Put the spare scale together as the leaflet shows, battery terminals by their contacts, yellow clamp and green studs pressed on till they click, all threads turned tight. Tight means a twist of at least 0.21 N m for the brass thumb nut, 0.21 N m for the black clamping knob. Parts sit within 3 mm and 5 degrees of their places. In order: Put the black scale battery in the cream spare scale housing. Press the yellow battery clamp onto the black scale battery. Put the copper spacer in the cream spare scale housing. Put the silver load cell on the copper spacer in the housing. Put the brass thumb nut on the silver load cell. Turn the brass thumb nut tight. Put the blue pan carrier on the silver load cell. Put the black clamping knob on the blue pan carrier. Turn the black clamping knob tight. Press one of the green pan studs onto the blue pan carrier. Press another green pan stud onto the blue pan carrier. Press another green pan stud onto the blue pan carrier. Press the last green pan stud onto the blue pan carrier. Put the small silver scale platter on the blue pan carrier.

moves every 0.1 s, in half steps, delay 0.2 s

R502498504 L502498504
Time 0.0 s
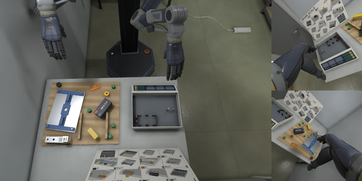C566 R422661375500600500510500400096t515488623i521606624m504606625r487607622l472604602e384668439 L540677359500600500490500600096t515512623i521394624m504394625r487393622l472396602e511678432

hold
Ri501500500r500489501l500498501
R502498501i502500500m501500500r500458494l502476507 L502500501
Rm502500500r502437467l506446496
Rm502500500r503449447l507439468
Ri501500500r502476456l505461455
Rl501489465
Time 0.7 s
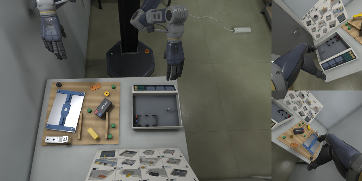C566 R422661375501600501510500400096t515488623i523605624m505606625r488551603l476563606e384668439 L540677359500600500490500600096t515512623i521394624m504394625r487393622l472396602e511678432

Rr500500496l500501483
Rr500500498
Rr500501496l501500497 B503501498
B509503493
Rr500500498 B518506487
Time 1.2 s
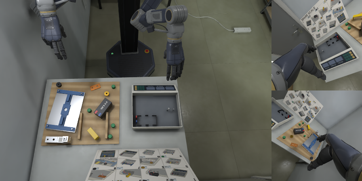C566 R422661375500600500510500400096t515488623i524605624m506606625r490539569l478539561e384668439 L540677359500600500490500600096t515512623i521394624m504394625r487393622l472396602e511678432

Rr500500499 B528510481
B536512475
B543514470
B548516467
B551517464
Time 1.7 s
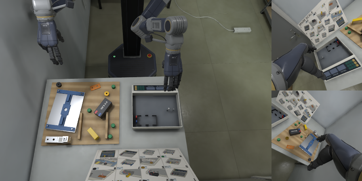C566 R419661367500600500503500400096t515488623i524605624m506606625r490540566l479539560e386668433 L536678342500600500497500600096t515512623i521394624m504394625r487393622l472396602e512678420

B553517462
B554517462
B553517463
B550516465
B546514468
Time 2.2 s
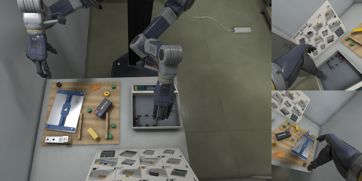C566 R412661350501600500488500401096t515488623i524605624m506606625r490540566l479539560e388668422 L524678310500600500511500599096t515512623i521394624m504394625r487393622l472396602e511678390

B540513472
B532511477
B523508483
B515505490
hold
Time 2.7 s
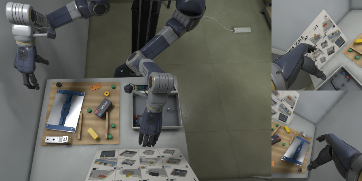C566 R404661338501600501478501403096t515488623i524605624m506606625r490540566l479539560e388668412 L511678286500600500522499598096t515512623i521394624m504394625r487393622l472396602e507678366

hold
hold
hold
hold
hold
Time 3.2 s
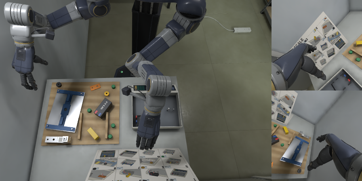C566 R403661338501600500477500403096t515488623i524605624m506606625r490540566l479539560e388668410 L510677284500600500523500597096t515512623i521394624m504394625r487393622l472396602e506678363

hold
hold
hold
hold
L504496498
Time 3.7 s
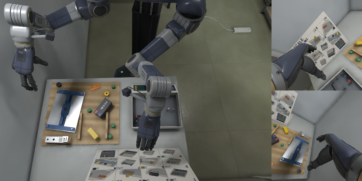C566 R403661337501600500477500403096t515488623i524605624m506606625r490540566l479539560e388668410 L510677284500600500523500597096t515512623i521394624m504394625r487393622l472396602e506678362

L506492495496502502500
L510486492495504504500e513502485
L515480489494504505500e521502476
L517474485492506504500e525502474
L520468485489508505500e530502470
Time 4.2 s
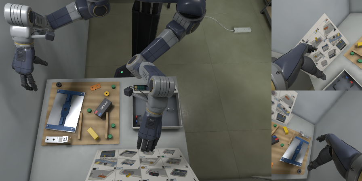C566 R403661338501600500477500403096t515488623i524605624m506606625r490540566l479539560e388668410 L511675282499600498525503597096t515512623i521394624m504394625r487393622l472396602e507678361

L523464484487510505500e535502466
L527458482487512505500e540500462
L531456483485514504500e549500461
L537456484483514503500e556502461
L542456488483514500500e563502461
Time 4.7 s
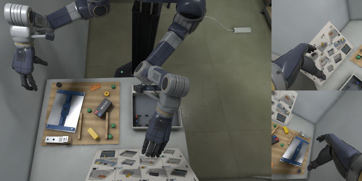C566 R403661338501600500477500403096t515488623i524605624m506606625r490540566l479539560e388668410 L516665276494599487534514593096t515512623i521394624m504394625r487393622l472396602e516678352

L550458491483514496500e570502461
L559464492483514493500e578504464
L564468495484514491500e582504469
L568474500486516488500e589502473
L570480504486516485500e597504479
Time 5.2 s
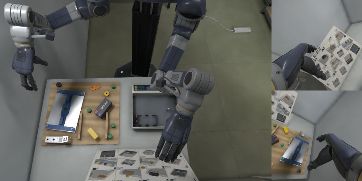C566 R403661338501600500477500403096t515488623i524605624m506606625r490540566l479539560e388668410 L529654272494596472547527584096t515512623i521394624m504394625r487393622l472396602e534679341

L572486508490516483500e601504487
L573494514492516483500e603502495
L577502519494516481500e606504505
L578512524498514479500e606506515
L580518528502514479500e605504524
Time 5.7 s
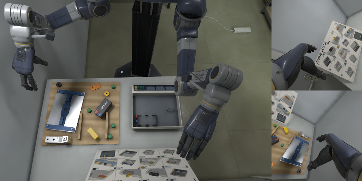C566 R403661337501600500477500403096t515488623i524605624m506606625r490540566l479539560e388668410 L549650273504592462563527573096t515512623i521394624m504394625r487393622l472396602e561680336

L579526533504514481500e604504532
L579532540505514482500e600504542
L576536545510514482500e595502548
L573540550513514485500e588500556
L571544556515514489500e581502563
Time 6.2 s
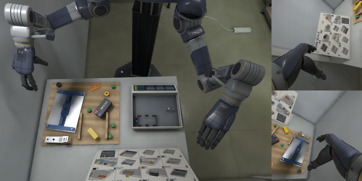C566 R404661337501600500477500403096t515488623i524605624m506606625r490540566l479539560e388668410 L571657282518591463576511563096t515512623i521394624m504394625r487393622l472396602e590681343

L567544561517514492500e575502568
L560546565518514495500e568500571
L553546568518512498500e560500575
L549544570519512501500e552500577
L543542571518512502500e543500575
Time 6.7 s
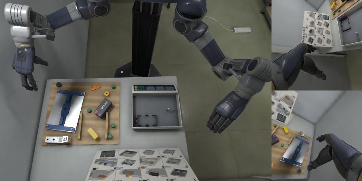C566 R404661337501600500477500403096t515488623i524605624m506606625r490540566l479539560e388668410 L590670298522594474585495553096t515512623i521394624m504394625r487393622l472396602e612682361

L538540572518510505500e536500575
L532536570517508507500e529500571
L526530569515508510500e521500568
L519526564514508512500e516500565
L515524559512506511500e513498560
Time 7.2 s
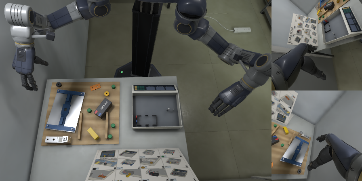C566 R404661337501600500477500403096t515488623i524605624m506606625r490540566l479539560e388668410 L601682317516598487590491543096t515512623i521394624m504394625r487393622l472396602e624683383

L511522554510506510500e508500552
L509516550509504511500e504500547
L507512543508504510500e503500541
L504510537506504509500e503498534
L501508530504502508500e501500527
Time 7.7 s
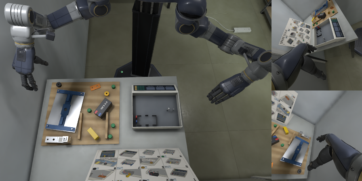C566 R404661337501600500477500403096t515488623i524605624m506606625r490540566l479539560e388668410 L604688333505600497593496537096t515512623i521394624m504394625r487393622l472396602e627683399

L501506523504500505500e499500519
L500504514502500504500e499498512
L500500507
L499500504
hold
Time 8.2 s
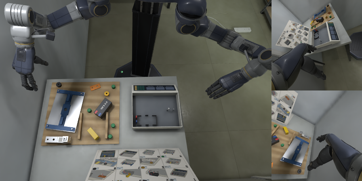C566 R404661337501600500477500403096t515488623i524605624m506606625r490540566l479539560e388668410 L604690339500600500593500536096t515512623i521394624m504394625r487393622l472396602e627683406

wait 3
L501498503
hold
L501498503
L501498503
hold
hold
R518514498500490500500t500506501i500490501m500493500e498502506
R536530493501478503500t500512501i500485501m500488500e497504515
R547540491499470504500t500512501i500487500m500488500e495502521
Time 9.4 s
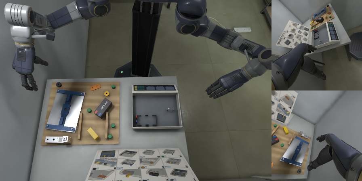C566 R404661337501600500478500403096t515488623i524605624m506606625r490540566l479539560e388668410 L604690339500600500593500536096t515512623i521394624m504394625r487393622l472396602e627683407

R554546491501468503500t500513500i500490500m500488500e500512514
R556548492499466502500t500505500i500495500m500490500e508526503
R556548490498466503500t500506500i500496500m500495500
R556550490498466503500t500502500i500499500m501500500
R557548491501466503500t500508500i500497500m500498500r500500499l500500499
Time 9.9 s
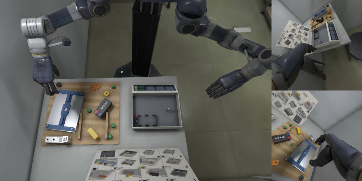C566 R418674334497600500507500400068t515504624i524587625m506588625r490540566l479539560e389671413 L604690339500600500593500536096t515512623i521394624m504394625r487393622l472396602e627683407

R557548491501466503500t500502500i500499500m500498500r500501500l500500499
R554548491498466503500t500505500i500497500m500497500r500500499
R554546491496466502500t500499500i500501500m500499500r500500501l500500501
R554546491496466502500
R556548490498466503500
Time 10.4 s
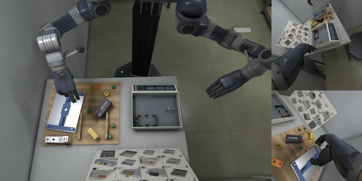C566 R434688330494600498539500408059t515510624i524584625m506585625r490540566l479539559e393680410 L604690339500600500593500536096t515512623i521394624m504394625r487393622l472396602e627683407

R556548490499466502500
R554548491499466502500r500500499
R554548491496466502500
R554548491496466502500
R552548492497468501500
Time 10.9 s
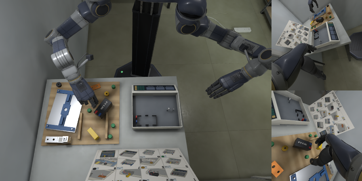C566 R449701327493600494567501426061t515509624i524585625m506585625r490540566l478539560e399687405 L604690339500600500593500536096t515512623i521394624m504394625r487393622l472396602e627683407

R539544496497474501500
R526536498497480501500
R513518499
hold
R499500502500500500500
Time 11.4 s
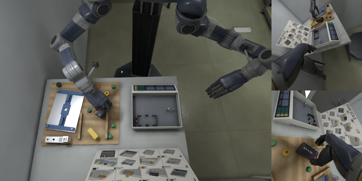C566 R460713324493599490583500445061t515509624i524585625m506585625r490540566l478539560e404692402 L604690339500600500593500536096t515512623i521394624m504394625r487393622l472396602e627683407

hold
R498502503
R498516503
R497532501
R497540501
R497538501
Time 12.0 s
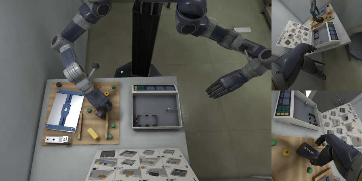C566 R460716324493599490583500445061t515509624i524585625m506585625r490540566l478539560e405694402 L604690339500600500593500536096t515512623i521394624m504394625r487393622l472396602e627683407

R498530503
R498520503
R501510503
hold
hold
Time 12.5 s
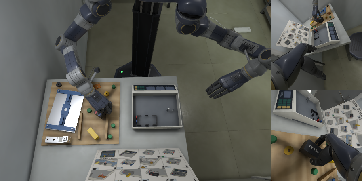C566 R460724324493599490583500445061t515509624i524585625m506585625r490540566l478539560e407698406 L604690339500600500593500536096t515512623i521394624m504394625r487393622l472396602e627683407

R499498502
hold
hold
R498498503
hold
R498498503
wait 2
Rt500504500i500496500m500496500
Rt500505500i500495500m500495500
Rt500505500i500495500m500495500
Rt500504500i500495500m500495500
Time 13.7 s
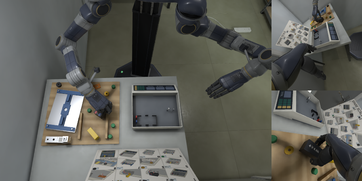C566 R460724324493599490583500445058t515510624i524583625m506583625r490540566l478539560e407698406 L604690339500600500593500536096t515512623i521394624m504394625r487393622l472396602e627683407

Rt500504500i500495500m500495500
Rt500504500i500495500m500495500
Rt500504500i500501500m500500499
Rt500504500i500501500m500501500
Rt499500500i500499500m500499500
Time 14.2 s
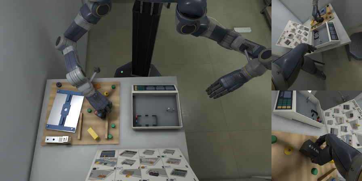C566 R460724324493599490583500445045t515517624i524577626m506577626r490540566l478539560e407698406 L604690339500600500593500536096t515512623i521394624m504394625r487393622l472396602e627683407

Rt500511498i499492499m500491498r500500499l501500498
Rt502524494i499485498m500485496r500500497l501500497
Rt503533490i499481496m499482494
Ri499483496m499483495r500500497l501500497
Rt503533490i498482496m499482495r500500497
R498494503l501500498
R498474503r500500497l500500498
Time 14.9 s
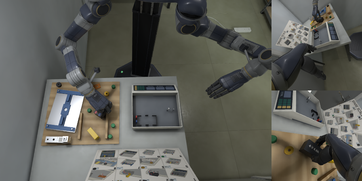C566 R460724324493599490583500445041t515520624i524576625m506576625r490540562l479539556e407698406 L604690339500600500593500536096t515512623i521394624m504394625r487393622l472396602e627683407

R502450501498502499500e485476483
R514430500494514498500t503534489r500501497l500500498e485472475 L499498504
R528420498494528498500
R553432493492534497500r500501498l500501498
R573454485491534499500
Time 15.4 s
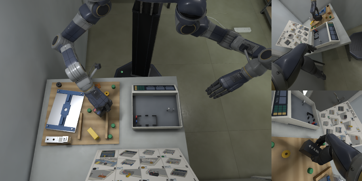C566 R462713324493599489579499439041t515520624i523576625m506575625r490540559l479539553e405695403 L604690339500600500593500536096t515512623i521394624m504394625r487393622l472396602e627683407

R585474483491534499500
R589486483491534499500r500501499l500501499
R591494485491534499500
R589496483493536500500
R588496485492536502500t502534489r499502499l500501499e577482429
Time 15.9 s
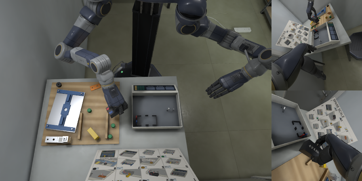C566 R483705319489598484555493417041t515520624i523576625m506575625r490541557l478541551e413691387 L604690339500600500593500536096t515512623i521394624m504394625r487393622l472396602e627683407

R589496483490534500500e586478435
R589498483492534502500e596480442
R586504484492534502500e604480450
R583516484492534502500e605482463
R572526487493532503500e598488477
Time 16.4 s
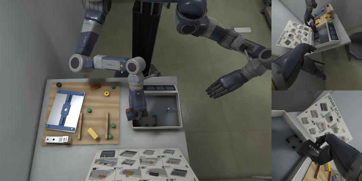C566 R508705313482597482525487404041t515520624i523576625m506575625r490543556l478542550e436687368 L604690339500600500593500536096t515512623i521394624m504394625r487393622l472396602e627683407

R543534493494524501500e565500494
R513536499494514501500e527510504
R498524503497506501500e507508505
hold
hold
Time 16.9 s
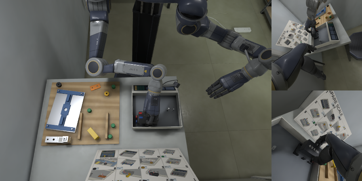C566 R520714310476595482503482402041t515520624i523576625m506575625r490543556l478542550e456686363 L605690339500600500593500536096t515512623i521394624m504394625r487393622l472396602e627683407

hold
R502500501501498503500
R500504500
R499508502
R498510503502500501500
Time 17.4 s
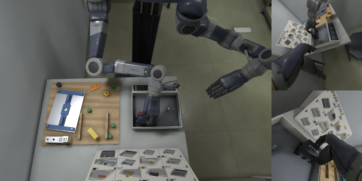C566 R520715310475595482504483402041t515520624i523576625m506575625r490543556l478542550e457686363 L604690339500600500593500536096t515512623i521394624m504394625r487393622l472396602e627683407

R498506503
R501502503
R503498507
R506496509498498499500
R506496509
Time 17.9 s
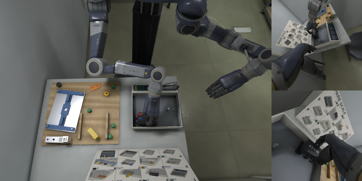C566 R520718310475595483504484401041t515520624i523576625m506575625r490543556l478542550e457687364 L604690339500600500593500536096t515512623i521394624m504394625r487393622l472396602e627683407

R503496507500498500500
R502498504504498501500
R500500500510500500500
R499502497513500499500
R498502496517500497500
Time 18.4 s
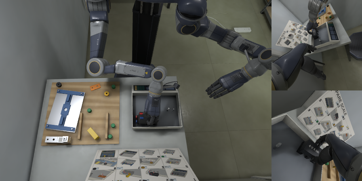C566 R522718310475596485505485401041t515520624i523576625m506575625r490543556l478542550e457687364 L604690339500600500593500536096t515512623i521394624m504394625r487393622l472396602e627683407

R497502493516502494500t501534489
R497500493513504492500
R496500495508502491500
R495502497507500493500
R497502498503498495500
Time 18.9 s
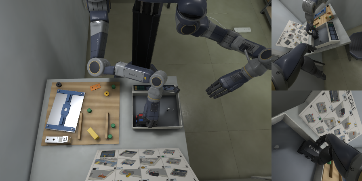C566 R521720309479598498503498400041t514520624i523575625m506576625r490543556l478542550e459686363 L604690339500600500593500536096t515512623i521394624m504394625r487393622l472396602e627683407

R498500499499496497500
R497500505498502499500
R494502508499510497500
R492510504501504496500
R490516500500496493500
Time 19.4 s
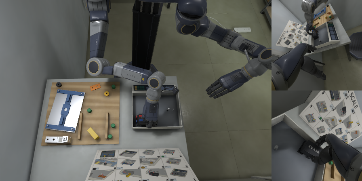C566 R521720309483598500502500400041t514520624i523575625m506575625r490543556l478542550e457687364 L604690339500600500593500536096t515512623i521394624m504394625r487393622l472396602e627683407

hold
R496500502501498498500
hold
hold
Rt502526493i499487498m500487496
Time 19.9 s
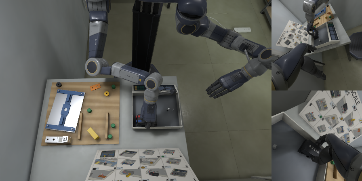C566 R520723308486599500503501400041t514520624i523575625m506575625r490543556l478542550e455689365 L604690339500600500593500536096t515512623i521394624m504394625r487393622l472396602e627683407

R501498503t501509499i500496500m500495499
Rt500499500i500501500m500501500
Rt500498500i500502500m500502500
Rt500497500i500503500m500503500
Rt500497500i500504500m500504500
Rt501494500i500505500m500505500r500498504l501498504
Rt501496500i500502500m500503500r500499504l500499503
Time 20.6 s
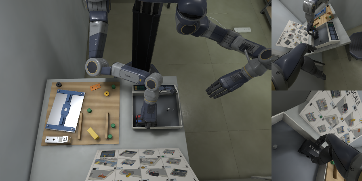C566 R520723308486599500503501400047t514516625i523579626m506579626r490543556l478542550e455689365 L604690339500600500593500536096t515512623i521394624m504394625r487393622l472396602e627683407

R494496501t501496500i500502500m500504500r500498507l501498506
R487480498498496499500t500490500i500509500m501513500l500499503e485490494
R475464495499490497500t500490500i500510500m501516499r500500504l500500502
R444466486501482496500m500509500r500500502l500500502
R417476479501474496500m500501500r500500502
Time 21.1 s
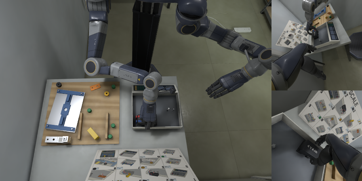C566 R518720308487599499505500400066t515507625i523587626m506588626r490541563l478539556e454688365 L604690339500600500593500536096t515512623i521394624m504394625r487393622l472396602e627683407

R404486478501472496500m500497500
R402490477502472494500r500500502l501500502e417508533
R400492475502472494500m500499500e423502534
R400492475501472496500
R402492477501472496500
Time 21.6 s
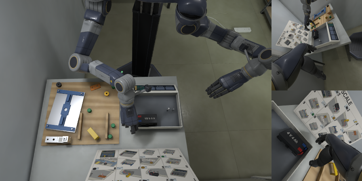C566 R495715302492600498529501404075t515502625i523592626m507592625r490541566l479539559e434690371 L604690339500600500593500536096t515512623i521394624m504394625r487393622l472396602e627683407

R403492475503472495500
R402494474503472495500
R402494474502472497500
R403494475502472497500
R408496478502474497500
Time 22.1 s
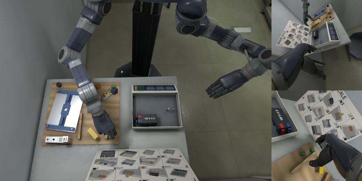C566 R468713295497600499554501416075t515502625i523592626m507592625r490541566l479539560e419689379 L604690339500600500593500536096t515512623i521394624m504394625r487393622l472396602e627683407

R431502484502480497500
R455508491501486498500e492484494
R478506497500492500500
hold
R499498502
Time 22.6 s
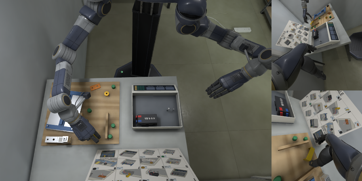C566 R450714290500600500569500427075t515502625i523592626m507592625r490541566l479539560e415684379 L604690339500600500593500536096t515512623i521394624m504394625r487393622l472396602e627683407

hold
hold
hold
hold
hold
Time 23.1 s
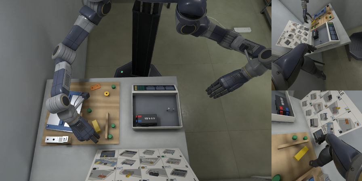C566 R450714290500600500569500428075t515502625i523592626m507592625r490541566l479539560e414684379 L604690339500600500593500536096t515512623i521394624m504394625r487393622l472396602e627683407

hold
R506498523500514500500
R513494545500528500500
R516492557498534499500
R516494557498534499500
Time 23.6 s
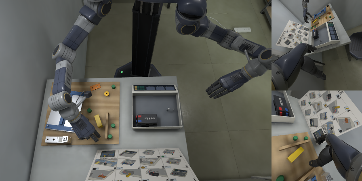C566 R451714293499600500564501423075t515502625i523592626m507592625r490541566l479539560e414685381 L604690339500600500593500536096t515512623i521394624m504394625r487393622l472396602e627683407

R514502551501532498500
R512510540501526498500
R507508522500514500500
R502502508
Re495492497
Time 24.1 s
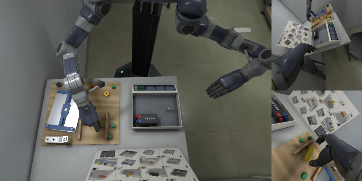C566 R455714305500600499540499408075t515502625i523592626m507592625r490541566l479539560e412695392 L604690339500600500593500536096t515512623i521394624m504394625r487393622l472396602e627683407

hold
hold
R498516506
R499534509503500499500
R498542506
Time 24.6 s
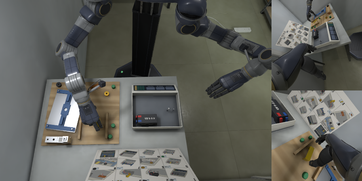C566 R455715306500600499539500408075t515502625i523592626m507592625r490541566l479539560e412695392 L604690339500600500593500536096t515512623i521394624m504394625r487393622l472396602e627683407

R498538503
R499530502
R501520503
R501510503
R498502503
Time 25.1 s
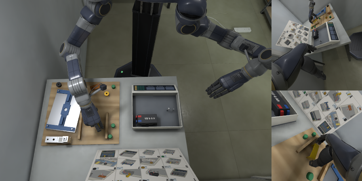C566 R455725306500600501539501408075t515502625i523592626m507592625r490541566l479539560e414699396 L604690339500600500593500536096t515512623i521394624m504394625r487393622l472396602e627683407

hold
hold
Rt500503500i500497500m500496500
Rt500504500i500496500m500495500
Rt500504500m500495500
Rt500504500i500496500m500495500
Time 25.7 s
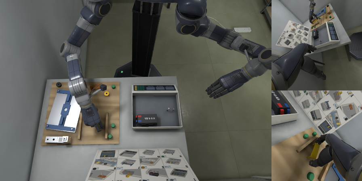C566 R455725307500600501539501408072t515503625i523590626m506590625r490541566l479539560e414700397 L604690339500600500593500536096t515512623i521394624m504394625r487393622l472396602e627683407

Rt500504500i500496500m500495500
Rt500504500i500496500m500495500
Rt500504500i501496500m500495500
Rt500499500i501496500m500500499
Ri501500500m500501500
Rt500510500i499497500m500495499r500500499l500500499
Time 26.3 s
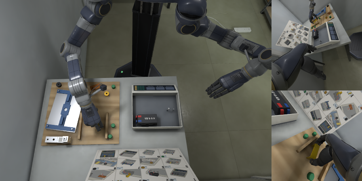C566 R455725307500600501539501408061t515508625i523584626m506583626r490541566l479539560e414700397 L604690339500600500593500536096t515512623i521394624m504394625r487393622l472396602e627683407

Rt501521498i499493499m500490498r500500497l500500497
Rt502528496i499487498m499486497
Rr500500497
Rt501527496i499485499m499485497r500500497l501501498
R499494502m500485497l501501498
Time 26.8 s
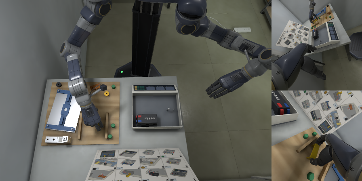C566 R455725307500600501539501408058t515510624i524583625m506582625r490541564l479539557e414700397 L604690339500600500593500536096t515512623i521394624m504394625r487393622l472396602e627683407

R499474502r500500497l501501498
R503452502r500500497l500500498
R518432502e489468470
R537426503500502500500i499486498r500501497l500500498e494462459
R565448504500508500500e513474456
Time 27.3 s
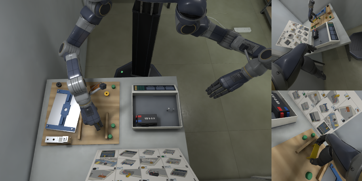C566 R455720307500600501539501408057t515510625i524582626m506582625r490541560l479541554e413698395 L604690339500600500593500536096t515512623i521394624m504394625r487393622l472396602e627683407

R590476506500516500500e532488454
R600492506500520500500r500501498l500501499e543494452
R602498507500518500500e550494452
R600498506500518500500e556490451
R599498507498520499500e563488451
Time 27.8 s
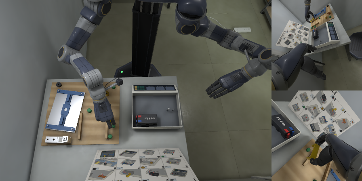C566 R475709307500600501529501404057t515509625i524582625m506582625r490542557l478541552e418692382 L604690339500600500593500536096t515512623i521394624m504394625r487393622l472396602e627683407

R599498507498520499500e569486453
R600498506500518500500e578482454
R598500506500518500500e582480459
R590502506498516499500e578482468
R567506505498512499500
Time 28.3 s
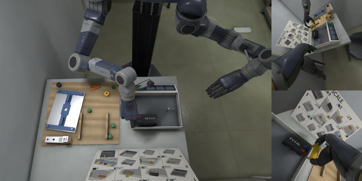C566 R503709308500600501512501401057t515509625i524582625m506582625r490542556l478541551e436688369 L604690339500600500593500536096t515512623i521394624m504394625r487393622l472396602e627683407

R543512505500508500500
R519508504
hold
R498498503498500499500
hold
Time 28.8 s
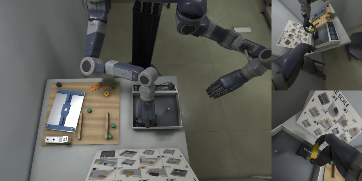C566 R520711308500600501501501400057t515509625i524582625m506582625r490542556l478541551e450686364 L604690339500600500593500536096t515512623i521394624m504394625r487393622l472396602e627683407

R499500502t502529495r500501500
R497500501
R497504501t502530495i499485498m499484497
R497510501
R496516502
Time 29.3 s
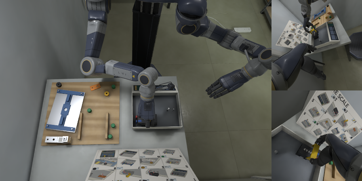C566 R519711308500600500501500400057t515510625i524582625m506582625r490543556l478541551e450686364 L604690339500600500593500536096t515512623i521394624m504394625r487393622l472396602e627683407

R496518502
R499520502
R499522502
R499526504
R498524503
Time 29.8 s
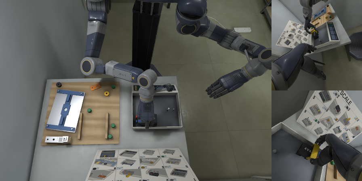C566 R519716308500600500501500400057t515509625i524582625m506581625r490543556l478541551e450688365 L604690339500600500593500536096t515512623i521394624m504394625r487393622l472396602e627683407

R499518502
R499516502
R498522503
R498528503e498504503
R498534503
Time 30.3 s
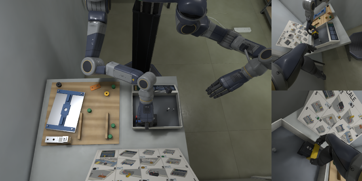C566 R519721308500600500502500400057t515509625i524581625m506581625r490543556l478541551e450691367 L604690339500600500593500536096t515512623i521394624m504394625r487393622l472396602e627683407

R498532503
hold
R497516505
R497502505
R498502503
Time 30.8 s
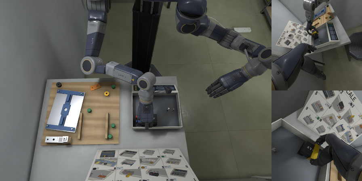C566 R519721308501600499502499400057t514508624i524580625m506580624r490543556l478541551e449690367 L604690340500600500593500536096t515512623i521394624m504394625r487393622l472396602e627683407

hold
hold
hold
R497498505
R497494505
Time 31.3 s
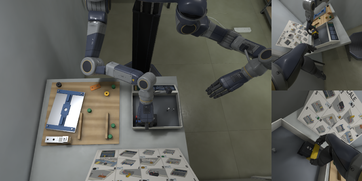C566 R519721308500600500502500400057t515508624i524580625m506580625r490543556l478541551e449690367 L604690339500600500593500536096t515512623i521394624m504394625r487393622l472396602e627683407

R498494503
hold
hold
R498496503t501516499i499493500m500492499 L498498503
R499498502t500499500i500499500m500499500
Rt500498500i500501500m500501500
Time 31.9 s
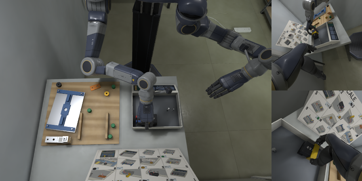C566 R519721308500600500502500400059t515508625i524581626m506581626r490543556l478541551e449690367 L604690339500600500593500536096t515512623i521394624m504394625r487393622l472396602e627683407

Rt500498500i500503500m500503500
R499486504t500497500i500504500m500504500
R499472504t500496500i500506500m500506500r500499502l500499501
R498462503t500499500r500498504l500499504
R498462503t500501500r500499503l500499503
R498476503r500499506l501498503
Rl501499504
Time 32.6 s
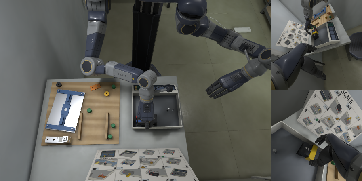C566 R519716308500600500501500400070t515503625i524588626m506588626r490542558l478541553e450688366 L604690339500600500593500536096t515512623i521394624m504394625r487393622l472396602e627683407

Rr500499505l501499504
hold
Ri499500500
Rt500499500i498502500m500494499
Rt500493500i496508500m499478490
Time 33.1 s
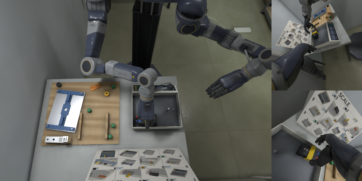C566 R519713308500600500502500400069t515505625i524589625m506589626r490540565l479539559e450687365 L604690339500600500593500536096t515512623i521394624m504394625r487393622l472396602e627683407

R499498502t500487500i494512500m499463472
Rt500485499i494513499m500463459l500500501
Rt500490498i496509498m499479462r500500501
hold
Ri498503499m501498491
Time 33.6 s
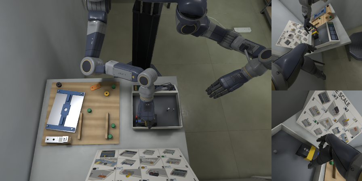C566 R519713308500600500501500400069t515490624i519602625m505548591r490540565l479539559e450687365 L604690339500600500593500536096t515512623i521394624m504394625r487393622l472396602e627683407

Rm501499496
hold
Rm500500499e514516507
Re530538520
Re538544529
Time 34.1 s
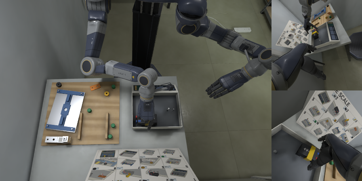C566 R519712308500600500501500400072t515488623i516606624m507543574r490540566l479539560e450687365 L604690339500600500593500536096t515512623i521394624m504394625r487393622l472396602e627683407

Re542540531
Re543536529
Re543532529
Re545528531
Re545524531
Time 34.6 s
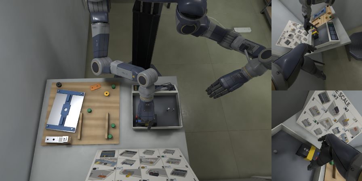C566 R519713308500600501502501400072t515488623i516606624m506543575r490540566l479539560e460698372 L604690339500600500593500536096t515512623i521394624m504394625r487393622l472396602e627683407

Re544520528
Re544516528
Re546514529
Re546510529
Re544506528
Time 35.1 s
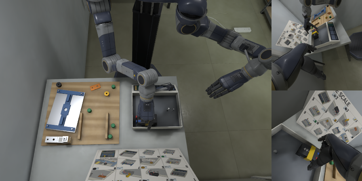C566 R519713308500600500502500400072t515488623i516606624m506543575r490540566l479539560e472704380 L604690339500600500593500536096t515512623i521394624m504394625r487393622l472396602e627683407

Re545504526
Re545502526
Re545498526
Re545494526
Re547492527
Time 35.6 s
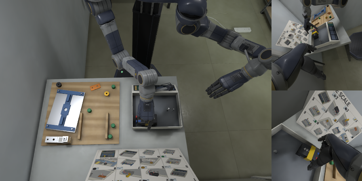C566 R519713308500600501502500400072t515488623i516606624m506543575r490540566l479539560e484706388 L604690339500600500593500536096t515512623i521394624m504394625r487393622l472396602e627683407

Re547488527
Re545486526
Re545482526
Re548478526
Re548474526
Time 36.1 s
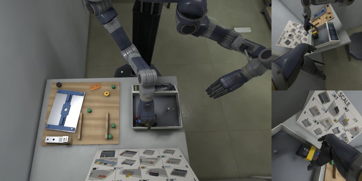C566 R519713308500600500502500400072t515488623i516606624m506543575r490540566l479539560e497704395 L604690339500600500593500536096t515512623i521394624m504394625r487393622l472396602e627683407

R498498503499502502500t500504501i500498500e546472524
R484500513500516500500t500515502i499490502e532484527
R464502524499534497500t500516499i499488501e511504527
R447504534497550493500t500513496i500485495e498516530
R438504540498560492500t500509491i500488492
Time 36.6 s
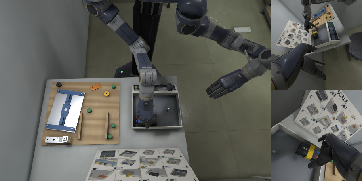C566 R517713309501600500493500400060t515497625i515599625m506543575r490540566l479539560e509698403 L604690339500600500593500536096t515512623i521394624m504394625r487393622l472396602e627683407

R436504544498564492500t501511484i501486483
R435506542497564493500t501511486i501489487
R436504544496564495500t499505496i500498499
R436504544496566495500t499506498i500497500m500500498r500500498l500500499
R436506544495566494500t500502499i500498498m500500499r499500500l500501500e498506518
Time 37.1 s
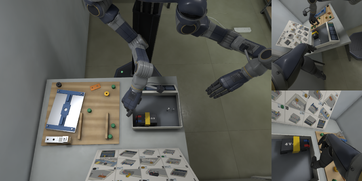C566 R501714320507600495440500420029t516516608i516577609m506543575r490540566l479539560e507703411 L604690339500600500593500536096t515512623i521394624m504394625r487393622l472396602e627683406

R438506545493564495500t501501497i501499495m500500501l500501500e500504514
R438504545495564497500t501500498i501500497m500500501r500500501l500500501e499502509
R436504544494564498500t500499499i500499499e499502504
R436506544494566498500t500501500
R438506545493566500500t500501500e506496499
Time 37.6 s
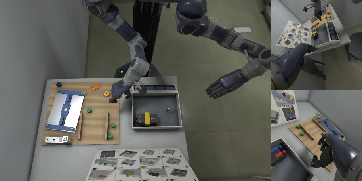C566 R484716332505599485405500470026t516519607i517576607m506543574r490540566l478539560e506705416 L604690339500600500593500536096t515512623i521394624m504394625r487393622l472396602e627683406

R439504543493564500500e525478503
R439506543493564500500e542460502
R440506541493564503500e548450497
R440506541494564505500e542450485
R440506541494564505500e534452472
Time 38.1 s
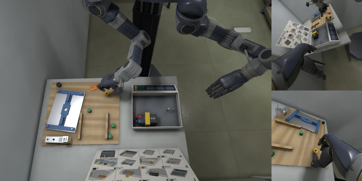C566 R466717343493597477405501531025t516519606i516574607m506544574r490540566l478539560e511701417 L604690339500600500593500536096t515512623i521394624m504394625r487393622l472396602e627683406

R440508541494564505500e525456464
R440512541494564505500e517456454
R441516540495564507500e505466447
R455524530497554505500e498474450
R473532518498540503500e496482463
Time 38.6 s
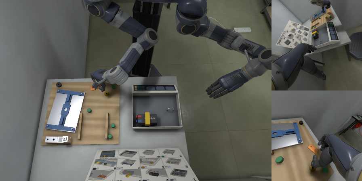C566 R449720355475595481441500580025t516519606i516574607m506544574r490540566l478539560e519688409 L604690339500600500593500536096t515512623i521394624m504394625r487393622l472396602e627683406

R489524509499522502500e495494479
R497510505499508502500e497500493
hold
hold
hold
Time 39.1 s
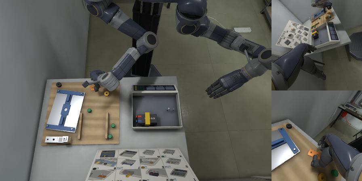C566 R444726358468594487463500593025t516519606i516574607m506544574r490540566l478539560e518685400 L604690339500600500593500536096t515512623i521394624m504394625r487393622l472396602e627683407

R497500501e507482493
Re520456489
Re521440483
Re520436482
Re515436481
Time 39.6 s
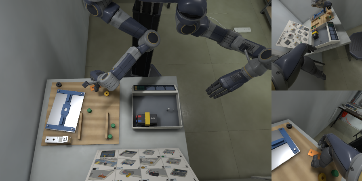C566 R444726358468594487463500593025t516519606i516574607m506544574r490540566l478539560e520680399 L604690339500600500593500536096t515512623i521394624m504394625r487393622l472396602e627683406

Re511436481
R499500502500488500500e512460501
R499500504500472500500
R498500506499464502500
R497500505499464502500e517506546
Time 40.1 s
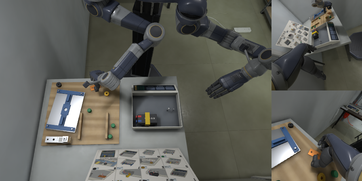C566 R444726358470594485457500590025t516519606i516574607m506544574r490540566l478539560e524664396 L604690339500600500593500536096t515512623i521394624m504394625r487393622l472396602e627683407

R498500503499464502500
R499500502499464502500
R498500503499464502500
R497500505497464501500e509500543
R497500505497464501500
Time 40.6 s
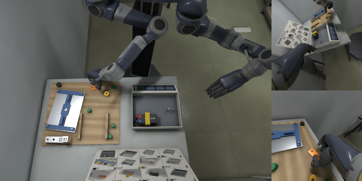C566 R444726358475594475428500570025t516519606i516574607m506544574r490540566l478539560e529666408 L604690339500600500593500536096t515512623i521394624m504394625r487393622l472396602e627683406

R498502503499464502500
R496502502499464502500e506496533
R496500502498464499500
R498500503498464499500
R498500503499464502500
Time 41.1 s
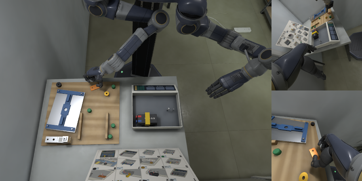C566 R444726358485593466409500541025t516519606i516574607m506544574r490540566l478539560e531666419 L604690339500600500593500536096t515512623i521394624m504394625r487393622l472396602e627683406

R498500503499464502500
R495500504497464501500
R495502504498464499500
R495502504500464500500
R496500502497464501500
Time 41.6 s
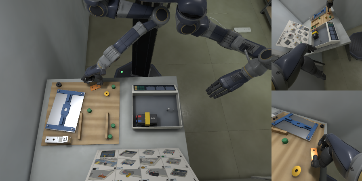C566 R444727358498592462400501507025t516519606i516574607m506544574r490540566l478539560e532665424 L604690339500600500593500536096t515512623i521394624m504394625r487393622l472396602e627683406

R496500502498464499500e484552520
R497500501498464499500e484542509
R497500501498464499500e481546504
R497500501498464499500e476554503
R497500501498462499500e471558500
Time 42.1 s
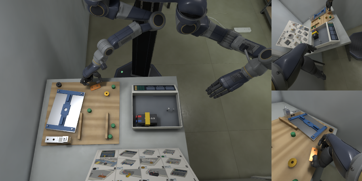C566 R444727358511592462404500473025t516519606i516574607m506544574r490540566l478539560e528676429 L604690339500600500593500536096t515512623i521394624m504394625r487393622l472396602e627683406

R497500501498462499500e469552489
R496500499497464498500e472544474
R496500499497464498500e470542465
R497500501498464499500
R497502501498464499500
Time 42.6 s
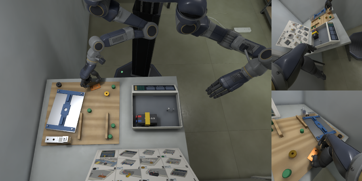C566 R443727358524591467419500442025t516519606i516574607m506544574r490540566l478539560e521691426 L604690339500600500593500536096t515512623i521394624m504394625r487393622l472396602e627683406

R496502499498464499500
R496500499499464497500
R497500501499464497500
R497500501498464499500
R498500499498464499500
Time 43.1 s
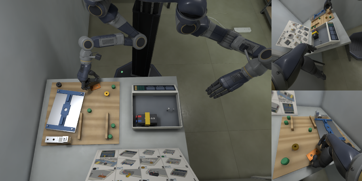C566 R443727358535591477444500417025t516519606i516574607m506544574r490540566l478539560e506706422 L604690339500600500593500536096t515512623i521394624m504394625r487393622l472396602e627683406

R497500498499464497500
R496502499499464497500
R497502501499464497500
R498500499497464498500e401530534
R497500498497464498500
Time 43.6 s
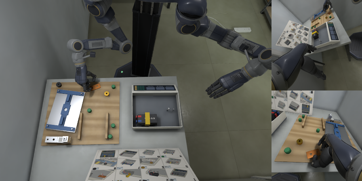C566 R443728358542590490476501403025t516519606i516574607m506544574r490540566l478539560e485718423 L604690339500600500593500536096t515512623i521394624m504394625r487393622l472396602e627683406

R498500499499464497500
R499502502499464497500
R500502500499464497500
R499500497499466497500
R499498497499466497500e408474507
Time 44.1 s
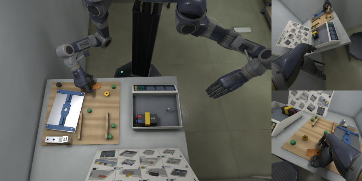C566 R443728358544590506511501401025t516519606i516574607m506544574r490540566l478539560e452723436 L604690339500600500593500536096t515512623i521394624m504394625r487393622l472396602e627683406

R499498497498464499500e407466504
R498500499498464499500e408458500
R500502500499466497500e419460491
R500502500499466497500e428458482
R500500500499464497500
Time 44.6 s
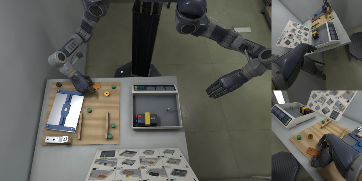C566 R443728357541589521544501410025t516519606i516574607m506544574r490540566l478539560e424714439 L604690339500600500593500536096t515512623i521394624m504394625r487393622l472396602e627683406

R500500500501464498500e449462468
R503500499500468500500e450458470
R503500499498474499500e443446478
R502500501499480497500e422414483
R497502505501490498500e441426491
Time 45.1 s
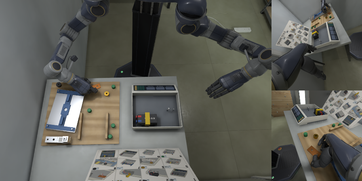C566 R443728357533588533571500429025t516519606i516574607m506544574r490540566l478539560e407703432 L604690339500600500593500536096t515512623i521394624m504394625r487393622l472396602e627683407

R495502504502498501500
hold
hold
hold
R499478504495502504500e504506508
R503454509490504508500e508512517
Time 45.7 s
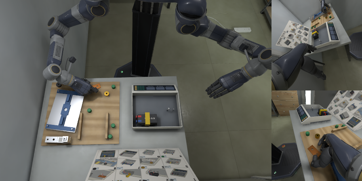C566 R443729357531588536576501434025t516519606i516574607m506544574r490540566l478539560e396690430 L604690339500600500593500536096t515512623i521394624m504394625r487393622l472396602e627683407

R516438523485506511500e507508529
R530432535483508515500e517518536
R539438546481508516500e519518540
R543448551483508515500e512508540
R535462544488506511500
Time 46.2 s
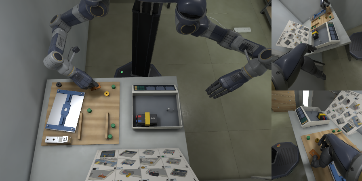C566 R446717361524594525572500431025t516519606i516574607m506544574r490540566l478539560e399693436 L604690339500600500593500536096t515512623i521394624m504394625r487393622l472396602e627683407

R526474533492504509500
R513486516
R503496507
hold
hold
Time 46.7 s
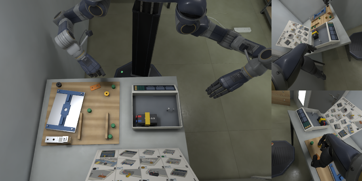C566 R454707370515598514569500427025t516519606i516574607m506544574r490540566l478539560e400693443 L604690339500600500593500536096t515512623i521394624m504394625r487393622l472396602e627683406

hold
R501500503
R501502503
R499506504497498501500
R497510505e512512508
R497512508498498503500e515516506
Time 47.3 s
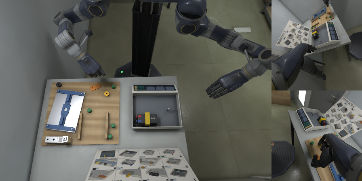C566 R454708370515598514569500428025t516519606i516574607m506544574r490540566l478539560e400694443 L604690339500600500593500536096t515512623i521394624m504394625r487393622l472396602e627683406

R497514508498496503500e519518508
R497516508498496503500e520520509
R498520511497494505500e524522511
R499522512495494504500e529524515
R500522510495494504500e531526514
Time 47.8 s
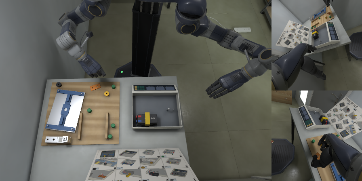C566 R454712372512598512571500430025t516519606i516574607m506544574r490540566l478539560e405698446 L604690339500600500593500536096t515512623i521394624m504394625r487393622l472396602e627683406

R500524510494492505500e535528512
R503524509494490505500e541530511
R506524509493490507500e545530509
R506522509493490507500e549532507
R508520506490488508500e554534503
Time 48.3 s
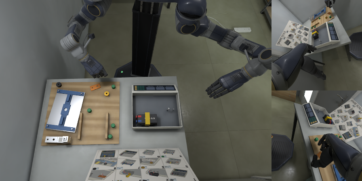C566 R454719374507599508577500436025t516519606i516574607m506544574r490540566l478539560e415706449 L604690339500600500593500536096t515512623i521394624m504394625r487393622l472396602e627683406

R511518502490486508500e557534498
R510516500487486508500e563532497
R512514496487486508500e566530492
R513508492486486510500e569528484
R513504487484486509500e572526477
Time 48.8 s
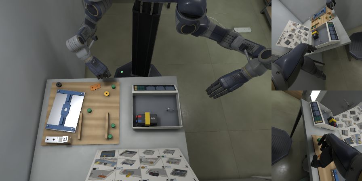C566 R456725374499600498584500446025t516519606i516574607m506544574r490540566l478539560e430715450 L604690339500600500593500536096t515512623i521394624m504394625r487393622l472396602e627683406

R517498482484486509500e574524470
R521492476483486508500e572522462
R526486469483488503500e572516455
R532482464485492497500e566512450
R539480461488494492500
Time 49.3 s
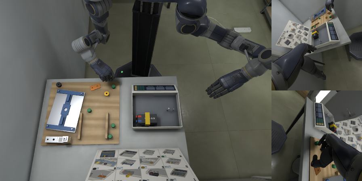C566 R461724367492598482591499457025t516519606i516574607m506544574r490540566l478539560e450722443 L604690339500600500593500536096t515512623i521394624m504394625r487393622l472396602e627683406

R543478462495498487500
R547476464498500482500e524500458
R548476465499500480500e509500465
R546476468501502481500e504500466
R545474470502500482500e502498465
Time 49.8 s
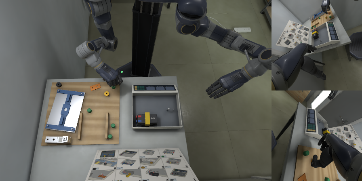C566 R473718356504597475591486461025t516519606i516574607m506544574r490540566l478539560e463723429 L604690339500600500593500536096t515512623i521394624m504394625r487393622l472396602e627683406

R543472469502500482500e497496462
R539472468503500485500e493496461
R534474472503500488500e486496461
R528476473504500491500e480494462
R524480475506500495500e476492461
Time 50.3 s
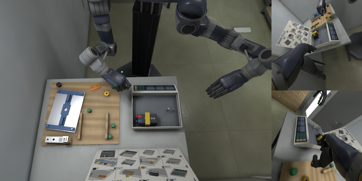C566 R486711347518596478588474460025t516519606i516574607m506544574r490540566l478539560e462723419 L604690339500600500593500536096t515512623i521394624m504394625r487393622l472396602e627683406

R520484478507502497500e472492464
R514490480508502498500e465490466
R508496481511502502500e461490468
R503504485511504505500e456488472
R498512489513506506500e451486479
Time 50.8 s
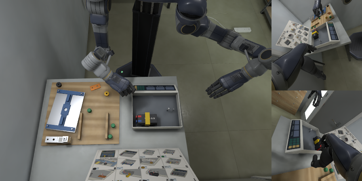C566 R492707340521597485586474457025t516519606i516574607m506544574r490540566l478539560e455721408 L604690339500600500593500536096t515512623i521394624m504394625r487393622l472396602e627683407

R492518490514506507500e448484481
R489524495514504512500e448482481
R489528502511498515500e445478482
R492530509508488520500e443472478
R496530517503472524500e443466470
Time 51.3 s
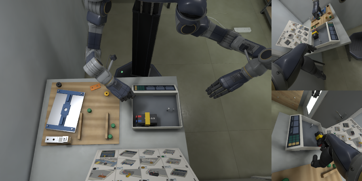C566 R490713337512599497586488451025t516519606i516574607m506544574r490540566l478539560e441716402 L604690339500600500593500536096t515512623i521394624m504394625r487393622l472396602e627683407

R500528524497456529500e444456462
R502524533493438534500e448446452
R502522540492424536500e454436444
R497522544492416536500e460430441
R489518541496414534500e470428441
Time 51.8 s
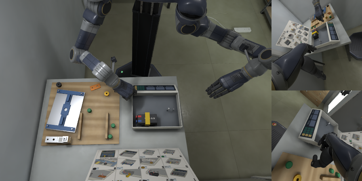C566 R489720343485599495598515489025t516519606i516574607m506544574r490540566l478539560e425706393 L604690339500600500593500536096t515512623i521394624m504394625r487393622l472396602e627683407

R480516537500416532500e480426445
R473514532503420531500e485424448
R465510530507426529500e490422452
R457508524510432528500e495422458
R453504519514436526500e499422463
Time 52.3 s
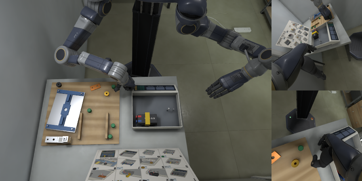C566 R484725352466590473568543560025t516519606i516574607m506544574r490540566l478539560e417685378 L604690339500600500593500536096t515512623i521394624m504394625r487393622l472396602e627683407

R450500517516442526500e503426468
R448496513519450525500e506432473
R446492509519456525500e509432477
R447490507519460522500e508432481
R449488507520466521500e511434484
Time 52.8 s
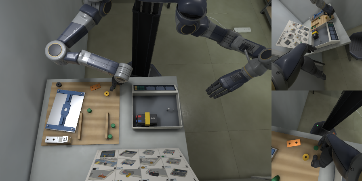C566 R470725356462586466513541590025t516519606i516574607m506544574r490540566l478539560e417665368 L604690339500600500593500536096t515512623i521394624m504394625r487393622l472396602e627683407

R451484505521472519500e511442488
R453482502519476518500e513448492 Le501498498
R457480502519478515500e515452493
R460480502517482514500e516454494
R463480504515486513500e515458496
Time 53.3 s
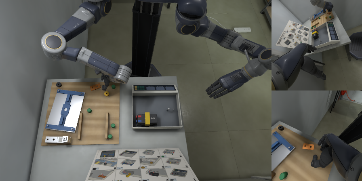C566 R456721357456584470479523595025t516519606i516574607m506544574r490540566l478539560e420647364 L604690339500600500593500536096t515512623i521394624m504394625r487393622l472396602e627683407

R467480502514488512500e511464498
R472482502513490509500e510470500
R476486503512494508500e510474500
R479486502508496506500e513478499
R483488503507496505500e510482500
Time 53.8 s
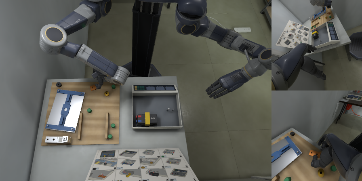C566 R447716357450584476466506594025t516519606i516574607m506544574r490540566l478539560e423636364 L604690339500600500593500536096t515512623i521394624m504394625r487393622l472396602e627683407

R489492502505496503500e504488501
R492494502503498502500e502492501
hold
hold
hold
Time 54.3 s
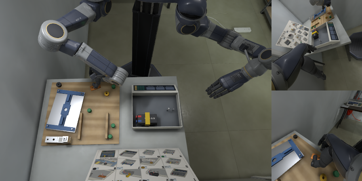C566 R444714358448583479463500593025t516519606i516574607m506544574r490540566l478539560e424632364 L604690339500600500593500536096t515512623i521394624m504394625r487393622l472396602e628683407

hold
R498524503
R498550503
R499564502
R499568502500500500500e517546485
R498566503e515542489
R501556503e517540490
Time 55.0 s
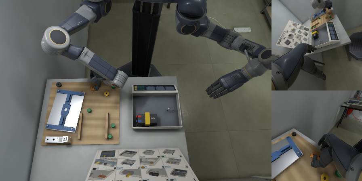C566 R444723358448583479463500593025t516519606i516574607m506544574r490540566l478539560e425638362 L604690339500600500593500536096t515512623i521394624m504394625r487393622l472396602e628683407

R501540503
R499526502
R498514503
Rt501500500
hold
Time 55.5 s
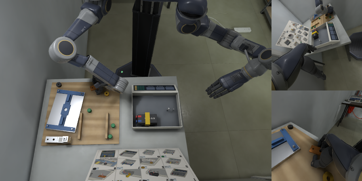C566 R444736358448583479463500593025t517519606i516574607m506544574r490540566l478539560e429647360 L604690339500600500593500536096t515512623i521394624m504394625r487393622l472396602e627682407

Rl501500499
Rt499503500i500496501
Rt499504501
Rt499504500
Ri500495500
hold
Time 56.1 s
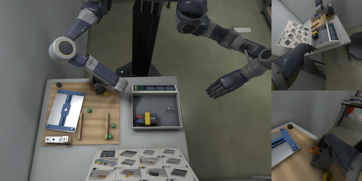C566 R444736358448583480463499593023t518520606i517573607m506544574r490540566l479539559e428647360 L604690339500600500593500536096t515512623i521394624m504394625r487393622l472396602e627682407

Rt500504500i501495500
Ri501495500
Ri500495500
Rt499504500i499500500
Rt499504500
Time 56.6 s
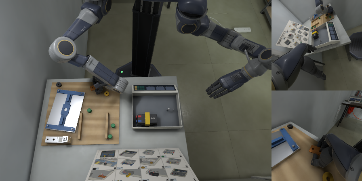C566 R444736358448583480463499593017t518523606i517567607m506543574r490540566l479539559e428647360 L604690339500600500593500536096t515512623i521394624m504394625r487393622l472396602e627682407

Rt499501499i500498499
Rt499503499i501495499m500500498r500500498l500500499
Rm500500497r500500497l500500498
Rt499504499m500500497
R497504501t499505498i500495498m500500497r500500497l500500498
R497496501i501494498m500500497r500500497l500500498
R497486501499502502500t499506498m500500497r500500497l500500498
R499470502499504502500i502492497m500500497r500500497l500501498
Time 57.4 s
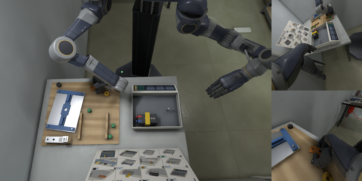C566 R444736358448583479463500593014t518525607i517566608m506544570r490540563l479539557e428647360 L604690339500600500593500536096t515512623i521394624m504394625r487393622l472396602e627682407

R501458503500508500500t500504498i501494497m500500497r500500497l501501498
R502452501500520500500t500503498i500495498m500500497l501501498e491474506
R504454498499532502500i500494498r500501497l500501498e494476505
R515458493500536500500t500505497i501493497m500501498l500501498
R521462490500538500500t500506497m500501498r500501498
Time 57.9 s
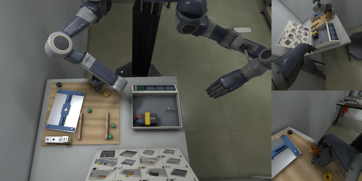C566 R444727358446583485473500596014t518526607i517566608m506544566r490540559l479540553e426643361 L604690339500600500593500536096t515512623i521394624m504394625r487393622l472396602e627682407

R528470490500538500500i501491496r500501498l500501499
R534476489500536500500t501507497i502490496l500501499
R538482487500536500500t501508496i502489495r500501499e518504491
R539488486500536500500r499501499
R541492487500536500500t500509496
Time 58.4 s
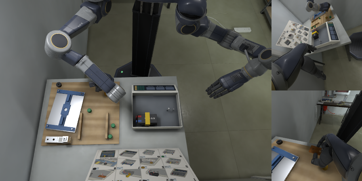C566 R452718355444583505509500600015t518526607i517566608m506545563r490542556l478542551e426641361 L604690339500600500593500536096t515512623i521394624m504394625r487393622l472396602e628683407

R541494487500536500500i502490495
R539496486498536499500
R541498487498536499500e515514493
R541498487500538500500e513510495
R539500486499538502500e509512497
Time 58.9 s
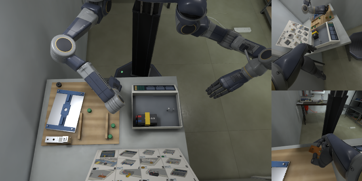C566 R464717351449583524543500590015t519526607i518566608m506545563r489543556l478542551e430645359 L604690339500600500593500536096t515512623i521394624m504394625r487393622l472396602e627683407

R539500486497536501500e507512497
R540500488498536499500e507510497
R540498488498536499500
R540500488500536500500
R541500487501536498500
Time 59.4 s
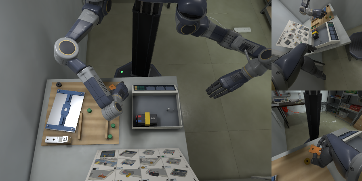C566 R476716347460583540572500570015t519526607i518566608m506545563r489543556l478542551e432648358 L604690339500600500593500536096t515512623i521394624m504394625r487393622l472396602e627683407

R540500488498536499500
R538498487498538499500e491506503
R538498487498538499500e487512505
R538500487498536499500e487524505
R537500489500536500500e485528507
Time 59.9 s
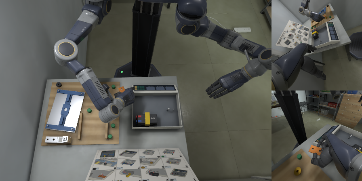C566 R488717343477583551592500540015t519526607i518566608m506545563r489543556l478542551e431651358 L604690339500600500593500536096t515512623i521394624m504394625r487393622l472396602e627683407

R538498490500536500500e484526509
R538498490498538499500
R537498489498538499500
R538500490498536499500
R538500490498536499500
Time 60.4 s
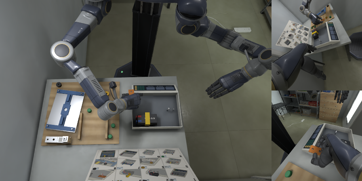C566 R500717339496583556600501506015t519526607i518566608m506545563r489543556l478542551e426656361 L604690339500600500593500536096t515512623i521394624m504394625r487393622l472396602e627683407

R538498490500536500500e489496505
R538498490500538500500e491492503
R538498490498538499500e491492503
R538500490498536499500e493494503
R536498490498534499500e497492501
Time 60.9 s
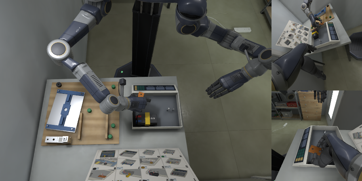C566 R512717335516583554596501471015t519526607i518566608m506545563r489543556l478542551e423656363 L604690339500600500593500536096t515512623i521394624m504394625r487393622l472396602e627683407

R522498496498522499500
hold
hold
hold
Re499512502
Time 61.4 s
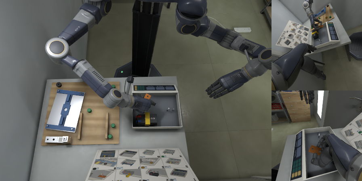C566 R518717333526583549588500453015t519526607i518566608m506545563r489543556l478542551e421654363 L604690339500600500593500536096t515512623i521394624m504394625r487393622l472396602e627683407

Re495534507
Re495552511
Re498558513
Re503558514
Re507558515
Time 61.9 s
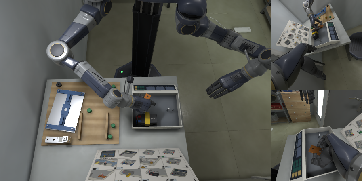C566 R518717333526583549588500453015t519526607i518566608m506545563r489543556l478542551e420661365 L604690339500600500593500536096t515512623i521394624m504394625r487393622l472396602e628683407

Re508542510
hold
hold
R514498497500516500500
R532498493500530500500
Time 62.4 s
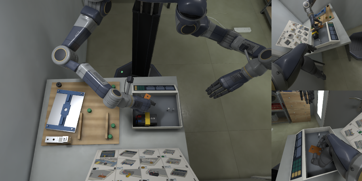C566 R518717333526583549588500453015t519526607i518566608m506545563r489543556l478542551e421673368 L604690339500600500593500536096t515512623i521394624m504394625r487393622l472396602e627683407

R539496493500536500500
R542498492500536500500
R540498491498536499500
R540498491498538499500
R540498491500538500500e520448475
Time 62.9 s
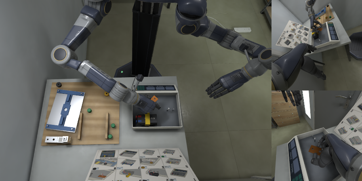C566 R528717330539583540571501430015t519526607i518566608m506545563r489543556l478542551e421671367 L604690339500600500593500536096t515512623i521394624m504394625r487393622l472396602e627683407

R541498494500538500500e532446471
R541498494500538500500
R542498492501538498500
R542498492498538499500
R540500491498538499500
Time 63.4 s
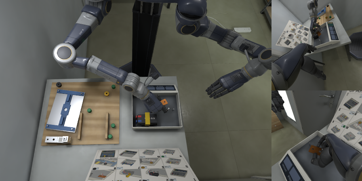C566 R540717326550583524542501409015t519526607i518566608m506545563r489543556l478542551e428659361 L604690339500600500593500536096t515512623i521394624m504394625r487393622l472396602e628683407

R541502489498538499500
R538508490500538500500e559538495
R528520495500532500500e550532498
R516528499498522499500e535528502
R504518501e518518502
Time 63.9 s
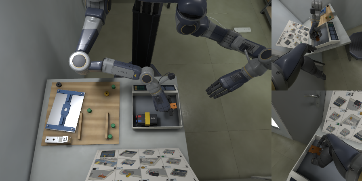C566 R552718323556583505509500400015t519526607i518566608m506545563r489543556l478542551e441669358 L604690339500600500593500536096t515512623i521394624m504394625r487393622l472396602e628683407

R499504502500504500500
hold
hold
R496500502499498502500
R496504502499496504500
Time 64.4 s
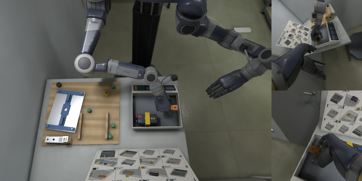C566 R553722322556583501501500400015t519526607i518566608m506545563r489543556l478542551e446673359 L604690339500600500593500536096t515512623i521394624m504394625r487393622l472396602e628683407

R496510502
R498514503
R499518502
R499520502
R498522503
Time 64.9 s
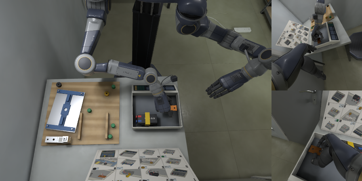C566 R553725322554584502503500400015t519526607i518566608m506545563r489543556l478542551e446674359 L604690339500600500593500536096t515512623i521394624m504394625r487393622l472396602e628683407

R498524503
R497526501e505508503
R499526502
R499524502
R498520503
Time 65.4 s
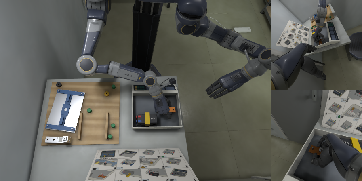C566 R553732322554584502503500400015t519526607i518566608m506545563r489543556l478542551e447677360 L604690339500600500593500536096t515512623i521394624m504394625r487393622l472396602e627683407

hold
R499502502
R499502502
hold
Rt499506498i501492497
Rt499502499i500497499
R498500503t500499500i500501500
Rt500498500i500502500
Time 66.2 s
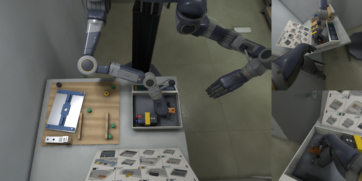C566 R553735322554584502503500400015t519526607i518566608m506545563r489543556l478542551e447680361 L604690339500600500593500536096t515512623i521394624m504394625r487393622l472396602e627683407

R499498502t500496500i500504500
R499492502t499495500i499505500
R499484502i499506500m500499505r500500503l501498503
R499472502t498498500i499503500m500500505r500499504l500499503
R499464502t499500500m500500505r500498507l501498505e500476490
R501462503m500500504r500499504l500499503
R502466504m500500505r500501503
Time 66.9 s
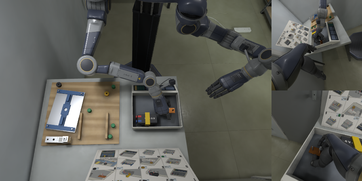C566 R552732322554584502503500400023t518520607i517573608m506544567r490542558l478541553e447678361 L604690339500600500593500536096t515512623i521394624m504394625r487393622l472396602e627683407

R501478503m500500508r500500502l500500502
Rm500500504
Rr500500502
Rr500500502l501500502
hold
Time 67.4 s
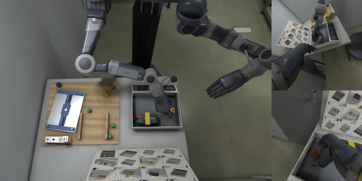C566 R553725322554584502503500400023t517520607i517573608m506544575r490541564l478540558e446674359 L604690339500600500593500536096t515512623i521394624m504394625r487393622l472396602e627683407

Rt500499503i500504505m500500503
Rt501490513i501514515m499505522
Rt500479516i503525516m499528543r500499500
Rt500472512i504526510m499551544
Rt500477504i505514503m498555530l500499500
Rt499488500i505504500m502535508
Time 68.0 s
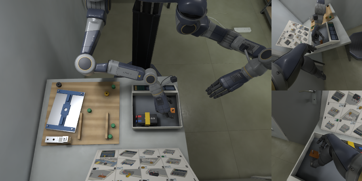C566 R552725321554584501503500400054t518506622i518594624m505555605r490541566l479540559e446674359 L604690339500600500593500536096t515512623i521394624m504394625r487393622l472396602e627683407

Rt498495499i503502499m502518500
Ri502503499
R498494503t498504501i501495500m501494500
R498474503499500502500t499512501i500484501m500488500
R494452501i500485501m500488500e498468489
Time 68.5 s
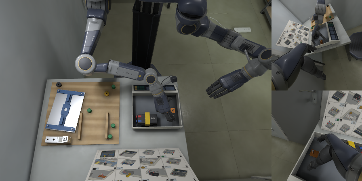C566 R553725322554584502503500400096t516488623i524605624m506606625r490540566l479539559e446674359 L604690339500600500593500536096t515512623i521394624m504394625r487393622l472396602e627683407

R473440494499500504500t500512500i500488500m500488500e481456489
R444438486499500509500t500512500i500488500m500488500e457452495
R421454480500500510500t500513500i500488500m500488500e442458504
R408476475500500510500t500513500i500495500m500489500e433466512
R402490474499502512500t500504500i500496500m500495500e432474519
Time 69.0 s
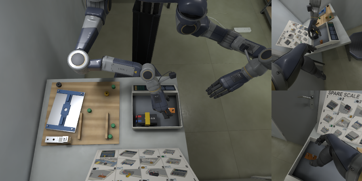C566 R544712320550587501503499400062t515506624i524582625m506585625r490540566l479539559e441666357 L605690339500600500593500536096t515512623i521394624m504394625r487393622l472396602e627683407

R402494474499502512500t500503500m500496500e433480524
R403498475500500510500t500498500i500499500m499500500e432478529
R403498475500500510500t500504500i500498500m500497500e438476530
R403498475499500512500t500503500i500499500m500499500e445476530
R402498474499500512500t500505500i500497500m500498500e449478533
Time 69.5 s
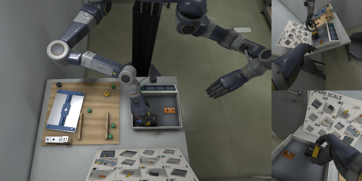C566 R517710313541591501502500400048t515514624i524577625m506577625r490540566l479539559e422658364 L604690339500600500593500536096t515512623i521394624m504394625r487393622l472396602e627683407

R402498474500502510500t500501500i500501500m500501500e449476535
R402498474500502510500i500501500e453478536
R402498474499502512500e459482535
R403498475498502511500e466482532
R403498475500500510500
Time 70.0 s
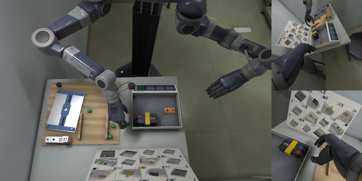C566 R490710305532595500501500400044t515517624i524576625m506576625r490540566l479539559e408652373 L604690339500600500593500536096t515512623i521394624m504394625r487393622l472396602e627683407

R403498475500500510500
R402498474500502510500e475490526
R402498474500502510500e479492524
R402498474499500512500e481496521
R403498475498500511500e485500519
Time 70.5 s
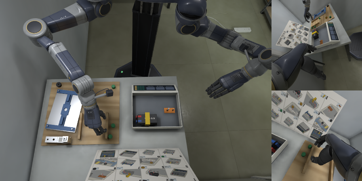C566 R462710298522597500500500400044t515517624i524576625m506577625r490540566l479539559e399649382 L604690339500600500593500536096t515512623i521394624m504394625r487393622l472396602e628683407

R403498475498502511500e487502515
R403498475500502510500e492502509
R402498474500502510500e495504507
R402498474499500512500e498506503
R403502475499500512500
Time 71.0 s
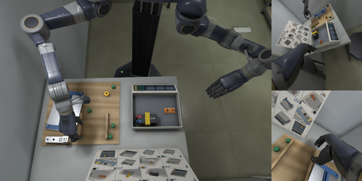C566 R435710290513599500499500400044t515517624i524576625m506577625r490540566l479539559e395648388 L604690339500600500593500536096t515512623i521394624m504394625r487393622l472396602e627683407

R406504474499502512500
R409514477499502512500
R420526479499500509500
R450534488498500506500e510520485
R481538496499502504500
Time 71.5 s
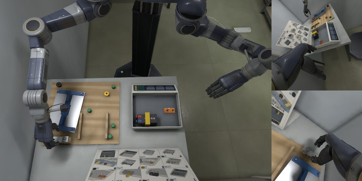C566 R408713283503600500498500400044t515517624i524576625m506577625r490540566l479539559e396652387 L604690339500600500593500536096t515512623i521394624m504394625r487393622l472396602e628683407

R497524501
R501508503499500502500
R501498503
hold
hold
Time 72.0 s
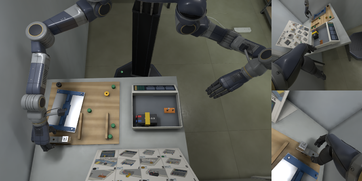C566 R404719282500600500498500400044t515517624i524576625m506577625r490540566l479539559e397656385 L604690339500600500593500536096t515512623i521394624m504394625r487393622l472396602e627683407

hold
R501518503
R501536506
R501542506
R499538504
R499530502
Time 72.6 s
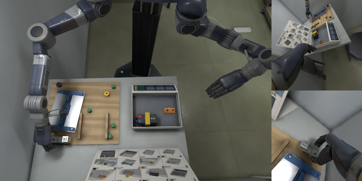C566 R404724282500600500498500400044t515517624i524576625m506577625r490540566l479539559e398658385 L604690339500600500593500536096t515512623i521394624m504394625r487393622l472396602e627683407

R499520502
R501510503
hold
hold
Rt500504500i500496500m500496500
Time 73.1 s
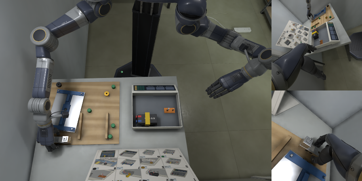C566 R404730283500600500498500400044t515517624i524576625m506577625r490540566l479539559e399663385 L604690339500600500593500536096t515512623i521394624m504394625r487393622l472396602e627683407

Rt500505500i500495500m500495500
Rt500505500i500495500m500495500
Rt500505500i500495500m500495500
Rt500504500i500495500m500495500
Rt500504500i500495500m500495500
Rt500504500i500495500m500495500
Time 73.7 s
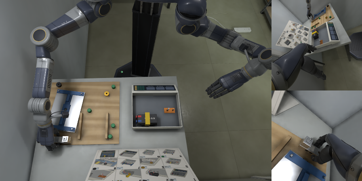C566 R404730283500600500498500400031t515523625i524570625m506570625r490540566l479539559e399663385 L604690339500600500593500536096t515512623i521394624m504394625r487393622l472396602e627683407

Rt500501500i500499500m500499500
Rt501512497i499494498m500495498r500500499l500501499
Rt502524492i498489496m500490495r500500497l501500497
Rt503531488i498484495m499486494l501501497
Rr500500497
R499494502t503530489i498484495m499485494r500500497l501501498
R502474501500492500500l500500498e498482499
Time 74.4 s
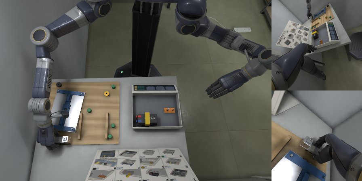C566 R404730283500600500498500400024t515527624i523566625m506567625r490540563l479539557e399663385 L604690339500600500593500536096t515512623i521394624m504394625r487393622l472396602e627683407

R508452506500482500500r500500497l500500498e494476498
R533446515500462500500
R561454525500444500500r500501497l500501498
R579472530500436500500
R585486532500434500500
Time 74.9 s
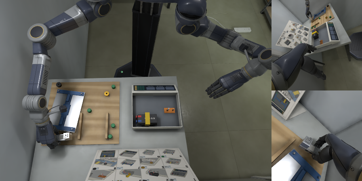C566 R409721284500600500519500402024t515527624i523566625m506566625r490540559l479540554e397660386 L604690339500600500593500536096t515512623i521394624m504394625r487393622l472396602e627683407

R587494533501434498500r500501498l500501498e513514487
R587498533501434498500e520510475
R587504533501434498500e526512469
R584510533501436498500t502530489r500502499
R576524530500436500500
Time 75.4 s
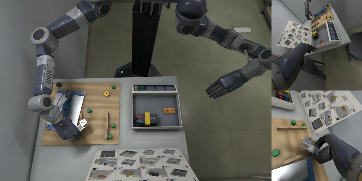C566 R432719292500600500574500432024t515527624i523566625m506566625r490541556l478542551e399663385 L604690339500600500593500536096t515512623i521394624m504394625r487393622l472396602e627683407

R565540525500438500500
R538548516502456501500
R512544508500474500500
R499524504
R498506503501498498500
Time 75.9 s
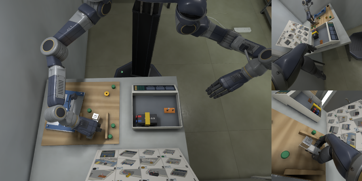C566 R449729298499600500597501477024t515527624i523566625m506566625r490543556l478542551e409669376 L604690339500600500593500536096t515512623i521394624m504394625r487393622l472396602e627683407

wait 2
R499500502t502523492i499488496m500489496
Rt500508498i500496499m500496499
Rt500499500i500501500m500501500
Rt500498500i500502500m500502500
Rt500497500i500503500m500503500
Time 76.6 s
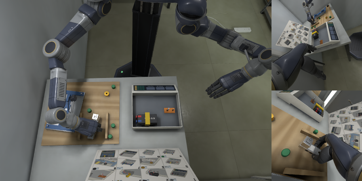C566 R449730298500600500598500480025t515527624i523567625m506567625r490543556l478542551e411670374 L604690339500600500593500536096t515512623i521394624m504394625r487393622l472396602e627683407

Rt500496500i500504500m500504500
R501498503t500491500i500508500m500509500r500498504l500498504
R501498503t500493500i500506500m500506500r500499504l500499503
Rt500496500r500498507l501498506
R499494502r500500504
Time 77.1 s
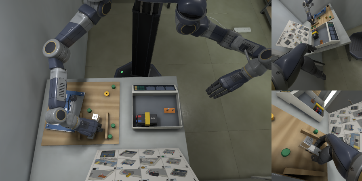C566 R449731298500600500598500480036t515521624i523572625m506573625r490543556l478541552e411671374 L604690339500600500593500536096t515512623i521394624m504394625r487393622l472396602e627683407

R499472502r500500504l500500503e494480498
R501448503r500500502l500500502
R498434503r500500502l500500502
R498434503
R501452503500510500500r500499501
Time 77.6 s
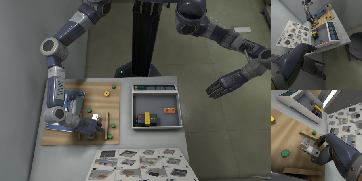C566 R449725298500600500598500480044t515517624i523576625m506576625r490541564l478540558e410667375 L604690339500600500593500536096t515512623i521394624m504394625r487393622l472396602e627683407

R501476503500524500500r500499501
R499490502500542500500e469490527
R499494502500558500500
R498494503498566499500
R498494503498568499500
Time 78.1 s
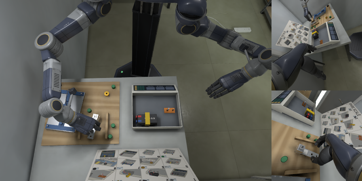C566 R449714298499600501593501462044t515517624i523576625m506576625r490540566l478539559e404662379 L604690339500600500593500536096t515512623i521394624m504394625r487393622l472396602e627683407

R499494502500568500500e476466525
R501496503500568500500
R501496503498568499500
R501494503498568499500e503450492
R501494503501568498500
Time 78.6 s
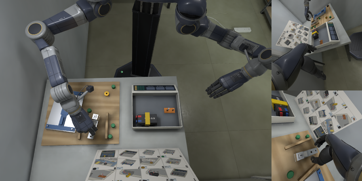C566 R449713298499600500552501414044t515517624i523576625m506576625r490540566l478539559e396655387 L604690339500600500593500536096t515512623i521394624m504394625r487393622l472396602e627683407

R502496501501568498500
R500498500500568500500e523484470
R498500499499566502500
R497502501499566502500e534498461
R499502502498568499500
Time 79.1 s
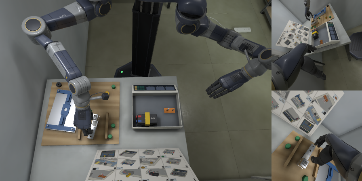C566 R449713298500600501490501400044t515517624i523576625m506576625r490540566l478539559e399646382 L604690339500600500593500536096t515512623i521394624m504394625r487393622l472396602e627683407

R499502502500568500500e549502453
R501504503500568500500
R501502503500568500500e555508455
R499502502500568500500
R498504503500568500500
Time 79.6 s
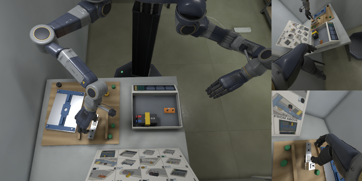C566 R449713298500600500433500426044t515517624i523576625m506576625r490540566l478539559e410647371 L604690339500600500593500536096t515512623i521394624m504394625r487393622l472396602e628683406

R499506504501566498500e558516465
R499502502500566500500
R499502502500566500500
R501504503500562500500
R499506502500554500500e551512482
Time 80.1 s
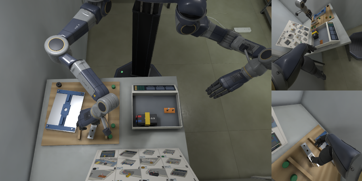C566 R448714298500600500402500482044t515517624i523576625m506576625r490540566l478539559e425650361 L604690339500600500593500536096t515512623i521394624m504394625r487393622l472396602e628683407

R498518503500532500500
R498526503500510500500
R498520503
hold
hold
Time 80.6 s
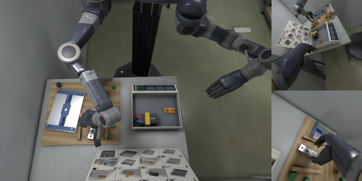C566 R449718298500600500402500521044t515517624i523576625m506576625r490540566l478539559e435655357 L604690339500600500593500536096t515512623i521394624m504394625r487393622l472396602e628683407

hold
R499516502
R499536502
R499542502
R499536502
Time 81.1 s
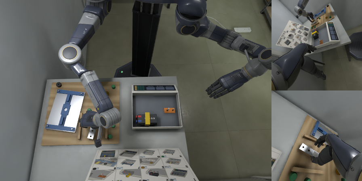C566 R449722298500600500402500520044t515517624i523576625m506576625r490540566l478539559e435656357 L604690339500600500593500536096t515512623i521394624m504394625r487393622l472396602e628683407

R498528503
R498520503
R499510502
hold
hold
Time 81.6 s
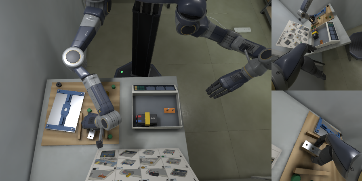C566 R449730298500600500402500520044t515517624i523576625m506576625r490540566l478539559e437662358 L604690339500600500593500536096t515512623i521394624m504394625r487393622l472396602e628683407

Rt500504500i500496500m500496500
Rt500505500i500495500m500495500
Rt500505500
Rt500504500i500495500m500495500
Rt500504500i500495500m500495500
Rt500504500i500495500m500495500
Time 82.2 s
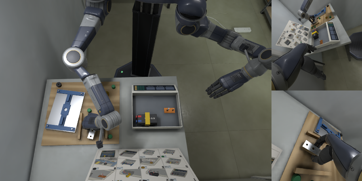C566 R449731298500600500402500520036t515521624i523572625m506572625r490540566l478539559e437662358 L604690339500600500593500536096t515512623i521394624m504394625r487393622l472396602e628683407

Rt500504500i501500500m501500500
Rt500501500i500501500m500501500
Rt501510497i499494498m500494498r500500499l501500499
Rt502522493i498488497m499488496r500500497l501500497
Rt503530489i498483495m499484494
Rr500500497
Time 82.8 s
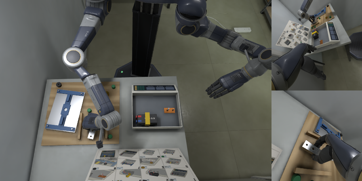C566 R449730298500600500402500520027t515526624i524568625m506568625r490540566l479539559e437662358 L604690339500600500593500536096t515512623i521394624m504394625r487393622l472396602e628683407

R498494503r500500497l500500498
R499474504l500500498e494480501
R501452503498498499500r500500497l501501498
R507438505500484500500t503529489r500500497l501501498
R516434509500470500500
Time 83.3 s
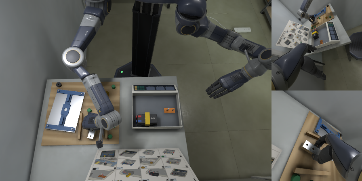C566 R449729298500600500402500520024t515527624i523566625m506566625r491540561l479539555e437660357 L604690339500600500593500536096t515512623i521394624m504394625r487393622l472396602e628683407

R533442513500466500500r499501498l500500498
R550456515500466500500
R562470519500466500500e508476496
R566482521500466500500r500501499l500501499
R567490522500466500500
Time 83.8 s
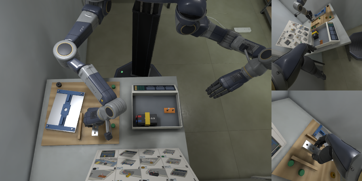C566 R456713300500600500400500496024t515527624i523566625m506566625r490541558l479540552e432652358 L604690339500600500593500536096t515512623i521394624m504394625r487393622l472396602e628683407

R567494519501466498500
R569496520501466498500t502529489r500501499l500501499
R569498520500466500500e525490493
R567498522500464500500
R567498522500464500500
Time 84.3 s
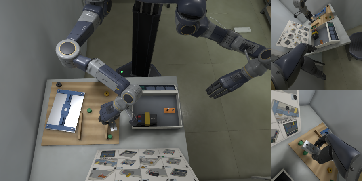C566 R475711304500600500407500463024t515527624i523566625m506566625r490542557l478541551e436650357 L604690339500600500593500536096t515512623i521394624m504394625r487393622l472396602e628683407

R567498522501466498500
R569498520501466498500
R569498520500466500500e532496493
R569498520500466500500e533494494
R567498522498466499500e532494495
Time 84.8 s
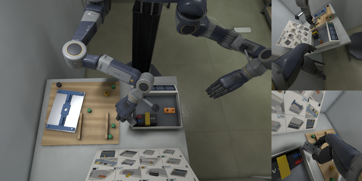C566 R495711309500600500424500434024t515527624i523566625m506567625r490542556l478542551e443649355 L604690339500600500593500536096t515512623i521394624m504394625r487393622l472396602e627683407

R567498522498466499500e532498495
R567496522500466500500e534500497
R567498522500466500500e536496498
R569498520501466498500
R569498520501464498500
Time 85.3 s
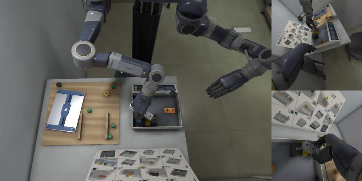C566 R514711314500600500450500414024t515527624i523566625m506567625r490542556l478542551e452648354 L604690339500600500593500536096t515512623i521394624m504394625r487393622l472396602e627683407

R567498522498464499500
R567500522498466499500e536502500
R569504520500466500500e538500502
R564508520500468500500e535504502
R545518516500474500500e518512502
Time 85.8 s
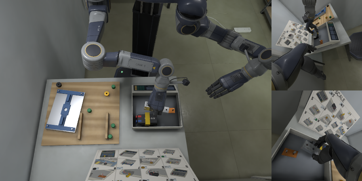C566 R534711319500600500481500402024t515527624i523566625m506567625r490542556l478542551e461648353 L604690339500600500593500536096t515512623i521394624m504394625r487393622l472396602e628683407

R525524510498480499500e509514501
R509516504
R501504503
hold
hold
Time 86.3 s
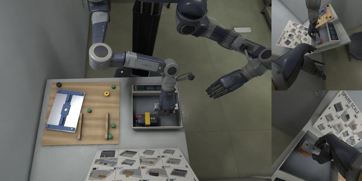C566 R545716322500600500503500400024t515527624i523566625m506567625r490542556l478542551e466650354 L604690339500600500593500536096t515512623i521394624m504394625r487393622l472396602e628683407

R499502504501502503500
R499508504500502507500
R501508506499502509500
R501504503
R497502501499500504500
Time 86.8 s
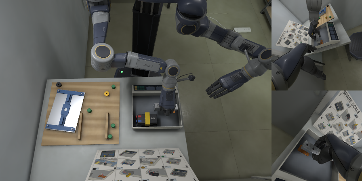C566 R545718322497600500502500400024t515527624i523566625m506567625r490542556l478542551e468651354 L604690339500600500593500536096t515512623i521394624m504394625r487393622l472396602e628683407

R496500499
R500498500
R502498501
R501498506
R500498507
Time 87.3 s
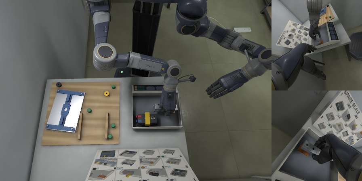C566 R545719322494600500501500400024t514527624i523566625m506567625r490542556l478542551e470651354 L604690339500600500593500536096t515512623i521394624m504394625r487393622l472396602e628683407

R498498506
R495498504
R494498501
R496498499m500485493r499501500
R500500500501500503500
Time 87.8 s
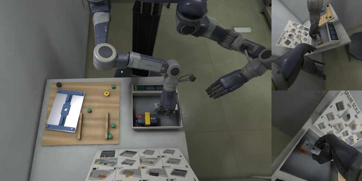C566 R545719322494600499501500400024t514527624i523566625m506567625r490542556l478542551e470651354 L604690339500600500593500536096t515512623i521394624m504394625r487393622l472396602e628683407

R501504503
R501506503
R501504503
R499502504
R498500503
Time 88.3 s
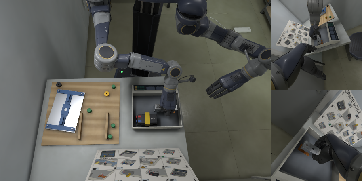C566 R545720322493600500501500400024t514527624i524566625m507567625r489543556l478542551e471652354 L604690339500600500593500536096t515512623i521394624m504394625r487393622l472396602e628683407

hold
hold
R499498502501496503500t504529489
R502498501499494504500
R502500501499500504500
R501500503499510504500
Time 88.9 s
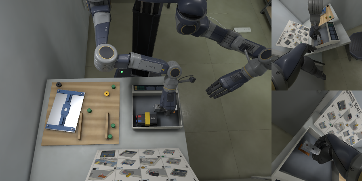C566 R545721322492600500503500400024t514527624i524566625m507567625r489543556l478542551e471652354 L604690339500600500593500536096t515512623i521394624m504394625r487393622l472396602e628683407

R501498506499514504500
R501498506499514504500e527498506
R501498506499512504500
R501498503498508503500
R501500503499498504500
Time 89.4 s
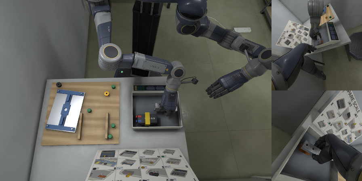C566 R545721322488599501495500400024t515527624i524566625m507566625r489543556l478542551e476652355 L604690339500600500593500536096t515512623i521394624m504394625r487393622l472396602e627683407

R502500501501488506500
R500498500501482503500
R500498500501484503500
R502498501501496503500
R502498504499508502500
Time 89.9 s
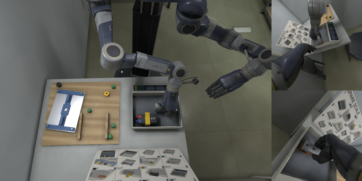C566 R545721322484599500499500400024t515527624i524566625m507566625r489543556l478542551e477652356 L604690339500600500593500536096t515512623i521394624m504394625r487393622l472396602e627683407

R501500506500514500500
R501500503503514499500
R501500503504502501500e506496502
R500500500506492499500
R498502499505494493500t506529489i498486496m498484493
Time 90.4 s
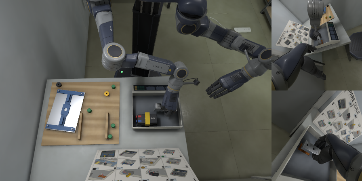C566 R545721322483598502494501400024t514527624i524566625m507567625r489543556l478542551e479653356 L604690339500600500593500536096t515512623i521394624m504394625r487393622l472396602e627683407

R497506501503498492500
R498510503496498492500
R497510505491496492500
R498506503
hold
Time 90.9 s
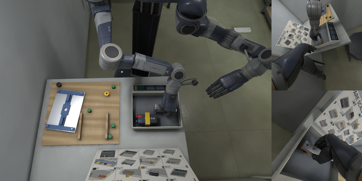C566 R545723322487599503498503400024t515527624i523566625m506566625r489543556l478542551e475653355 L604690339500600500593500536096t515512623i521394624m504394625r487393622l472396602e628683407

R501498503
hold
R501500503
R501506503
R501512503
R501516503
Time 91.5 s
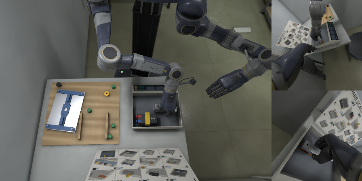C566 R545724322489599501500501400024t515527624i523566625m506566625r489543556l478542551e474654355 L604690339500600500593500536096t515512623i521394624m504394625r487393622l472396602e628683407

R501516503
R501508503
Rt503529489
hold
hold
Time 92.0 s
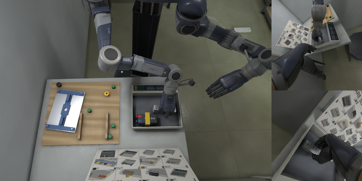C566 R545728322489599501500501400024t515527624i523566625m506566625r489543556l478542551e474656355 L604690339500600500593500536096t515512623i521394624m504394625r487393622l472396602e628683407

R498500503t502515496i500493498m500492497
R498498503t501500500i500499500m500499500
Rt500498500i500501500m500501500
Rt500498500i500503500m500503500
Rt500497500i500504500m500504500
Rt500494500i500507500m500507500r500499502l500499501
Ri500505500m500505500r500500504l501497503
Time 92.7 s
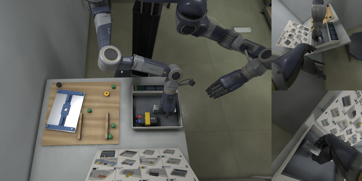C566 R545728322489599501500501400030t515524624i523569625m506569625r489543556l478542551e474656355 L604690339500600500593500536096t515512623i521394624m504394625r487393622l472396602e628683407

Rt500497500r500499504l500499504
R497494501r501497504l500499503
R499474502t500501500r501498504l501499506e498482499
R495448504m501500500r500498504e495470497
R485426507r500500502e480458494
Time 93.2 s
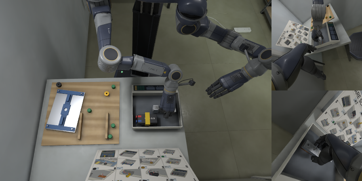C566 R545727322489599501500501400040t515519624i523574625m506574625r490540561l478540555e474656355 L604690339500600500593500536096t515512623i521394624m504394625r487393622l472396602e628683407

R471420507498498499500r500500502e468454493
R447442500499486497500
R425470492501472498500r500500502
R412490493502466497500e385488501
R409496498501466496500e377488513
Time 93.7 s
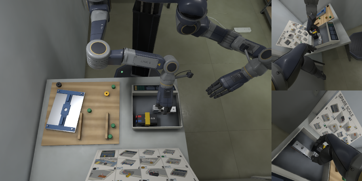C566 R537710322490600499507500400039t515520624i523574625m507574625r490540565l479539559e464646354 L605690339500600500593500536096t515512623i521394624m504394625r487393622l472396602e628683407

R405498508501464496500e368494526
R404500516502464497500e369500539
R402500523502464497500e373494554
R399500528502466497500e379492567
R400498533502468497500e385490579
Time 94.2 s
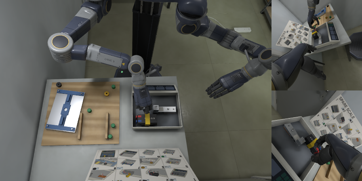C566 R511710324495600498540500408039t515520624i523574625m507574625r490540566l479539559e429643359 L604690339500600500593500536096t515512623i521394624m504394625r487393622l472396602e627682407

R402500537502470497500e400488586
R403500543504470498500e411484594
R403498545504470498500e424484601
R405500546504472498500e432492606
R408506549503474499500e446506604
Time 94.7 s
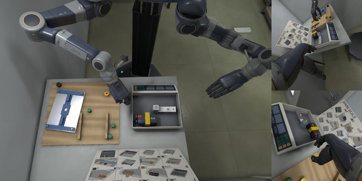C566 R484709334498600498566500425039t515520624i523574625m507574625r490540566l479539559e400640382 L604690339500600500593500536096t515512623i521394624m504394625r487393622l472396602e627683407

R417520547503476499500e456526596
R430536542503480499500e470542579
R459546525503488499500e483538542
R486544510
R499528502
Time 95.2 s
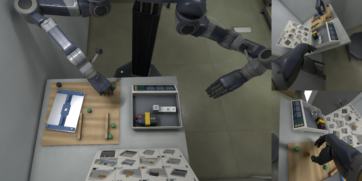C566 R463715346500600500580500440039t515520624i523574625m507574625r490540566l479539559e386644410 L604690339500600500593500536096t515512623i521394624m504394625r487393622l472396602e628683406

hold
hold
hold
R499518504
R499536504
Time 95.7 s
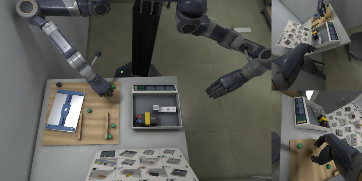C566 R463720346500600501581500441039t515520624i523574625m507574625r490540566l479539559e386648411 L604690339500600500593500536096t515512623i521394624m504394625r487393622l472396602e627682407

R501540503
R499538502497500501500
R499530502
R499520502500500500500e501506496
R501510503
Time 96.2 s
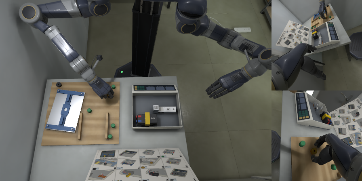C566 R463729347500600500581500441039t515520624i523574625m507574625r490540566l479539559e386653410 L604690339500600500593500536096t515512623i521394624m504394625r487393622l472396602e627682407

hold
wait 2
Rt500504500i500496500m500495500
Ri500495500
Rt500504500i500495500m500495500
Rt500504500i500495500m500494500
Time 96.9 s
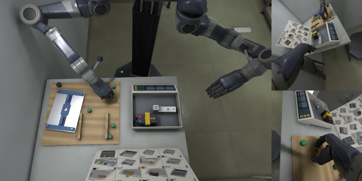C566 R463731347500600500581500441038t515521624i523574625m507573625r490540566l479539559e386654409 L604690339500600500593500536096t515512623i521394624m504394625r487393622l472396602e627682407

Ri500495500m500495500
Rt500503500i500495500m500494500
Rt500504500i500495500m500494500
Ri500495500m500499499
Rt500499500i500497500
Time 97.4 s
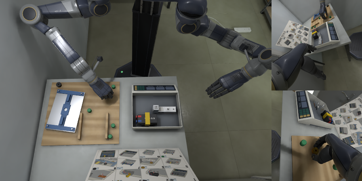C566 R463731347500600500581500441024t515526624i523565625m507565626r490540566l479539559e386654409 L604690339500600500593500536096t515512623i521394624m504394625r487393622l472396602e627682407

Rt500508498i500497499m499495498r500501499
Rt501516496i499494498m499490497r500500497l500500498
Rt501513497i499495498m499493498
Rt501514496i499495498m500492497r500500497l501500497
Rt501515496i499494498r500500497
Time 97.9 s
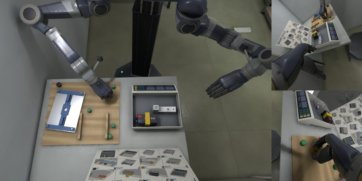C566 R463731347500600500581500441020t515528624i524562625m506563625r490540564l479539558e386654409 L604690339500600500593500536096t515512623i521394624m504394625r487393622l472396602e627682407

R499496502r500500497l501501497
R499474502i499493498r500500497
R502448501t501515496m499491497r500500497l500500498
R506424499500496500500r500500497l500500498
R516410499500492500500t501517495l500500498e501452491 Le500500500
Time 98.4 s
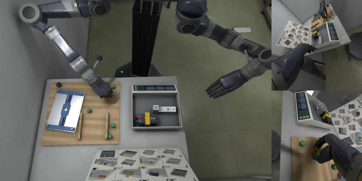C566 R463727347500600500581500441020t515528624i524562625m507563625r491540560l480540554e386653410 L604690339500600500593500536096t515512623i521394624m504394625r487393622l472396602e627682407

R542418492500492500500t501519494i499492497m500490496r499501498l500501498e510450464
R571436485500492500500t501521493i498491497m500489495e525462432
R588460478500490500500l500501499e541476409
R597480475500490500500r500502499l500501499e551486401
R600490474500490500500e561494401
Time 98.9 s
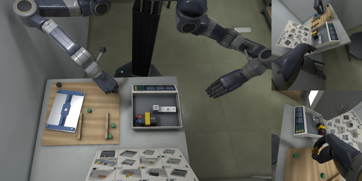C566 R474707344500600500585500447019t516528624i524562625m506563626r490540557l479540552e388641403 L604690339500600500593500536096t515512623i521394624m504394625r487393622l472396602e627682407

R599496476498490499500e564500410
R598498477498492499500e571500418
R598500477498492499500e576504424
R599498476498490499500e585508430
R599498476498490499500e586512438
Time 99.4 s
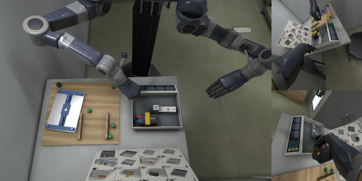C566 R502706336499600500589501455019t516528624i523562625m506563625r490542556l478541551e405639376 L604690339500600500593500536096t515512623i521394624m504394625r487393622l472396602e627682407

R599498476498492499500e591512446
R599500476498492499500e589512455
R599502476498490499500e595518461
R596506476498490499500e591522470
R588520478499492497500e588530478
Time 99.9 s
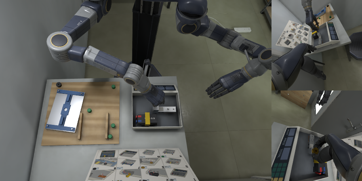C566 R530706328499600500593501463019t516528624i523562625m506562625r490542556l478541551e429642359 L604690339500600500593500536096t515512623i521394624m504394625r487393622l472396602e627682407

R574536480499492497500e581534485
R541542489498494499500e551534493
R511542498e517532500
R497524501e502518501
R496508502e503506499
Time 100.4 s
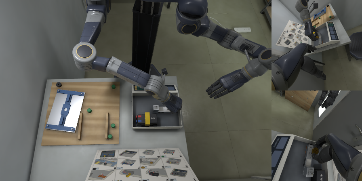C566 R549714323499600501595501470019t516528624i523562625m506563625r490542556l478541551e451649354 L605690339500600500593500536096t515512623i521394624m504394625r487393622l472396602e627682407

Rt500520493i499491497r500501499
hold
hold
R496500502
R494502501
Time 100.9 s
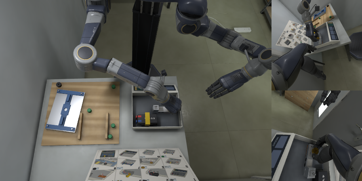C566 R549717322500600500595500470019t515528624i523562625m506563626r490543556l478541551e451652354 L604690339500600500593500536096t515512623i521394624m504394625r487393622l472396602e627682407

R497508501
R499512502
R499514502500498500500
R499512502
R499514504
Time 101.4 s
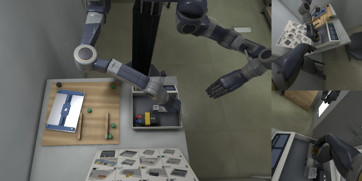C566 R549719322500600500595500470019t515528624i524562625m506563626r490543556l478541551e451653354 L604690339500600500593500536096t515512623i521394624m504394625r487393622l472396602e627682407

R498514503500506500500
R498508503500528500500
R498502503499550502500e509470497
R498504503499562502500e510496500
R498504503500570500500e513530502
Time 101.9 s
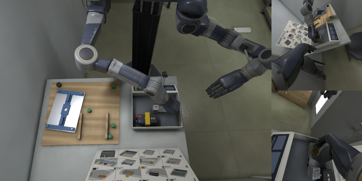C566 R549722322500600500590500457019t514528624i524561625m506563625r490543556l478541551e452653354 L604690339500600500593500536096t515512623i521394624m504394625r487393622l472396602e627682407

R498502503500578500500e529538503
R498502503500584500500
R499502502500586500500e567504502
R498500503498560499500
R498500503497526501500
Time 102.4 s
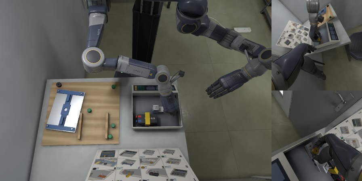C566 R549722322500600500541500409019t514528624i524561625m506563625r490543556l478541551e458657354 L604690339500600500593500536096t515512623i521394624m504394625r487393622l472396602e627682407

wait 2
Rt503517495i499493498m500490497
Rt501507498i499497499m500496499
Rt500499500i500501500m500501500
Rt500498500i500502500m500502500
Rt500497500i500503500m500503500
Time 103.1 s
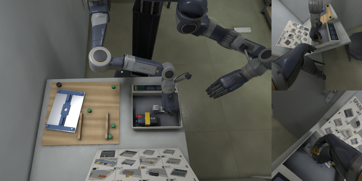C566 R549722322500600499523499403019t514528624i524562625m507563626r490543556l478541551e465656354 L604690339500600500593500536096t515512623i521394624m504394625r487393622l472396602e627682407

Rt500496500i500504500m500503500
R499500502t500494500i500508500m500507499r500499504l500500502
Rt501496500r500499503l500499503
Rt501498501m500504500r500498507l501498506
Rr500499504l500499504
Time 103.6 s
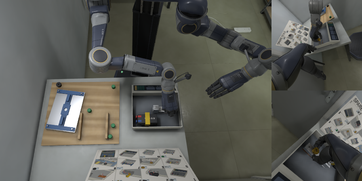C566 R549722322500600499523500403030t513523624i524567625m507568625r490543556l478541551e465657354 L604690339500600500593500536096t515512623i521394624m504394625r487393622l472396602e627682407

Rl500500503
R499496494r500500502l500500502
R501494484
R516494484r500500502l500500502
R531496490t501501500r500500502
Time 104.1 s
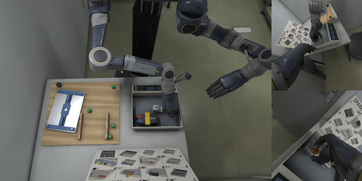C566 R549722322500600499523499403036t514521625i524572625m507573625r490541563l478540557e465657354 L604690339500600500593500536096t515512623i521394624m504394625r487393622l472396602e627682407

R530496482t502505499l500500501
R518498466500500500500t503508499
R494498462t501509499l501499501
R474498467t499508499e482498498
R459500486t498504499e467494495
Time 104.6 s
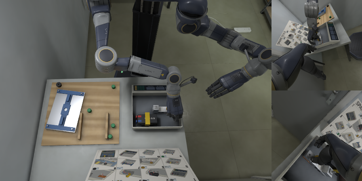C566 R555722316500600500523500403040t517517625i524572625m507573625r490541565l478540559e471657355 L605690339500600500593500536096t515512623i521394624m504394625r487393622l472396602e627682407

R455500506t496501500
R467500523t497498500
R482500536t496494501
R504500539t498494501
R522500535t500492501
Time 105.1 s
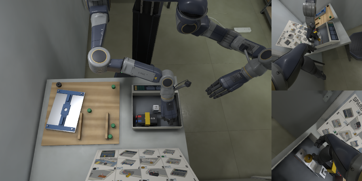C566 R546722313500600500522500403029t515528623i524572625m507573625r490541565l479539560e463657354 L604690339500600500593500536096t515512623i521394624m504394625r487393622l472396602e627682407

R536500522t503492501
R544500506t507495501e543496505
R539498486t510500501
R523496467t509505501
R496498461t505508500
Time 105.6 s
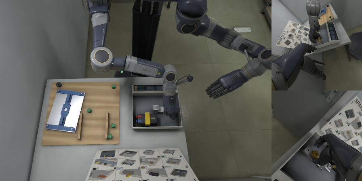C566 R552722319499600500523500403043t510514624i524572625m507573625r490541565l479539560e468657355 L604690339500600500593500536096t515512623i521394624m504394625r487393622l472396602e627682407

R474500467t502506500
R460498484t498505499
R455498506t495502500
R463500526t493498500e466498496
R480502540t493494501e479496498
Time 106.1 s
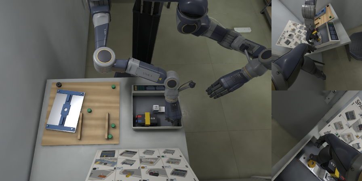C566 R551722311500600500522500403032t523525624i524572625m507573625r490541565l479539560e468657355 L605690339500600500593500536096t515512623i521394624m504394625r487393622l472396602e627682407

R502502543t495491501e503498499
R523502537t498489501e521502502
R539500524t501491501e534500504
R546498507t505494501
R536498486t508500501
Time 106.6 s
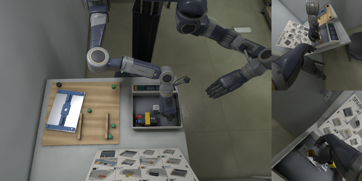C566 R547722318499600500522500403034t509523624i524572625m507573625r490541565l479539560e464657354 L604690339500600500593500536096t515512623i521394624m504394625r487393622l472396602e627682407

R521498469t508505500
R496498463t505508500
R474498467t502510499
R460500484t498508499
R453500502e460498494
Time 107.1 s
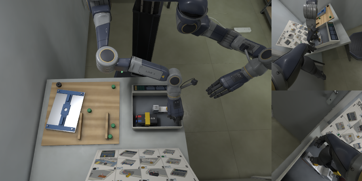C566 R554722314499600500523500403041t519516625i524572625m507573625r490541565l479539560e471657355 L605690339500600500593500536096t515512623i521394624m504394625r487393622l472396602e627682407

R463502523t492500500e466498496
R478502539t492495501e479500498
R502502543t494492501
R523500537t497490502
R539500524t501492501
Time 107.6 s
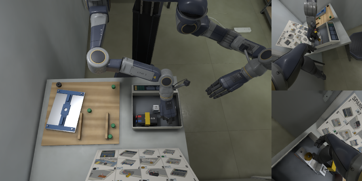C566 R545722315500600500522500402028t515530623i524572625m507573625r490541565l479539560e462657354 L604690339500600500593500536096t515512623i521394624m504394625r487393622l472396602e627682407

R546500507t505495501
R538498487t509501501e540498506
R521498469t510506501e524496504
R496498463t507510500e504500501
R472498466t503511499e482502498
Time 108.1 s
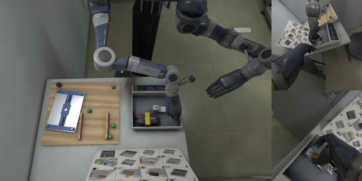C566 R554722318499600500523500403046t511512625i524572625m507573625r490541565l479539560e470658355 L604690339500600500593500536096t515512623i521394624m504394625r487393622l472396602e627682407

R458498483t498508499e465500495
R454500503e460498494
R464502524t493499500e466498496
R480500540t493495500
R502502543t495492501
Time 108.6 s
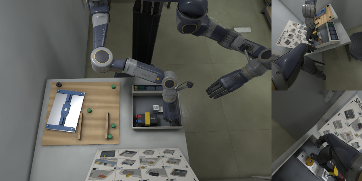C566 R548722312500600500522500403029t521528624i524572625m507573625r490541565l479539560e465657354 L604690339500600500593500536096t515512623i521394624m504394625r487393622l472396602e627682407

R524502539t498490501
R538500526t501491502
R546500510t506493501
R541500487t509499501
R523498467t510505500e527494504
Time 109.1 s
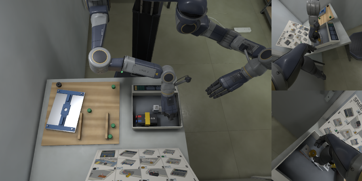C566 R549722319499600500522500403039t506518624i524572625m507573625r490541565l479539560e466658354 L604690339500600500593500536096t515512623i521394624m504394625r487393622l472396602e627682407

R496498461t506509500
R472498466t502510500
R459498486t499507500
R453498504t495505500
R463502526t493499500
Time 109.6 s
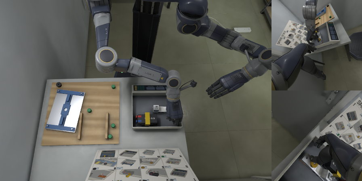C566 R553723312500600500523500403038t522520625i524572625m507573625r490541565l479539560e470657355 L605690339500600500593500536096t515512623i521394624m504394625r487393622l472396602e627682407

R479502541t493495500
R504502544t495492500e497498501
R524502539t498491501e521496502
R524500526t501493501
R513498513
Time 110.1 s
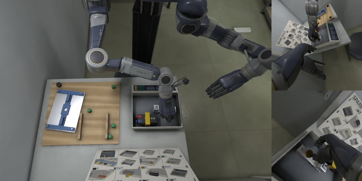C566 R546723317500600500522500403032t512525624i524572625m507573625r490541565l479539560e462658354 L604690339500600500593500536096t515512623i521394624m504394625r487393622l472396602e627682407

Rt506499500
R501498503t505501500
R498498503t504502500
R489486505t503503500
R475470505t502504500
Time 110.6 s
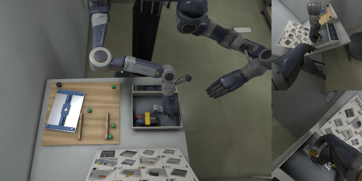C566 R549723320500600500523500403040t514517624i524572625m507573625r490541565l479539560e465657354 L604690339500600500593500536096t515512623i521394624m504394625r487393622l472396602e627682407

R454474507t500503500
R434492511t499501500e438494499
R432502511e438496501
R443502509t499500500e449498504
R466502501e469498503
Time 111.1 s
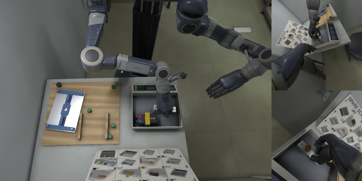C566 R540719321500600500523500403036t516521624i524572625m507573625r490541565l479539560e455655354 L604690339500600500593500536096t515512623i521394624m504394625r487393622l472396602e627682407

R488502492
R498500492
hold
R498498506
R498498513
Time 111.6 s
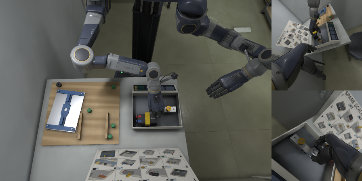C566 R532719321500600500523500403036t515521624i524572625m507571625r490541565l479539560e448655354 L604690339500600500593500536096t515512623i521394624m504394625r487393622l472396602e627682407

R519498511
R545496502
R563496497e566500496
R569496494e566498499
R555508494e557506502
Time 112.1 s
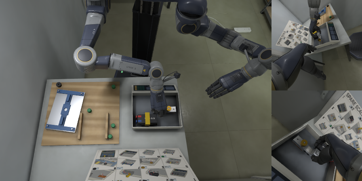C566 R536719322500600500523500403036t515521624i524572625m507572625r490541565l479539560e452656354 L604690339500600500593500536096t515512623i521394624m504394625r487393622l472396602e627682407

R533526498e538514504
R512524501
hold
Rt500502500
Rt500503500
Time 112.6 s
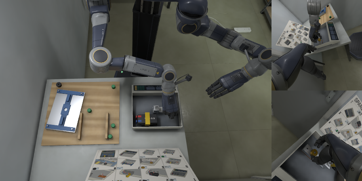C566 R549723320499600500523500403038t515519625i524572625m507572625r490541565l479539560e465657354 L604690339500600500593500536096t515512623i521394624m504394625r487393622l472396602e627682407

R502498501
R516498499t500504499
R533500494
R535500480t502507499
R519498465t503509499
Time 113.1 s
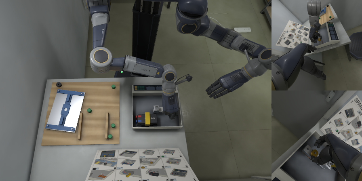C566 R550723320499600500523500403040t513517625i524572625m507572625r490541565l479539560e466657354 L604690339500600500593500536096t515512623i521394624m504394625r487393622l472396602e627682407

R493498461t501508499
R471500468
R459498486t499498500e467498495
R457498507t499496501e460496494
R467498526e466498496
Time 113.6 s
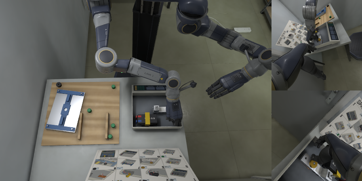C566 R552723311499600500523500403032t516525624i524572625m507572625r490541565l479539560e470659355 L605690339500600500593500536096t515512623i521394624m504394625r487393622l472396602e627682407

R483500539t499497501e479498498
R505500542t500496501e503498499
R522498535e523500501
R523496533t503497500e521500502
R509494526500498500500t504500500
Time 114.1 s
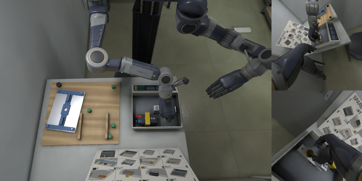C566 R546723317500600499522500403034t512523624i524572625m507572625r490541565l479539560e462658354 L604690339500600500593500536096t515512623i521394624m504394625r487393622l472396602e627682407

R500496517500464500500t503501500
R495498507500424500500t500501500e439496497
R494498501501414498500e442480496
R497496501501422498500
R499496502500430500500t500501500
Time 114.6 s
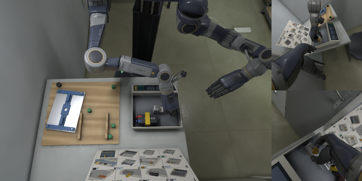C566 R549723323499600500549500413037t516520625i524572625m507572625r490541565l479539560e458657354 L605690339500600500593500536096t515512623i521394624m504394625r487393622l472396602e627682407

R500496500500434500500
R500498500498434499500
R497498501499434497500e504532505
R497500501500434500500
R499498502500428500500
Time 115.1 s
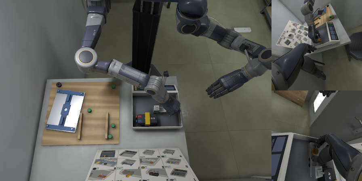C566 R549722323499600500593501463036t515521625i524572625m507572625r490541565l479539560e451659355 L605690339500600500593500536096t515512623i521394624m504394625r487393622l472396602e627682407

R501500503500422500500
R501500503498438499500
R499498504498470499500
hold
hold
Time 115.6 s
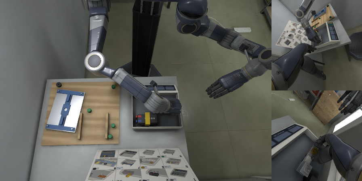C566 R549722322500600500597500526036t515521625i524572625m507572625r490541565l479539560e461666356 L604690339500600500593500536096t515512623i521394624m504394625r487393622l472396602e627682407

R497498501500500500500
hold
hold
R498504503t500506500i500496501m500495500
R496508502
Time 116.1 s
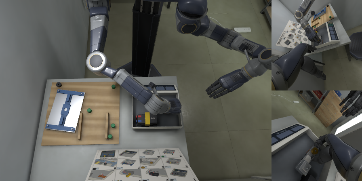C566 R549722322500600500596500530036t515521625i524572625m507572625r490541565l479539560e462666356 L604690339500600500593500536096t515512623i521394624m504394625r487393622l472396602e627682407

R496506502t500506500i500495500m500495500
Rt500505500i500493500m500495500
Rt500505500i500493500m500495500
R499498502500506500500t500500499i500494500m500495500
R499500502499534502500t500507498i499496499m500497499
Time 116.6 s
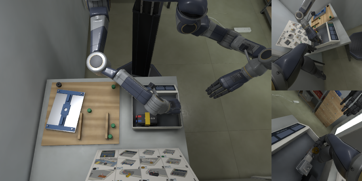C566 R548723322500600500596500529024t515528625i524566626m507566625r490541565l479539560e462667356 L604690339500600500593500536096t515512623i521394624m504394625r487393622l472396602e627682407

R499500502500564500500t502520494i498492497m499492496r500500498l500500498
R496498502498576499500t503531489i498487495m499488494r500500497e446484497
R497498501498572499500t504533487i498485494m499486493l501500497
R499498502501568498500i497483494m499484493r500500497
R501498503501568498500r500500497l501501497e497488498
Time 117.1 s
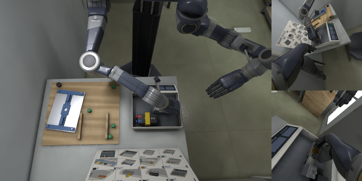C566 R548724322499600500599501490019t515530624i524563626m506564625r490541564l479539558e453665356 L604690339500600500593500536096t515512623i521394624m504394625r487393622l472396602e627682407

R501498503500572500500e509524504
R502498501500576500500m500486494r499500497l500500498e521554512
R500498500500582500500l500500498e539558514
R500498500500594500500r500501497l500500498
R500498500498588499500
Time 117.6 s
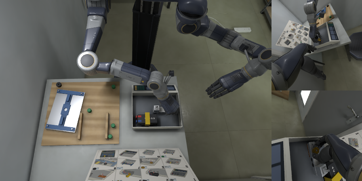C566 R549724323500600500572500430017t514530624i524562626m505563625r490541560l479540555e452667356 L604690339500600500593500536096t515512623i521394624m504394625r487393622l472396602e627682407

R500496500497550501500t506531487m501486494r500501498l500501498
R498496499499516502500
hold
Rt509532487r499501499l500501499
R498498499500518500500
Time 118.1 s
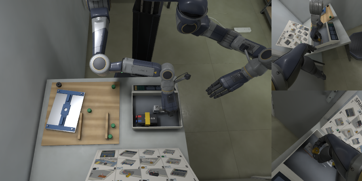C566 R549724323500600500523499403018t512530624i524562625m506564625r490541557l479540552e463673358 L604690339500600500593500536096t515512623i521394624m504394625r487393622l472396602e627682407

R498498499502560501500e559494506
R498498499502594501500
R498498499500608500500
R497498501500594500500t511532486m499485493r500501500e599486529
R496496502501550503500
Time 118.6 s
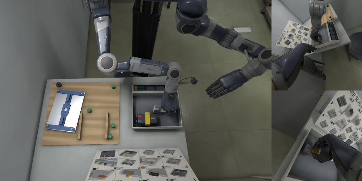C566 R549724322500600500484500401017t511530624i524561625m506564625r490542556l478541551e475672359 L604690339500600500593500536096t515512623i521394624m504394625r487393622l472396602e627682407

R495496504501516503500t516532486
R493496503500504500500
hold
Rt517532486m499483492
Rt511520494i498491497m499490496
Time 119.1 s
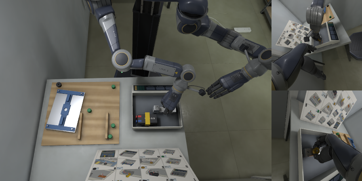C566 R549724322500600500445500416017t509531624i525561625m506564625r490543556l478541551e487671363 L604690339500600500593500536096t515512623i521394624m504394625r487393622l472396602e627682407

Rt502503499i500498499m500498499
R495496504t499499500i500501500m500501500
R495492504t499498500i499503500m500503500
R497488505502486501500t500497500i499503500m500504500
R498492503500448500500t501495500i500506500m500506500r500499501l500499501
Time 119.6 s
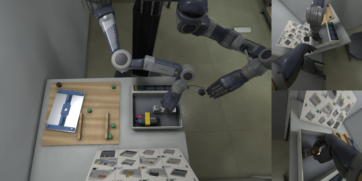C566 R549724322500600499445500417020t509529624i526562625m506565625r490543556l478541551e487671363 L604690339500600500593500536096t515512623i521394624m504394625r487393622l472396602e627682407

R499498502500418500500t504493500i500510499m500506500r500499502l501498503e418508475
R498500503500408500500t505495500i499507500m500504500r500498506l501498505
R498500503500404500500r500499504e408502483
R498500503500404500500t503500500
R498498503500406500500r500498503l500500502
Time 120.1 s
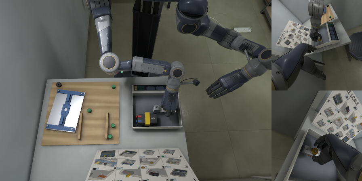C566 R549722322500600500494500400036t512522624i525572625m506572625r490541559l479539554e471672359 L604690339500600500593500536096t515512623i521394624m504394625r487393622l472396602e627682407

R499498504501408498500r500498503e436494498
R501498503501410498500r500499503l500500502e453478494
R499498502500418500500r500500502
R498498499501426498500l501500502
R498498499501426498500r500501501
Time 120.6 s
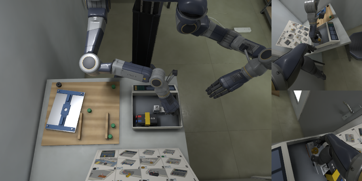C566 R549722323499600500574501433036t515521624i524573626m506573625r490539564l478539557e452670357 L604690339500600500593500536096t515512623i521394624m504394625r487393622l472396602e627682407

R499498502501424498500r500501501
R499498504499432497500
R499498504498460499500
R499498502500486500500e511494498
R499498502
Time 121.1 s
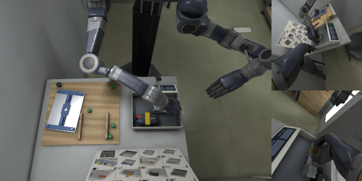C566 R549722322500600500600500496036t515521624i524573626m506573625r490540566l479539559e454672358 L604690339500600500593500536096t515512623i521394624m504394625r487393622l472396602e627682407

hold
hold
Ri500499500m500499500
R499504502t500504500i500494500m500495500
R499508502
R498506503t500504500i500494500m500495500
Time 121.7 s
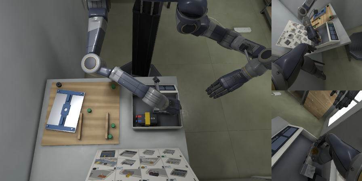C566 R549722322500600500600500502036t515521624i524572626m506573625r490540566l479539559e456671357 L604690339500600500593500536096t515512623i521394624m504394625r487393622l472396602e627682407

Rt500503500i500494500m500495500
Rt500503500i500494500m500495500
R499498502498506499500t500503500i500494500m500495500
R499498502498532499500t500499500i500499499
R496498502500562500500t501511498i499494498m500495498r500500499l500500499
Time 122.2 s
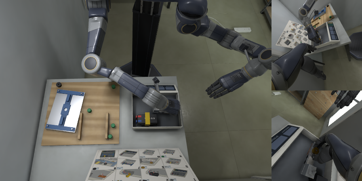C566 R549724323500600500600500502023t515526624i524564626m506565626r490540566l479539559e456672358 L604690339500600500593500536096t515512623i521394624m504394625r487393622l472396602e627682407

R496500502500576500500t503523493i498489496m500490495r500500497l500500497e481512506
R497498501500580500500t504531488i497484494m499484492e503544517
R498498499500584500500t505529489r500500497e521550519
R498498496500588500500t508529489i497484494m499481492r500500497l501501498
R496498495499590502500t513528489i497486495l501501498
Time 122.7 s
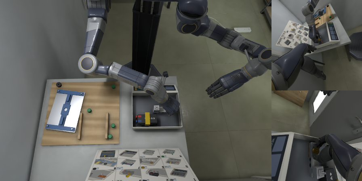C566 R549724323500600500587500450018t511530623i524560625m507565626r490540563l479539557e451676360 L604690339500600500593500536096t515512623i521394624m504394625r487393622l472396602e627682407

R495498494499592502500t516529489m499481491r500500497l501501498
R493496495497572501500t519529489i496489496m498480491r500500497l500500498e553494500
R491496496499536502500t522529489l500500498
R493496500499512502500t523530488r500501498l500500498
Rt524530488i496487494r500501498l500501498
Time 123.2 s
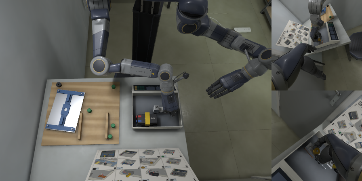C566 R549724322501600500528500404015t503531622i525557625m508564626r490540560l479540554e463681361 L605690339500600500593500536096t515512623i521394624m504394625r487393622l472396602e627682407

hold
Rt513516496i498493497m498490496
Rt499500500i501499500m500499500r500499501l500499501
Rt499499500i501500500m500501500
R494498501t500497500i500502500m501503500
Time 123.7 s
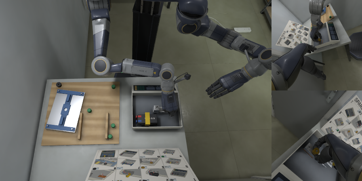C566 R549724322501600499524499403016t504530623i524559625m508564626r490541557l478541551e464680361 L604690339500600500593500536096t515512623i521394624m504394625r487393622l472396602e627682407

Rt500497500i499503500m500504500
R496500502502500501500t504493500i500509499m500507499r500500502l501500502
Rt507493501i500512499m499506499l500500503
Rt509495501i499512499r500501504
Rt507498501i499505500m499501500r500500504
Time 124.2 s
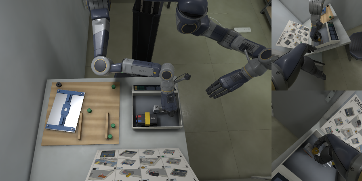C566 R549723322500600500523500403026t504526623i525564625m508569626r490540558l478540553e464680361 L604690339500600500593500536096t515512623i521394624m504394625r487393622l472396602e627682407

Rt505500501i499500501m499500500r500499503l500500502
Rr500500502
Rr500500502
Rt501500500i500499500r500501503l501499503
Rr500500502
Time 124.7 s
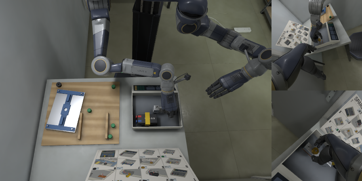C566 R548724322500600500523500403037t514521624i524573625m507573625r491540564l478540557e464680361 L604690339500600500593500536096t515512623i521394624m504394625r487393622l472396602e627682407

Rl500500502
R499492502l500500501
R498480503
R499470504
R499462502
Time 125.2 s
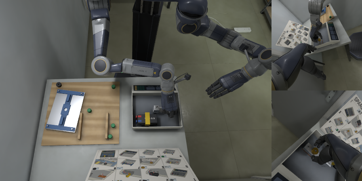C566 R548722322500600500523500403036t515521624i524573625m507573625r491540566l478539560e464680361 L604690339500600500593500536096t515512623i521394624m504394625r487393622l472396602e627682407

R499468502
R499484502
hold
R498498503
hold
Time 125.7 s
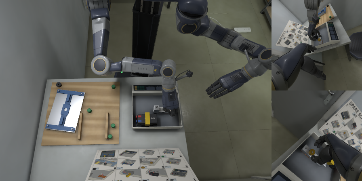C566 R549716322500600500523500403036t515521624i524573625m507573625r491540566l479539560e465677360 L604690339500600500593500536096t515512623i521394624m504394625r487393622l472396602e627682407

hold
Rt500499500i499501500m500499500
Rt500492501i498510502m499491496
Rt500481502i496522502m498479480
Rt501472500i495525500m499473461
Rt500475497i494522496m501482456
Rt500485497i495512496m501493471
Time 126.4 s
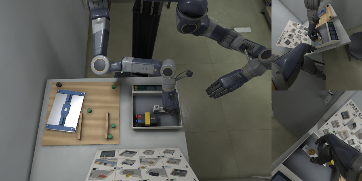C566 R548716322500600500523500403050t514508626i521590628m505556612r491540566l479539560e465677360 L604690339500600500593500536096t515512623i521394624m504394625r487393622l472396602e627682407

Rt500493498m501498491
Rm500500497
hold
hold
hold
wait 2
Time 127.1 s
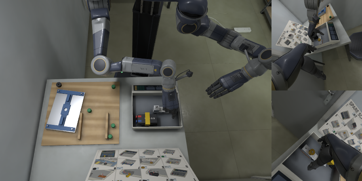C566 R548716322500600500523500403071t515488623i515603625m506544575r491540566l479539560e465677360 L604690339500600500593500536096t515512623i521394624m504394625r487393622l472396602e627682407

R482488502500508500500t500512502i500492501
R458480501500516500500t500516500i500488501
R432482500500526500500t500515498i500489500e465502498
R414492502500534500500t500510493e453506502
R405496500500536500500t501511486i500493489
R405498500500536500500t501510485i501489482
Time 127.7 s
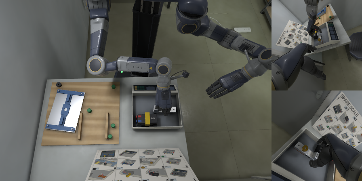C566 R538713322500600500508500400047t515504623i515590626m506544575r491540566l479539560e460677360 L604690339500600500593500536096t515512623i521394624m504394625r487393622l472396602e627682407

R405500500502536501500t500505491i501491484
R405500500502536501500t500503495i500497492e452512513
R405500500499536502500t499502499i499500501e452510513
R403500499499536502500t500505499i500497501m500500498r499501498l500500498e453512516
R403500499502536501500t500500501i500498499m500500499r499500500l500500499e455512520
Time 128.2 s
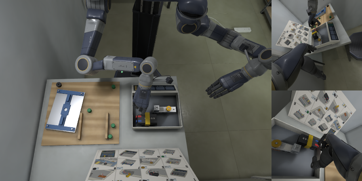C566 R512713322501600500473500404031t516516607i516578608m506544575r491540566l479539560e445682363 L604690339500600500593500536096t515512623i521394624m504394625r487393622l472396602e627682407

R405500500502536501500t500503499i501496497m500500498r500500499l500500499e455512523
R405500500500536500500t500498500i500501499m500500501r500500501l501500501e457512524
R405500500500536500500e459510525
R405498500502536501500e461508524
R405498500501536503500i500501500e460504523
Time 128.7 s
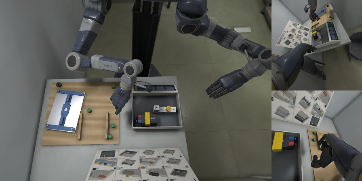C566 R485713322501600499442500418027t516518607i516576608m506544573r490540565l479539559e432686370 L604690339500600500593500536096t515512623i521394624m504394625r487393622l472396602e627682407

R405500500499536502500e450484519
R405500500500536500500e443468516
R405498500500536500500e445464516
R405498500500536500500e450470519
R405498500502536501500e458476522
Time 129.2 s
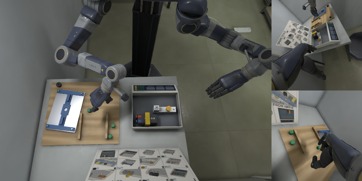C566 R459713322500600500418500443029t516516607i516578608m506544574r490540566l479539560e419683376 L604690339500600500593500536096t515512623i521394624m504394625r487393622l472396602e627682407

R405498500502536501500e463480523
R406500499500536500500e467486523
R405500498500534500500e470486523
R405500500500534500500e466470521
R405504500499536502500e464452517
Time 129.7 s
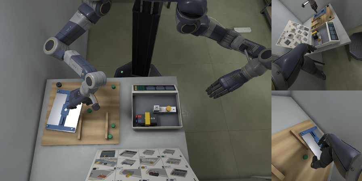C566 R433713321500600500403500475029t516516607i516578608m506544574r490540566l479539560e407677383 L604690339500600500593500536096t515512623i521394624m504394625r487393622l472396602e627682407

R410516501499536502500e469450513
R420524501500534500500e482470509
R448534501500524500500
R480538501500514500500
R499524502
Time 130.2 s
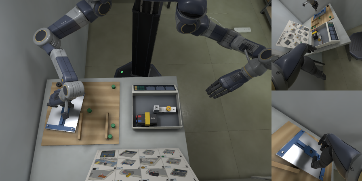C566 R409717321500600500400500507029t516516607i516578608m506544574r490540566l479539560e399668388 L604690339500600500593500536096t515512623i521394624m504394625r487393622l472396602e627682407

R502506501499502502500
R501500503
hold
hold
hold
R499518504
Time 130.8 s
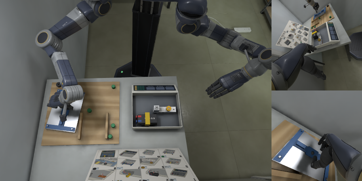C566 R408722321500600500401500512029t516516607i516578608m506544574r490540566l479539560e400671388 L604690339500600500593500536096t515512623i521394624m504394625r487393622l472396602e627682407

R501538506
R501544506500502500500
R499540504
R499530502e504508501
R501522503
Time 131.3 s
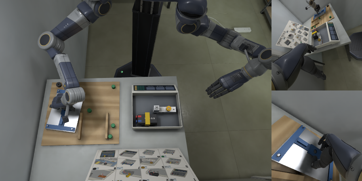C566 R408730322500600500401500512029t516516607i516578608m506544574r490540566l479539560e401674388 L604690339500600500593500536096t515512623i521394624m504394625r487393622l472396602e627682407

hold
hold
hold
Rt501505500i501496500
Rt501506499i501495500
hold
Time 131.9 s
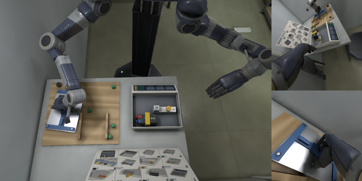C566 R409733322500600500401500512029t516516607i516578608m506544574r490540566l479539560e402676389 L604690339500600500593500536096t515512623i521394624m504394625r487393622l472396602e627682407

Ri500495500
Rt500497500i499500500
Rt500503499i501495498m500500499r500500499l500500499
Rt501510497i502490496m500500497r500500497l500500497
Rt501515496i503485494
R499500502i502486495m500500497r500500497l501500497
Rt501515496i502484495m500500497r500500497l501501497
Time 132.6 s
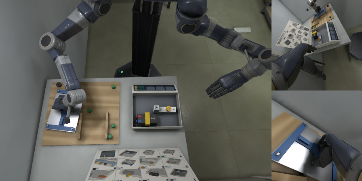C566 R409733322500600500401500512022t517521606i517572607m506544572r490540564l479539558e402676389 L604690339500600500593500536096t515512623i521394624m504394625r487393622l472396602e627682407

R499498502t501516495m500500497
R499492502m500500497r500500497l500500498
R499482502m500500497r500501497l500500498
R499466502500496500500
R503454502500490500500i503485493m500500497r500501498l500501498
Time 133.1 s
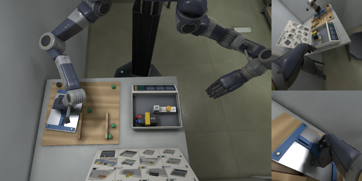C566 R408733322500600500401500512021t517521607i517571608m506544568r490540560l479540554e402676389 L604690339500600500593500536096t515512623i521394624m504394625r487393622l472396602e627682407

R522444503500482500500e488472499
R544440503500472500500m500500497r500501498e492472494
R564452502500468500500e498478489
R575468503500468500500m500501498l500501499e508488481
R583482503500468500500r499501499e516496477
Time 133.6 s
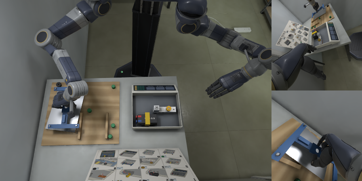C566 R415719322500600500400500495021t517521607i517571608m506544564r490541557l478541552e399670389 L604690339500600500593500536096t515512623i521394624m504394625r487393622l472396602e627682407

R585490503501468498500e518484471
R585494503501468498500e519470465
R585494503498468499500e520476468
R584494504500468500500e527492468
R584494504500468500500e533498467
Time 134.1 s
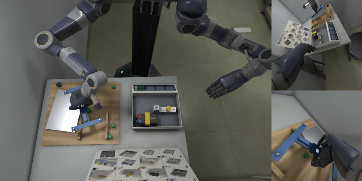C566 R438716322500600500406500465022t517521607i517571608m506545562r490542556l478542551e403665381 L604690339500600500593500536096t515512623i521394624m504394625r487393622l472396602e627682407

R585494503500466500500e531496468
R584494502499466497500e536496469
R583494503499468497500e538498470
R584492504500468500500e541496468
R584492504500468500500e543494469
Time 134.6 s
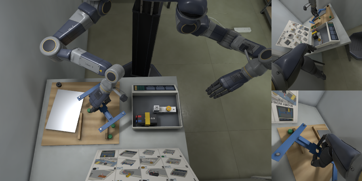C566 R462715322500600500422500437022t517521607i517571608m506545562r490542556l478542551e411664372 L604690339500600500593500536096t515512623i521394624m504394625r487393622l472396602e627682407

R583494503500468500500e545492470
R583494503498468499500e545494473
R584494504499468497500e546496476
R583494503501468498500e547492477
R583494503500468500500e549492478
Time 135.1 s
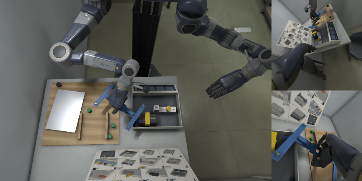C566 R486713322500600500445500417022t517521607i517571608m506545562r490542556l478542551e424662364 L604690339500600500593500536096t515512623i521394624m504394625r487393622l472396602e627682407

R584494504498466499500e550494481
R584492504498466499500e548492482
R583492503498468499500e549496485
R583494503500468500500e551508489
R583496503500468500500e552508492
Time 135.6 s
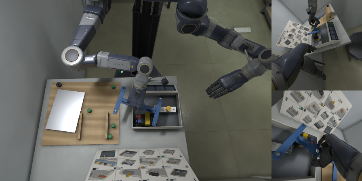C566 R510712322500600500474500403022t517521607i517571608m506545562r490542556l478542551e437660358 L604690339500600500593500536096t515512623i521394624m504394625r487393622l472396602e627682407

R580498504498470499500e549500492
R563502504499476497500e535496495
R541506504499482497500e523504499
R519502501498490499500e510502500
R503500502
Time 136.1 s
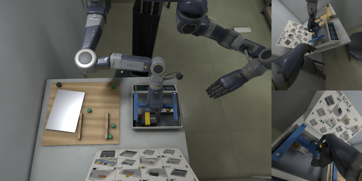C566 R531713322500600500500500400022t517521607i517571608m506545562r490542556l478542551e451661355 L605690339500600500593500536096t515512623i521394624m504394625r487393622l472396602e627682407

hold
hold
R499500504499500497500
R498502506499500494500
R497506505
R498510503
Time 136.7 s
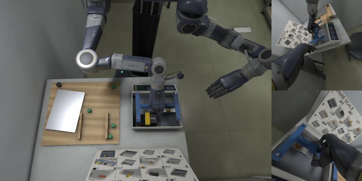C566 R532713322501600500503500400022t517521607i517571608m506545562r490542556l478542551e452661355 L604690339500600500593500536096t515512623i521394624m504394625r487393622l472396602e627682407

R499512502
R499514502
R499516502
R498516503
R498516503
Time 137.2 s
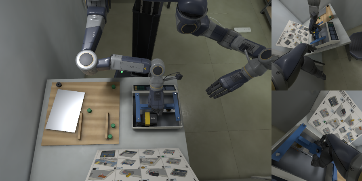C566 R532717322502600499503499400022t517521607i517571608m506545562r490542556l478542551e451664356 L604690339500600500593500536096t515512623i521394624m504394625r487393622l472396602e627682407

R499512502
R499508502
hold
R498500503
hold
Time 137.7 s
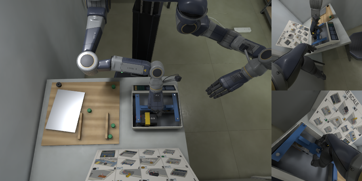C566 R532721322503600499503499400022t517521607i517571608m506545562r490542556l478542551e451666356 L604690339500600500593500536096t515512623i521394624m504394625r487393622l472396602e627682407

Rt501512496i501488495
Rt500504499i500496499
R499498502t500499500i500501500
Rt500498500i501502500
Rt499496500i500504500
R498492503t498496501i500504500
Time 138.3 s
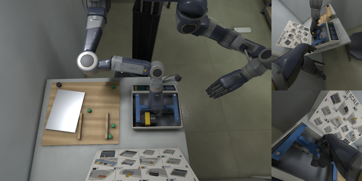C566 R532721322502600499503499400023t517521607i517572608m506545562r490542556l478542551e451666356 L604690339500600500593500536096t515512623i521394624m504394625r487393622l472396602e627682407

R498482503t499496500i499505499m500499505r500500503l500498504
R499472502t500498500m500498507r500499504l500499503e501482496
R499464502m500499509r500498507l501498506e501480496
R498462503m500500506r500500504e501480496
R498468503m500500505r500500504l500500503
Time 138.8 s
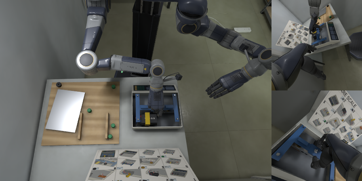C566 R532717322502600499503499400030t516516607i516578607m506543568r490542559l478540554e451664356 L604690339500600500593500536096t515512623i521394624m504394625r487393622l472396602e627682407

R499480502l500500502
Ri500499500r500500502
hold
Rr500499501l501500501
Ri500500501
Rt500499503i500503506m500500504
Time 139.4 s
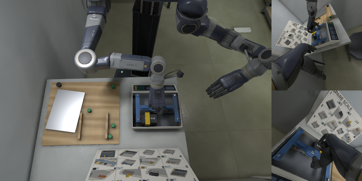C566 R532711322502600499503499400030t516516607i516578607m506543574r490541565l479539559e451661355 L604690339500600500593500536096t515512623i521394624m504394625r487393622l472396602e627682407

Rt502492512i501512515m499502521
Rt501482516i502522516m499523542r500500501
Rt499477512i504523509m500555545
Rt499482505i506511503m501554529
Rt499490500i505504500m501537508
Rt499496499i504501500m501518500
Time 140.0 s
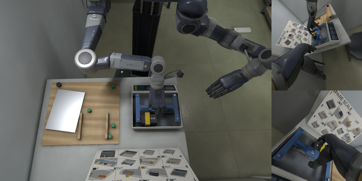C566 R532711322502600499503499400081t517495624i519604625m505578623r490540566l479539559e451661355 L604690339500600500593500536096t515512623i521394624m504394625r487393622l472396602e627682407

hold
R494496501t499504501i501496501m500495500
R479488495500504500500t499511501i500488501m500489500
R460482487500508500500t500514501i500487501m500489500
R433486481500512500500t500512500i500490500m500489500
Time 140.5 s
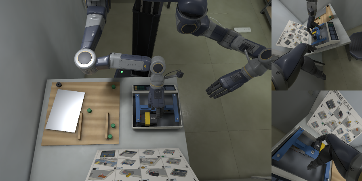C566 R531711322502600499503499400096t515491624i524602625m506601626r490540566l479539559e451661355 L604690339500600500593500536096t515512623i521394624m504394625r487393622l472396602e627682407

R411492478500516500500t500510500i500490500m500489500e433496512
R399496481500516500500t500512500i500490500m500489500e424496518
R396498485500516500500t500512500i500490500m500488500e423498525
R396500489502518501500t500510500i500490500m500495500e426504530
R395500494502518501500t500502500i500495500m500494500e429502533
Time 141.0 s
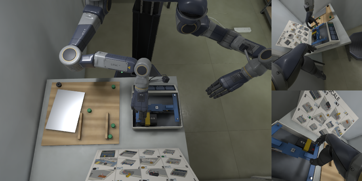C566 R510708316502600499490499401058t515511625i524583626m506583626r490540566l479539559e436660358 L604690339500600500593500536096t515512623i521394624m504394625r487393622l472396602e627682407

R395500501499518502500t500502500i500496500e428498538
R395498505499518502500i500497499m500497499e428502545
R394498510502518501500t500509499i499494499m500495499r500500498l500500499e432502550
R396500514502518501500t500501500i500499500m500498500r501500500l500499500e434500554
R397500519500516500500t499500500i500501500m500501500r500500501l500500501e437500561
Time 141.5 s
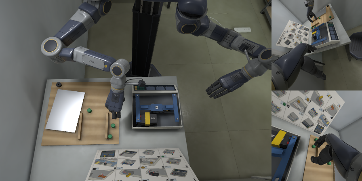C566 R481708316502600499473499404043t515517625i524574625m506575625r490540566l479539559e415660369 L604690339500600500593500536096t515512623i521394624m504394625r487393622l472396602e627682407

R398500525500516500500t500498500m500502500r500500501l500500501e440500566
R398500529502518501500t500499500e445500569
R400498533502518501500i500501500e450498573
R402498537502516501500e453498579
R402500540501516503500e457498584
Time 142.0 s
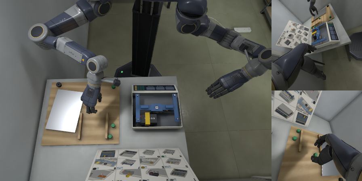C566 R452708322502600499457500410041t515519624i524574625m506575625r490540566l478539560e397661387 L604690339500600500593500536096t515512623i521394624m504394625r487393622l472396602e627682407

R405500544499516502500e463498589
R407500548500514500500e471496592
R407500550502514501500e476496595
R408500553502516501500e484494594
R411500555500516500500e491496598
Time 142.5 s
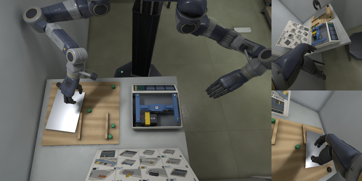C566 R426709334501600499444500417041t515519624i524575625m506575625r490540566l478539560e386660412 L604690339500600500593500536096t515512623i521394624m504394625r487393622l472396602e627682407

R413500559500514500500e500496599
R415506560502514501500e506496594
R418512560502514501500e512500593
R428528560500514500500e519512588
R443542558500512500500e524516575
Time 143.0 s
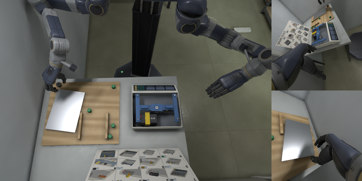C566 R402710350500600500433500426041t515519624i524575625m506575625r490540566l478539560e385659439 L604690339500600500593500536096t515512623i521394624m504394625r487393622l472396602e627682407

R467546541500508500500
R491540520500506500500
R502524508
hold
hold
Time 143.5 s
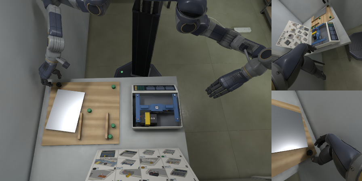C566 R392720361501600500427501432041t515519624i524575625m506575625r490540566l478539560e391664456 L604690339500600500593500536096t515512623i521394624m504394625r487393622l472396602e627682407

hold
R499516502499502502500
R498534499499504502500
R500540500499504502500
R500538500e503518495
R499528502
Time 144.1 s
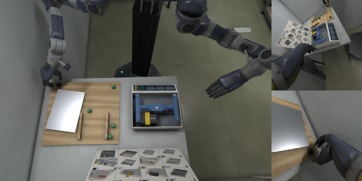C566 R392724361500600500426500433041t515519624i524575625m506575625r490540566l478539560e391667455 L604690339500600500593500536096t515512623i521394624m504394625r487393622l472396602e627682407

R501518503
R501510503
hold
hold
hold
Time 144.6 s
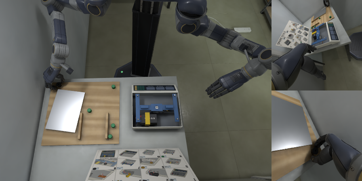C566 R392731361499600500425499433041t515519624i524575625m506575625r490540566l478539560e392671455 L604690339500600500593500536096t515512623i521394624m504394625r487393622l472396602e627682407

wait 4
Rt500505500i500495500m500495500
hold
Rt500505500i500495500m500495500
Rt500504500i500495500m500495500
Rt500504500i500495500m500495500
Rt500504500i500495500m500495500
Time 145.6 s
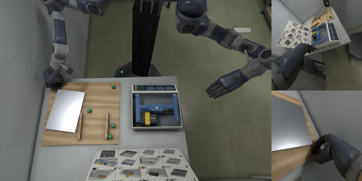C566 R392731361499600500425499433031t515524624i524570625m506570625r490540566l478539560e392671455 L604690339500600500593500536096t515512623i521394624m504394625r487393622l472396602e627682407

Rt500505500i500495500m500495500
Rt500499500i500501500m500495500
Rt500504499i500498499m500499499
R503500502t501513497i499494498m500496498r500500498l501500498
Rt501518495i499492498m500495497r500500497
R501498503r500500497l501500497
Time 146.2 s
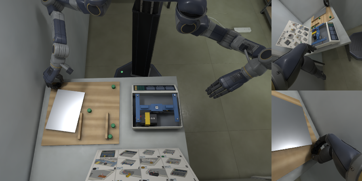C566 R392731361499600500425499433024t515525625i524566625m506563626r490540566l478539560e392671455 L604690339500600500593500536096t515512623i521394624m504394625r487393622l472396602e627682407

Ri499491498m500493498r500500497l501500497
Rt501514496r500500497
R500486500r500500497l501500498
R502464501r500500497l500500498
R507442490500492500500
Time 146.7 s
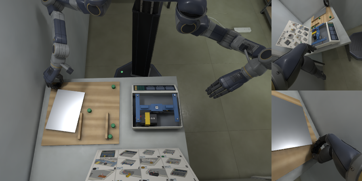C566 R392731361499600500425499433021t515529624i524565626m506564625r490540562l479539556e392671455 L604690339500600500593500536096t515512623i521394624m504394625r487393622l472396602e627682407

R516428472502478501500r500501497l500500498e478450480
R537432457502468501500e474450463
R561448450500464500500e479464446
R578466449500464500500r499501498l500501499e481480439
R586480450500464500500e485490434
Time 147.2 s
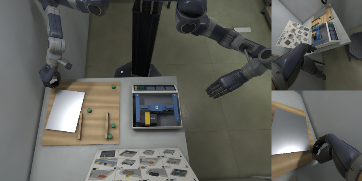C566 R396716355499600500436499423021t515528624i524565626m506564625r490541558l479539553e388661450 L604690339500600500593500536096t515512623i521394624m504394625r487393622l472396602e627682407

R587488451500464500500e490496426
R589492455499466497500t502514496r500502499l500501499e495500426
R590496457499466497500e498504428
R588496461500464500500e503498425
R588496463500464500500e509500424
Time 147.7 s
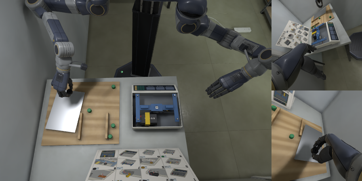C566 R419711340499600500465500406021t515528624i524565626m506564625r490542556l478540552e384658431 L604690339500600500593500536096t515512623i521394624m504394625r487393622l472396602e627682407

R590496465498466499500e512500426
R591496470498466499500e516498426
R589496473500464500500e521498427
R589496473500464500500e525500428
R589496476498466499500e528498432
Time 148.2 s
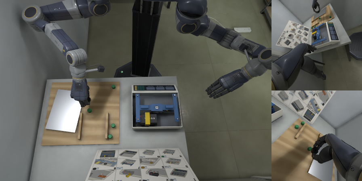C566 R444710329499600500498500400021t516528624i524565626m506563625r490543556l478541551e387658410 L604690339500600500593500536096t515512623i521394624m504394625r487393622l472396602e627682407

R588496481498466499500e530496435
R586496484498464499500e532494439
R585496486500464500500
R586494488500466500500t501516496i498490497m499493497l500501500
R586494491499466497500t501517495
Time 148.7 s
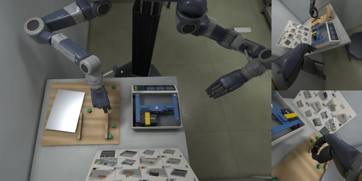C566 R469710322499600500532500405021t516528624i524565626m506563625r490543556l478541551e394657391 L604690339500600500593500536096t515512623i521394624m504394625r487393622l472396602e627682407

R587496494499464497500e545500448
R584496497500464500500m500493497e547494450
R582496501498466499500t501518495e552500453
R583496503498466499500i498489497m500492497e551502457
R581496505500464500500
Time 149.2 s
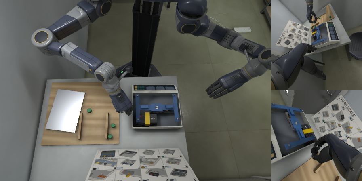C566 R493709319499600500562501422021t515528624i524565625m506563625r490543556l478542551e407656375 L604690339500600500593500536096t515512623i521394624m504394625r487393622l472396602e627682407

R580494507500464500500t501514496i499491497m500494497
R579496508499466497500t501516495
R577496512499466497500t501518495i499490497m500493497e556506471
R575498515500466500500t502519494i498489497e564502471
R566500514500470500500t502520494m500492497e556508478
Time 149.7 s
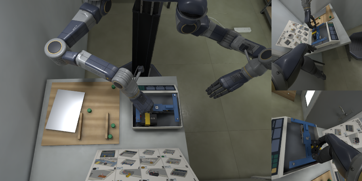C566 R516708319499600500585501447021t515528624i524565625m506563625r490543556l478542551e422658363 L604690339500600500593500536096t515512623i521394624m504394625r487393622l472396602e627682407

R549508514498476499500t502521494e543514486
R528508509498484499500i498488496e527508492
R510504507
Rt501517495i498489497m500493497
hold
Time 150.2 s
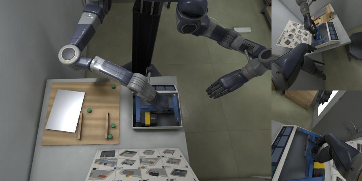C566 R532709322499600500595501470020t515529624i524565625m506563625r490543556l478542551e435659358 L604690339500600500593500536096t515512623i521394624m504394625r487393622l472396602e627682407

hold
R499498502
R497498501
R496500499
R492504497
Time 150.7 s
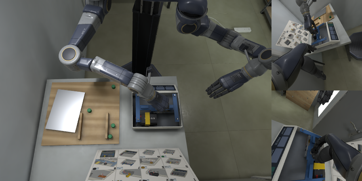C566 R532709322499600500596501471021t515528624i524565626m506563625r490543556l478542551e435659358 L604690339500600500593500536096t515512623i521394624m504394625r487393622l472396602e627682407

R494510498
R496514502
R498518503
R499516502500506500500
R499510502500532500500e498512503
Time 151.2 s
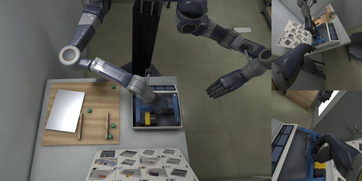C566 R531712322499600500596501470021t515528624i524565626m506563625r490543556l478542551e435661358 L604690339500600500593500536096t515512623i521394624m504394625r487393622l472396602e627682407

R498504503500562500500t502519494e503532507
R498504503500582500500t503521493i498489496m499492497e516552509
R499504502500590500500e535544502
R499502502500592500500
R499502502499592502500
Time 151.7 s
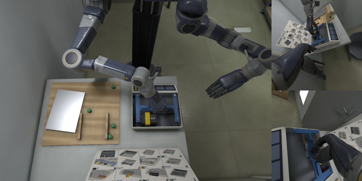C566 R531714322500600501570501429020t514528624i523564625m506563624r490543556l478542551e436668360 L604690339500600500593500536096t515512623i521394624m504394625r487393622l472396602e627682407

R500502500499566502500
R500502500499528502500
hold
R499500502500502500500
hold
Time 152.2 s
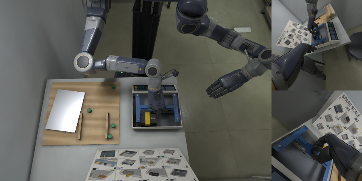C566 R531714322499600500523501403020t514527624i523564625m506562624r490543556l478542551e447671358 L604690339500600500593500536096t515512623i521394624m504394625r487393622l472396602e627682407

Rt503520494i499491497m500494498
Rt501509498i500496499m500497499
Rt500499500i500501500m500501500
Rt500498500i500502500m500502500
R499502502t500498500i500503500m500503500
Rt500497500i500504500m500504500
Rt501494499i500506500m500508500r500499502l500499501
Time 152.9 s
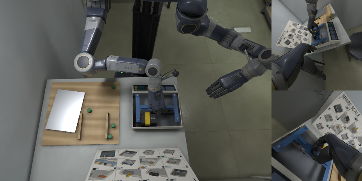C566 R531714322499600501522501402025t514525624i523565625m506564624r490543556l478542551e448671358 L604690339500600500593500536096t515512623i521394624m504394625r487393622l472396602e627682407

Rt501495500m500507501r500498506l501498505
Rt501498500i500504501r500499504l501499503
Rm501502501r500497504l501499505
R499498502r500498504l501499504
R501496496m500501500
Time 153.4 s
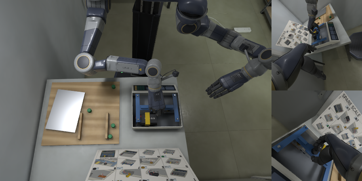C566 R531714322499600501522501402038t515520624i523572625m506572625r490542560l478540555e448671358 L604690339500600500593500536096t515512623i521394624m504394625r487393622l472396602e627682407

R505494486498500499500m500501500l500500502e505490496
R517496485r500500502l500500501e516488494
R531498490l500500501
R532498481t502506500r500501501
R522498464t502508500r500501501
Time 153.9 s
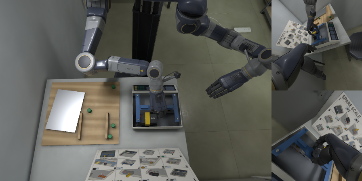C566 R534714319500600500522500402044t513514625i523573626m506573626r490539565l479539559e449670357 L604690339500600500593500536096t515512623i521394624m504394625r487393622l472396602e627682407

R498498460t501510500
R473498465t499509499
R456498482t498506499
R453500504t497501499e458502505
R466500525t499497500
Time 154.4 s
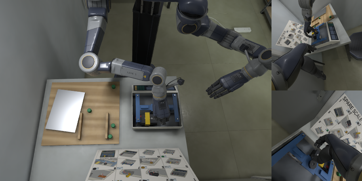C566 R535713311500600500522500402034t517524624i523573626m506573626r490540566l479539560e453669357 L605690339500600500593500536096t515512623i521394624m504394625r487393622l472396602e627682407

R481498538t499495501
R502500540t500493501
R522500535t501492501
R537500523t503493501
R548500508t507495501
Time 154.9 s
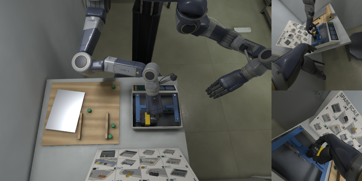C566 R529713317500600500522500402035t511524624i523573626m506573626r490540566l479539560e446670358 L604690339500600500593500536096t515512623i521394624m504394625r487393622l472396602e627682407

R542498485t510501501
R525498466t509506500e526486494
R498498460t505508500
R475498466t501506500
R460498484t497505500
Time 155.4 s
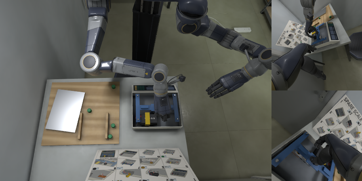C566 R538714314499600500522500402042t519516625i523573626m506573626r490540566l479539560e454669357 L605690339500600500593500536096t515512623i521394624m504394625r487393622l472396602e627682407

R453500504
R461502524t493498500
R478502539t493494500
R502502543t495492500e496502502
R523500540t499491500e517498497
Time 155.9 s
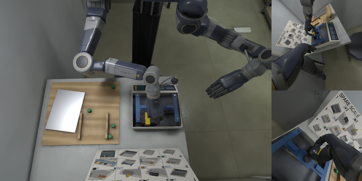C566 R529713313500600500522500402030t516528624i523573626m506573626r490540566l479539560e447670358 L604690339500600500593500536096t515512623i521394624m504394625r487393622l472396602e627682407

R538500526t502492501e531496494
R546500507t506495501
R541498487t509500501
R526498469t509506500
R500498461t506510500
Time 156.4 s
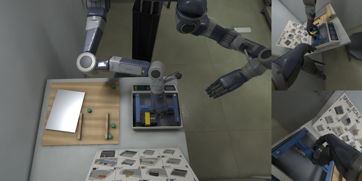C566 R536714318499600500522500403047t510511624i523573626m506573626r490540566l479539560e451670357 L604690339500600500593500536096t515512623i521394624m504394625r487393622l472396602e627682407

R474498463t502511500
R458498481t499511499
R452500503t495507499e458502505
R461502524t493501500
R478502539t493496501
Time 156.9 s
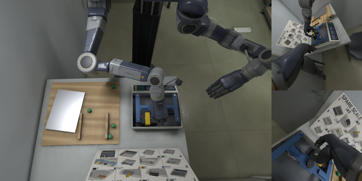C566 R533714310500600500522500402033t522525624i523573626m506573626r490540566l479539560e451669357 L605690339500600500593500536096t515512623i521394624m504394625r487393622l472396602e627682407

R502502543t495493501
R523500537t498492501
R537500523t500492501
R548498508501498498500t506493501
R542498488t511499501
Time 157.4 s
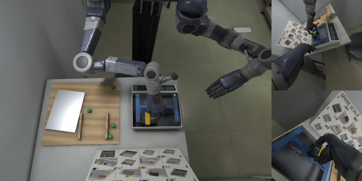C566 R531714318499600500522500402036t506522623i523573626m506573626r490540566l479539560e447671358 L604690339500600500593500536096t515512623i521394624m504394625r487393622l472396602e627682407

R529498469t513506501e529486493
R501498460t509511500
R474498463t504512500
R458498481t500510499
R453500502t496506499
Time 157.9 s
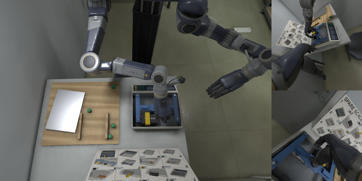C566 R537714312500600501523501403041t521517625i523573626m506573626r490540566l479539560e454669357 L605690339500600500593500536096t515512623i521394624m504394625r487393622l472396602e627682407

R463500523t494501500
R477500537t493496501
R499502543t494492501
R522502542t497489502e517498497
R540502527t500488502
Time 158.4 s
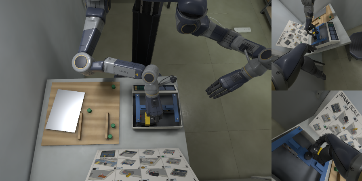C566 R528714315500600500522500402028t515530623i523573626m506573626r490540566l479539560e446671358 L604690339500600500593500536096t515512623i521394624m504394625r487393622l472396602e627682407

R549500510t505490502
R543500486t510498501
R527498465t510504500
R498498460t507508499
R472498464t502510499
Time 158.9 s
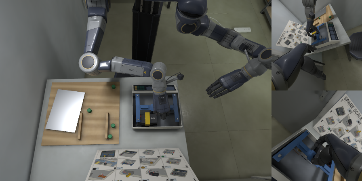C566 R538714317500600501523501403047t514511625i523573626m506573626r490540566l479539560e453670357 L605690339500600500593500536096t515512623i521394624m504394625r487393622l472396602e627682407

R456498482t499507499e467498502
R451498500t495505500e459500503
R461500524t493500500e464506507
R476502542t493496501
R501500544t496494501
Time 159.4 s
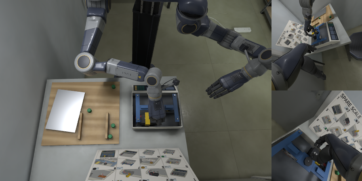C566 R530714311500600500522500402032t519526623i523573626m506573626r490540566l479539560e449669357 L604690339500600500593500536096t515512623i521394624m504394625r487393622l472396602e627682407

R523502540t498493501
R526500525t501495501
Rt505496501
Rt507499501
Rt507501500
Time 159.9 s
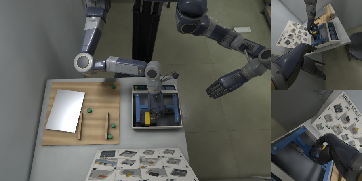C566 R532714319500600500522500403040t509518624i523573626m506573626r490540566l479539560e447671358 L604690339500600500593500536096t515512623i521394624m504394625r487393622l472396602e627682407

hold
R502498504t506503500
Rt505504500
Rt504505499
hold
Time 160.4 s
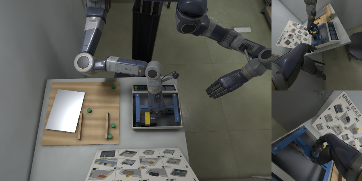C566 R532714319500600500522500403042t515517625i523573626m506573626r490540566l479539560e448671358 L604690339500600500593500536096t515512623i521394624m504394625r487393622l472396602e627682407

Rt503506499
hold
R490498508t503506500
R473500515t503507500
R454500514e457504509
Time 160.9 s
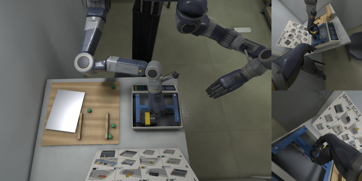C566 R531715320500600500523500403040t516518624i523573626m506573626r490540566l479539560e448671358 L604690339500600500593500536096t515512623i521394624m504394625r487393622l472396602e627682407

R439500507t498499500e445502513
R437500503t497497500e445504516
R446500502e453502516
R464500502e470500511
Rt499499500e489502505
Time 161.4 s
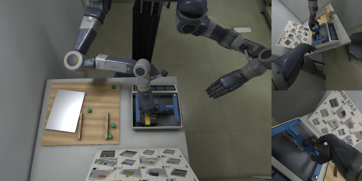C566 R518715322500600500522500403036t516522624i523573626m506573626r490540566l479539560e436673362 L604690339500600500593500536096t515512623i521394624m504394625r487393622l472396602e627682407

hold
hold
Rt500501500i500497500m500498500
Rt500505500i500494500m500494500
Ri500494500
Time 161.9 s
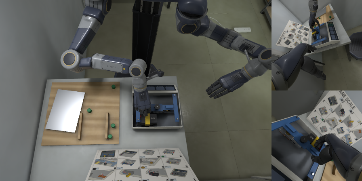C566 R515715322500600500522500403037t515521624i523573626m506573626r490540566l479539560e432673363 L604690339500600500593500536096t515512623i521394624m504394625r487393622l472396602e627682407

Rt500504500i500494500m500494500
Rt500504500i500494500m500494500
Rt500504500i500494500m500494500
Rt500504500i500493500m500494500
Rt500504500i500498499m500494499
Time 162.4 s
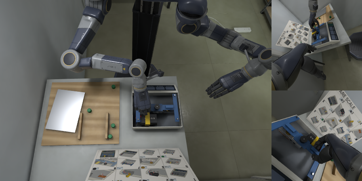C566 R515715322500600500522500403022t515527624i524564626m506564626r490540566l479539560e432673363 L604690339500600500593500536096t515512623i521394624m504394625r487393622l472396602e627682407

Rt500504500m500494500
Rt500499500m500495500
Rm500495500
Rt500502499m500499499
Rt500508498i500498499m500498498r500500499l500500499
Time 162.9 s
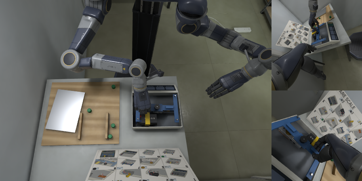C566 R515715322500600500522500403014t515530625i524561625m506556626r490540566l479539560e432673363 L604690339500600500593500536096t515512623i521394624m504394625r487393622l472396602e627682407

Rt501513497i499495499m500496498r500500497l501500497
Rt501513497i499495499m499494497
Ri499495499m499493497r500500497
R499498502i499495498r500500497l501500498
Rl500500498
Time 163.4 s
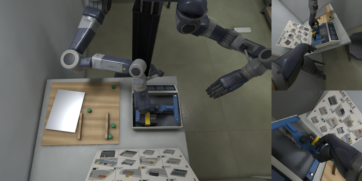C566 R515715322500600500522500403010t515532624i523560625m506555625r490540563l479539557e432673363 L604690339500600500593500536096t515512623i521394624m504394625r487393622l472396602e627682407

Rr500500497l500500498
Rt501512497r500500497l500500498
hold
Rr500501497l500501498
R496498502
hold
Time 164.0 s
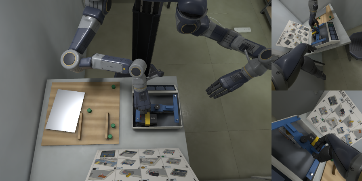C566 R515715322500600500522500403010t515532624i523560625m506555625r490540559l479539554e432673363 L604690339500600500593500536096t515512623i521394624m504394625r487393622l472396602e627682407

Rt500512497r499501499l500501499
hold
hold
R498498499500494500500r500502499l500501499
R498498496500490500500
hold
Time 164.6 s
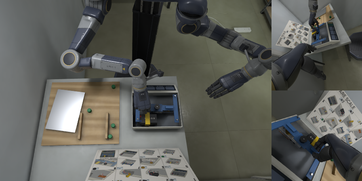C566 R515715322500600500523500403010t515533625i523560625m506555625r490542557l478541552e431673363 L604690339500600500593500536096t515512623i521394624m504394625r487393622l472396602e627682407

hold
R497498501
hold
hold
R497500501500498500500
hold
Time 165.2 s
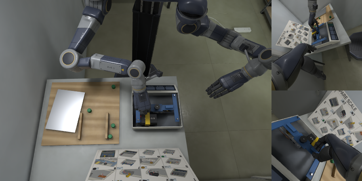C566 R515715321500600501527500404010t515532625i523560625m506555625r490543556l478542551e431673364 L604690339500600500593500536096t515512623i521394624m504394625r487393622l472396602e627682407

hold
hold
R498498503500502500500
hold
hold
Rt499509497i500496499m500495498
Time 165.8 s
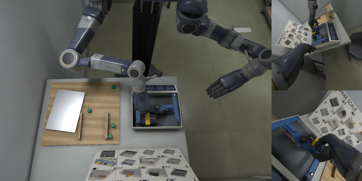C566 R515715321500600501527501404010t515533625i523560625m506555625r490543556l478542551e431673364 L604690339500600500593500536096t515512623i521394624m504394625r487393622l472396602e627682407

Rt500503499i500499500m500498499
Rt500499500i500501500m500501500
Rt500498500i500502500m500502500
Rt500497500i500503500m500503500
Rt500496500i500504500m500504500
Rt500489500i500512500m500515500r500498504l500498504
Rt500491500m500514500r500499503l500499503
Ri500507501r500498507l501498506
Rr500500504l501500503
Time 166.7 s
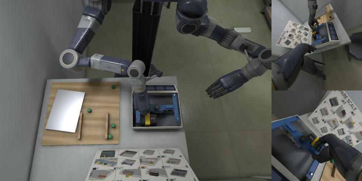C566 R515715321500600501527501404023t516526625i523566625m506563626r490543557l478541551e431673364 L604690339500600500593500536096t515512623i521394624m504394625r487393622l472396602e627682407

Rr500500504l500500503
Rr500500502l500500502
Rr500500502
hold
Rr500500502l501500501
Rr500499501
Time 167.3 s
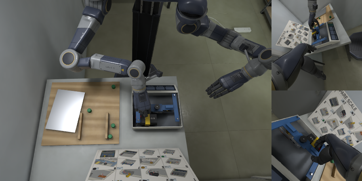C566 R515715321500600501527501404038t515520625i523573626m506573626r490541564l478540558e431673364 L604690339500600500593500536096t515512623i521394624m504394625r487393622l472396602e627682407

Rr500499501l500499501
R502500504l500499501
R521498505498502499500
R544498506498504499500
R559498506500504500500
R562498506500504500500e565488479
R551496496499504502500
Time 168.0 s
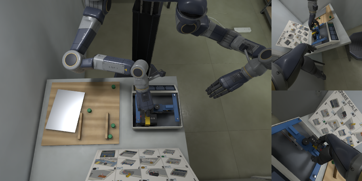C566 R520715321501600500525500403038t515520625i523573626m506573626r490540566l479539560e435673362 L604690339500600500593500536096t515512623i521394624m504394625r487393622l472396602e627682407

R535494488500504500500
R516496491
R504498498498500499500t500501500
hold
Rt501504500
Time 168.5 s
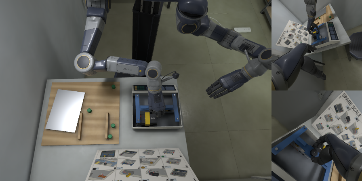C566 R532714320500600501522501402041t514518625i523573626m506573626r490540566l479539560e448671358 L604690339500600500593500536096t515512623i521394624m504394625r487393622l472396602e627682407

R503498502
R518498498t502505499
R534498492t503506499
R531498475t504508499
R516498460t504510499
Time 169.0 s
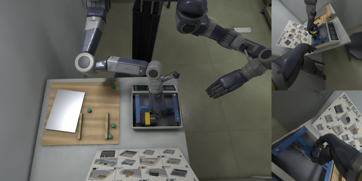C566 R533714319500600500523500403042t512516625i523573626m506573626r490540566l479539560e449671358 L604690339500600500593500536096t515512623i521394624m504394625r487393622l472396602e627682407

R488500458t501510499e498490496
R467498467
R455498488t498499500
R456498511t498496501
R470498530t498495501
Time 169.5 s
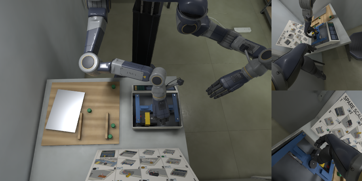C566 R535714310500600500522500403033t517525624i523573626m506573626r490540566l479539560e452669357 L605690339500600500593500536096t515512623i521394624m504394625r487393622l472396602e627682407

R486500541
R507500539t499496500
R524500536t501496500e519496496
R520494531t502497500
R506490526500492500500t505499500
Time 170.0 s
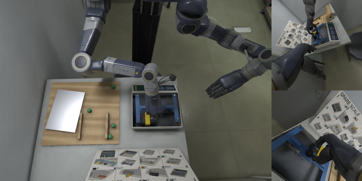C566 R529714317500600500522500403037t513521624i523573626m506573626r490540566l479539560e445672359 L604690339500600500593500536096t515512623i521394624m504394625r487393622l472396602e627682407

R497494515500458500500t502501500
R497498505500420500500e440492510
R496498502500408500500t500502500e442478506
R497498501501412498500
R500498500501418498500
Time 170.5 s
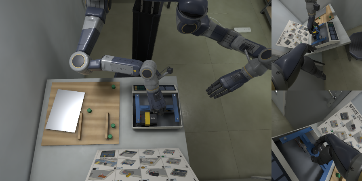C566 R532714322499600500552501414039t515519624i523573626m506573626r490540566l479539560e440670359 L604690339500600500593500536096t515512623i521394624m504394625r487393622l472396602e627682407

R500496500499420497500
R499498502499420497500
R497498501500416500500
R497498501500410500500e555492484
R501498503499422497500
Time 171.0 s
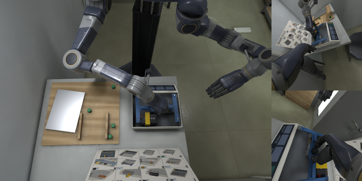C566 R531713322500600501597500477038t516520624i523573626m506573626r490540566l479539560e437670360 L604690339500600500593500536096t515512623i521394624m504394625r487393622l472396602e627682407

R501498503499458497500
hold
R498498503
hold
R499500502t499505500i500493500m500494500
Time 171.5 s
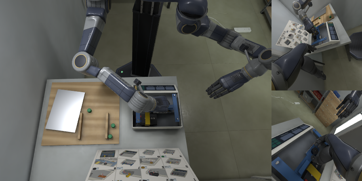C566 R531713322500600501596499529038t516520624i523573626m506573626r490540566l479539560e446669358 L605690339500600500593500536096t515512623i521394624m504394625r487393622l472396602e627682407

R499506502
R499508502i500493499m500494500
Rt500504500i500493499m500494500
Rt500504500i500498500m500494500
R496500502t500504500m500499500
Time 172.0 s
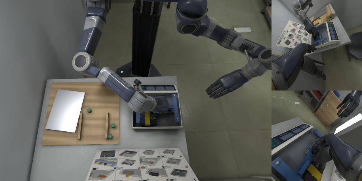C566 R532714322500600501596499529027t515525624i523567626m506567626r490540566l479539560e447669358 L604690339500600500593500536096t515512623i521394624m504394625r487393622l472396602e627682407

R496500502499514502500t501503499i500497499m500497498
R496500502499550502500t501514496i499491497m500492496r500500498l500501498
R496500502500580500500t503523492i498486495m499487494r500500497l501500497e442500514
R496500502498588499500t504526491i498486495m499485494l501500497e450498512
R499500502498588499500t506525491i498486495r500500497l501501497e475522515
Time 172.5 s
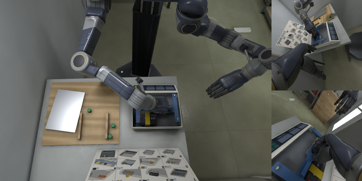C566 R532715322499600500599501512022t514527624i524565625m506565625r490540566l478539559e443670359 L605690339500600500593500536096t515512623i521394624m504394625r487393622l472396602e627682407

R499498502500588500500r500500497l501501497e502550518
R497498501500590500500t509525491i497487496
R498498499500592500500t510525491m499484494r500500497l500500498
R498498499500600500500
R497498498499606502500t513526491m499484493r500501497l500500498
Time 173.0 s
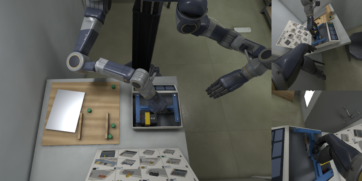C566 R532715322500600501576501435020t509529623i525563625m507565625r490540561l479540555e438677363 L604690339500600500593500536096t515512623i521394624m504394625r487393622l472396602e627682407

R495498497499610502500t515526491l500501498
R491498496499600502500t515525491i498491497m498481492e589494491
R489498498499562502500t516526491r499501499
R488498499499524502500
R487498501t518526490i498494497m499480491r500501499l500501499
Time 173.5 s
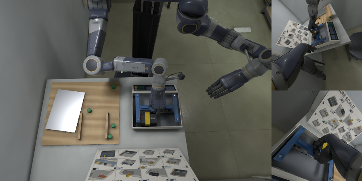C566 R533715322501600500493500400019t508529623i524559624m508567626r490541557l479541552e457678360 L605690339500600500593500536096t515512623i521394624m504394625r487393622l472396602e627682407

hold
Rt512519495i498494498m500486495r500501499
Rt503505499i499498500m499496499r499500500l500499500
R488498499t499499500i499500500m499501500l500499501
Rt499498500i499502500m499502500r500499501
Rt500497500i499503500m499503500
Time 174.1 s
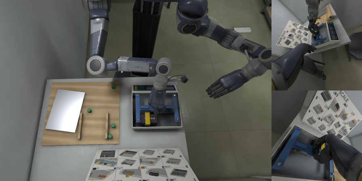C566 R533715322500600500484500401019t509529623i526560625m507567626r490542556l478542551e459678360 L605690339500600500593500536096t515512623i521394624m504394625r487393622l472396602e627682407

Rt501496500i500505500m499504500
Rt504492500i499510500m500505499r500500503l501498502
Rt505494501i499511500r500499503l501497503
Rt505496501i498507500m501502499l501499505
Rt503499501m501500500r500499505
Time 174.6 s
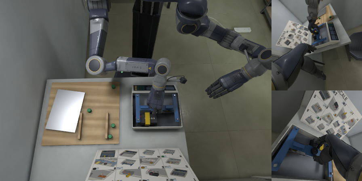C566 R531715322500600500482500402031t509524623i526567625m505572626r490541558l478540552e459678360 L604690339500600500593500536096t515512623i521394624m504394625r487393622l472396602e627682407

Ri499499500r500500505l500500503
Rt501501500l500500502
Rr500500502l500500502
Rr500500502
Rr500500501
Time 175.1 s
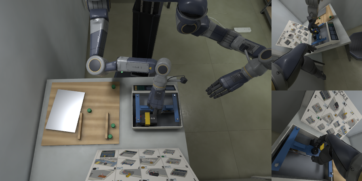C566 R531715322500600500482500402038t514520625i524573625m506573626r490540565l478539558e459678360 L604690339500600500593500536096t515512623i521394624m504394625r487393622l472396602e627682407

R499494502
R491478499500498500500
R479464495500496500500
R450468485500494500500
R423478474500490500500e426498505
R411488468500488500500e414500512
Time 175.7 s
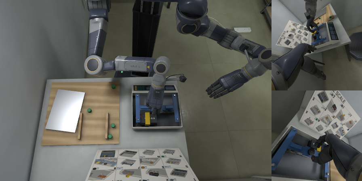C566 R528710321500600500485500401038t514520624i524573625m506573626r490540566l478539559e457676359 L604690339500600500593500536096t515512623i521394624m504394625r487393622l472396602e627682407

R409494467500490500500e415502517
R411498468500490500500e420506525
R411500471500488500500e424506530
R411500471500488500500e427504532
R411500468500490500500
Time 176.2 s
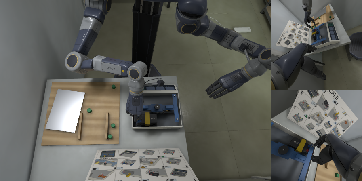C566 R504707312500600500495500400038t514520624i524573625m506573626r490540566l478539559e436677363 L604690339500600500593500536096t515512623i521394624m504394625r487393622l472396602e627682407

R409504467500490500500
R412512469500490500500
R423530474498490499500
R440544481498490499500e468516536
R468546490500494500500
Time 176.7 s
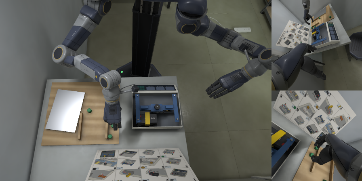C566 R480710303500600500505500400038t514520624i524573625m506573626r490540566l478539559e418679374 L604690339500600500593500536096t515512623i521394624m504394625r487393622l472396602e627682407

R489538498500498500500
R499522502
hold
hold
R499502504t501501500m500499500
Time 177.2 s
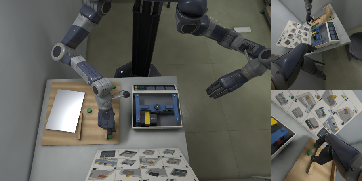C566 R474720301500600500509500400038t514520624i524573625m506573626r490540566l478539559e414683380 L604690339500600500593500536096t515512623i521394624m504394625r487393622l472396602e627682407

R499518504499498502500t501503499m500498499
R499532504t501509499i500497500m500495499r500500499l501500499
R501538503498500499500t500502500i500500501m500499500r500501500l501500500
R501538503t500506499i500497500m500497499r500500499l500500499
R498532503t500497500i500499500m500501500r500500501l500500501
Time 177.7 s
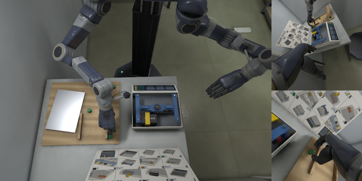C566 R474724301499600500510500401030t515526624i523572625m506570625r490540566l479539559e415685381 L604690339500600500593500536096t515512623i521394624m504394625r487393622l472396602e627682407

R499520502t500497501
R499510502
hold
hold
hold
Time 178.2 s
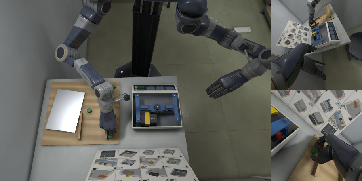C566 R474731301500600500510500401032t515523625i523570625m506571625r490540566l479539560e416689383 L604690339500600500593500536096t515512623i521394624m504394625r487393622l472396602e627682407

Rt500506499i500495500m500496500
hold
Rt500506500i500495500m500496501
Ri500495500m500496500
Rt500503500i500495500m500495500
Rt500504500i500495500m500495500
Rt500502500i500499500m500495500
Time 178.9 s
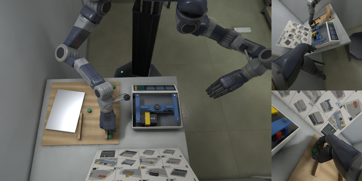C566 R474731301500600500510500401021t515529624i524564625m506566625r490540566l479539560e416689383 L604690339500600500593500536096t515512623i521394624m504394625r487393622l472396602e627682407

Rt499500500m500495500
Rt500507498i499496499m500498499r500500499
Rt502518494i499490497m499494496r500500497l500500498
Rt502522492i499489496m499492495l501500497
Rr500500497
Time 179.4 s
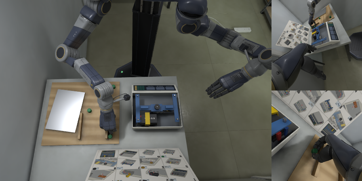C566 R474731301500600499510499401017t515529625i524562626m506561626r490540566l479539560e416689383 L604690339500600500593500536096t515512623i521394624m504394625r487393622l472396602e627682407

Rt502520493i498489496r500500497l501501497
Rm500491496r500500497
R501486503t502520493r500500497l500500498e496488492
R507464505t503521492i497488496r500500497l500500498
R525448505l500500498
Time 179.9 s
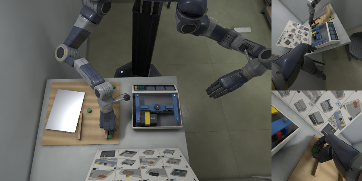C566 R474731301500600500510500401014t515532624i525561625m506560624r490540561l479540555e416689383 L604690339500600500593500536096t515512623i521394624m504394625r487393622l472396602e627682407

R552444509r500501497l500501498
R574446512l500501498
R585450514e546468447
R585454514t502521493r499501499l500501499
R583458513t502522492i498486495m500490496l500501499
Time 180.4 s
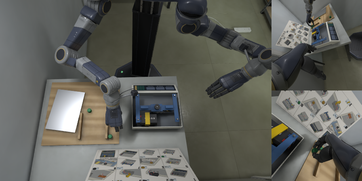C566 R485718302500600499510499401013t515533624i524561625m506561624r490541557l479541552e420684375 L604690339500600500593500536096t515512623i521394624m504394625r487393622l472396602e627682407

R571468513t503524491r499501499
R551482511r500502499
R527494506i497486495
R509498504m499489495
hold
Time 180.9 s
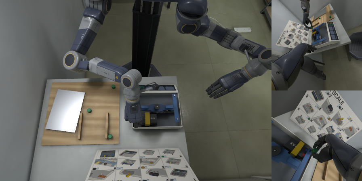C566 R506709305500600500510500401013t515533624i525561625m506561625r490542556l478542551e433678365 L604690339500600500593500536096t515512623i521394624m504394625r487393622l472396602e627682407

hold
hold
R498502503t504527489i497484494m500488495
R498504503t504529488i497483493m500487494
R498510503
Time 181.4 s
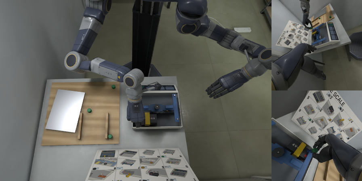C566 R507709305500600499510499400013t515533624i524561625m506560625r490543556l478542551e434677364 L604690339500600500593500536096t515512623i521394624m504394625r487393622l472396602e627682407

R498514503t504530487i496483493
R499516502
R499516502e499502502
R499516502t505531486i496482493m499486493
R498516503
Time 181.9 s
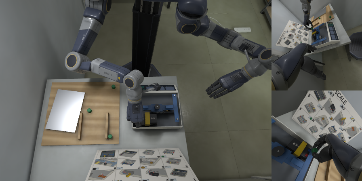C566 R507712305500600500510500401013t515533624i525560625m506560625r490543556l478542551e434679365 L604690339500600500593500536096t515512623i521394624m504394625r487393622l472396602e627682407

R498520503t505532486
R499526502
R499526502
Rt504532486i497484494
R498514503
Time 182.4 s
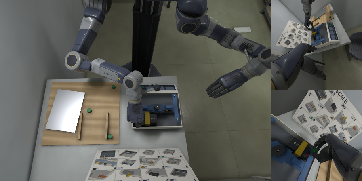C566 R507714305500600498510498401012t515532624i524560625m505560624r490543556l478542551e434680366 L604690340500600500593500536096t515512623i521394624m504394625r487393622l472396602e627682407

R498504503
R498504503
R498504503
hold
hold
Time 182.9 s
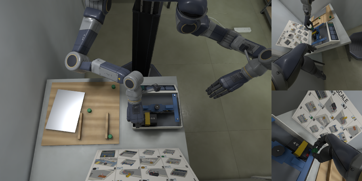C566 R507714305500600499510499401012t515532624i525559625m505560624r490543556l478542551e434680365 L604690339500600500593500536096t515512623i521394624m504394625r487393622l472396602e627682407

R499498502
R499494502
R499494502
hold
hold
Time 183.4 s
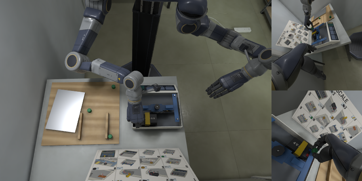C566 R507714305500600500510500400012t515532624i525560625m505560624r490543556l478542551e434680365 L604690339500600500593500536096t515512623i521394624m504394625r487393622l472396602e627682407

R499496502t502517494i497492497m500493497
R499498502t500499500i500499500m500499500
Rt500499500i500501500m500502500
Rt500498500i501503500m500503500
Rt500498500i500504500m500504500
R498500503t500493500i500509500m500508500r500499502l500499501
Ri499507500r500496503l501497503
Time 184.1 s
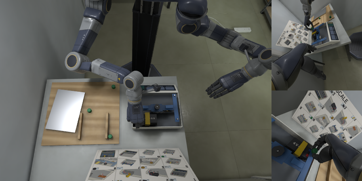C566 R507714305500600499510499401018t515529624i526562625m505562624r490543556l478542551e434680365 L604690339500600500593500536096t515512623i521394624m504394625r487393622l472396602e627682407

Rt500496500r500499505l500499504
Ri499502500m501502501r500499503l500499503
R499502504r500501505l500501504
Ri499500500l501499504
Rr500501503l501499504
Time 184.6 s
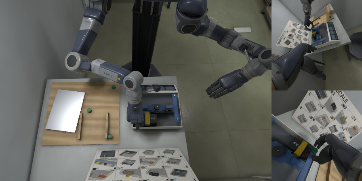C566 R507714305500600499510499401032t515523624i524570625m506570625r490541561l478540555e434680365 L604690339500600500593500536096t515512623i521394624m504394625r487393622l472396602e627682407

R499498502r500500502
hold
R493490503
R484474506r500499501
R460472512e468488507
R430484517
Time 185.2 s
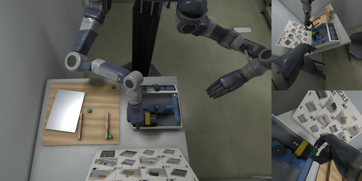C566 R507713305500600500510500401032t515523624i524570625m506570626r490541565l479539559e434680365 L604690339500600500593500536096t515512623i521394624m504394625r487393622l472396602e627682407

R412498522
R406508523
R406512523502500501500e434516557
R406512523e437512561
R408512524e444516568
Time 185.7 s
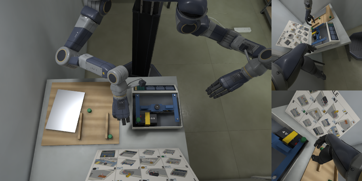C566 R488711310500600499510499401032t515523624i524570625m506570626r490540566l479539559e419682375 L604690339500600500593500536096t515512623i521394624m504394625r487393622l472396602e627682407

R408514524e449516571
R406514523e455514573
R406514523e459512574
R409514523e466508574
R410514521e473508571
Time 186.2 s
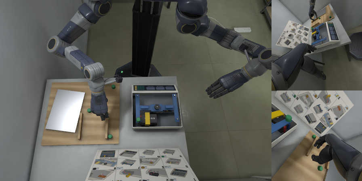C566 R463715316500600500510500401032t515523624i524570625m506570626r490540566l479539559e404686394 L604690339500600500593500536096t515512623i521394624m504394625r487393622l472396602e627682407

R424514518e482506558
R447518514
R470514508
R489506505
hold
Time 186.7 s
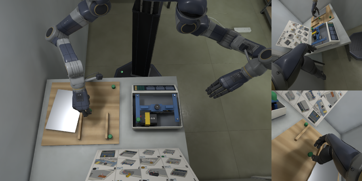C566 R441719322500600500510500401032t515523624i524570625m506570626r490540566l479539559e398689412 L604690339500600500593500536096t515512623i521394624m504394625r487393622l472396602e627682407

hold
hold
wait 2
R500498500
hold
hold
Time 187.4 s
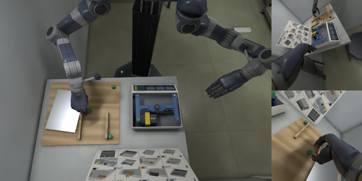C566 R440720322500600500510500401032t515523624i524570625m506570626r490540566l479539559e398689413 L604690339500600500593500536096t515512623i521394624m504394625r487393622l472396602e627682407

hold
R499516504
R499534504
R499540502
R499538502500502500500
R499530502
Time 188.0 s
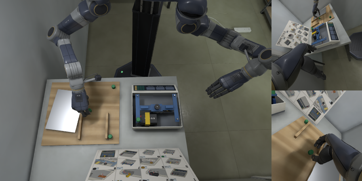C566 R440723322500600500510500400032t515523624i524570625m506570626r490540566l479539559e399691414 L604690339500600500593500536096t515512623i521394624m504394625r487393622l472396602e627682407

R501520503
R501510503
hold
hold
hold
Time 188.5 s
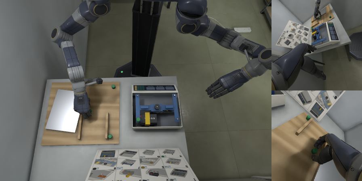C566 R440731322500600500509500400032t515523624i524570625m506570626r490540566l479539559e402694416 L604690339500600500593500536096t515512623i521394624m504394625r487393622l472396602e627682407

Rt500505500i500495500m500494500
hold
Rt500505500i500495500m500494500
Rt500505500i500495500m500494500
Rt500504500i500495500m500494500
Rt500504500i500495500m500494500
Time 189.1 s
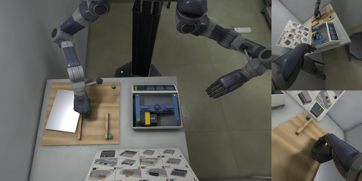C566 R440731322500600500509500400021t515528624i524565625m506564626r490540566l479539559e402694416 L604690339500600500593500536096t515512623i521394624m504394625r487393622l472396602e627682407

Rt500501500i500499500m500498499
Rt501512496i499495498m499495497r500500499l500500499
Rt503523492i498491497m499490495r500500497l500500498
Rt503529488i498487495m499487493l501500497
Rt503527489r500500497
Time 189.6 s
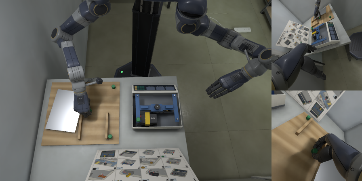C566 R440731322500600500509500400015t515531624i524561625m506560625r490540565l479539559e402694416 L604690339500600500593500536096t515512623i521394624m504394625r487393622l472396602e627682407

Rt502519493i498489496m500489495r500500497l501501497
R499486502t501518494m500490496e492488494
R499462502r500500497l500500498
R502436501r500500497l500500498
R509414501
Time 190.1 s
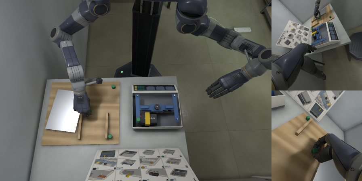C566 R440729322500600500509500400014t515532624i524561625m506560625r490540561l479540555e401693416 L604690339500600500593500536096t515512623i521394624m504394625r487393622l472396602e627682407

R530412499e485456451
R558426494r500501498l500501498e498458433
R582448491e514470423
R596470491e529480418
R602484490r499501499l500501499e538486420
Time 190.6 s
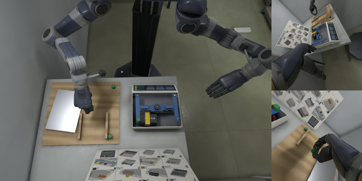C566 R449708320500600500509500400014t515532624i524561625m506560625r490541557l479540552e398684405 L604690339500600500593500536096t515512623i521394624m504394625r487393622l472396602e627682407

R603494488e547488421
R603498488e555490424
R602500490r500502499l500501500e563490429
R602498490e567488434
R602498490e572486438
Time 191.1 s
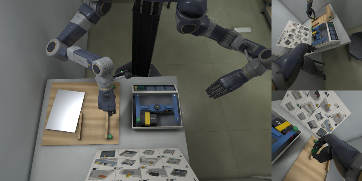C566 R478705317500600500509500400014t515532624i524561625m506560625r490542556l478541551e409679382 L604690339500600500593500536096t515512623i521394624m504394625r487393622l472396602e627682407

R602498490e577488444
R602498490e583486450
R603498491e585484457
R602498490t502522492i498489496m499489495e588482463
R602498490t502525491i498487496m499488495e588482471
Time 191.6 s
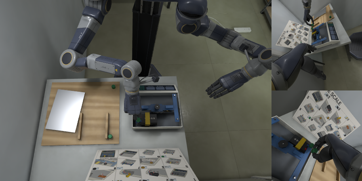C566 R507705312499600501509501400014t515532624i524561625m506560625r490543555l478542551e430675365 L604690339500600500593500536096t515512623i521394624m504394625r487393622l472396602e627682407

R602500490499500497500t502527489i498486495m499487494e591480477
R602498490e593480484
R602498490m500486493e598480492
R599500490e598478499
R596502491e598476506
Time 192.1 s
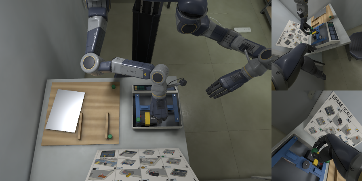C566 R536705308500600501509501400013t515533624i524561625m506560625r490543555l478542551e456670357 L604690339500600500593500536096t515512623i521394624m504394625r487393622l472396602e627682407

R579508494
R551518496
R524518497
hold
hold
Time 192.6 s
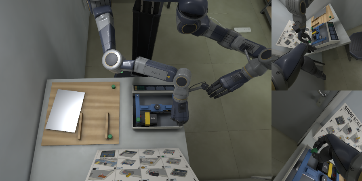C566 R557708306500600501509501400013t515532624i524561625m507560625r490543555l478542551e479665358 L605690339500600500593500536096t515512623i521394624m504394625r487393622l472396602e627682407

hold
hold
R498502506t504530487i497484493m498484492
R497504508t504531486i496483493
R495508507
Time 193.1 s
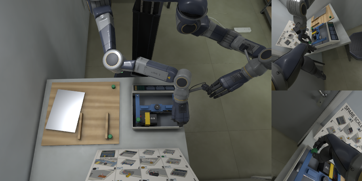C566 R557709306500600500509500400013t515532624i524561625m507560625r490543555l478542551e480666359 L604690339500600500593500536096t515512623i521394624m504394625r487393622l472396602e627682407

R497514505t503524491i497487495m500488494
R499516502t503522492i498488496m501489495
R499516502
R498516503t502522492
R498516503
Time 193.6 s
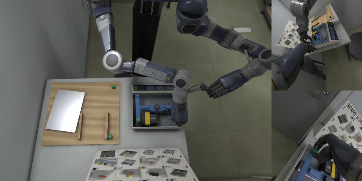C566 R557713306500600500509500400013t515532624i524561625m505559625r490543555l478542551e479667359 L604690339500600500593500536096t515512623i521394624m504394625r487393622l472396602e627682407

R498522503t502524491i498487495
R498528503t502527489i498485494m500487494
Rt503530487i497484493m499486493
R498522503t504533485i497485494m499485492
R498514503t504533486
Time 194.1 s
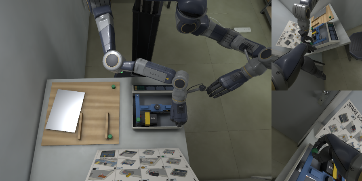C566 R557714306501600499509499400013t515532624i524560625m506559625r490543555l478542551e479669360 L604690340500600500593500536096t515512623i521394624m504394625r487393622l472396602e627682407

R496504502m500485493
R496504502
R496504502
hold
hold
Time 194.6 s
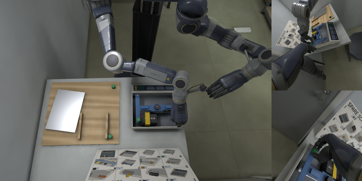C566 R557714306500600500509500400013t515532624i523560625m505559625r490543555l478542551e479669359 L604690339500600500593500536096t515512623i521394624m504394625r487393622l472396602e627682407

R496498502
R496494502
hold
R497494501t503525490i498487496m500487494
Rt503526490
Rt503529488i498485495m500486493
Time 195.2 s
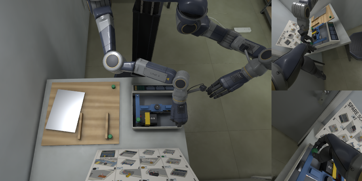C566 R557714306500600500509500400013t515532624i524561625m505559625r490543555l478542551e479669359 L604690339500600500593500536096t515512623i521394624m504394625r487393622l472396602e627682407

Rt502524491i498488496m500489495
R499498502t501508498i499496499m500496499
Rt500499500i499501500m500501500
R499500504t500498500i499503500m500503500
R499500504t500498500i500504500m500504500
Rt500497500i500505500m500504500
Rt500493500i500508500m501509500r500498504l501498503
Rt500494500i500506500l500499504
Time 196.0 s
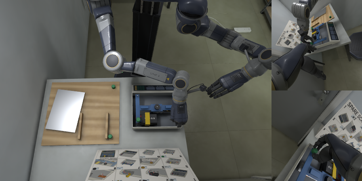C566 R557714306500600500509500400018t515529624i524563626m505561625r490543555l478542551e479669359 L604690339500600500593500536096t515512623i521394624m504394625r487393622l472396602e627682407

Rt500497500r500498507l500499504
R498496503t500499500m501502500r500500504l500499502
R490478508r500500502l501498504e492488494
R478462514500496500500r500500502l501499504e476484489
R455468527500484500500r500500502l501499503e440502485
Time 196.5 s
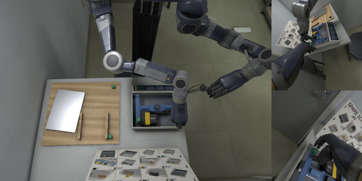C566 R557714306500600500509500400032t515523624i524571626m506570625r490541562l478540555e479669359 L604690339500600500593500536096t515512623i521394624m504394625r487393622l472396602e627682407

R431484540500472500500r500500502l500500502e406522489
R420496547500466500500r500500502l500500501e393528497
R417500550500464500500
R420500549502464501500r500499501
R420500549502464501500
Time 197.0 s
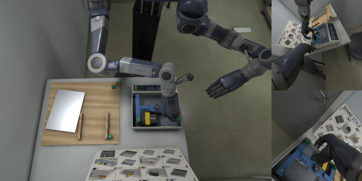C566 R543707314500600500527500404033t515523625i524571626m506570625r490541565l478539559e460671357 L604690339500600500593500536096t515512623i521394624m504394625r487393622l472396602e627682407

R420502549502464501500e401520531
R420500549502464501500e402514537
R418500548500464500500e408516546
R418500548500464500500e412516554
R420500549502464501500e418512560
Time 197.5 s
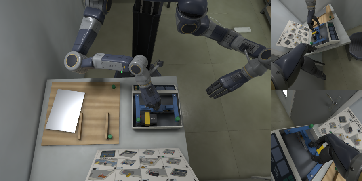C566 R522708328500600500557500418033t515523625i524571626m506570625r490540566l478539559e432677365 L604690339500600500593500536096t515512623i521394624m504394625r487393622l472396602e627682407

R421500548502464501500e424510564
R421500548502464501500e428510570
R418502548502464501500e435508574
R418502548500464500500e442506577
R420500547500464500500
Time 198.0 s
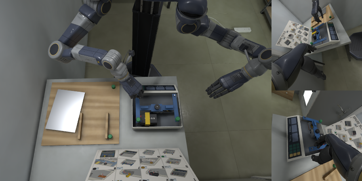C566 R500708341500600499581500442033t515523625i524571626m506570625r490540566l478539559e410681383 L604690339500600500593500536096t515512623i521394624m504394625r487393622l472396602e627682407

R420500547502464501500
R422506546502464501500
R433528541503468499500
R447548531503476499500
R471552517502486501500e499516540
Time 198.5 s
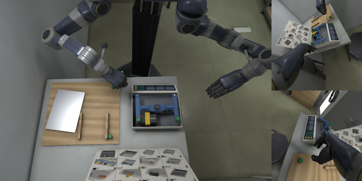C566 R479708354500600499596500472033t515523625i524571626m506570625r490540566l478539559e397683405 L604690339500600500593500536096t515512623i521394624m504394625r487393622l472396602e627682407

R491546506
R497526501
R499508502
hold
hold
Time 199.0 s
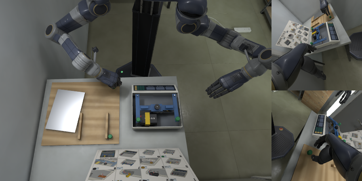C566 R472720358500600500599500484033t515523625i524571626m506570625r490540566l478539559e397688415 L604690339500600500593500536096t515512623i521394624m504394625r487393622l472396602e627682407

R501516503
R499534504
R499538504
R501536503498502499500
R501528503
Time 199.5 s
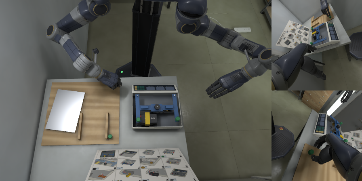C566 R472724358500600500599500484033t515523625i524571626m506570625r490540566l478539559e398690417 L604690339500600500593500536096t515512623i521394624m504394625r487393622l472396602e627682407

R499520502500500500500
hold
R499502502
hold
hold
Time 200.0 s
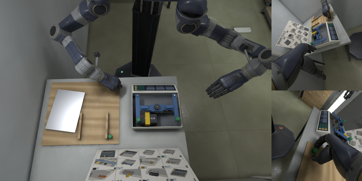C566 R472731358500600500599500483033t515523625i524571626m506570625r490540566l478539559e400693419 L604690339500600500593500536096t515512623i521394624m504394625r487393622l472396602e627682407

Rt500506500i500494500m500495500
hold
Ri500494500m500495500
Rt500505500i500494500m500495500
Rt500504500i500494500m500495500
Rt500504500i500494500m500495500
Rt500501500i499498500m500499500
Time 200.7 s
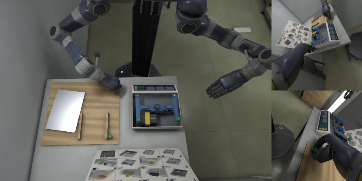C566 R472731358500600500599500484020t515529625i524564626m506564625r490540566l478539559e400693419 L604690339500600500593500536096t515512623i521394624m504394625r487393622l472396602e627682407

Rt501512497i499494498m500496498r500500499l500500499
Rt502522492i498490496m499491496r500500497l501500497
Rt503530488i497486494m499487494
Rt504528488i497486494r500500497l501501497
Rt504527489i497484494m500486494r500500497l501501497
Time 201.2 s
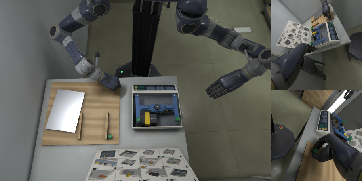C566 R472731358500600500599500484014t515531624i524560626m506561625r490540565l479539558e400693419 L604690339500600500593500536096t515512623i521394624m504394625r487393622l472396602e627682407

R502488501
R502466501500502500500r500500497l500500498
R518452498500504500500e493482468
R550450491500506500500r500501497l500500498e499482441
R575458486500506500500e515488421
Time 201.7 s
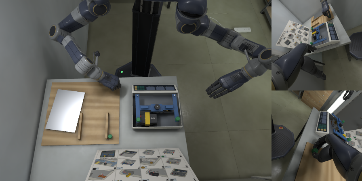C566 R472727358500600500599500483013t514533624i524560626m506561625r490540560l479540554e399692418 L604690339500600500593500536096t515512623i521394624m504394625r487393622l472396602e627682407

R587468482500508500500e528492413
R593476481498508499500r499501499l500501499e538494412
R593482481498508499500e546494415
R592484483499508497500e554492418
R592484483499508497500r500501499l500501499e562488421
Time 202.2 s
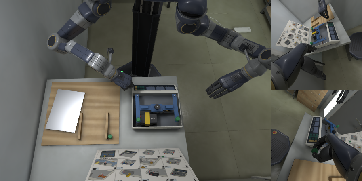C566 R492717353500600500597500477013t514533624i524560626m506561625r490541557l479540552e404688397 L604690339500600500593500536096t515512623i521394624m504394625r487393622l472396602e627682407

R593484481498508499500
R593484481498508499500
R592484483498508499500
R590484482498510499500e577476444
R590484482498510499500e580472451
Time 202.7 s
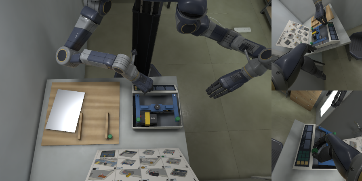C566 R518713347500600500595500470013t514533624i524560626m506561625r490542556l478542551e422684375 L604690339500600500593500536096t515512623i521394624m504394625r487393622l472396602e627682407

R591484480498508499500e584474458
R590486482498508499500e584476466
R587488482500508500500e584476473
R572494484498506499500e570480483
R548502490498504499500
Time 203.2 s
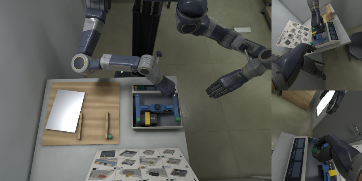C566 R544709341500600500592500462013t514533624i524560626m506561625r490542556l478542551e445677361 L604690339500600500593500536096t515512623i521394624m504394625r487393622l472396602e627682407

R525504495
R508502498498502499500
hold
hold
hold
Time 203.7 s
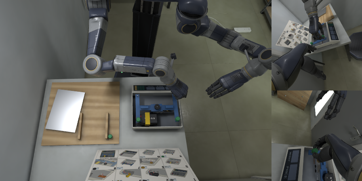C566 R557709338500600500591500458013t514533624i524560626m506561625r490542556l478542551e457674358 L604690339500600500593500536096t515512623i521394624m504394625r487393622l472396602e627682407

hold
R497500505t505529487i497483493m499485492r500501500
R495504507t506531486i497482493m499484492
R495510504t506532486m499483492
R498514503
R498516503
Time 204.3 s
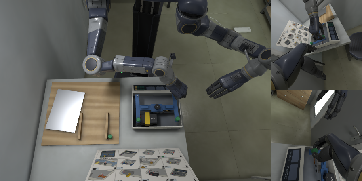C566 R556710339500600500591500458012t515533624i526560626m506561625r490543556l478542551e456675359 L604690339500600500593500536096t515512623i521394624m504394625r487393622l472396602e627682407

R498516503
R499518502
R499518502
R499520502
R499526502
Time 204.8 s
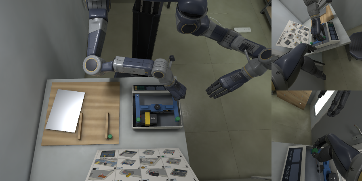C566 R556714339501600499591499458012t516533624i526559625m506560625r490543556l478542551e456677360 L604690339500600500593500536096t515512623i521394624m504394625r487393622l472396602e627682407

R499526502
Rt503533485m499486493
R499514502
R498506503
R499504502
hold
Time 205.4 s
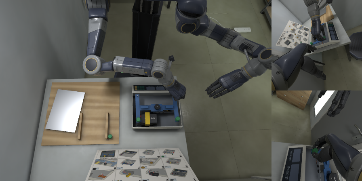C566 R556714339501600499591499458012t515533624i526558625m506560624r490543556l478542551e456678360 L604690339500600500593500536096t515512623i521394624m504394625r487393622l472396602e627682407

hold
hold
R499498502
R499492502
R499492502
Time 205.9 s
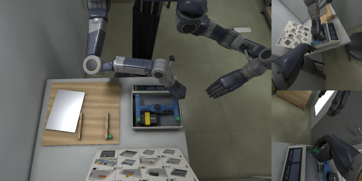C566 R556714339500600500591500458012t515532624i526558625m506560625r490543556l478542551e456678360 L604690339500600500593500536096t515512623i521394624m504394625r487393622l472396602e627682407

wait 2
R498496503t502517494i497492497m500492497
R498498503t500499500i500499500m500499500
Rt500498500i500501500m500501500
Rt500498500i500502500m500503500
R498500503t500497499i500503499m500504499
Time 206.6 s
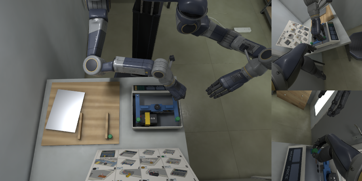C566 R556714339500600499591500458014t515531624i526560626m506561625r490543556l478542551e456678360 L604690339500600500593500536096t515512623i521394624m504394625r487393622l472396602e627682407

Rt500494499i500509499m500508499r500499502l500499501
Rt500493500i499510500m500508500r500500504l501497503
Rt500496500i498507500m500505500r500499504l501498505
Rr500497504l500499503
R498500503i499500500r500497504l500500502
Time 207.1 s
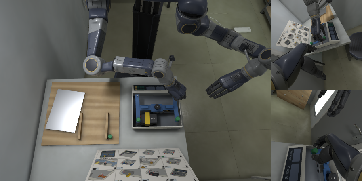C566 R556714339500600500591500458029t515525624i526568625m506569625r490542558l478540552e456678360 L604690339500600500593500536096t515512623i521394624m504394625r487393622l472396602e627682407

Rr500499505l500500502
hold
Rr500500502
Rt500500501m500500501r500500501l500500502
R493490500500502500500
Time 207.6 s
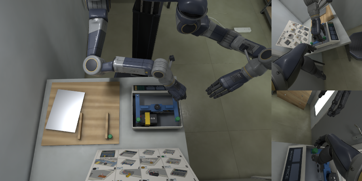C566 R556714339500600500591500458032t515523624i524571625m506571625r490540565l478539557e456678360 L604690339500600500593500536096t515512623i521394624m504394625r487393622l472396602e627682407

R485472494500506500500
R465466481500514500500l501500501e476482493
R438476463500522500500e455488498
R419486452500526500500
R414492448500528500500
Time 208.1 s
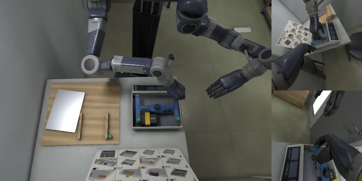C566 R552709337500600500588500453032t515523625i524571625m506571626r490540566l478539559e453676359 L604690339500600500593500536096t515512623i521394624m504394625r487393622l472396602e627682407

R414498448500528500500
R414500448500528500500
R414500448500528500500e450500517
R414498448500528500500
R413498450500528500500
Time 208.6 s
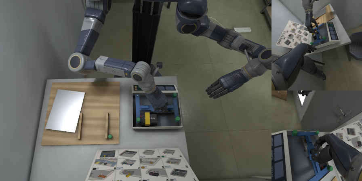C566 R529708322500600500573500432032t515523625i524571625m506571626r490540566l479539559e437678363 L604690339500600500593500536096t515512623i521394624m504394625r487393622l472396602e627682407

R413500450500528500500
R414500448499528502500
R414500448499528502500e469494513
R414498448500528500500e472494512
R414498448500530500500e476494510
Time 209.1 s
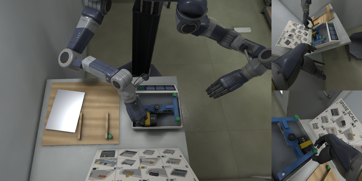C566 R505708308500600500552500415032t515523625i524571625m506571626r490540566l479539559e426678369 L604690339500600500593500536096t515512623i521394624m504394625r487393622l472396602e627682407

R414502448500530500500e482494509
R416506450499528502500e484496509
R421518453499526502500e490500508
R429534459500526500500e494510508
R450546473500522500500e502518508
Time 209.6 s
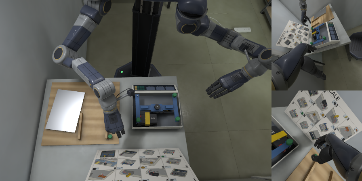C566 R481709293500600500527500404032t515523625i524571625m506571626r490540566l479539559e419677372 L604690339500600500593500536096t515512623i521394624m504394625r487393622l472396602e627682407

R478548490497514501500e504520508
R496534499497508501500
R501514503
R501502503500500500500
hold
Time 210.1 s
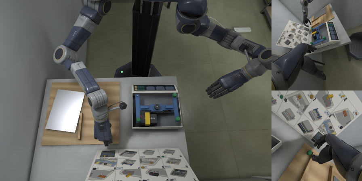C566 R470719287500600500510500400032t515523625i524571625m506571626r490540566l479539559e419681374 L604690339500600500593500536096t515512623i521394624m504394625r487393622l472396602e627682407

hold
hold
hold
R499496502
hold
hold
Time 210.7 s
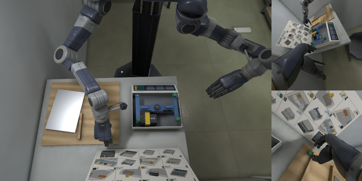C566 R471720287500600500510500400032t515523625i524571625m506571626r490540566l479539559e419681374 L604690339500600500593500536096t515512623i521394624m504394625r487393622l472396602e627682407

hold
R499518504
R499536504
R501540503
R499538502
R499530502
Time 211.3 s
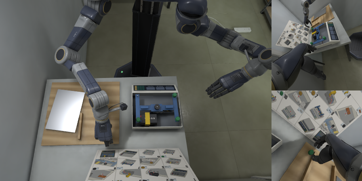C566 R471724287500600500510500400032t515523625i524571625m506571626r490540566l479539559e420683375 L604690339500600500593500536096t515512623i521394624m504394625r487393622l472396602e627682407

R499520504
R498510503
hold
R499498502
hold
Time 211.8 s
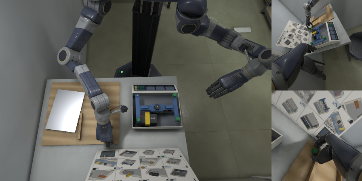C566 R471731287500600500510500400032t515523625i524571625m506571626r490540566l479539559e421686376 L604690339500600500593500536096t515512623i521394624m504394625r487393622l472396602e627682407

Rt500505500i500496500m500495500
Rt500506500i500495500m500494500
Rt500506500i500495500m500494500
Rt500506500i500495500m500494500
Rt500505500i500495500m500494500
Rt500505500i500495500m500494500
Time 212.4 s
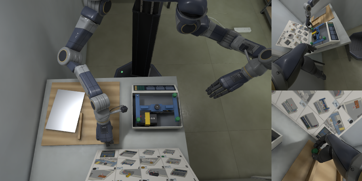C566 R471731287500600500510500400021t515529625i524565625m506564626r490540566l479539559e421686376 L604690339500600500593500536096t515512623i521394624m504394625r487393622l472396602e627682407

Rt500500499i500495500m500499499
Rt500508498i499497499m500496498
Rt502520493i498493497m500491495r500500498l500500498
Rt503528490i498490496m500487495r500500497
Rt502522492i498491497m500489495l501500497
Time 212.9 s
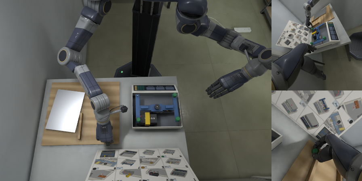C566 R471731287500600500510500400016t515531625i524561626m506561626r490540566l479539559e421686376 L604690339500600500593500536096t515512623i521394624m504394625r487393622l472396602e627682407

Rt502520493r500500497
R499496504m499489495r500500497l501501498
R503476509r500500497l500500498
R509456518e492484494
R527450543t502521493r500500497l500500498e489486498
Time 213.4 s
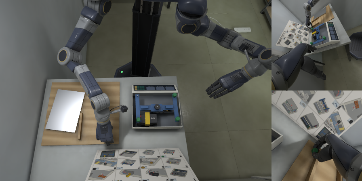C566 R471730287500600500510500400014t515533624i524562625m506561626r490540562l479540555e421686376 L604690339500600500593500536096t515512623i521394624m504394625r487393622l472396602e627682407

R543456568e492498504
R553462582t502522492i498489496m499488495r500501497l500501498e499506504
R556468584t502524490i498488496m499487494e504506501
R558472586t503527489i498487495m499486493l500501499e509506497
R557472587t503528488i498486495m500486493r499501499l500501499e517506492
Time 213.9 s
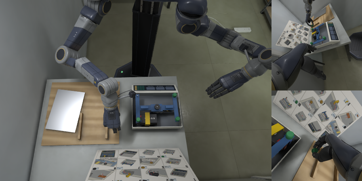C566 R482718302500600499510499400013t515533624i523562625m506561626r491540558l479540552e419685377 L604690339500600500593500536096t515512623i521394624m504394625r487393622l472396602e627682407

R557474587e523504487
R557474587r499501499l500501499e530500482
R558476586e536498476
R554478581e541498475
R541488564t502527489r500502499
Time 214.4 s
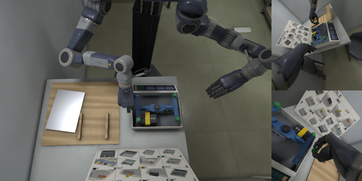C566 R498711325500600499510499400013t516534624i524562625m506561625r490541556l478542551e423686375 L604690339500600500593500536096t515512623i521394624m504394625r487393622l472396602e627682407

R527498543
R512502521
R502500508
hold
hold
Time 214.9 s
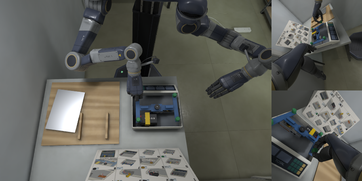C566 R506709337500600500510500400013t515533624i524561625m506561625r490543555l478542551e431687371 L604690339500600500593500536096t515512623i521394624m504394625r487393622l472396602e627682407

R499500504t502530487i497485494m500485493
R500504507t503531486i497484494m500484493
R498510506t503532485m499484492
R498514503m499483492
R499516502
R499518502
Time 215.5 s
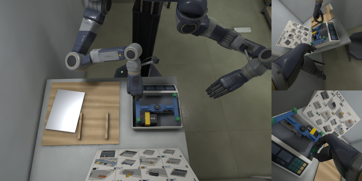C566 R506710338500600500510500400013t515534624i524561625m506561626r490543555l478542551e431688372 L604690339500600500593500536096t515512623i521394624m504394625r487393622l472396602e627682407

R499518502
R499516502
R499522502
R501526503
R501524503e497504505
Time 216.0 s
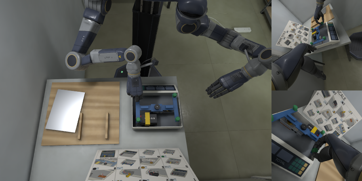C566 R506714338500600499510499400013t515533624i524561625m507561626r490543555l478542551e430690374 L604690339500600500593500536096t515512623i521394624m504394625r487393622l472396602e627682407

R499522504504500501500e496502502
R499514504
R499504504
R501504503
hold
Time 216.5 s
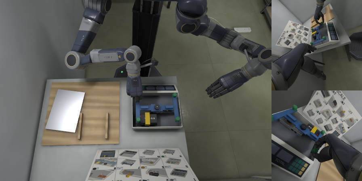C566 R506714338501600499509499400013t515533624i524561625m507561625r490543555l478542551e429689374 L604690339500600500593500536096t515512623i521394624m504394625r487393622l472396602e627682407

hold
R499498504
R501494503
R501494503
hold
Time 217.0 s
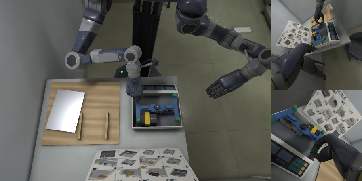C566 R506714338500600500509500400013t515533624i524561625m507561626r490543555l478542551e430689373 L604690339500600500593500536096t515512623i521394624m504394625r487393622l472396602e627682407

hold
R501496503t502518494i498492497m499491496
R501498503t500499500i500499500m500499500
Rt500499500i500502500m500501500
Rt500498500i500503500m500503500
R499486504t500497500i500504500m500504500
R498472503t500493500i500508500m500508500r500499502l500499501
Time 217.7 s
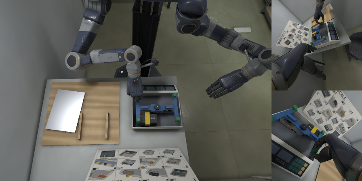C566 R506713338500600500510500400016t515530625i524562625m507562626r490543555l478542551e430689373 L604690339500600500593500536096t515512623i521394624m504394625r487393622l472396602e627682407

R499464502t500493500m500508499r500496503l501497503
R499464502i500504500m500505499r500499505l500499504
R498476503m499501500r500499504l500499503
Rr500500507l501499506
Rr500499505
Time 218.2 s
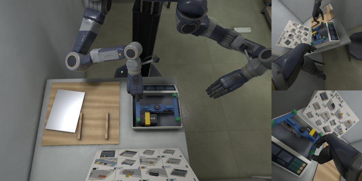C566 R507706338500600500510500400033t515523625i524570625m507571625r490540559l478540553e432686370 L604690339500600500593500536096t515512623i521394624m504394625r487393622l472396602e627682407

R497500501r500500504
R494500498
R478502490500502500500e480496508
R459506479500504500500e464498517
R439508465500506500500
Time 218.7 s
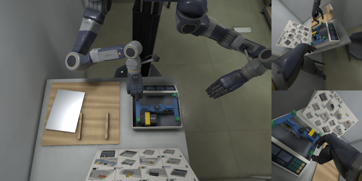C566 R506706338500600500510500400033t515523624i524570625m506571626r490540566l479539559e431686370 L604690339500600500593500536096t515512623i521394624m504394625r487393622l472396602e627682407

R423512457500506500500
R416512452498506499500
R416514452498506499500e452502542
R416512452500508500500
R416512452499508502500
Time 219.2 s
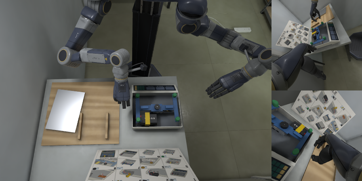C566 R489708328500600500505500400033t515523624i524570625m506571626r490540566l479539559e419687379 L604690339500600500593500536096t515512623i521394624m504394625r487393622l472396602e627682407

R416512452500506500500
R416512452500506500500
R416512452497508501500e475492522
R416512452497508501500
R415512451500508500500
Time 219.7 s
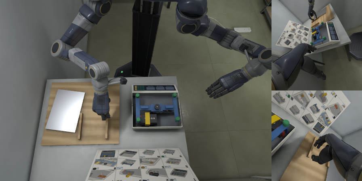C566 R466712314500600501498501400033t515523624i524570625m506571626r490540566l479539559e410688388 L604690339500600500593500536096t515512623i521394624m504394625r487393622l472396602e627682407

R416514452500506500500
R417512451498506499500
R416512452498508499500
R416512452499508502500e493482493
R418512453499506502500e495478487
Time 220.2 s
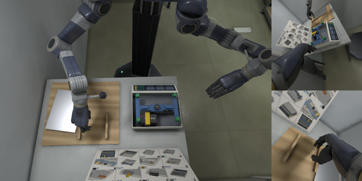C566 R443716300500600501492501400033t515523624i524570625m506571626r490540566l479539559e405685392 L604690339500600500593500536096t515512623i521394624m504394625r487393622l472396602e627682407

R421512453500506500500
R426514456498508499500
R444516469497506501500
R465516481
R484510491
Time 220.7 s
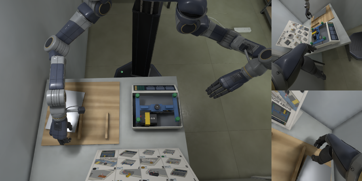C566 R420720287501600501485501401033t515523624i524570625m506571626r490540566l479539559e405681388 L604690339500600500593500536096t515512623i521394624m504394625r487393622l472396602e627682407

R496502499
hold
hold
R501500503500502500500
hold
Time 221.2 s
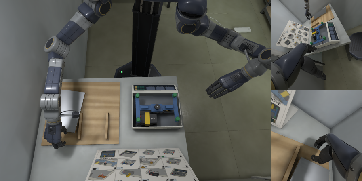C566 R415723284500600500484500401033t515523624i524570625m506571626r490540566l479539559e406680387 L604690339500600500593500536096t515512623i521394624m504394625r487393622l472396602e627682407

R500510500
R500528500
R500540500
R500544500
R498532506497500501500
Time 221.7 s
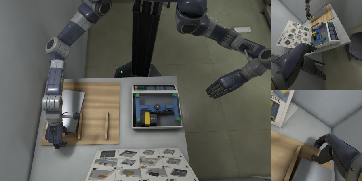C566 R415727284500600501483501401033t515523624i524570625m506571626r490540566l479539559e407682387 L604690339500600500593500536096t515512623i521394624m504394625r487393622l472396602e627682407

R493514517e493508514
R489502524t500501500
R489502526
R489502526t499496500
R489502526t499493501
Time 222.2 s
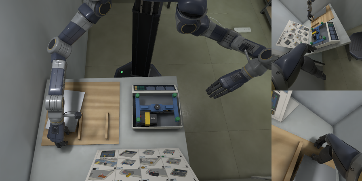C566 R414732286500600499483499401028t516528624i524570625m506571626r490540566l479539559e407685390 L604690339500600500593500536096t515512623i521394624m504394625r487393622l472396602e627682407

R489502526t499493501
R489502526
R490502525t498494500m500499499
R490500525t498494500
R493496522
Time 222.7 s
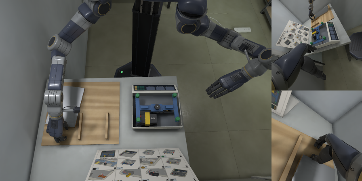C566 R412732292500600499483499401031t516525624i524570625m506571626r490540566l479539559e404688396 L604690339500600500593500536096t515512623i521394624m504394625r487393622l472396602e627682407

R495488511t498494501
R498474503
R500454500t499497501e487476491
R502444501t500501500
R501446503t501504500
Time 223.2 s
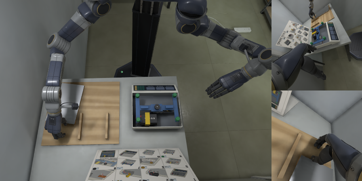C566 R411728295500600500483500401036t514519625i524570625m506570625r490540566l479539559e403688399 L604690339500600500593500536096t515512623i521394624m504394625r487393622l472396602e627682407

R499462502
R499482502
hold
hold
hold
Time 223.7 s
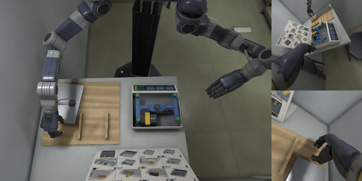C566 R411719295500600500483500401032t515523625i524570625m506570625r490540566l479539559e400683397 L604690339500600500593500536096t515512623i521394624m504394625r487393622l472396602e627682407

R507516500
R514534497
R515544496
R512546496
R507542500502500501500
R502534504
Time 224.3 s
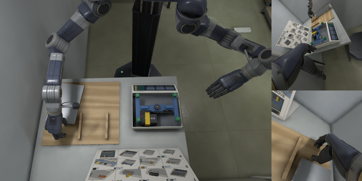C566 R414726294500600500483500401032t515523625i524570625m506570625r490540566l479539559e402686397 L604690339500600500593500536096t515512623i521394624m504394625r487393622l472396602e627682407

R497520512e498504511
R494506520
R492502526
R491502528t499497500
R490502529t498495500
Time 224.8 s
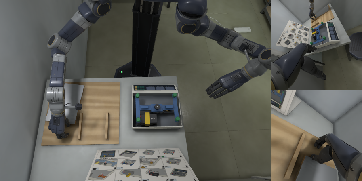C566 R414732296500600500483500401028t516527624i524570625m506570625r490540566l479539559e403688399 L604690339500600500593500536096t515512623i521394624m504394625r487393622l472396602e627682407

R492500529t498494500
R492500529t498494500i499499500
R492500526t498494501
R495494518
R496484509t498495501
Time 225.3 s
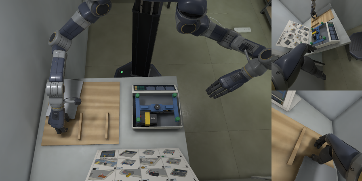C566 R412732303500600500483500401030t515525624i524570625m506570625r490540566l479539559e402691405 L604690339500600500593500536096t515512623i521394624m504394625r487393622l472396602e627682407

R499466502
R500452500
R500450500t501501500
R500456500t501503500e487476491
R502474501
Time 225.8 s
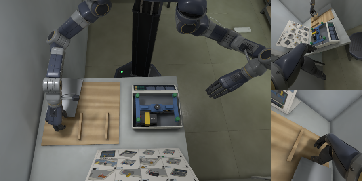C566 R411724304500600501483500401035t514520625i523570625m506570625r490540566l479539559e401689406 L604690339500600500593500536096t515512623i521394624m504394625r487393622l472396602e627682407

hold
hold
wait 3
Li499500500m500507500r500502500
Li497500500m500533494r500520501l501508504
Li495500500m501555473r501551487l503537506
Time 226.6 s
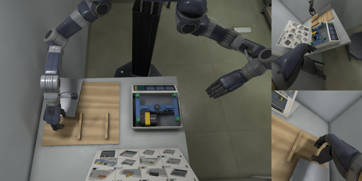C566 R411720304500600501483501401032t515523625i523570625m506570625r490540566l479539559e399686405 L604690339500600500593500536096t515512623i521394624m504394625r487393622l472396602e627682407

Li495500500m502551457r502562458l507561486
Lm502528461r502542447l506554460
Lr502516462l505527456
Lm501503491r501502486l501504474
Lm500501494r500500498l500500491
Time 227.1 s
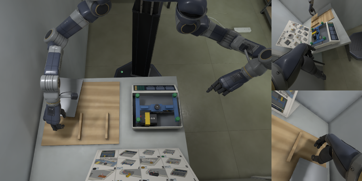C566 R411720304500600501483501401032t515523625i523570625m506570625r490540566l479539559e399686405 L604690339500600500593500536072t515512623i515395624m506456582r489460576l479461579e627682407

Lr500500498
Ll500500498
Lr500500498l500500498
Ri500501500 Lr500500498
Rt500495501i499508502m500495497 Ll500500498
Rt500484501i497520502m499480483 Lr500499499
Rt501473500i495526500m499475466
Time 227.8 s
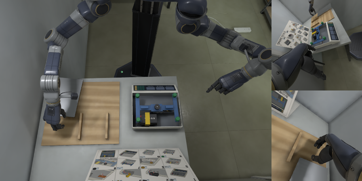C566 R411720304500600501483501401032t515523625i523570625m506570625r490540566l479539559e399686405 L604690339500600500593500536072t515512623i515395624m506457574r490460567l479462561e627682407

Rt501472498i493525497m500481457
Rt501480497i495517496m501492471
Rm501500485
Rt500496499m501500495
Rm500501497
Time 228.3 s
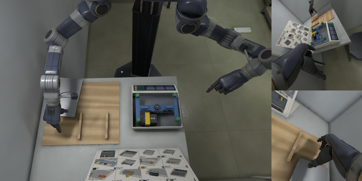C566 R411720304500600501483501401066t515492624i516603625m506543580r490540566l479539559e399686405 L604690339500600500593500536072t515512623i515395624m506457574r490460566l478462560e627682407

Rm500500498
hold
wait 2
R491498528498506499500t499508502i499492501 L477502499t500492502i500514502
R480498554498516496500t499511502i499488501 L450506495502498501500t500488502i500517502
R471500577498524496500t500513501i500489500 L425510492502496501500t500489501i500515501
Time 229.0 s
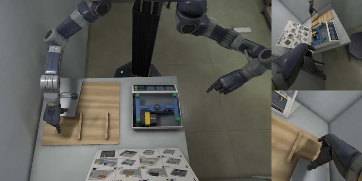C566 R411720304500600501483501401071t515488623i516603625m506544574r490540566l479539559e399686405 L604690339500600500593500536072t515512623i515395624m506457574r490460566l478462560e627682407

R467500594499528494500t500511500 L409514491502496501500t500489500i500511500e489518480
R465498600497530493500t500509499i500493499 L401514488502496501500t500491500i500504500e491514477
R463498600496530495500t500510500i500496500 L401514488502494501500t500490500i500504500e490516469
R464500602498530496500t500504500i500495500e528530587 L401514488t500499500i500502500l500499499e489516463
R465500600499530494500t500504500i500495500e536528583 L401516488501496503500t500490500i501514499m500500498r500500498l501499498e488514458
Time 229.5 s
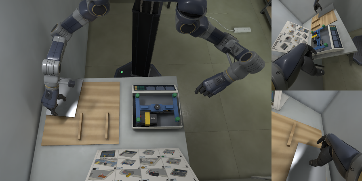C566 R404720325504600497462499408046t515505625i515588625m506544574r490540566l479539559e401695424 L584693337499600502592500539045t515496625i515416626m506457574r490460566l479462560e625687402

R467498601497530493500t500503500e548530579 L401516488501494503500t500498500i500503500m500499500r500500499l501500500e486510454
R466500603498532496500e557530576 L401514488501494503500e485508448
R465500600498530496500t500505500i500494500m500500499e563526570 L401514488501494503500t500500499m500500501r500500501l500500501e482506442
R467502594498528496500t500501500i500499500m500500501e585542542 L401514488e478504436
R475506572497522498500t500504500i500495500m500500499e619570482 L406514489501496503500i500499500e473502433
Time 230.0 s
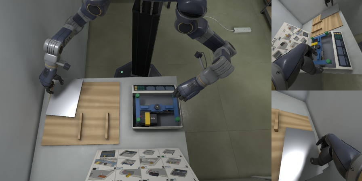C566 R395719353506599491436498423036t515512625i515581625m506544574r490540566l479539559e414704448 L556697333498600504590500543035t515488625i515421626m506456574r490460565l479461559e621689389

R484512548498516499500t500499500i500503500m500500501e619570443 L410514487501494503500e470502434
R494512527501508498500e572536455 L408516485501494503500e463500431
L404516488502496501500
L403514489500494500500
L401514488499494502500
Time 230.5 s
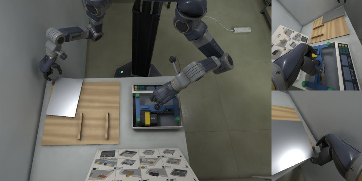C566 R390721369507599487423497436033t515514625i515580626m506544574r490540566l479539559e440718445 L529702330496600505588501547035t515487624i515419626m506457574r490460566l479461560e613690371

R501500503 L403514487501494503500
L403516487501494503500e434492440
L403516487501494503500
L403516487501496503500
L403514487501496503500
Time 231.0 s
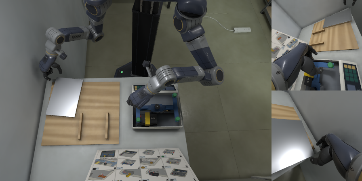C566 R390721369507599488423497436034t515513625i515581625m506544575r490540566l479539559e440718445 L501706327495600507586501552035t515487624i515419626m506457574r490460566l479461560e596688352

L404514485499494502500
L404514485499494502500e421484467
L404514485501494503500e419482473
L404514485501494503500e416486481
L404516485501494503500e414486487
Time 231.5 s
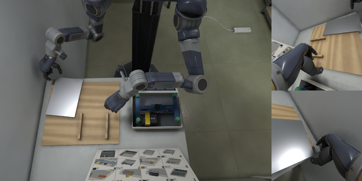C566 R389721369507599488423497436034t515513625i515581625m506544575r490540566l479539559e440718445 L474711323494600508583501555035t515487624i515419626m506457574r490460566l479461560e573685341

L404516485501494503500e412482493
L405514483501494503500e411480499
L405514483501494503500e409480505
L404514485501494503500e409478513
L406514484499494504500e407474519
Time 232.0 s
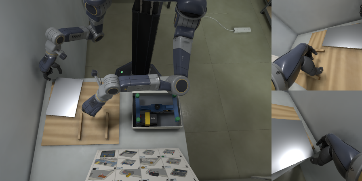C566 R389721369507599488423497436034t515513625i515581625m506544575r490540566l479539559e441718444 L446715320492599509581501559035t515487624i515419626m506457574r490460566l479461560e549680338

L413514486
L433516488499496502500
L458516491499496502500
L480510494
hold
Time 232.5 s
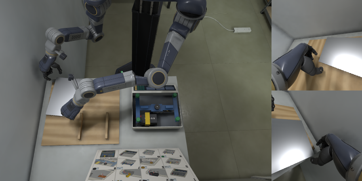C566 R389721369507599488423497436034t515513625i515581625m506544575r490540566l479539559e440718444 L421720317490599510578501562035t515487624i515419626m506457574r490460566l479461560e524674344

L504500498
hold
hold
hold
hold
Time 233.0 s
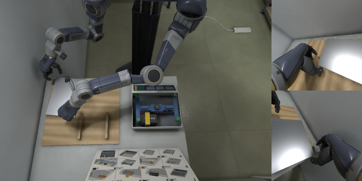C566 R389721369507599488423497436034t515513625i515581625m506544575r490540566l479539559e440718444 L418722316489599510578502563035t515487624i515419626m506457574r490460566l479461560e521673346

R504500501 L504496501
hold
R503498502
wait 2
R502516501e532512478 L503516499500498500500
R502534501499502502500e566520460 L504534498499496502500
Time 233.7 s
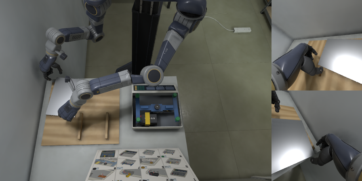C566 R390721369507599488423497436034t515513625i515581625m506544575r490540566l479539559e441718444 L418722316489599510578502563035t515487624i515419626m506457574r490460566l479461560e521673346

R504540501e569516460 L506542499
R503536502e558510465 L504538501
R501528503e543504473 L501528503
R501520503e526502484 L501518503
R503510502e513500492 L503508502
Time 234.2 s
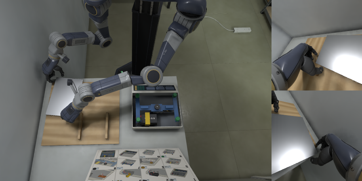C566 R390730369507599487423497436034t515513625i515581625m506544575r490540566l479539559e455722436 L419730315489599509576503564035t515487624i515419626m506457574r490460566l479461560e521676347

Re501500498
Lt500500501
hold
Rt500505500i500496500 Lt500496501i500504500
Rt500512500i500488500 Lt500488500i500512500
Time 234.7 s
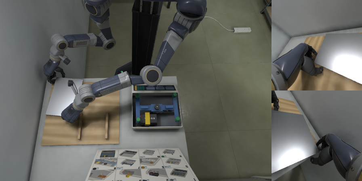C566 R390732370506599487423497436034t515513625i515581625m506544575r490540566l479539559e459722433 L418732316489599509577503564034t515487624i515419626m506457574r490460566l479461560e521677348

Rt500512500i500488500 Li500512500
Rt500511500i500488500 Lt500488500
Rt501502499i501498499m500500499 Lt500498499i500504499
Rt502506498i501493498m500500497r500500498l500501498 Lt500493498i501508498m500500499r500500499l500500499
Rt503512497i502488497r500500497l501500497 Lt501488497i502514497m500500497r500500497l500500497
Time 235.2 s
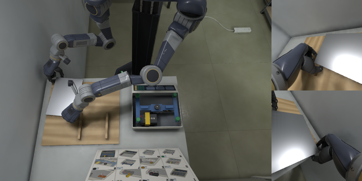C566 R390732370506599487423497436020t514523625i515572626m506544575r490540566l479539559e459722433 L419732316489599509576503564027t515483625i515426626m506457574r490460566l479461560e521677348

R503500499t502512497m500500497l501500497 Lt500483497i502516497l501500497
Rt502514497i501486497m500500497r500500497l501500497 Li502514497m500500497r500500497
Ri501486497m500500497r500500497 Lm500500497r500500497l501499497
Rt503513497m500500497l500500498 Li502513497m500500497
Rt504513497i502486497m500500497r500500497l500500498 Lt501484498m500500497r500500497l500500498
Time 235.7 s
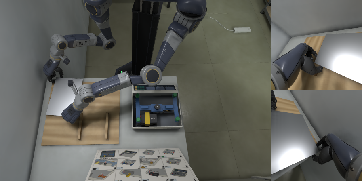C566 R389732370506599487423496437017t513525624i515570625m506544570r490540562l479539555e459722433 L419732315489599509576503565024t515483624i515431625m506457570r490460563l479461557e521677348

Lm500500497r500500497l500500498
Rm500500497r500501497l500501498
Lm500500497r500499497l500499498
Rm500500497
R506490499e497490501 L501494503e499490502
R506474499t505513497m500501498r500501499l500501499e497474501 L501478503m500499498r499499499l500499499e499474502
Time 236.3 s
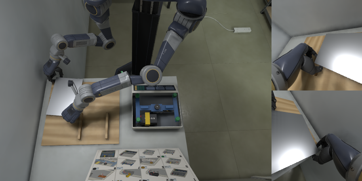C566 R389732370506599487423496437016t513526624i515569625m506544565r490541558l479540552e459722433 L419732315489599509576503565024t515482624i515431625m506457566r490460558l479460553e521677348

R504456498e492462502 L499458504t503485497i502515497e500462500
R506444499t505514497l500501499e484458506 L499444509e500456500
R507448500r499501499e487458505 L499446509i502516496m500499500r500499499e497456501
R507456497e493460503 L500452507e496460502
R505460496e497460501 L500458507e496462502
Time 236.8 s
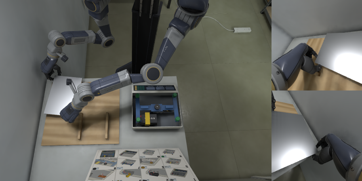C566 R389724370506599488423497437014t513527623i515566625m506545563r490542557l478541551e458715434 L419725315489599509576503565018t513477624i515432625m506456563r490458557l478458551e521670348

R505460496e498460499 L499460509e496460502
R506468499e509460494 L499468509e494462505
Re509476494 L499482509e494478505
Lt505488498
hold
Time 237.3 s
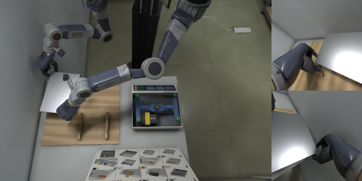C566 R389714370506599488423497437013t513527624i515566625m506545563r490543556l478541551e458704434 L419715315489599509576503565018t513477624i515432625m506455563r490458556l478458551e521659348

R505496496
hold
R505492496500498500500t506513497 L499488509
R502476494500492500500e457496517 L505472513500494500500
R497460491498486499500e432492521 L513456516500486500500
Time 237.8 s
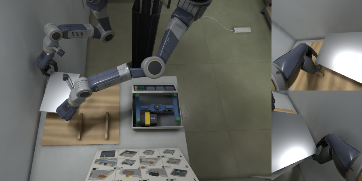C566 R389714370506599488423497437013t513527624i515566625m506545563r490543556l478541551e459703433 L419715315489599509576503565018t513477624i515433625m506455563r490458556l478458551e521659348

R504446483498480499500e424490516 L532446517501482503500t506487497i502514496
R519444476498474499500e430490503 L552444519501478503500
R538456470497472501500e457494492 L574456519502474501500
R553472469497472501500 L587470518502474501500
R561482467498474499500 L592484517502476501500
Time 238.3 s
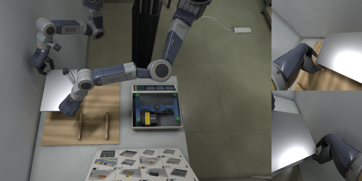C566 R389705367508599489432498426013t514527624i515566625m506545563r490543556l478541551e444702437 L426705316488599506567503575017t514476624i515433625m506455563r490458556l478458551e529658343

R563490465500472500500 L591490519503476499500
R564496464498472499500 L589494519503474499500e560524500
R564496464498472499500 L587496521500474500500e561522503
R566496463498472499500 L587498521500474500500e558524508
R569496463498472499500 L587496521502474501500e554526513
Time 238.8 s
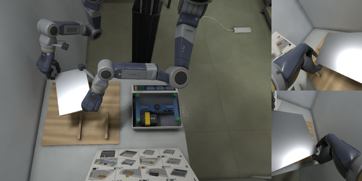C566 R403701359510599492453497412013t514527624i515566625m506545563r490543556l478541551e441701435 L451701319486599504546503589017t514476624i515433625m506455563r490458556l478458551e549666340

R570496461498472499500 L586496523502476501500e552524516
R572496462498472499500 L583498523501476498500e548522518
R572496462498472499500t507514497 L582498522501474498500e544522521
R573498460498472499500 L582496522502474501500e545522523
R576498460498472499500 L579496523502474501500t506489498e545522526
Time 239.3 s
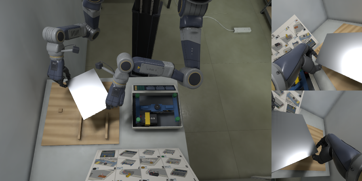C566 R419701349512599495476498403013t514527624i515566625m506545563r490543556l478541551e437700433 L476701322486599500522503597017t514476624i515433625m506455563r490458556l478458551e565673344

R578496461498472499500 L579498523500474500500e541520528
R580496461499472497500 L576498523500474500500e540520530
R580496461499472497500 L576496523500474500500e539518532
R582496462498472499500 L575496522500476500500e539516532
R584498463498472499500 L572498523500474500500e536514532
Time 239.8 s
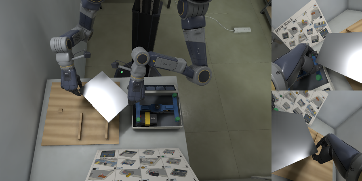C566 R437701338513599498501498400013t514527624i515566625m506545563r490543556l478541551e429697426 L498701327486599497497503600018t514476624i515433625m506455563r490458556l478458551e578679352

R586498462499472497500 L570498521502474501500e535514534
R586496462499474497500 L570498521502474501500t507488497e534512535
R588496463497474498500 L569498520500474500500e533510537
R588496463497472498500 L566496521500474500500e533506537
R590496465499472497500 L564496520500474500500e532504534
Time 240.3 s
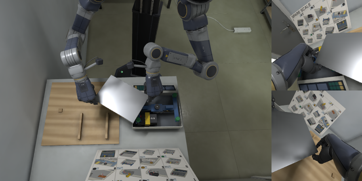C566 R457701326513599502526499403013t514527624i515566625m506545563r490543556l478541551e421692412 L519701331487599494472502596017t514476624i515433625m506455563r490458556l478458551e590683362

R591496466499472497500 L562498519500474500500e551464496
R593496467499472497500 L562498519499474502500e568414457
R596496466499472497500t508513496i501490497 L562498519500474500500e564408459
R596496466498474499500 L561498517502474501500e549430485
R595496468498474499500 L559498516500472500500e544450503
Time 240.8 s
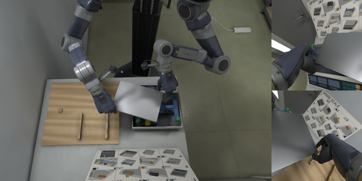C566 R478701315512599506550499413013t514527624i515566625m506545563r490543556l478541551e421684394 L538701336489599490450503586017t514476624i515433625m506455563r490458556l478458551e604675364

R591498473498474496500 L555500516500474500500e536468518
R586502477498476496500 L547502513500476500500e531484526
R563510485499484497500 L533510508499484502500e522492527
R539514496499492497500 L518516505499492502500e515496520
R521510502 L506510502
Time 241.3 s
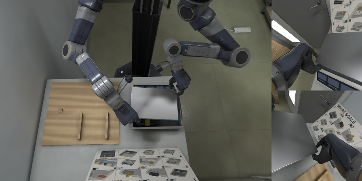C566 R501702305511599508569498427012t515528624i515566624m506545563r490543556l478541551e431675377 L555702339492599489430502572017t515476624i515433625m506455563r490458556l478458551e616663366

hold
hold
hold
R506510509499500497500 L494508501498500499500
R505522511498500496500 L494520501497502498500
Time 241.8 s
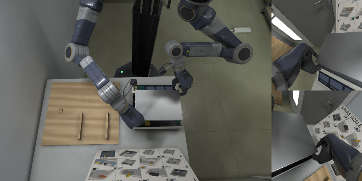C566 R505705303511599508571498430012t515528624i515566624m506545563r490543556l478541551e433675375 L558705340492599489428502569017t515476624i515433625m506455563r490458556l478458551e619662370

R505526511 L494524501
R506522509 L496522499
R507520507 L496518499
R507516507 L494516501
R507508507
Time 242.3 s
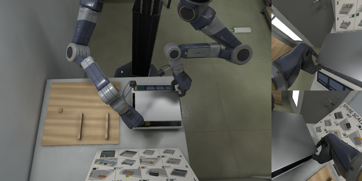C566 R505710304512599507571496430012t515528624i515566624m506545563r490543556l478541551e434678378 L558710340494599488429504570017t515476624i515433625m506455563r490458556l478458551e618662370

L496500499
hold
hold
R503494502t505509498i501493498 L498496503t504492499i501511498
R501492498t501503500i500498500 L501492506t501497499i500504499
R500492500t500499500i500501500 Lt499501500i500499500
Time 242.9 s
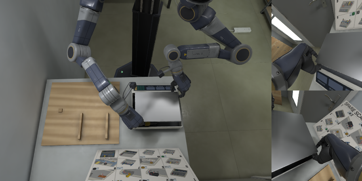C566 R505713304512599507571496430012t515528624i515565624m506545563r490543556l478541551e434679378 L558712340494599488429504570017t515476624i515433625m506455563r490458556l478458551e619663370

Rt499497500i500503500 Lt499502500i500497500
Rt500496500i500504500 Lt500504500i500495500
Rt500495500i500504500 L499496502t500505500i500495500
R503490507t500490500i500510500m500499505r500500503l500500503 L496490499t500508500i500490500m500501505r500500503l500501501
R505480511i500509501m500498507r500499504l500499503 L494482498m500500506r500501504l501502505
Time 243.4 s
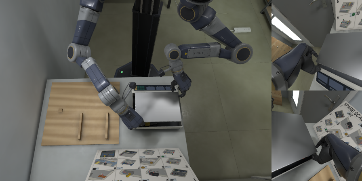C566 R505712303513599507571496430016t515526624i515568624m506545563r490543556l478541551e434678378 L558712340493599488429504570020t515478624i515431625m506455563r490458556l478458551e619662371

R499468509t500493501m500498508r500498507l501498506 L498470499t500504501m500500506r500502507l500501504e495492489
R490458508500502500500m500500506l500499504 L509458501498502499500m500500506r500501504l500501503
R471454514498514499500i500501500m500501504r500501503l500500503 L532456503498514499500m500501505r500500503l500500502
R452458520500526500500m500501503r500500502l500500502 L554460503500526500500m500501504r500500502
R440466527500534500500r500500502e466512532 L566470506500532500500r500500502l500500502
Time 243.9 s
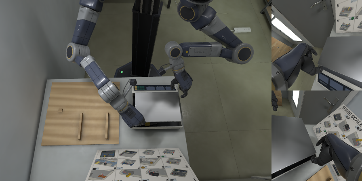C566 R505706305513599507571496429031t515515624i515578626m506543571r490541563l478540556e433677377 L558705339493599487429504570032t515485624i515421625m506455570r490459562l478460555e619660370

R438474527500534500500r500499502 L569480506500534500500r500500502
R443482524500528500500l501500501e485508521 L562486506500530500500r500500502l500500502e530364630
R453488519500524500500e485512526 L547488506500524500500e505372588
R472494510500514500500r500500501e491506516 L525494503500514500500r500501501l501500501e496424545
R491498503 L507498500
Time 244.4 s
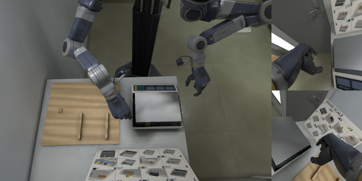C566 R491697311514599503548495412032t515515625i515579625m506544574r490540565l478539559e425681386 L575698340490599490451504587032t515485625i515421625m506456574r490459565l478460558e636629401

Ll501501501
hold
hold
hold
R498498503 L497498505
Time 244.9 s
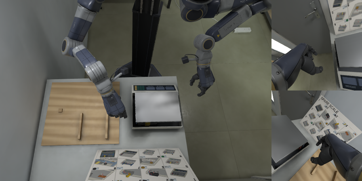C566 R487697312515599502543496410032t515515625i515579625m506544574r490540566l479540559e424682388 L578698340490599491457504590032t515485625i515421625m506456574r490460566l479461560e635619407

R496498502 L495498504
hold
hold
hold
hold
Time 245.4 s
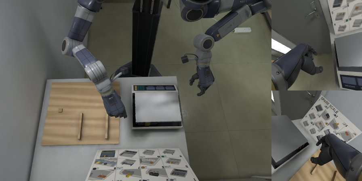C566 R487696312515599502543496410032t515515625i515579625m506544574r490540566l479540559e424682388 L578697340490599490457504590032t515485625i515421625m506456574r490460566l479461560e635620406

hold
hold
hold
hold
hold
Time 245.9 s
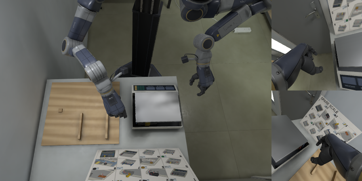C566 R487696312515599502543496410032t515515625i515579625m506544574r490540566l479540559e424682388 L578697340490599490457504590032t515485625i515421625m506456574r490460566l479461560e635620406

hold
hold
hold
hold
hold
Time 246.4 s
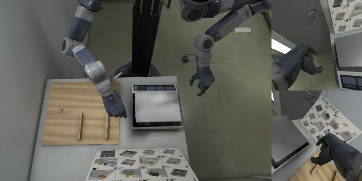C566 R487696312515599502543496410032t515515625i515579625m506544574r490540566l479540559e424682388 L578697340490599490457504590032t515485625i515421625m506456574r490460566l479461560e635620406

done
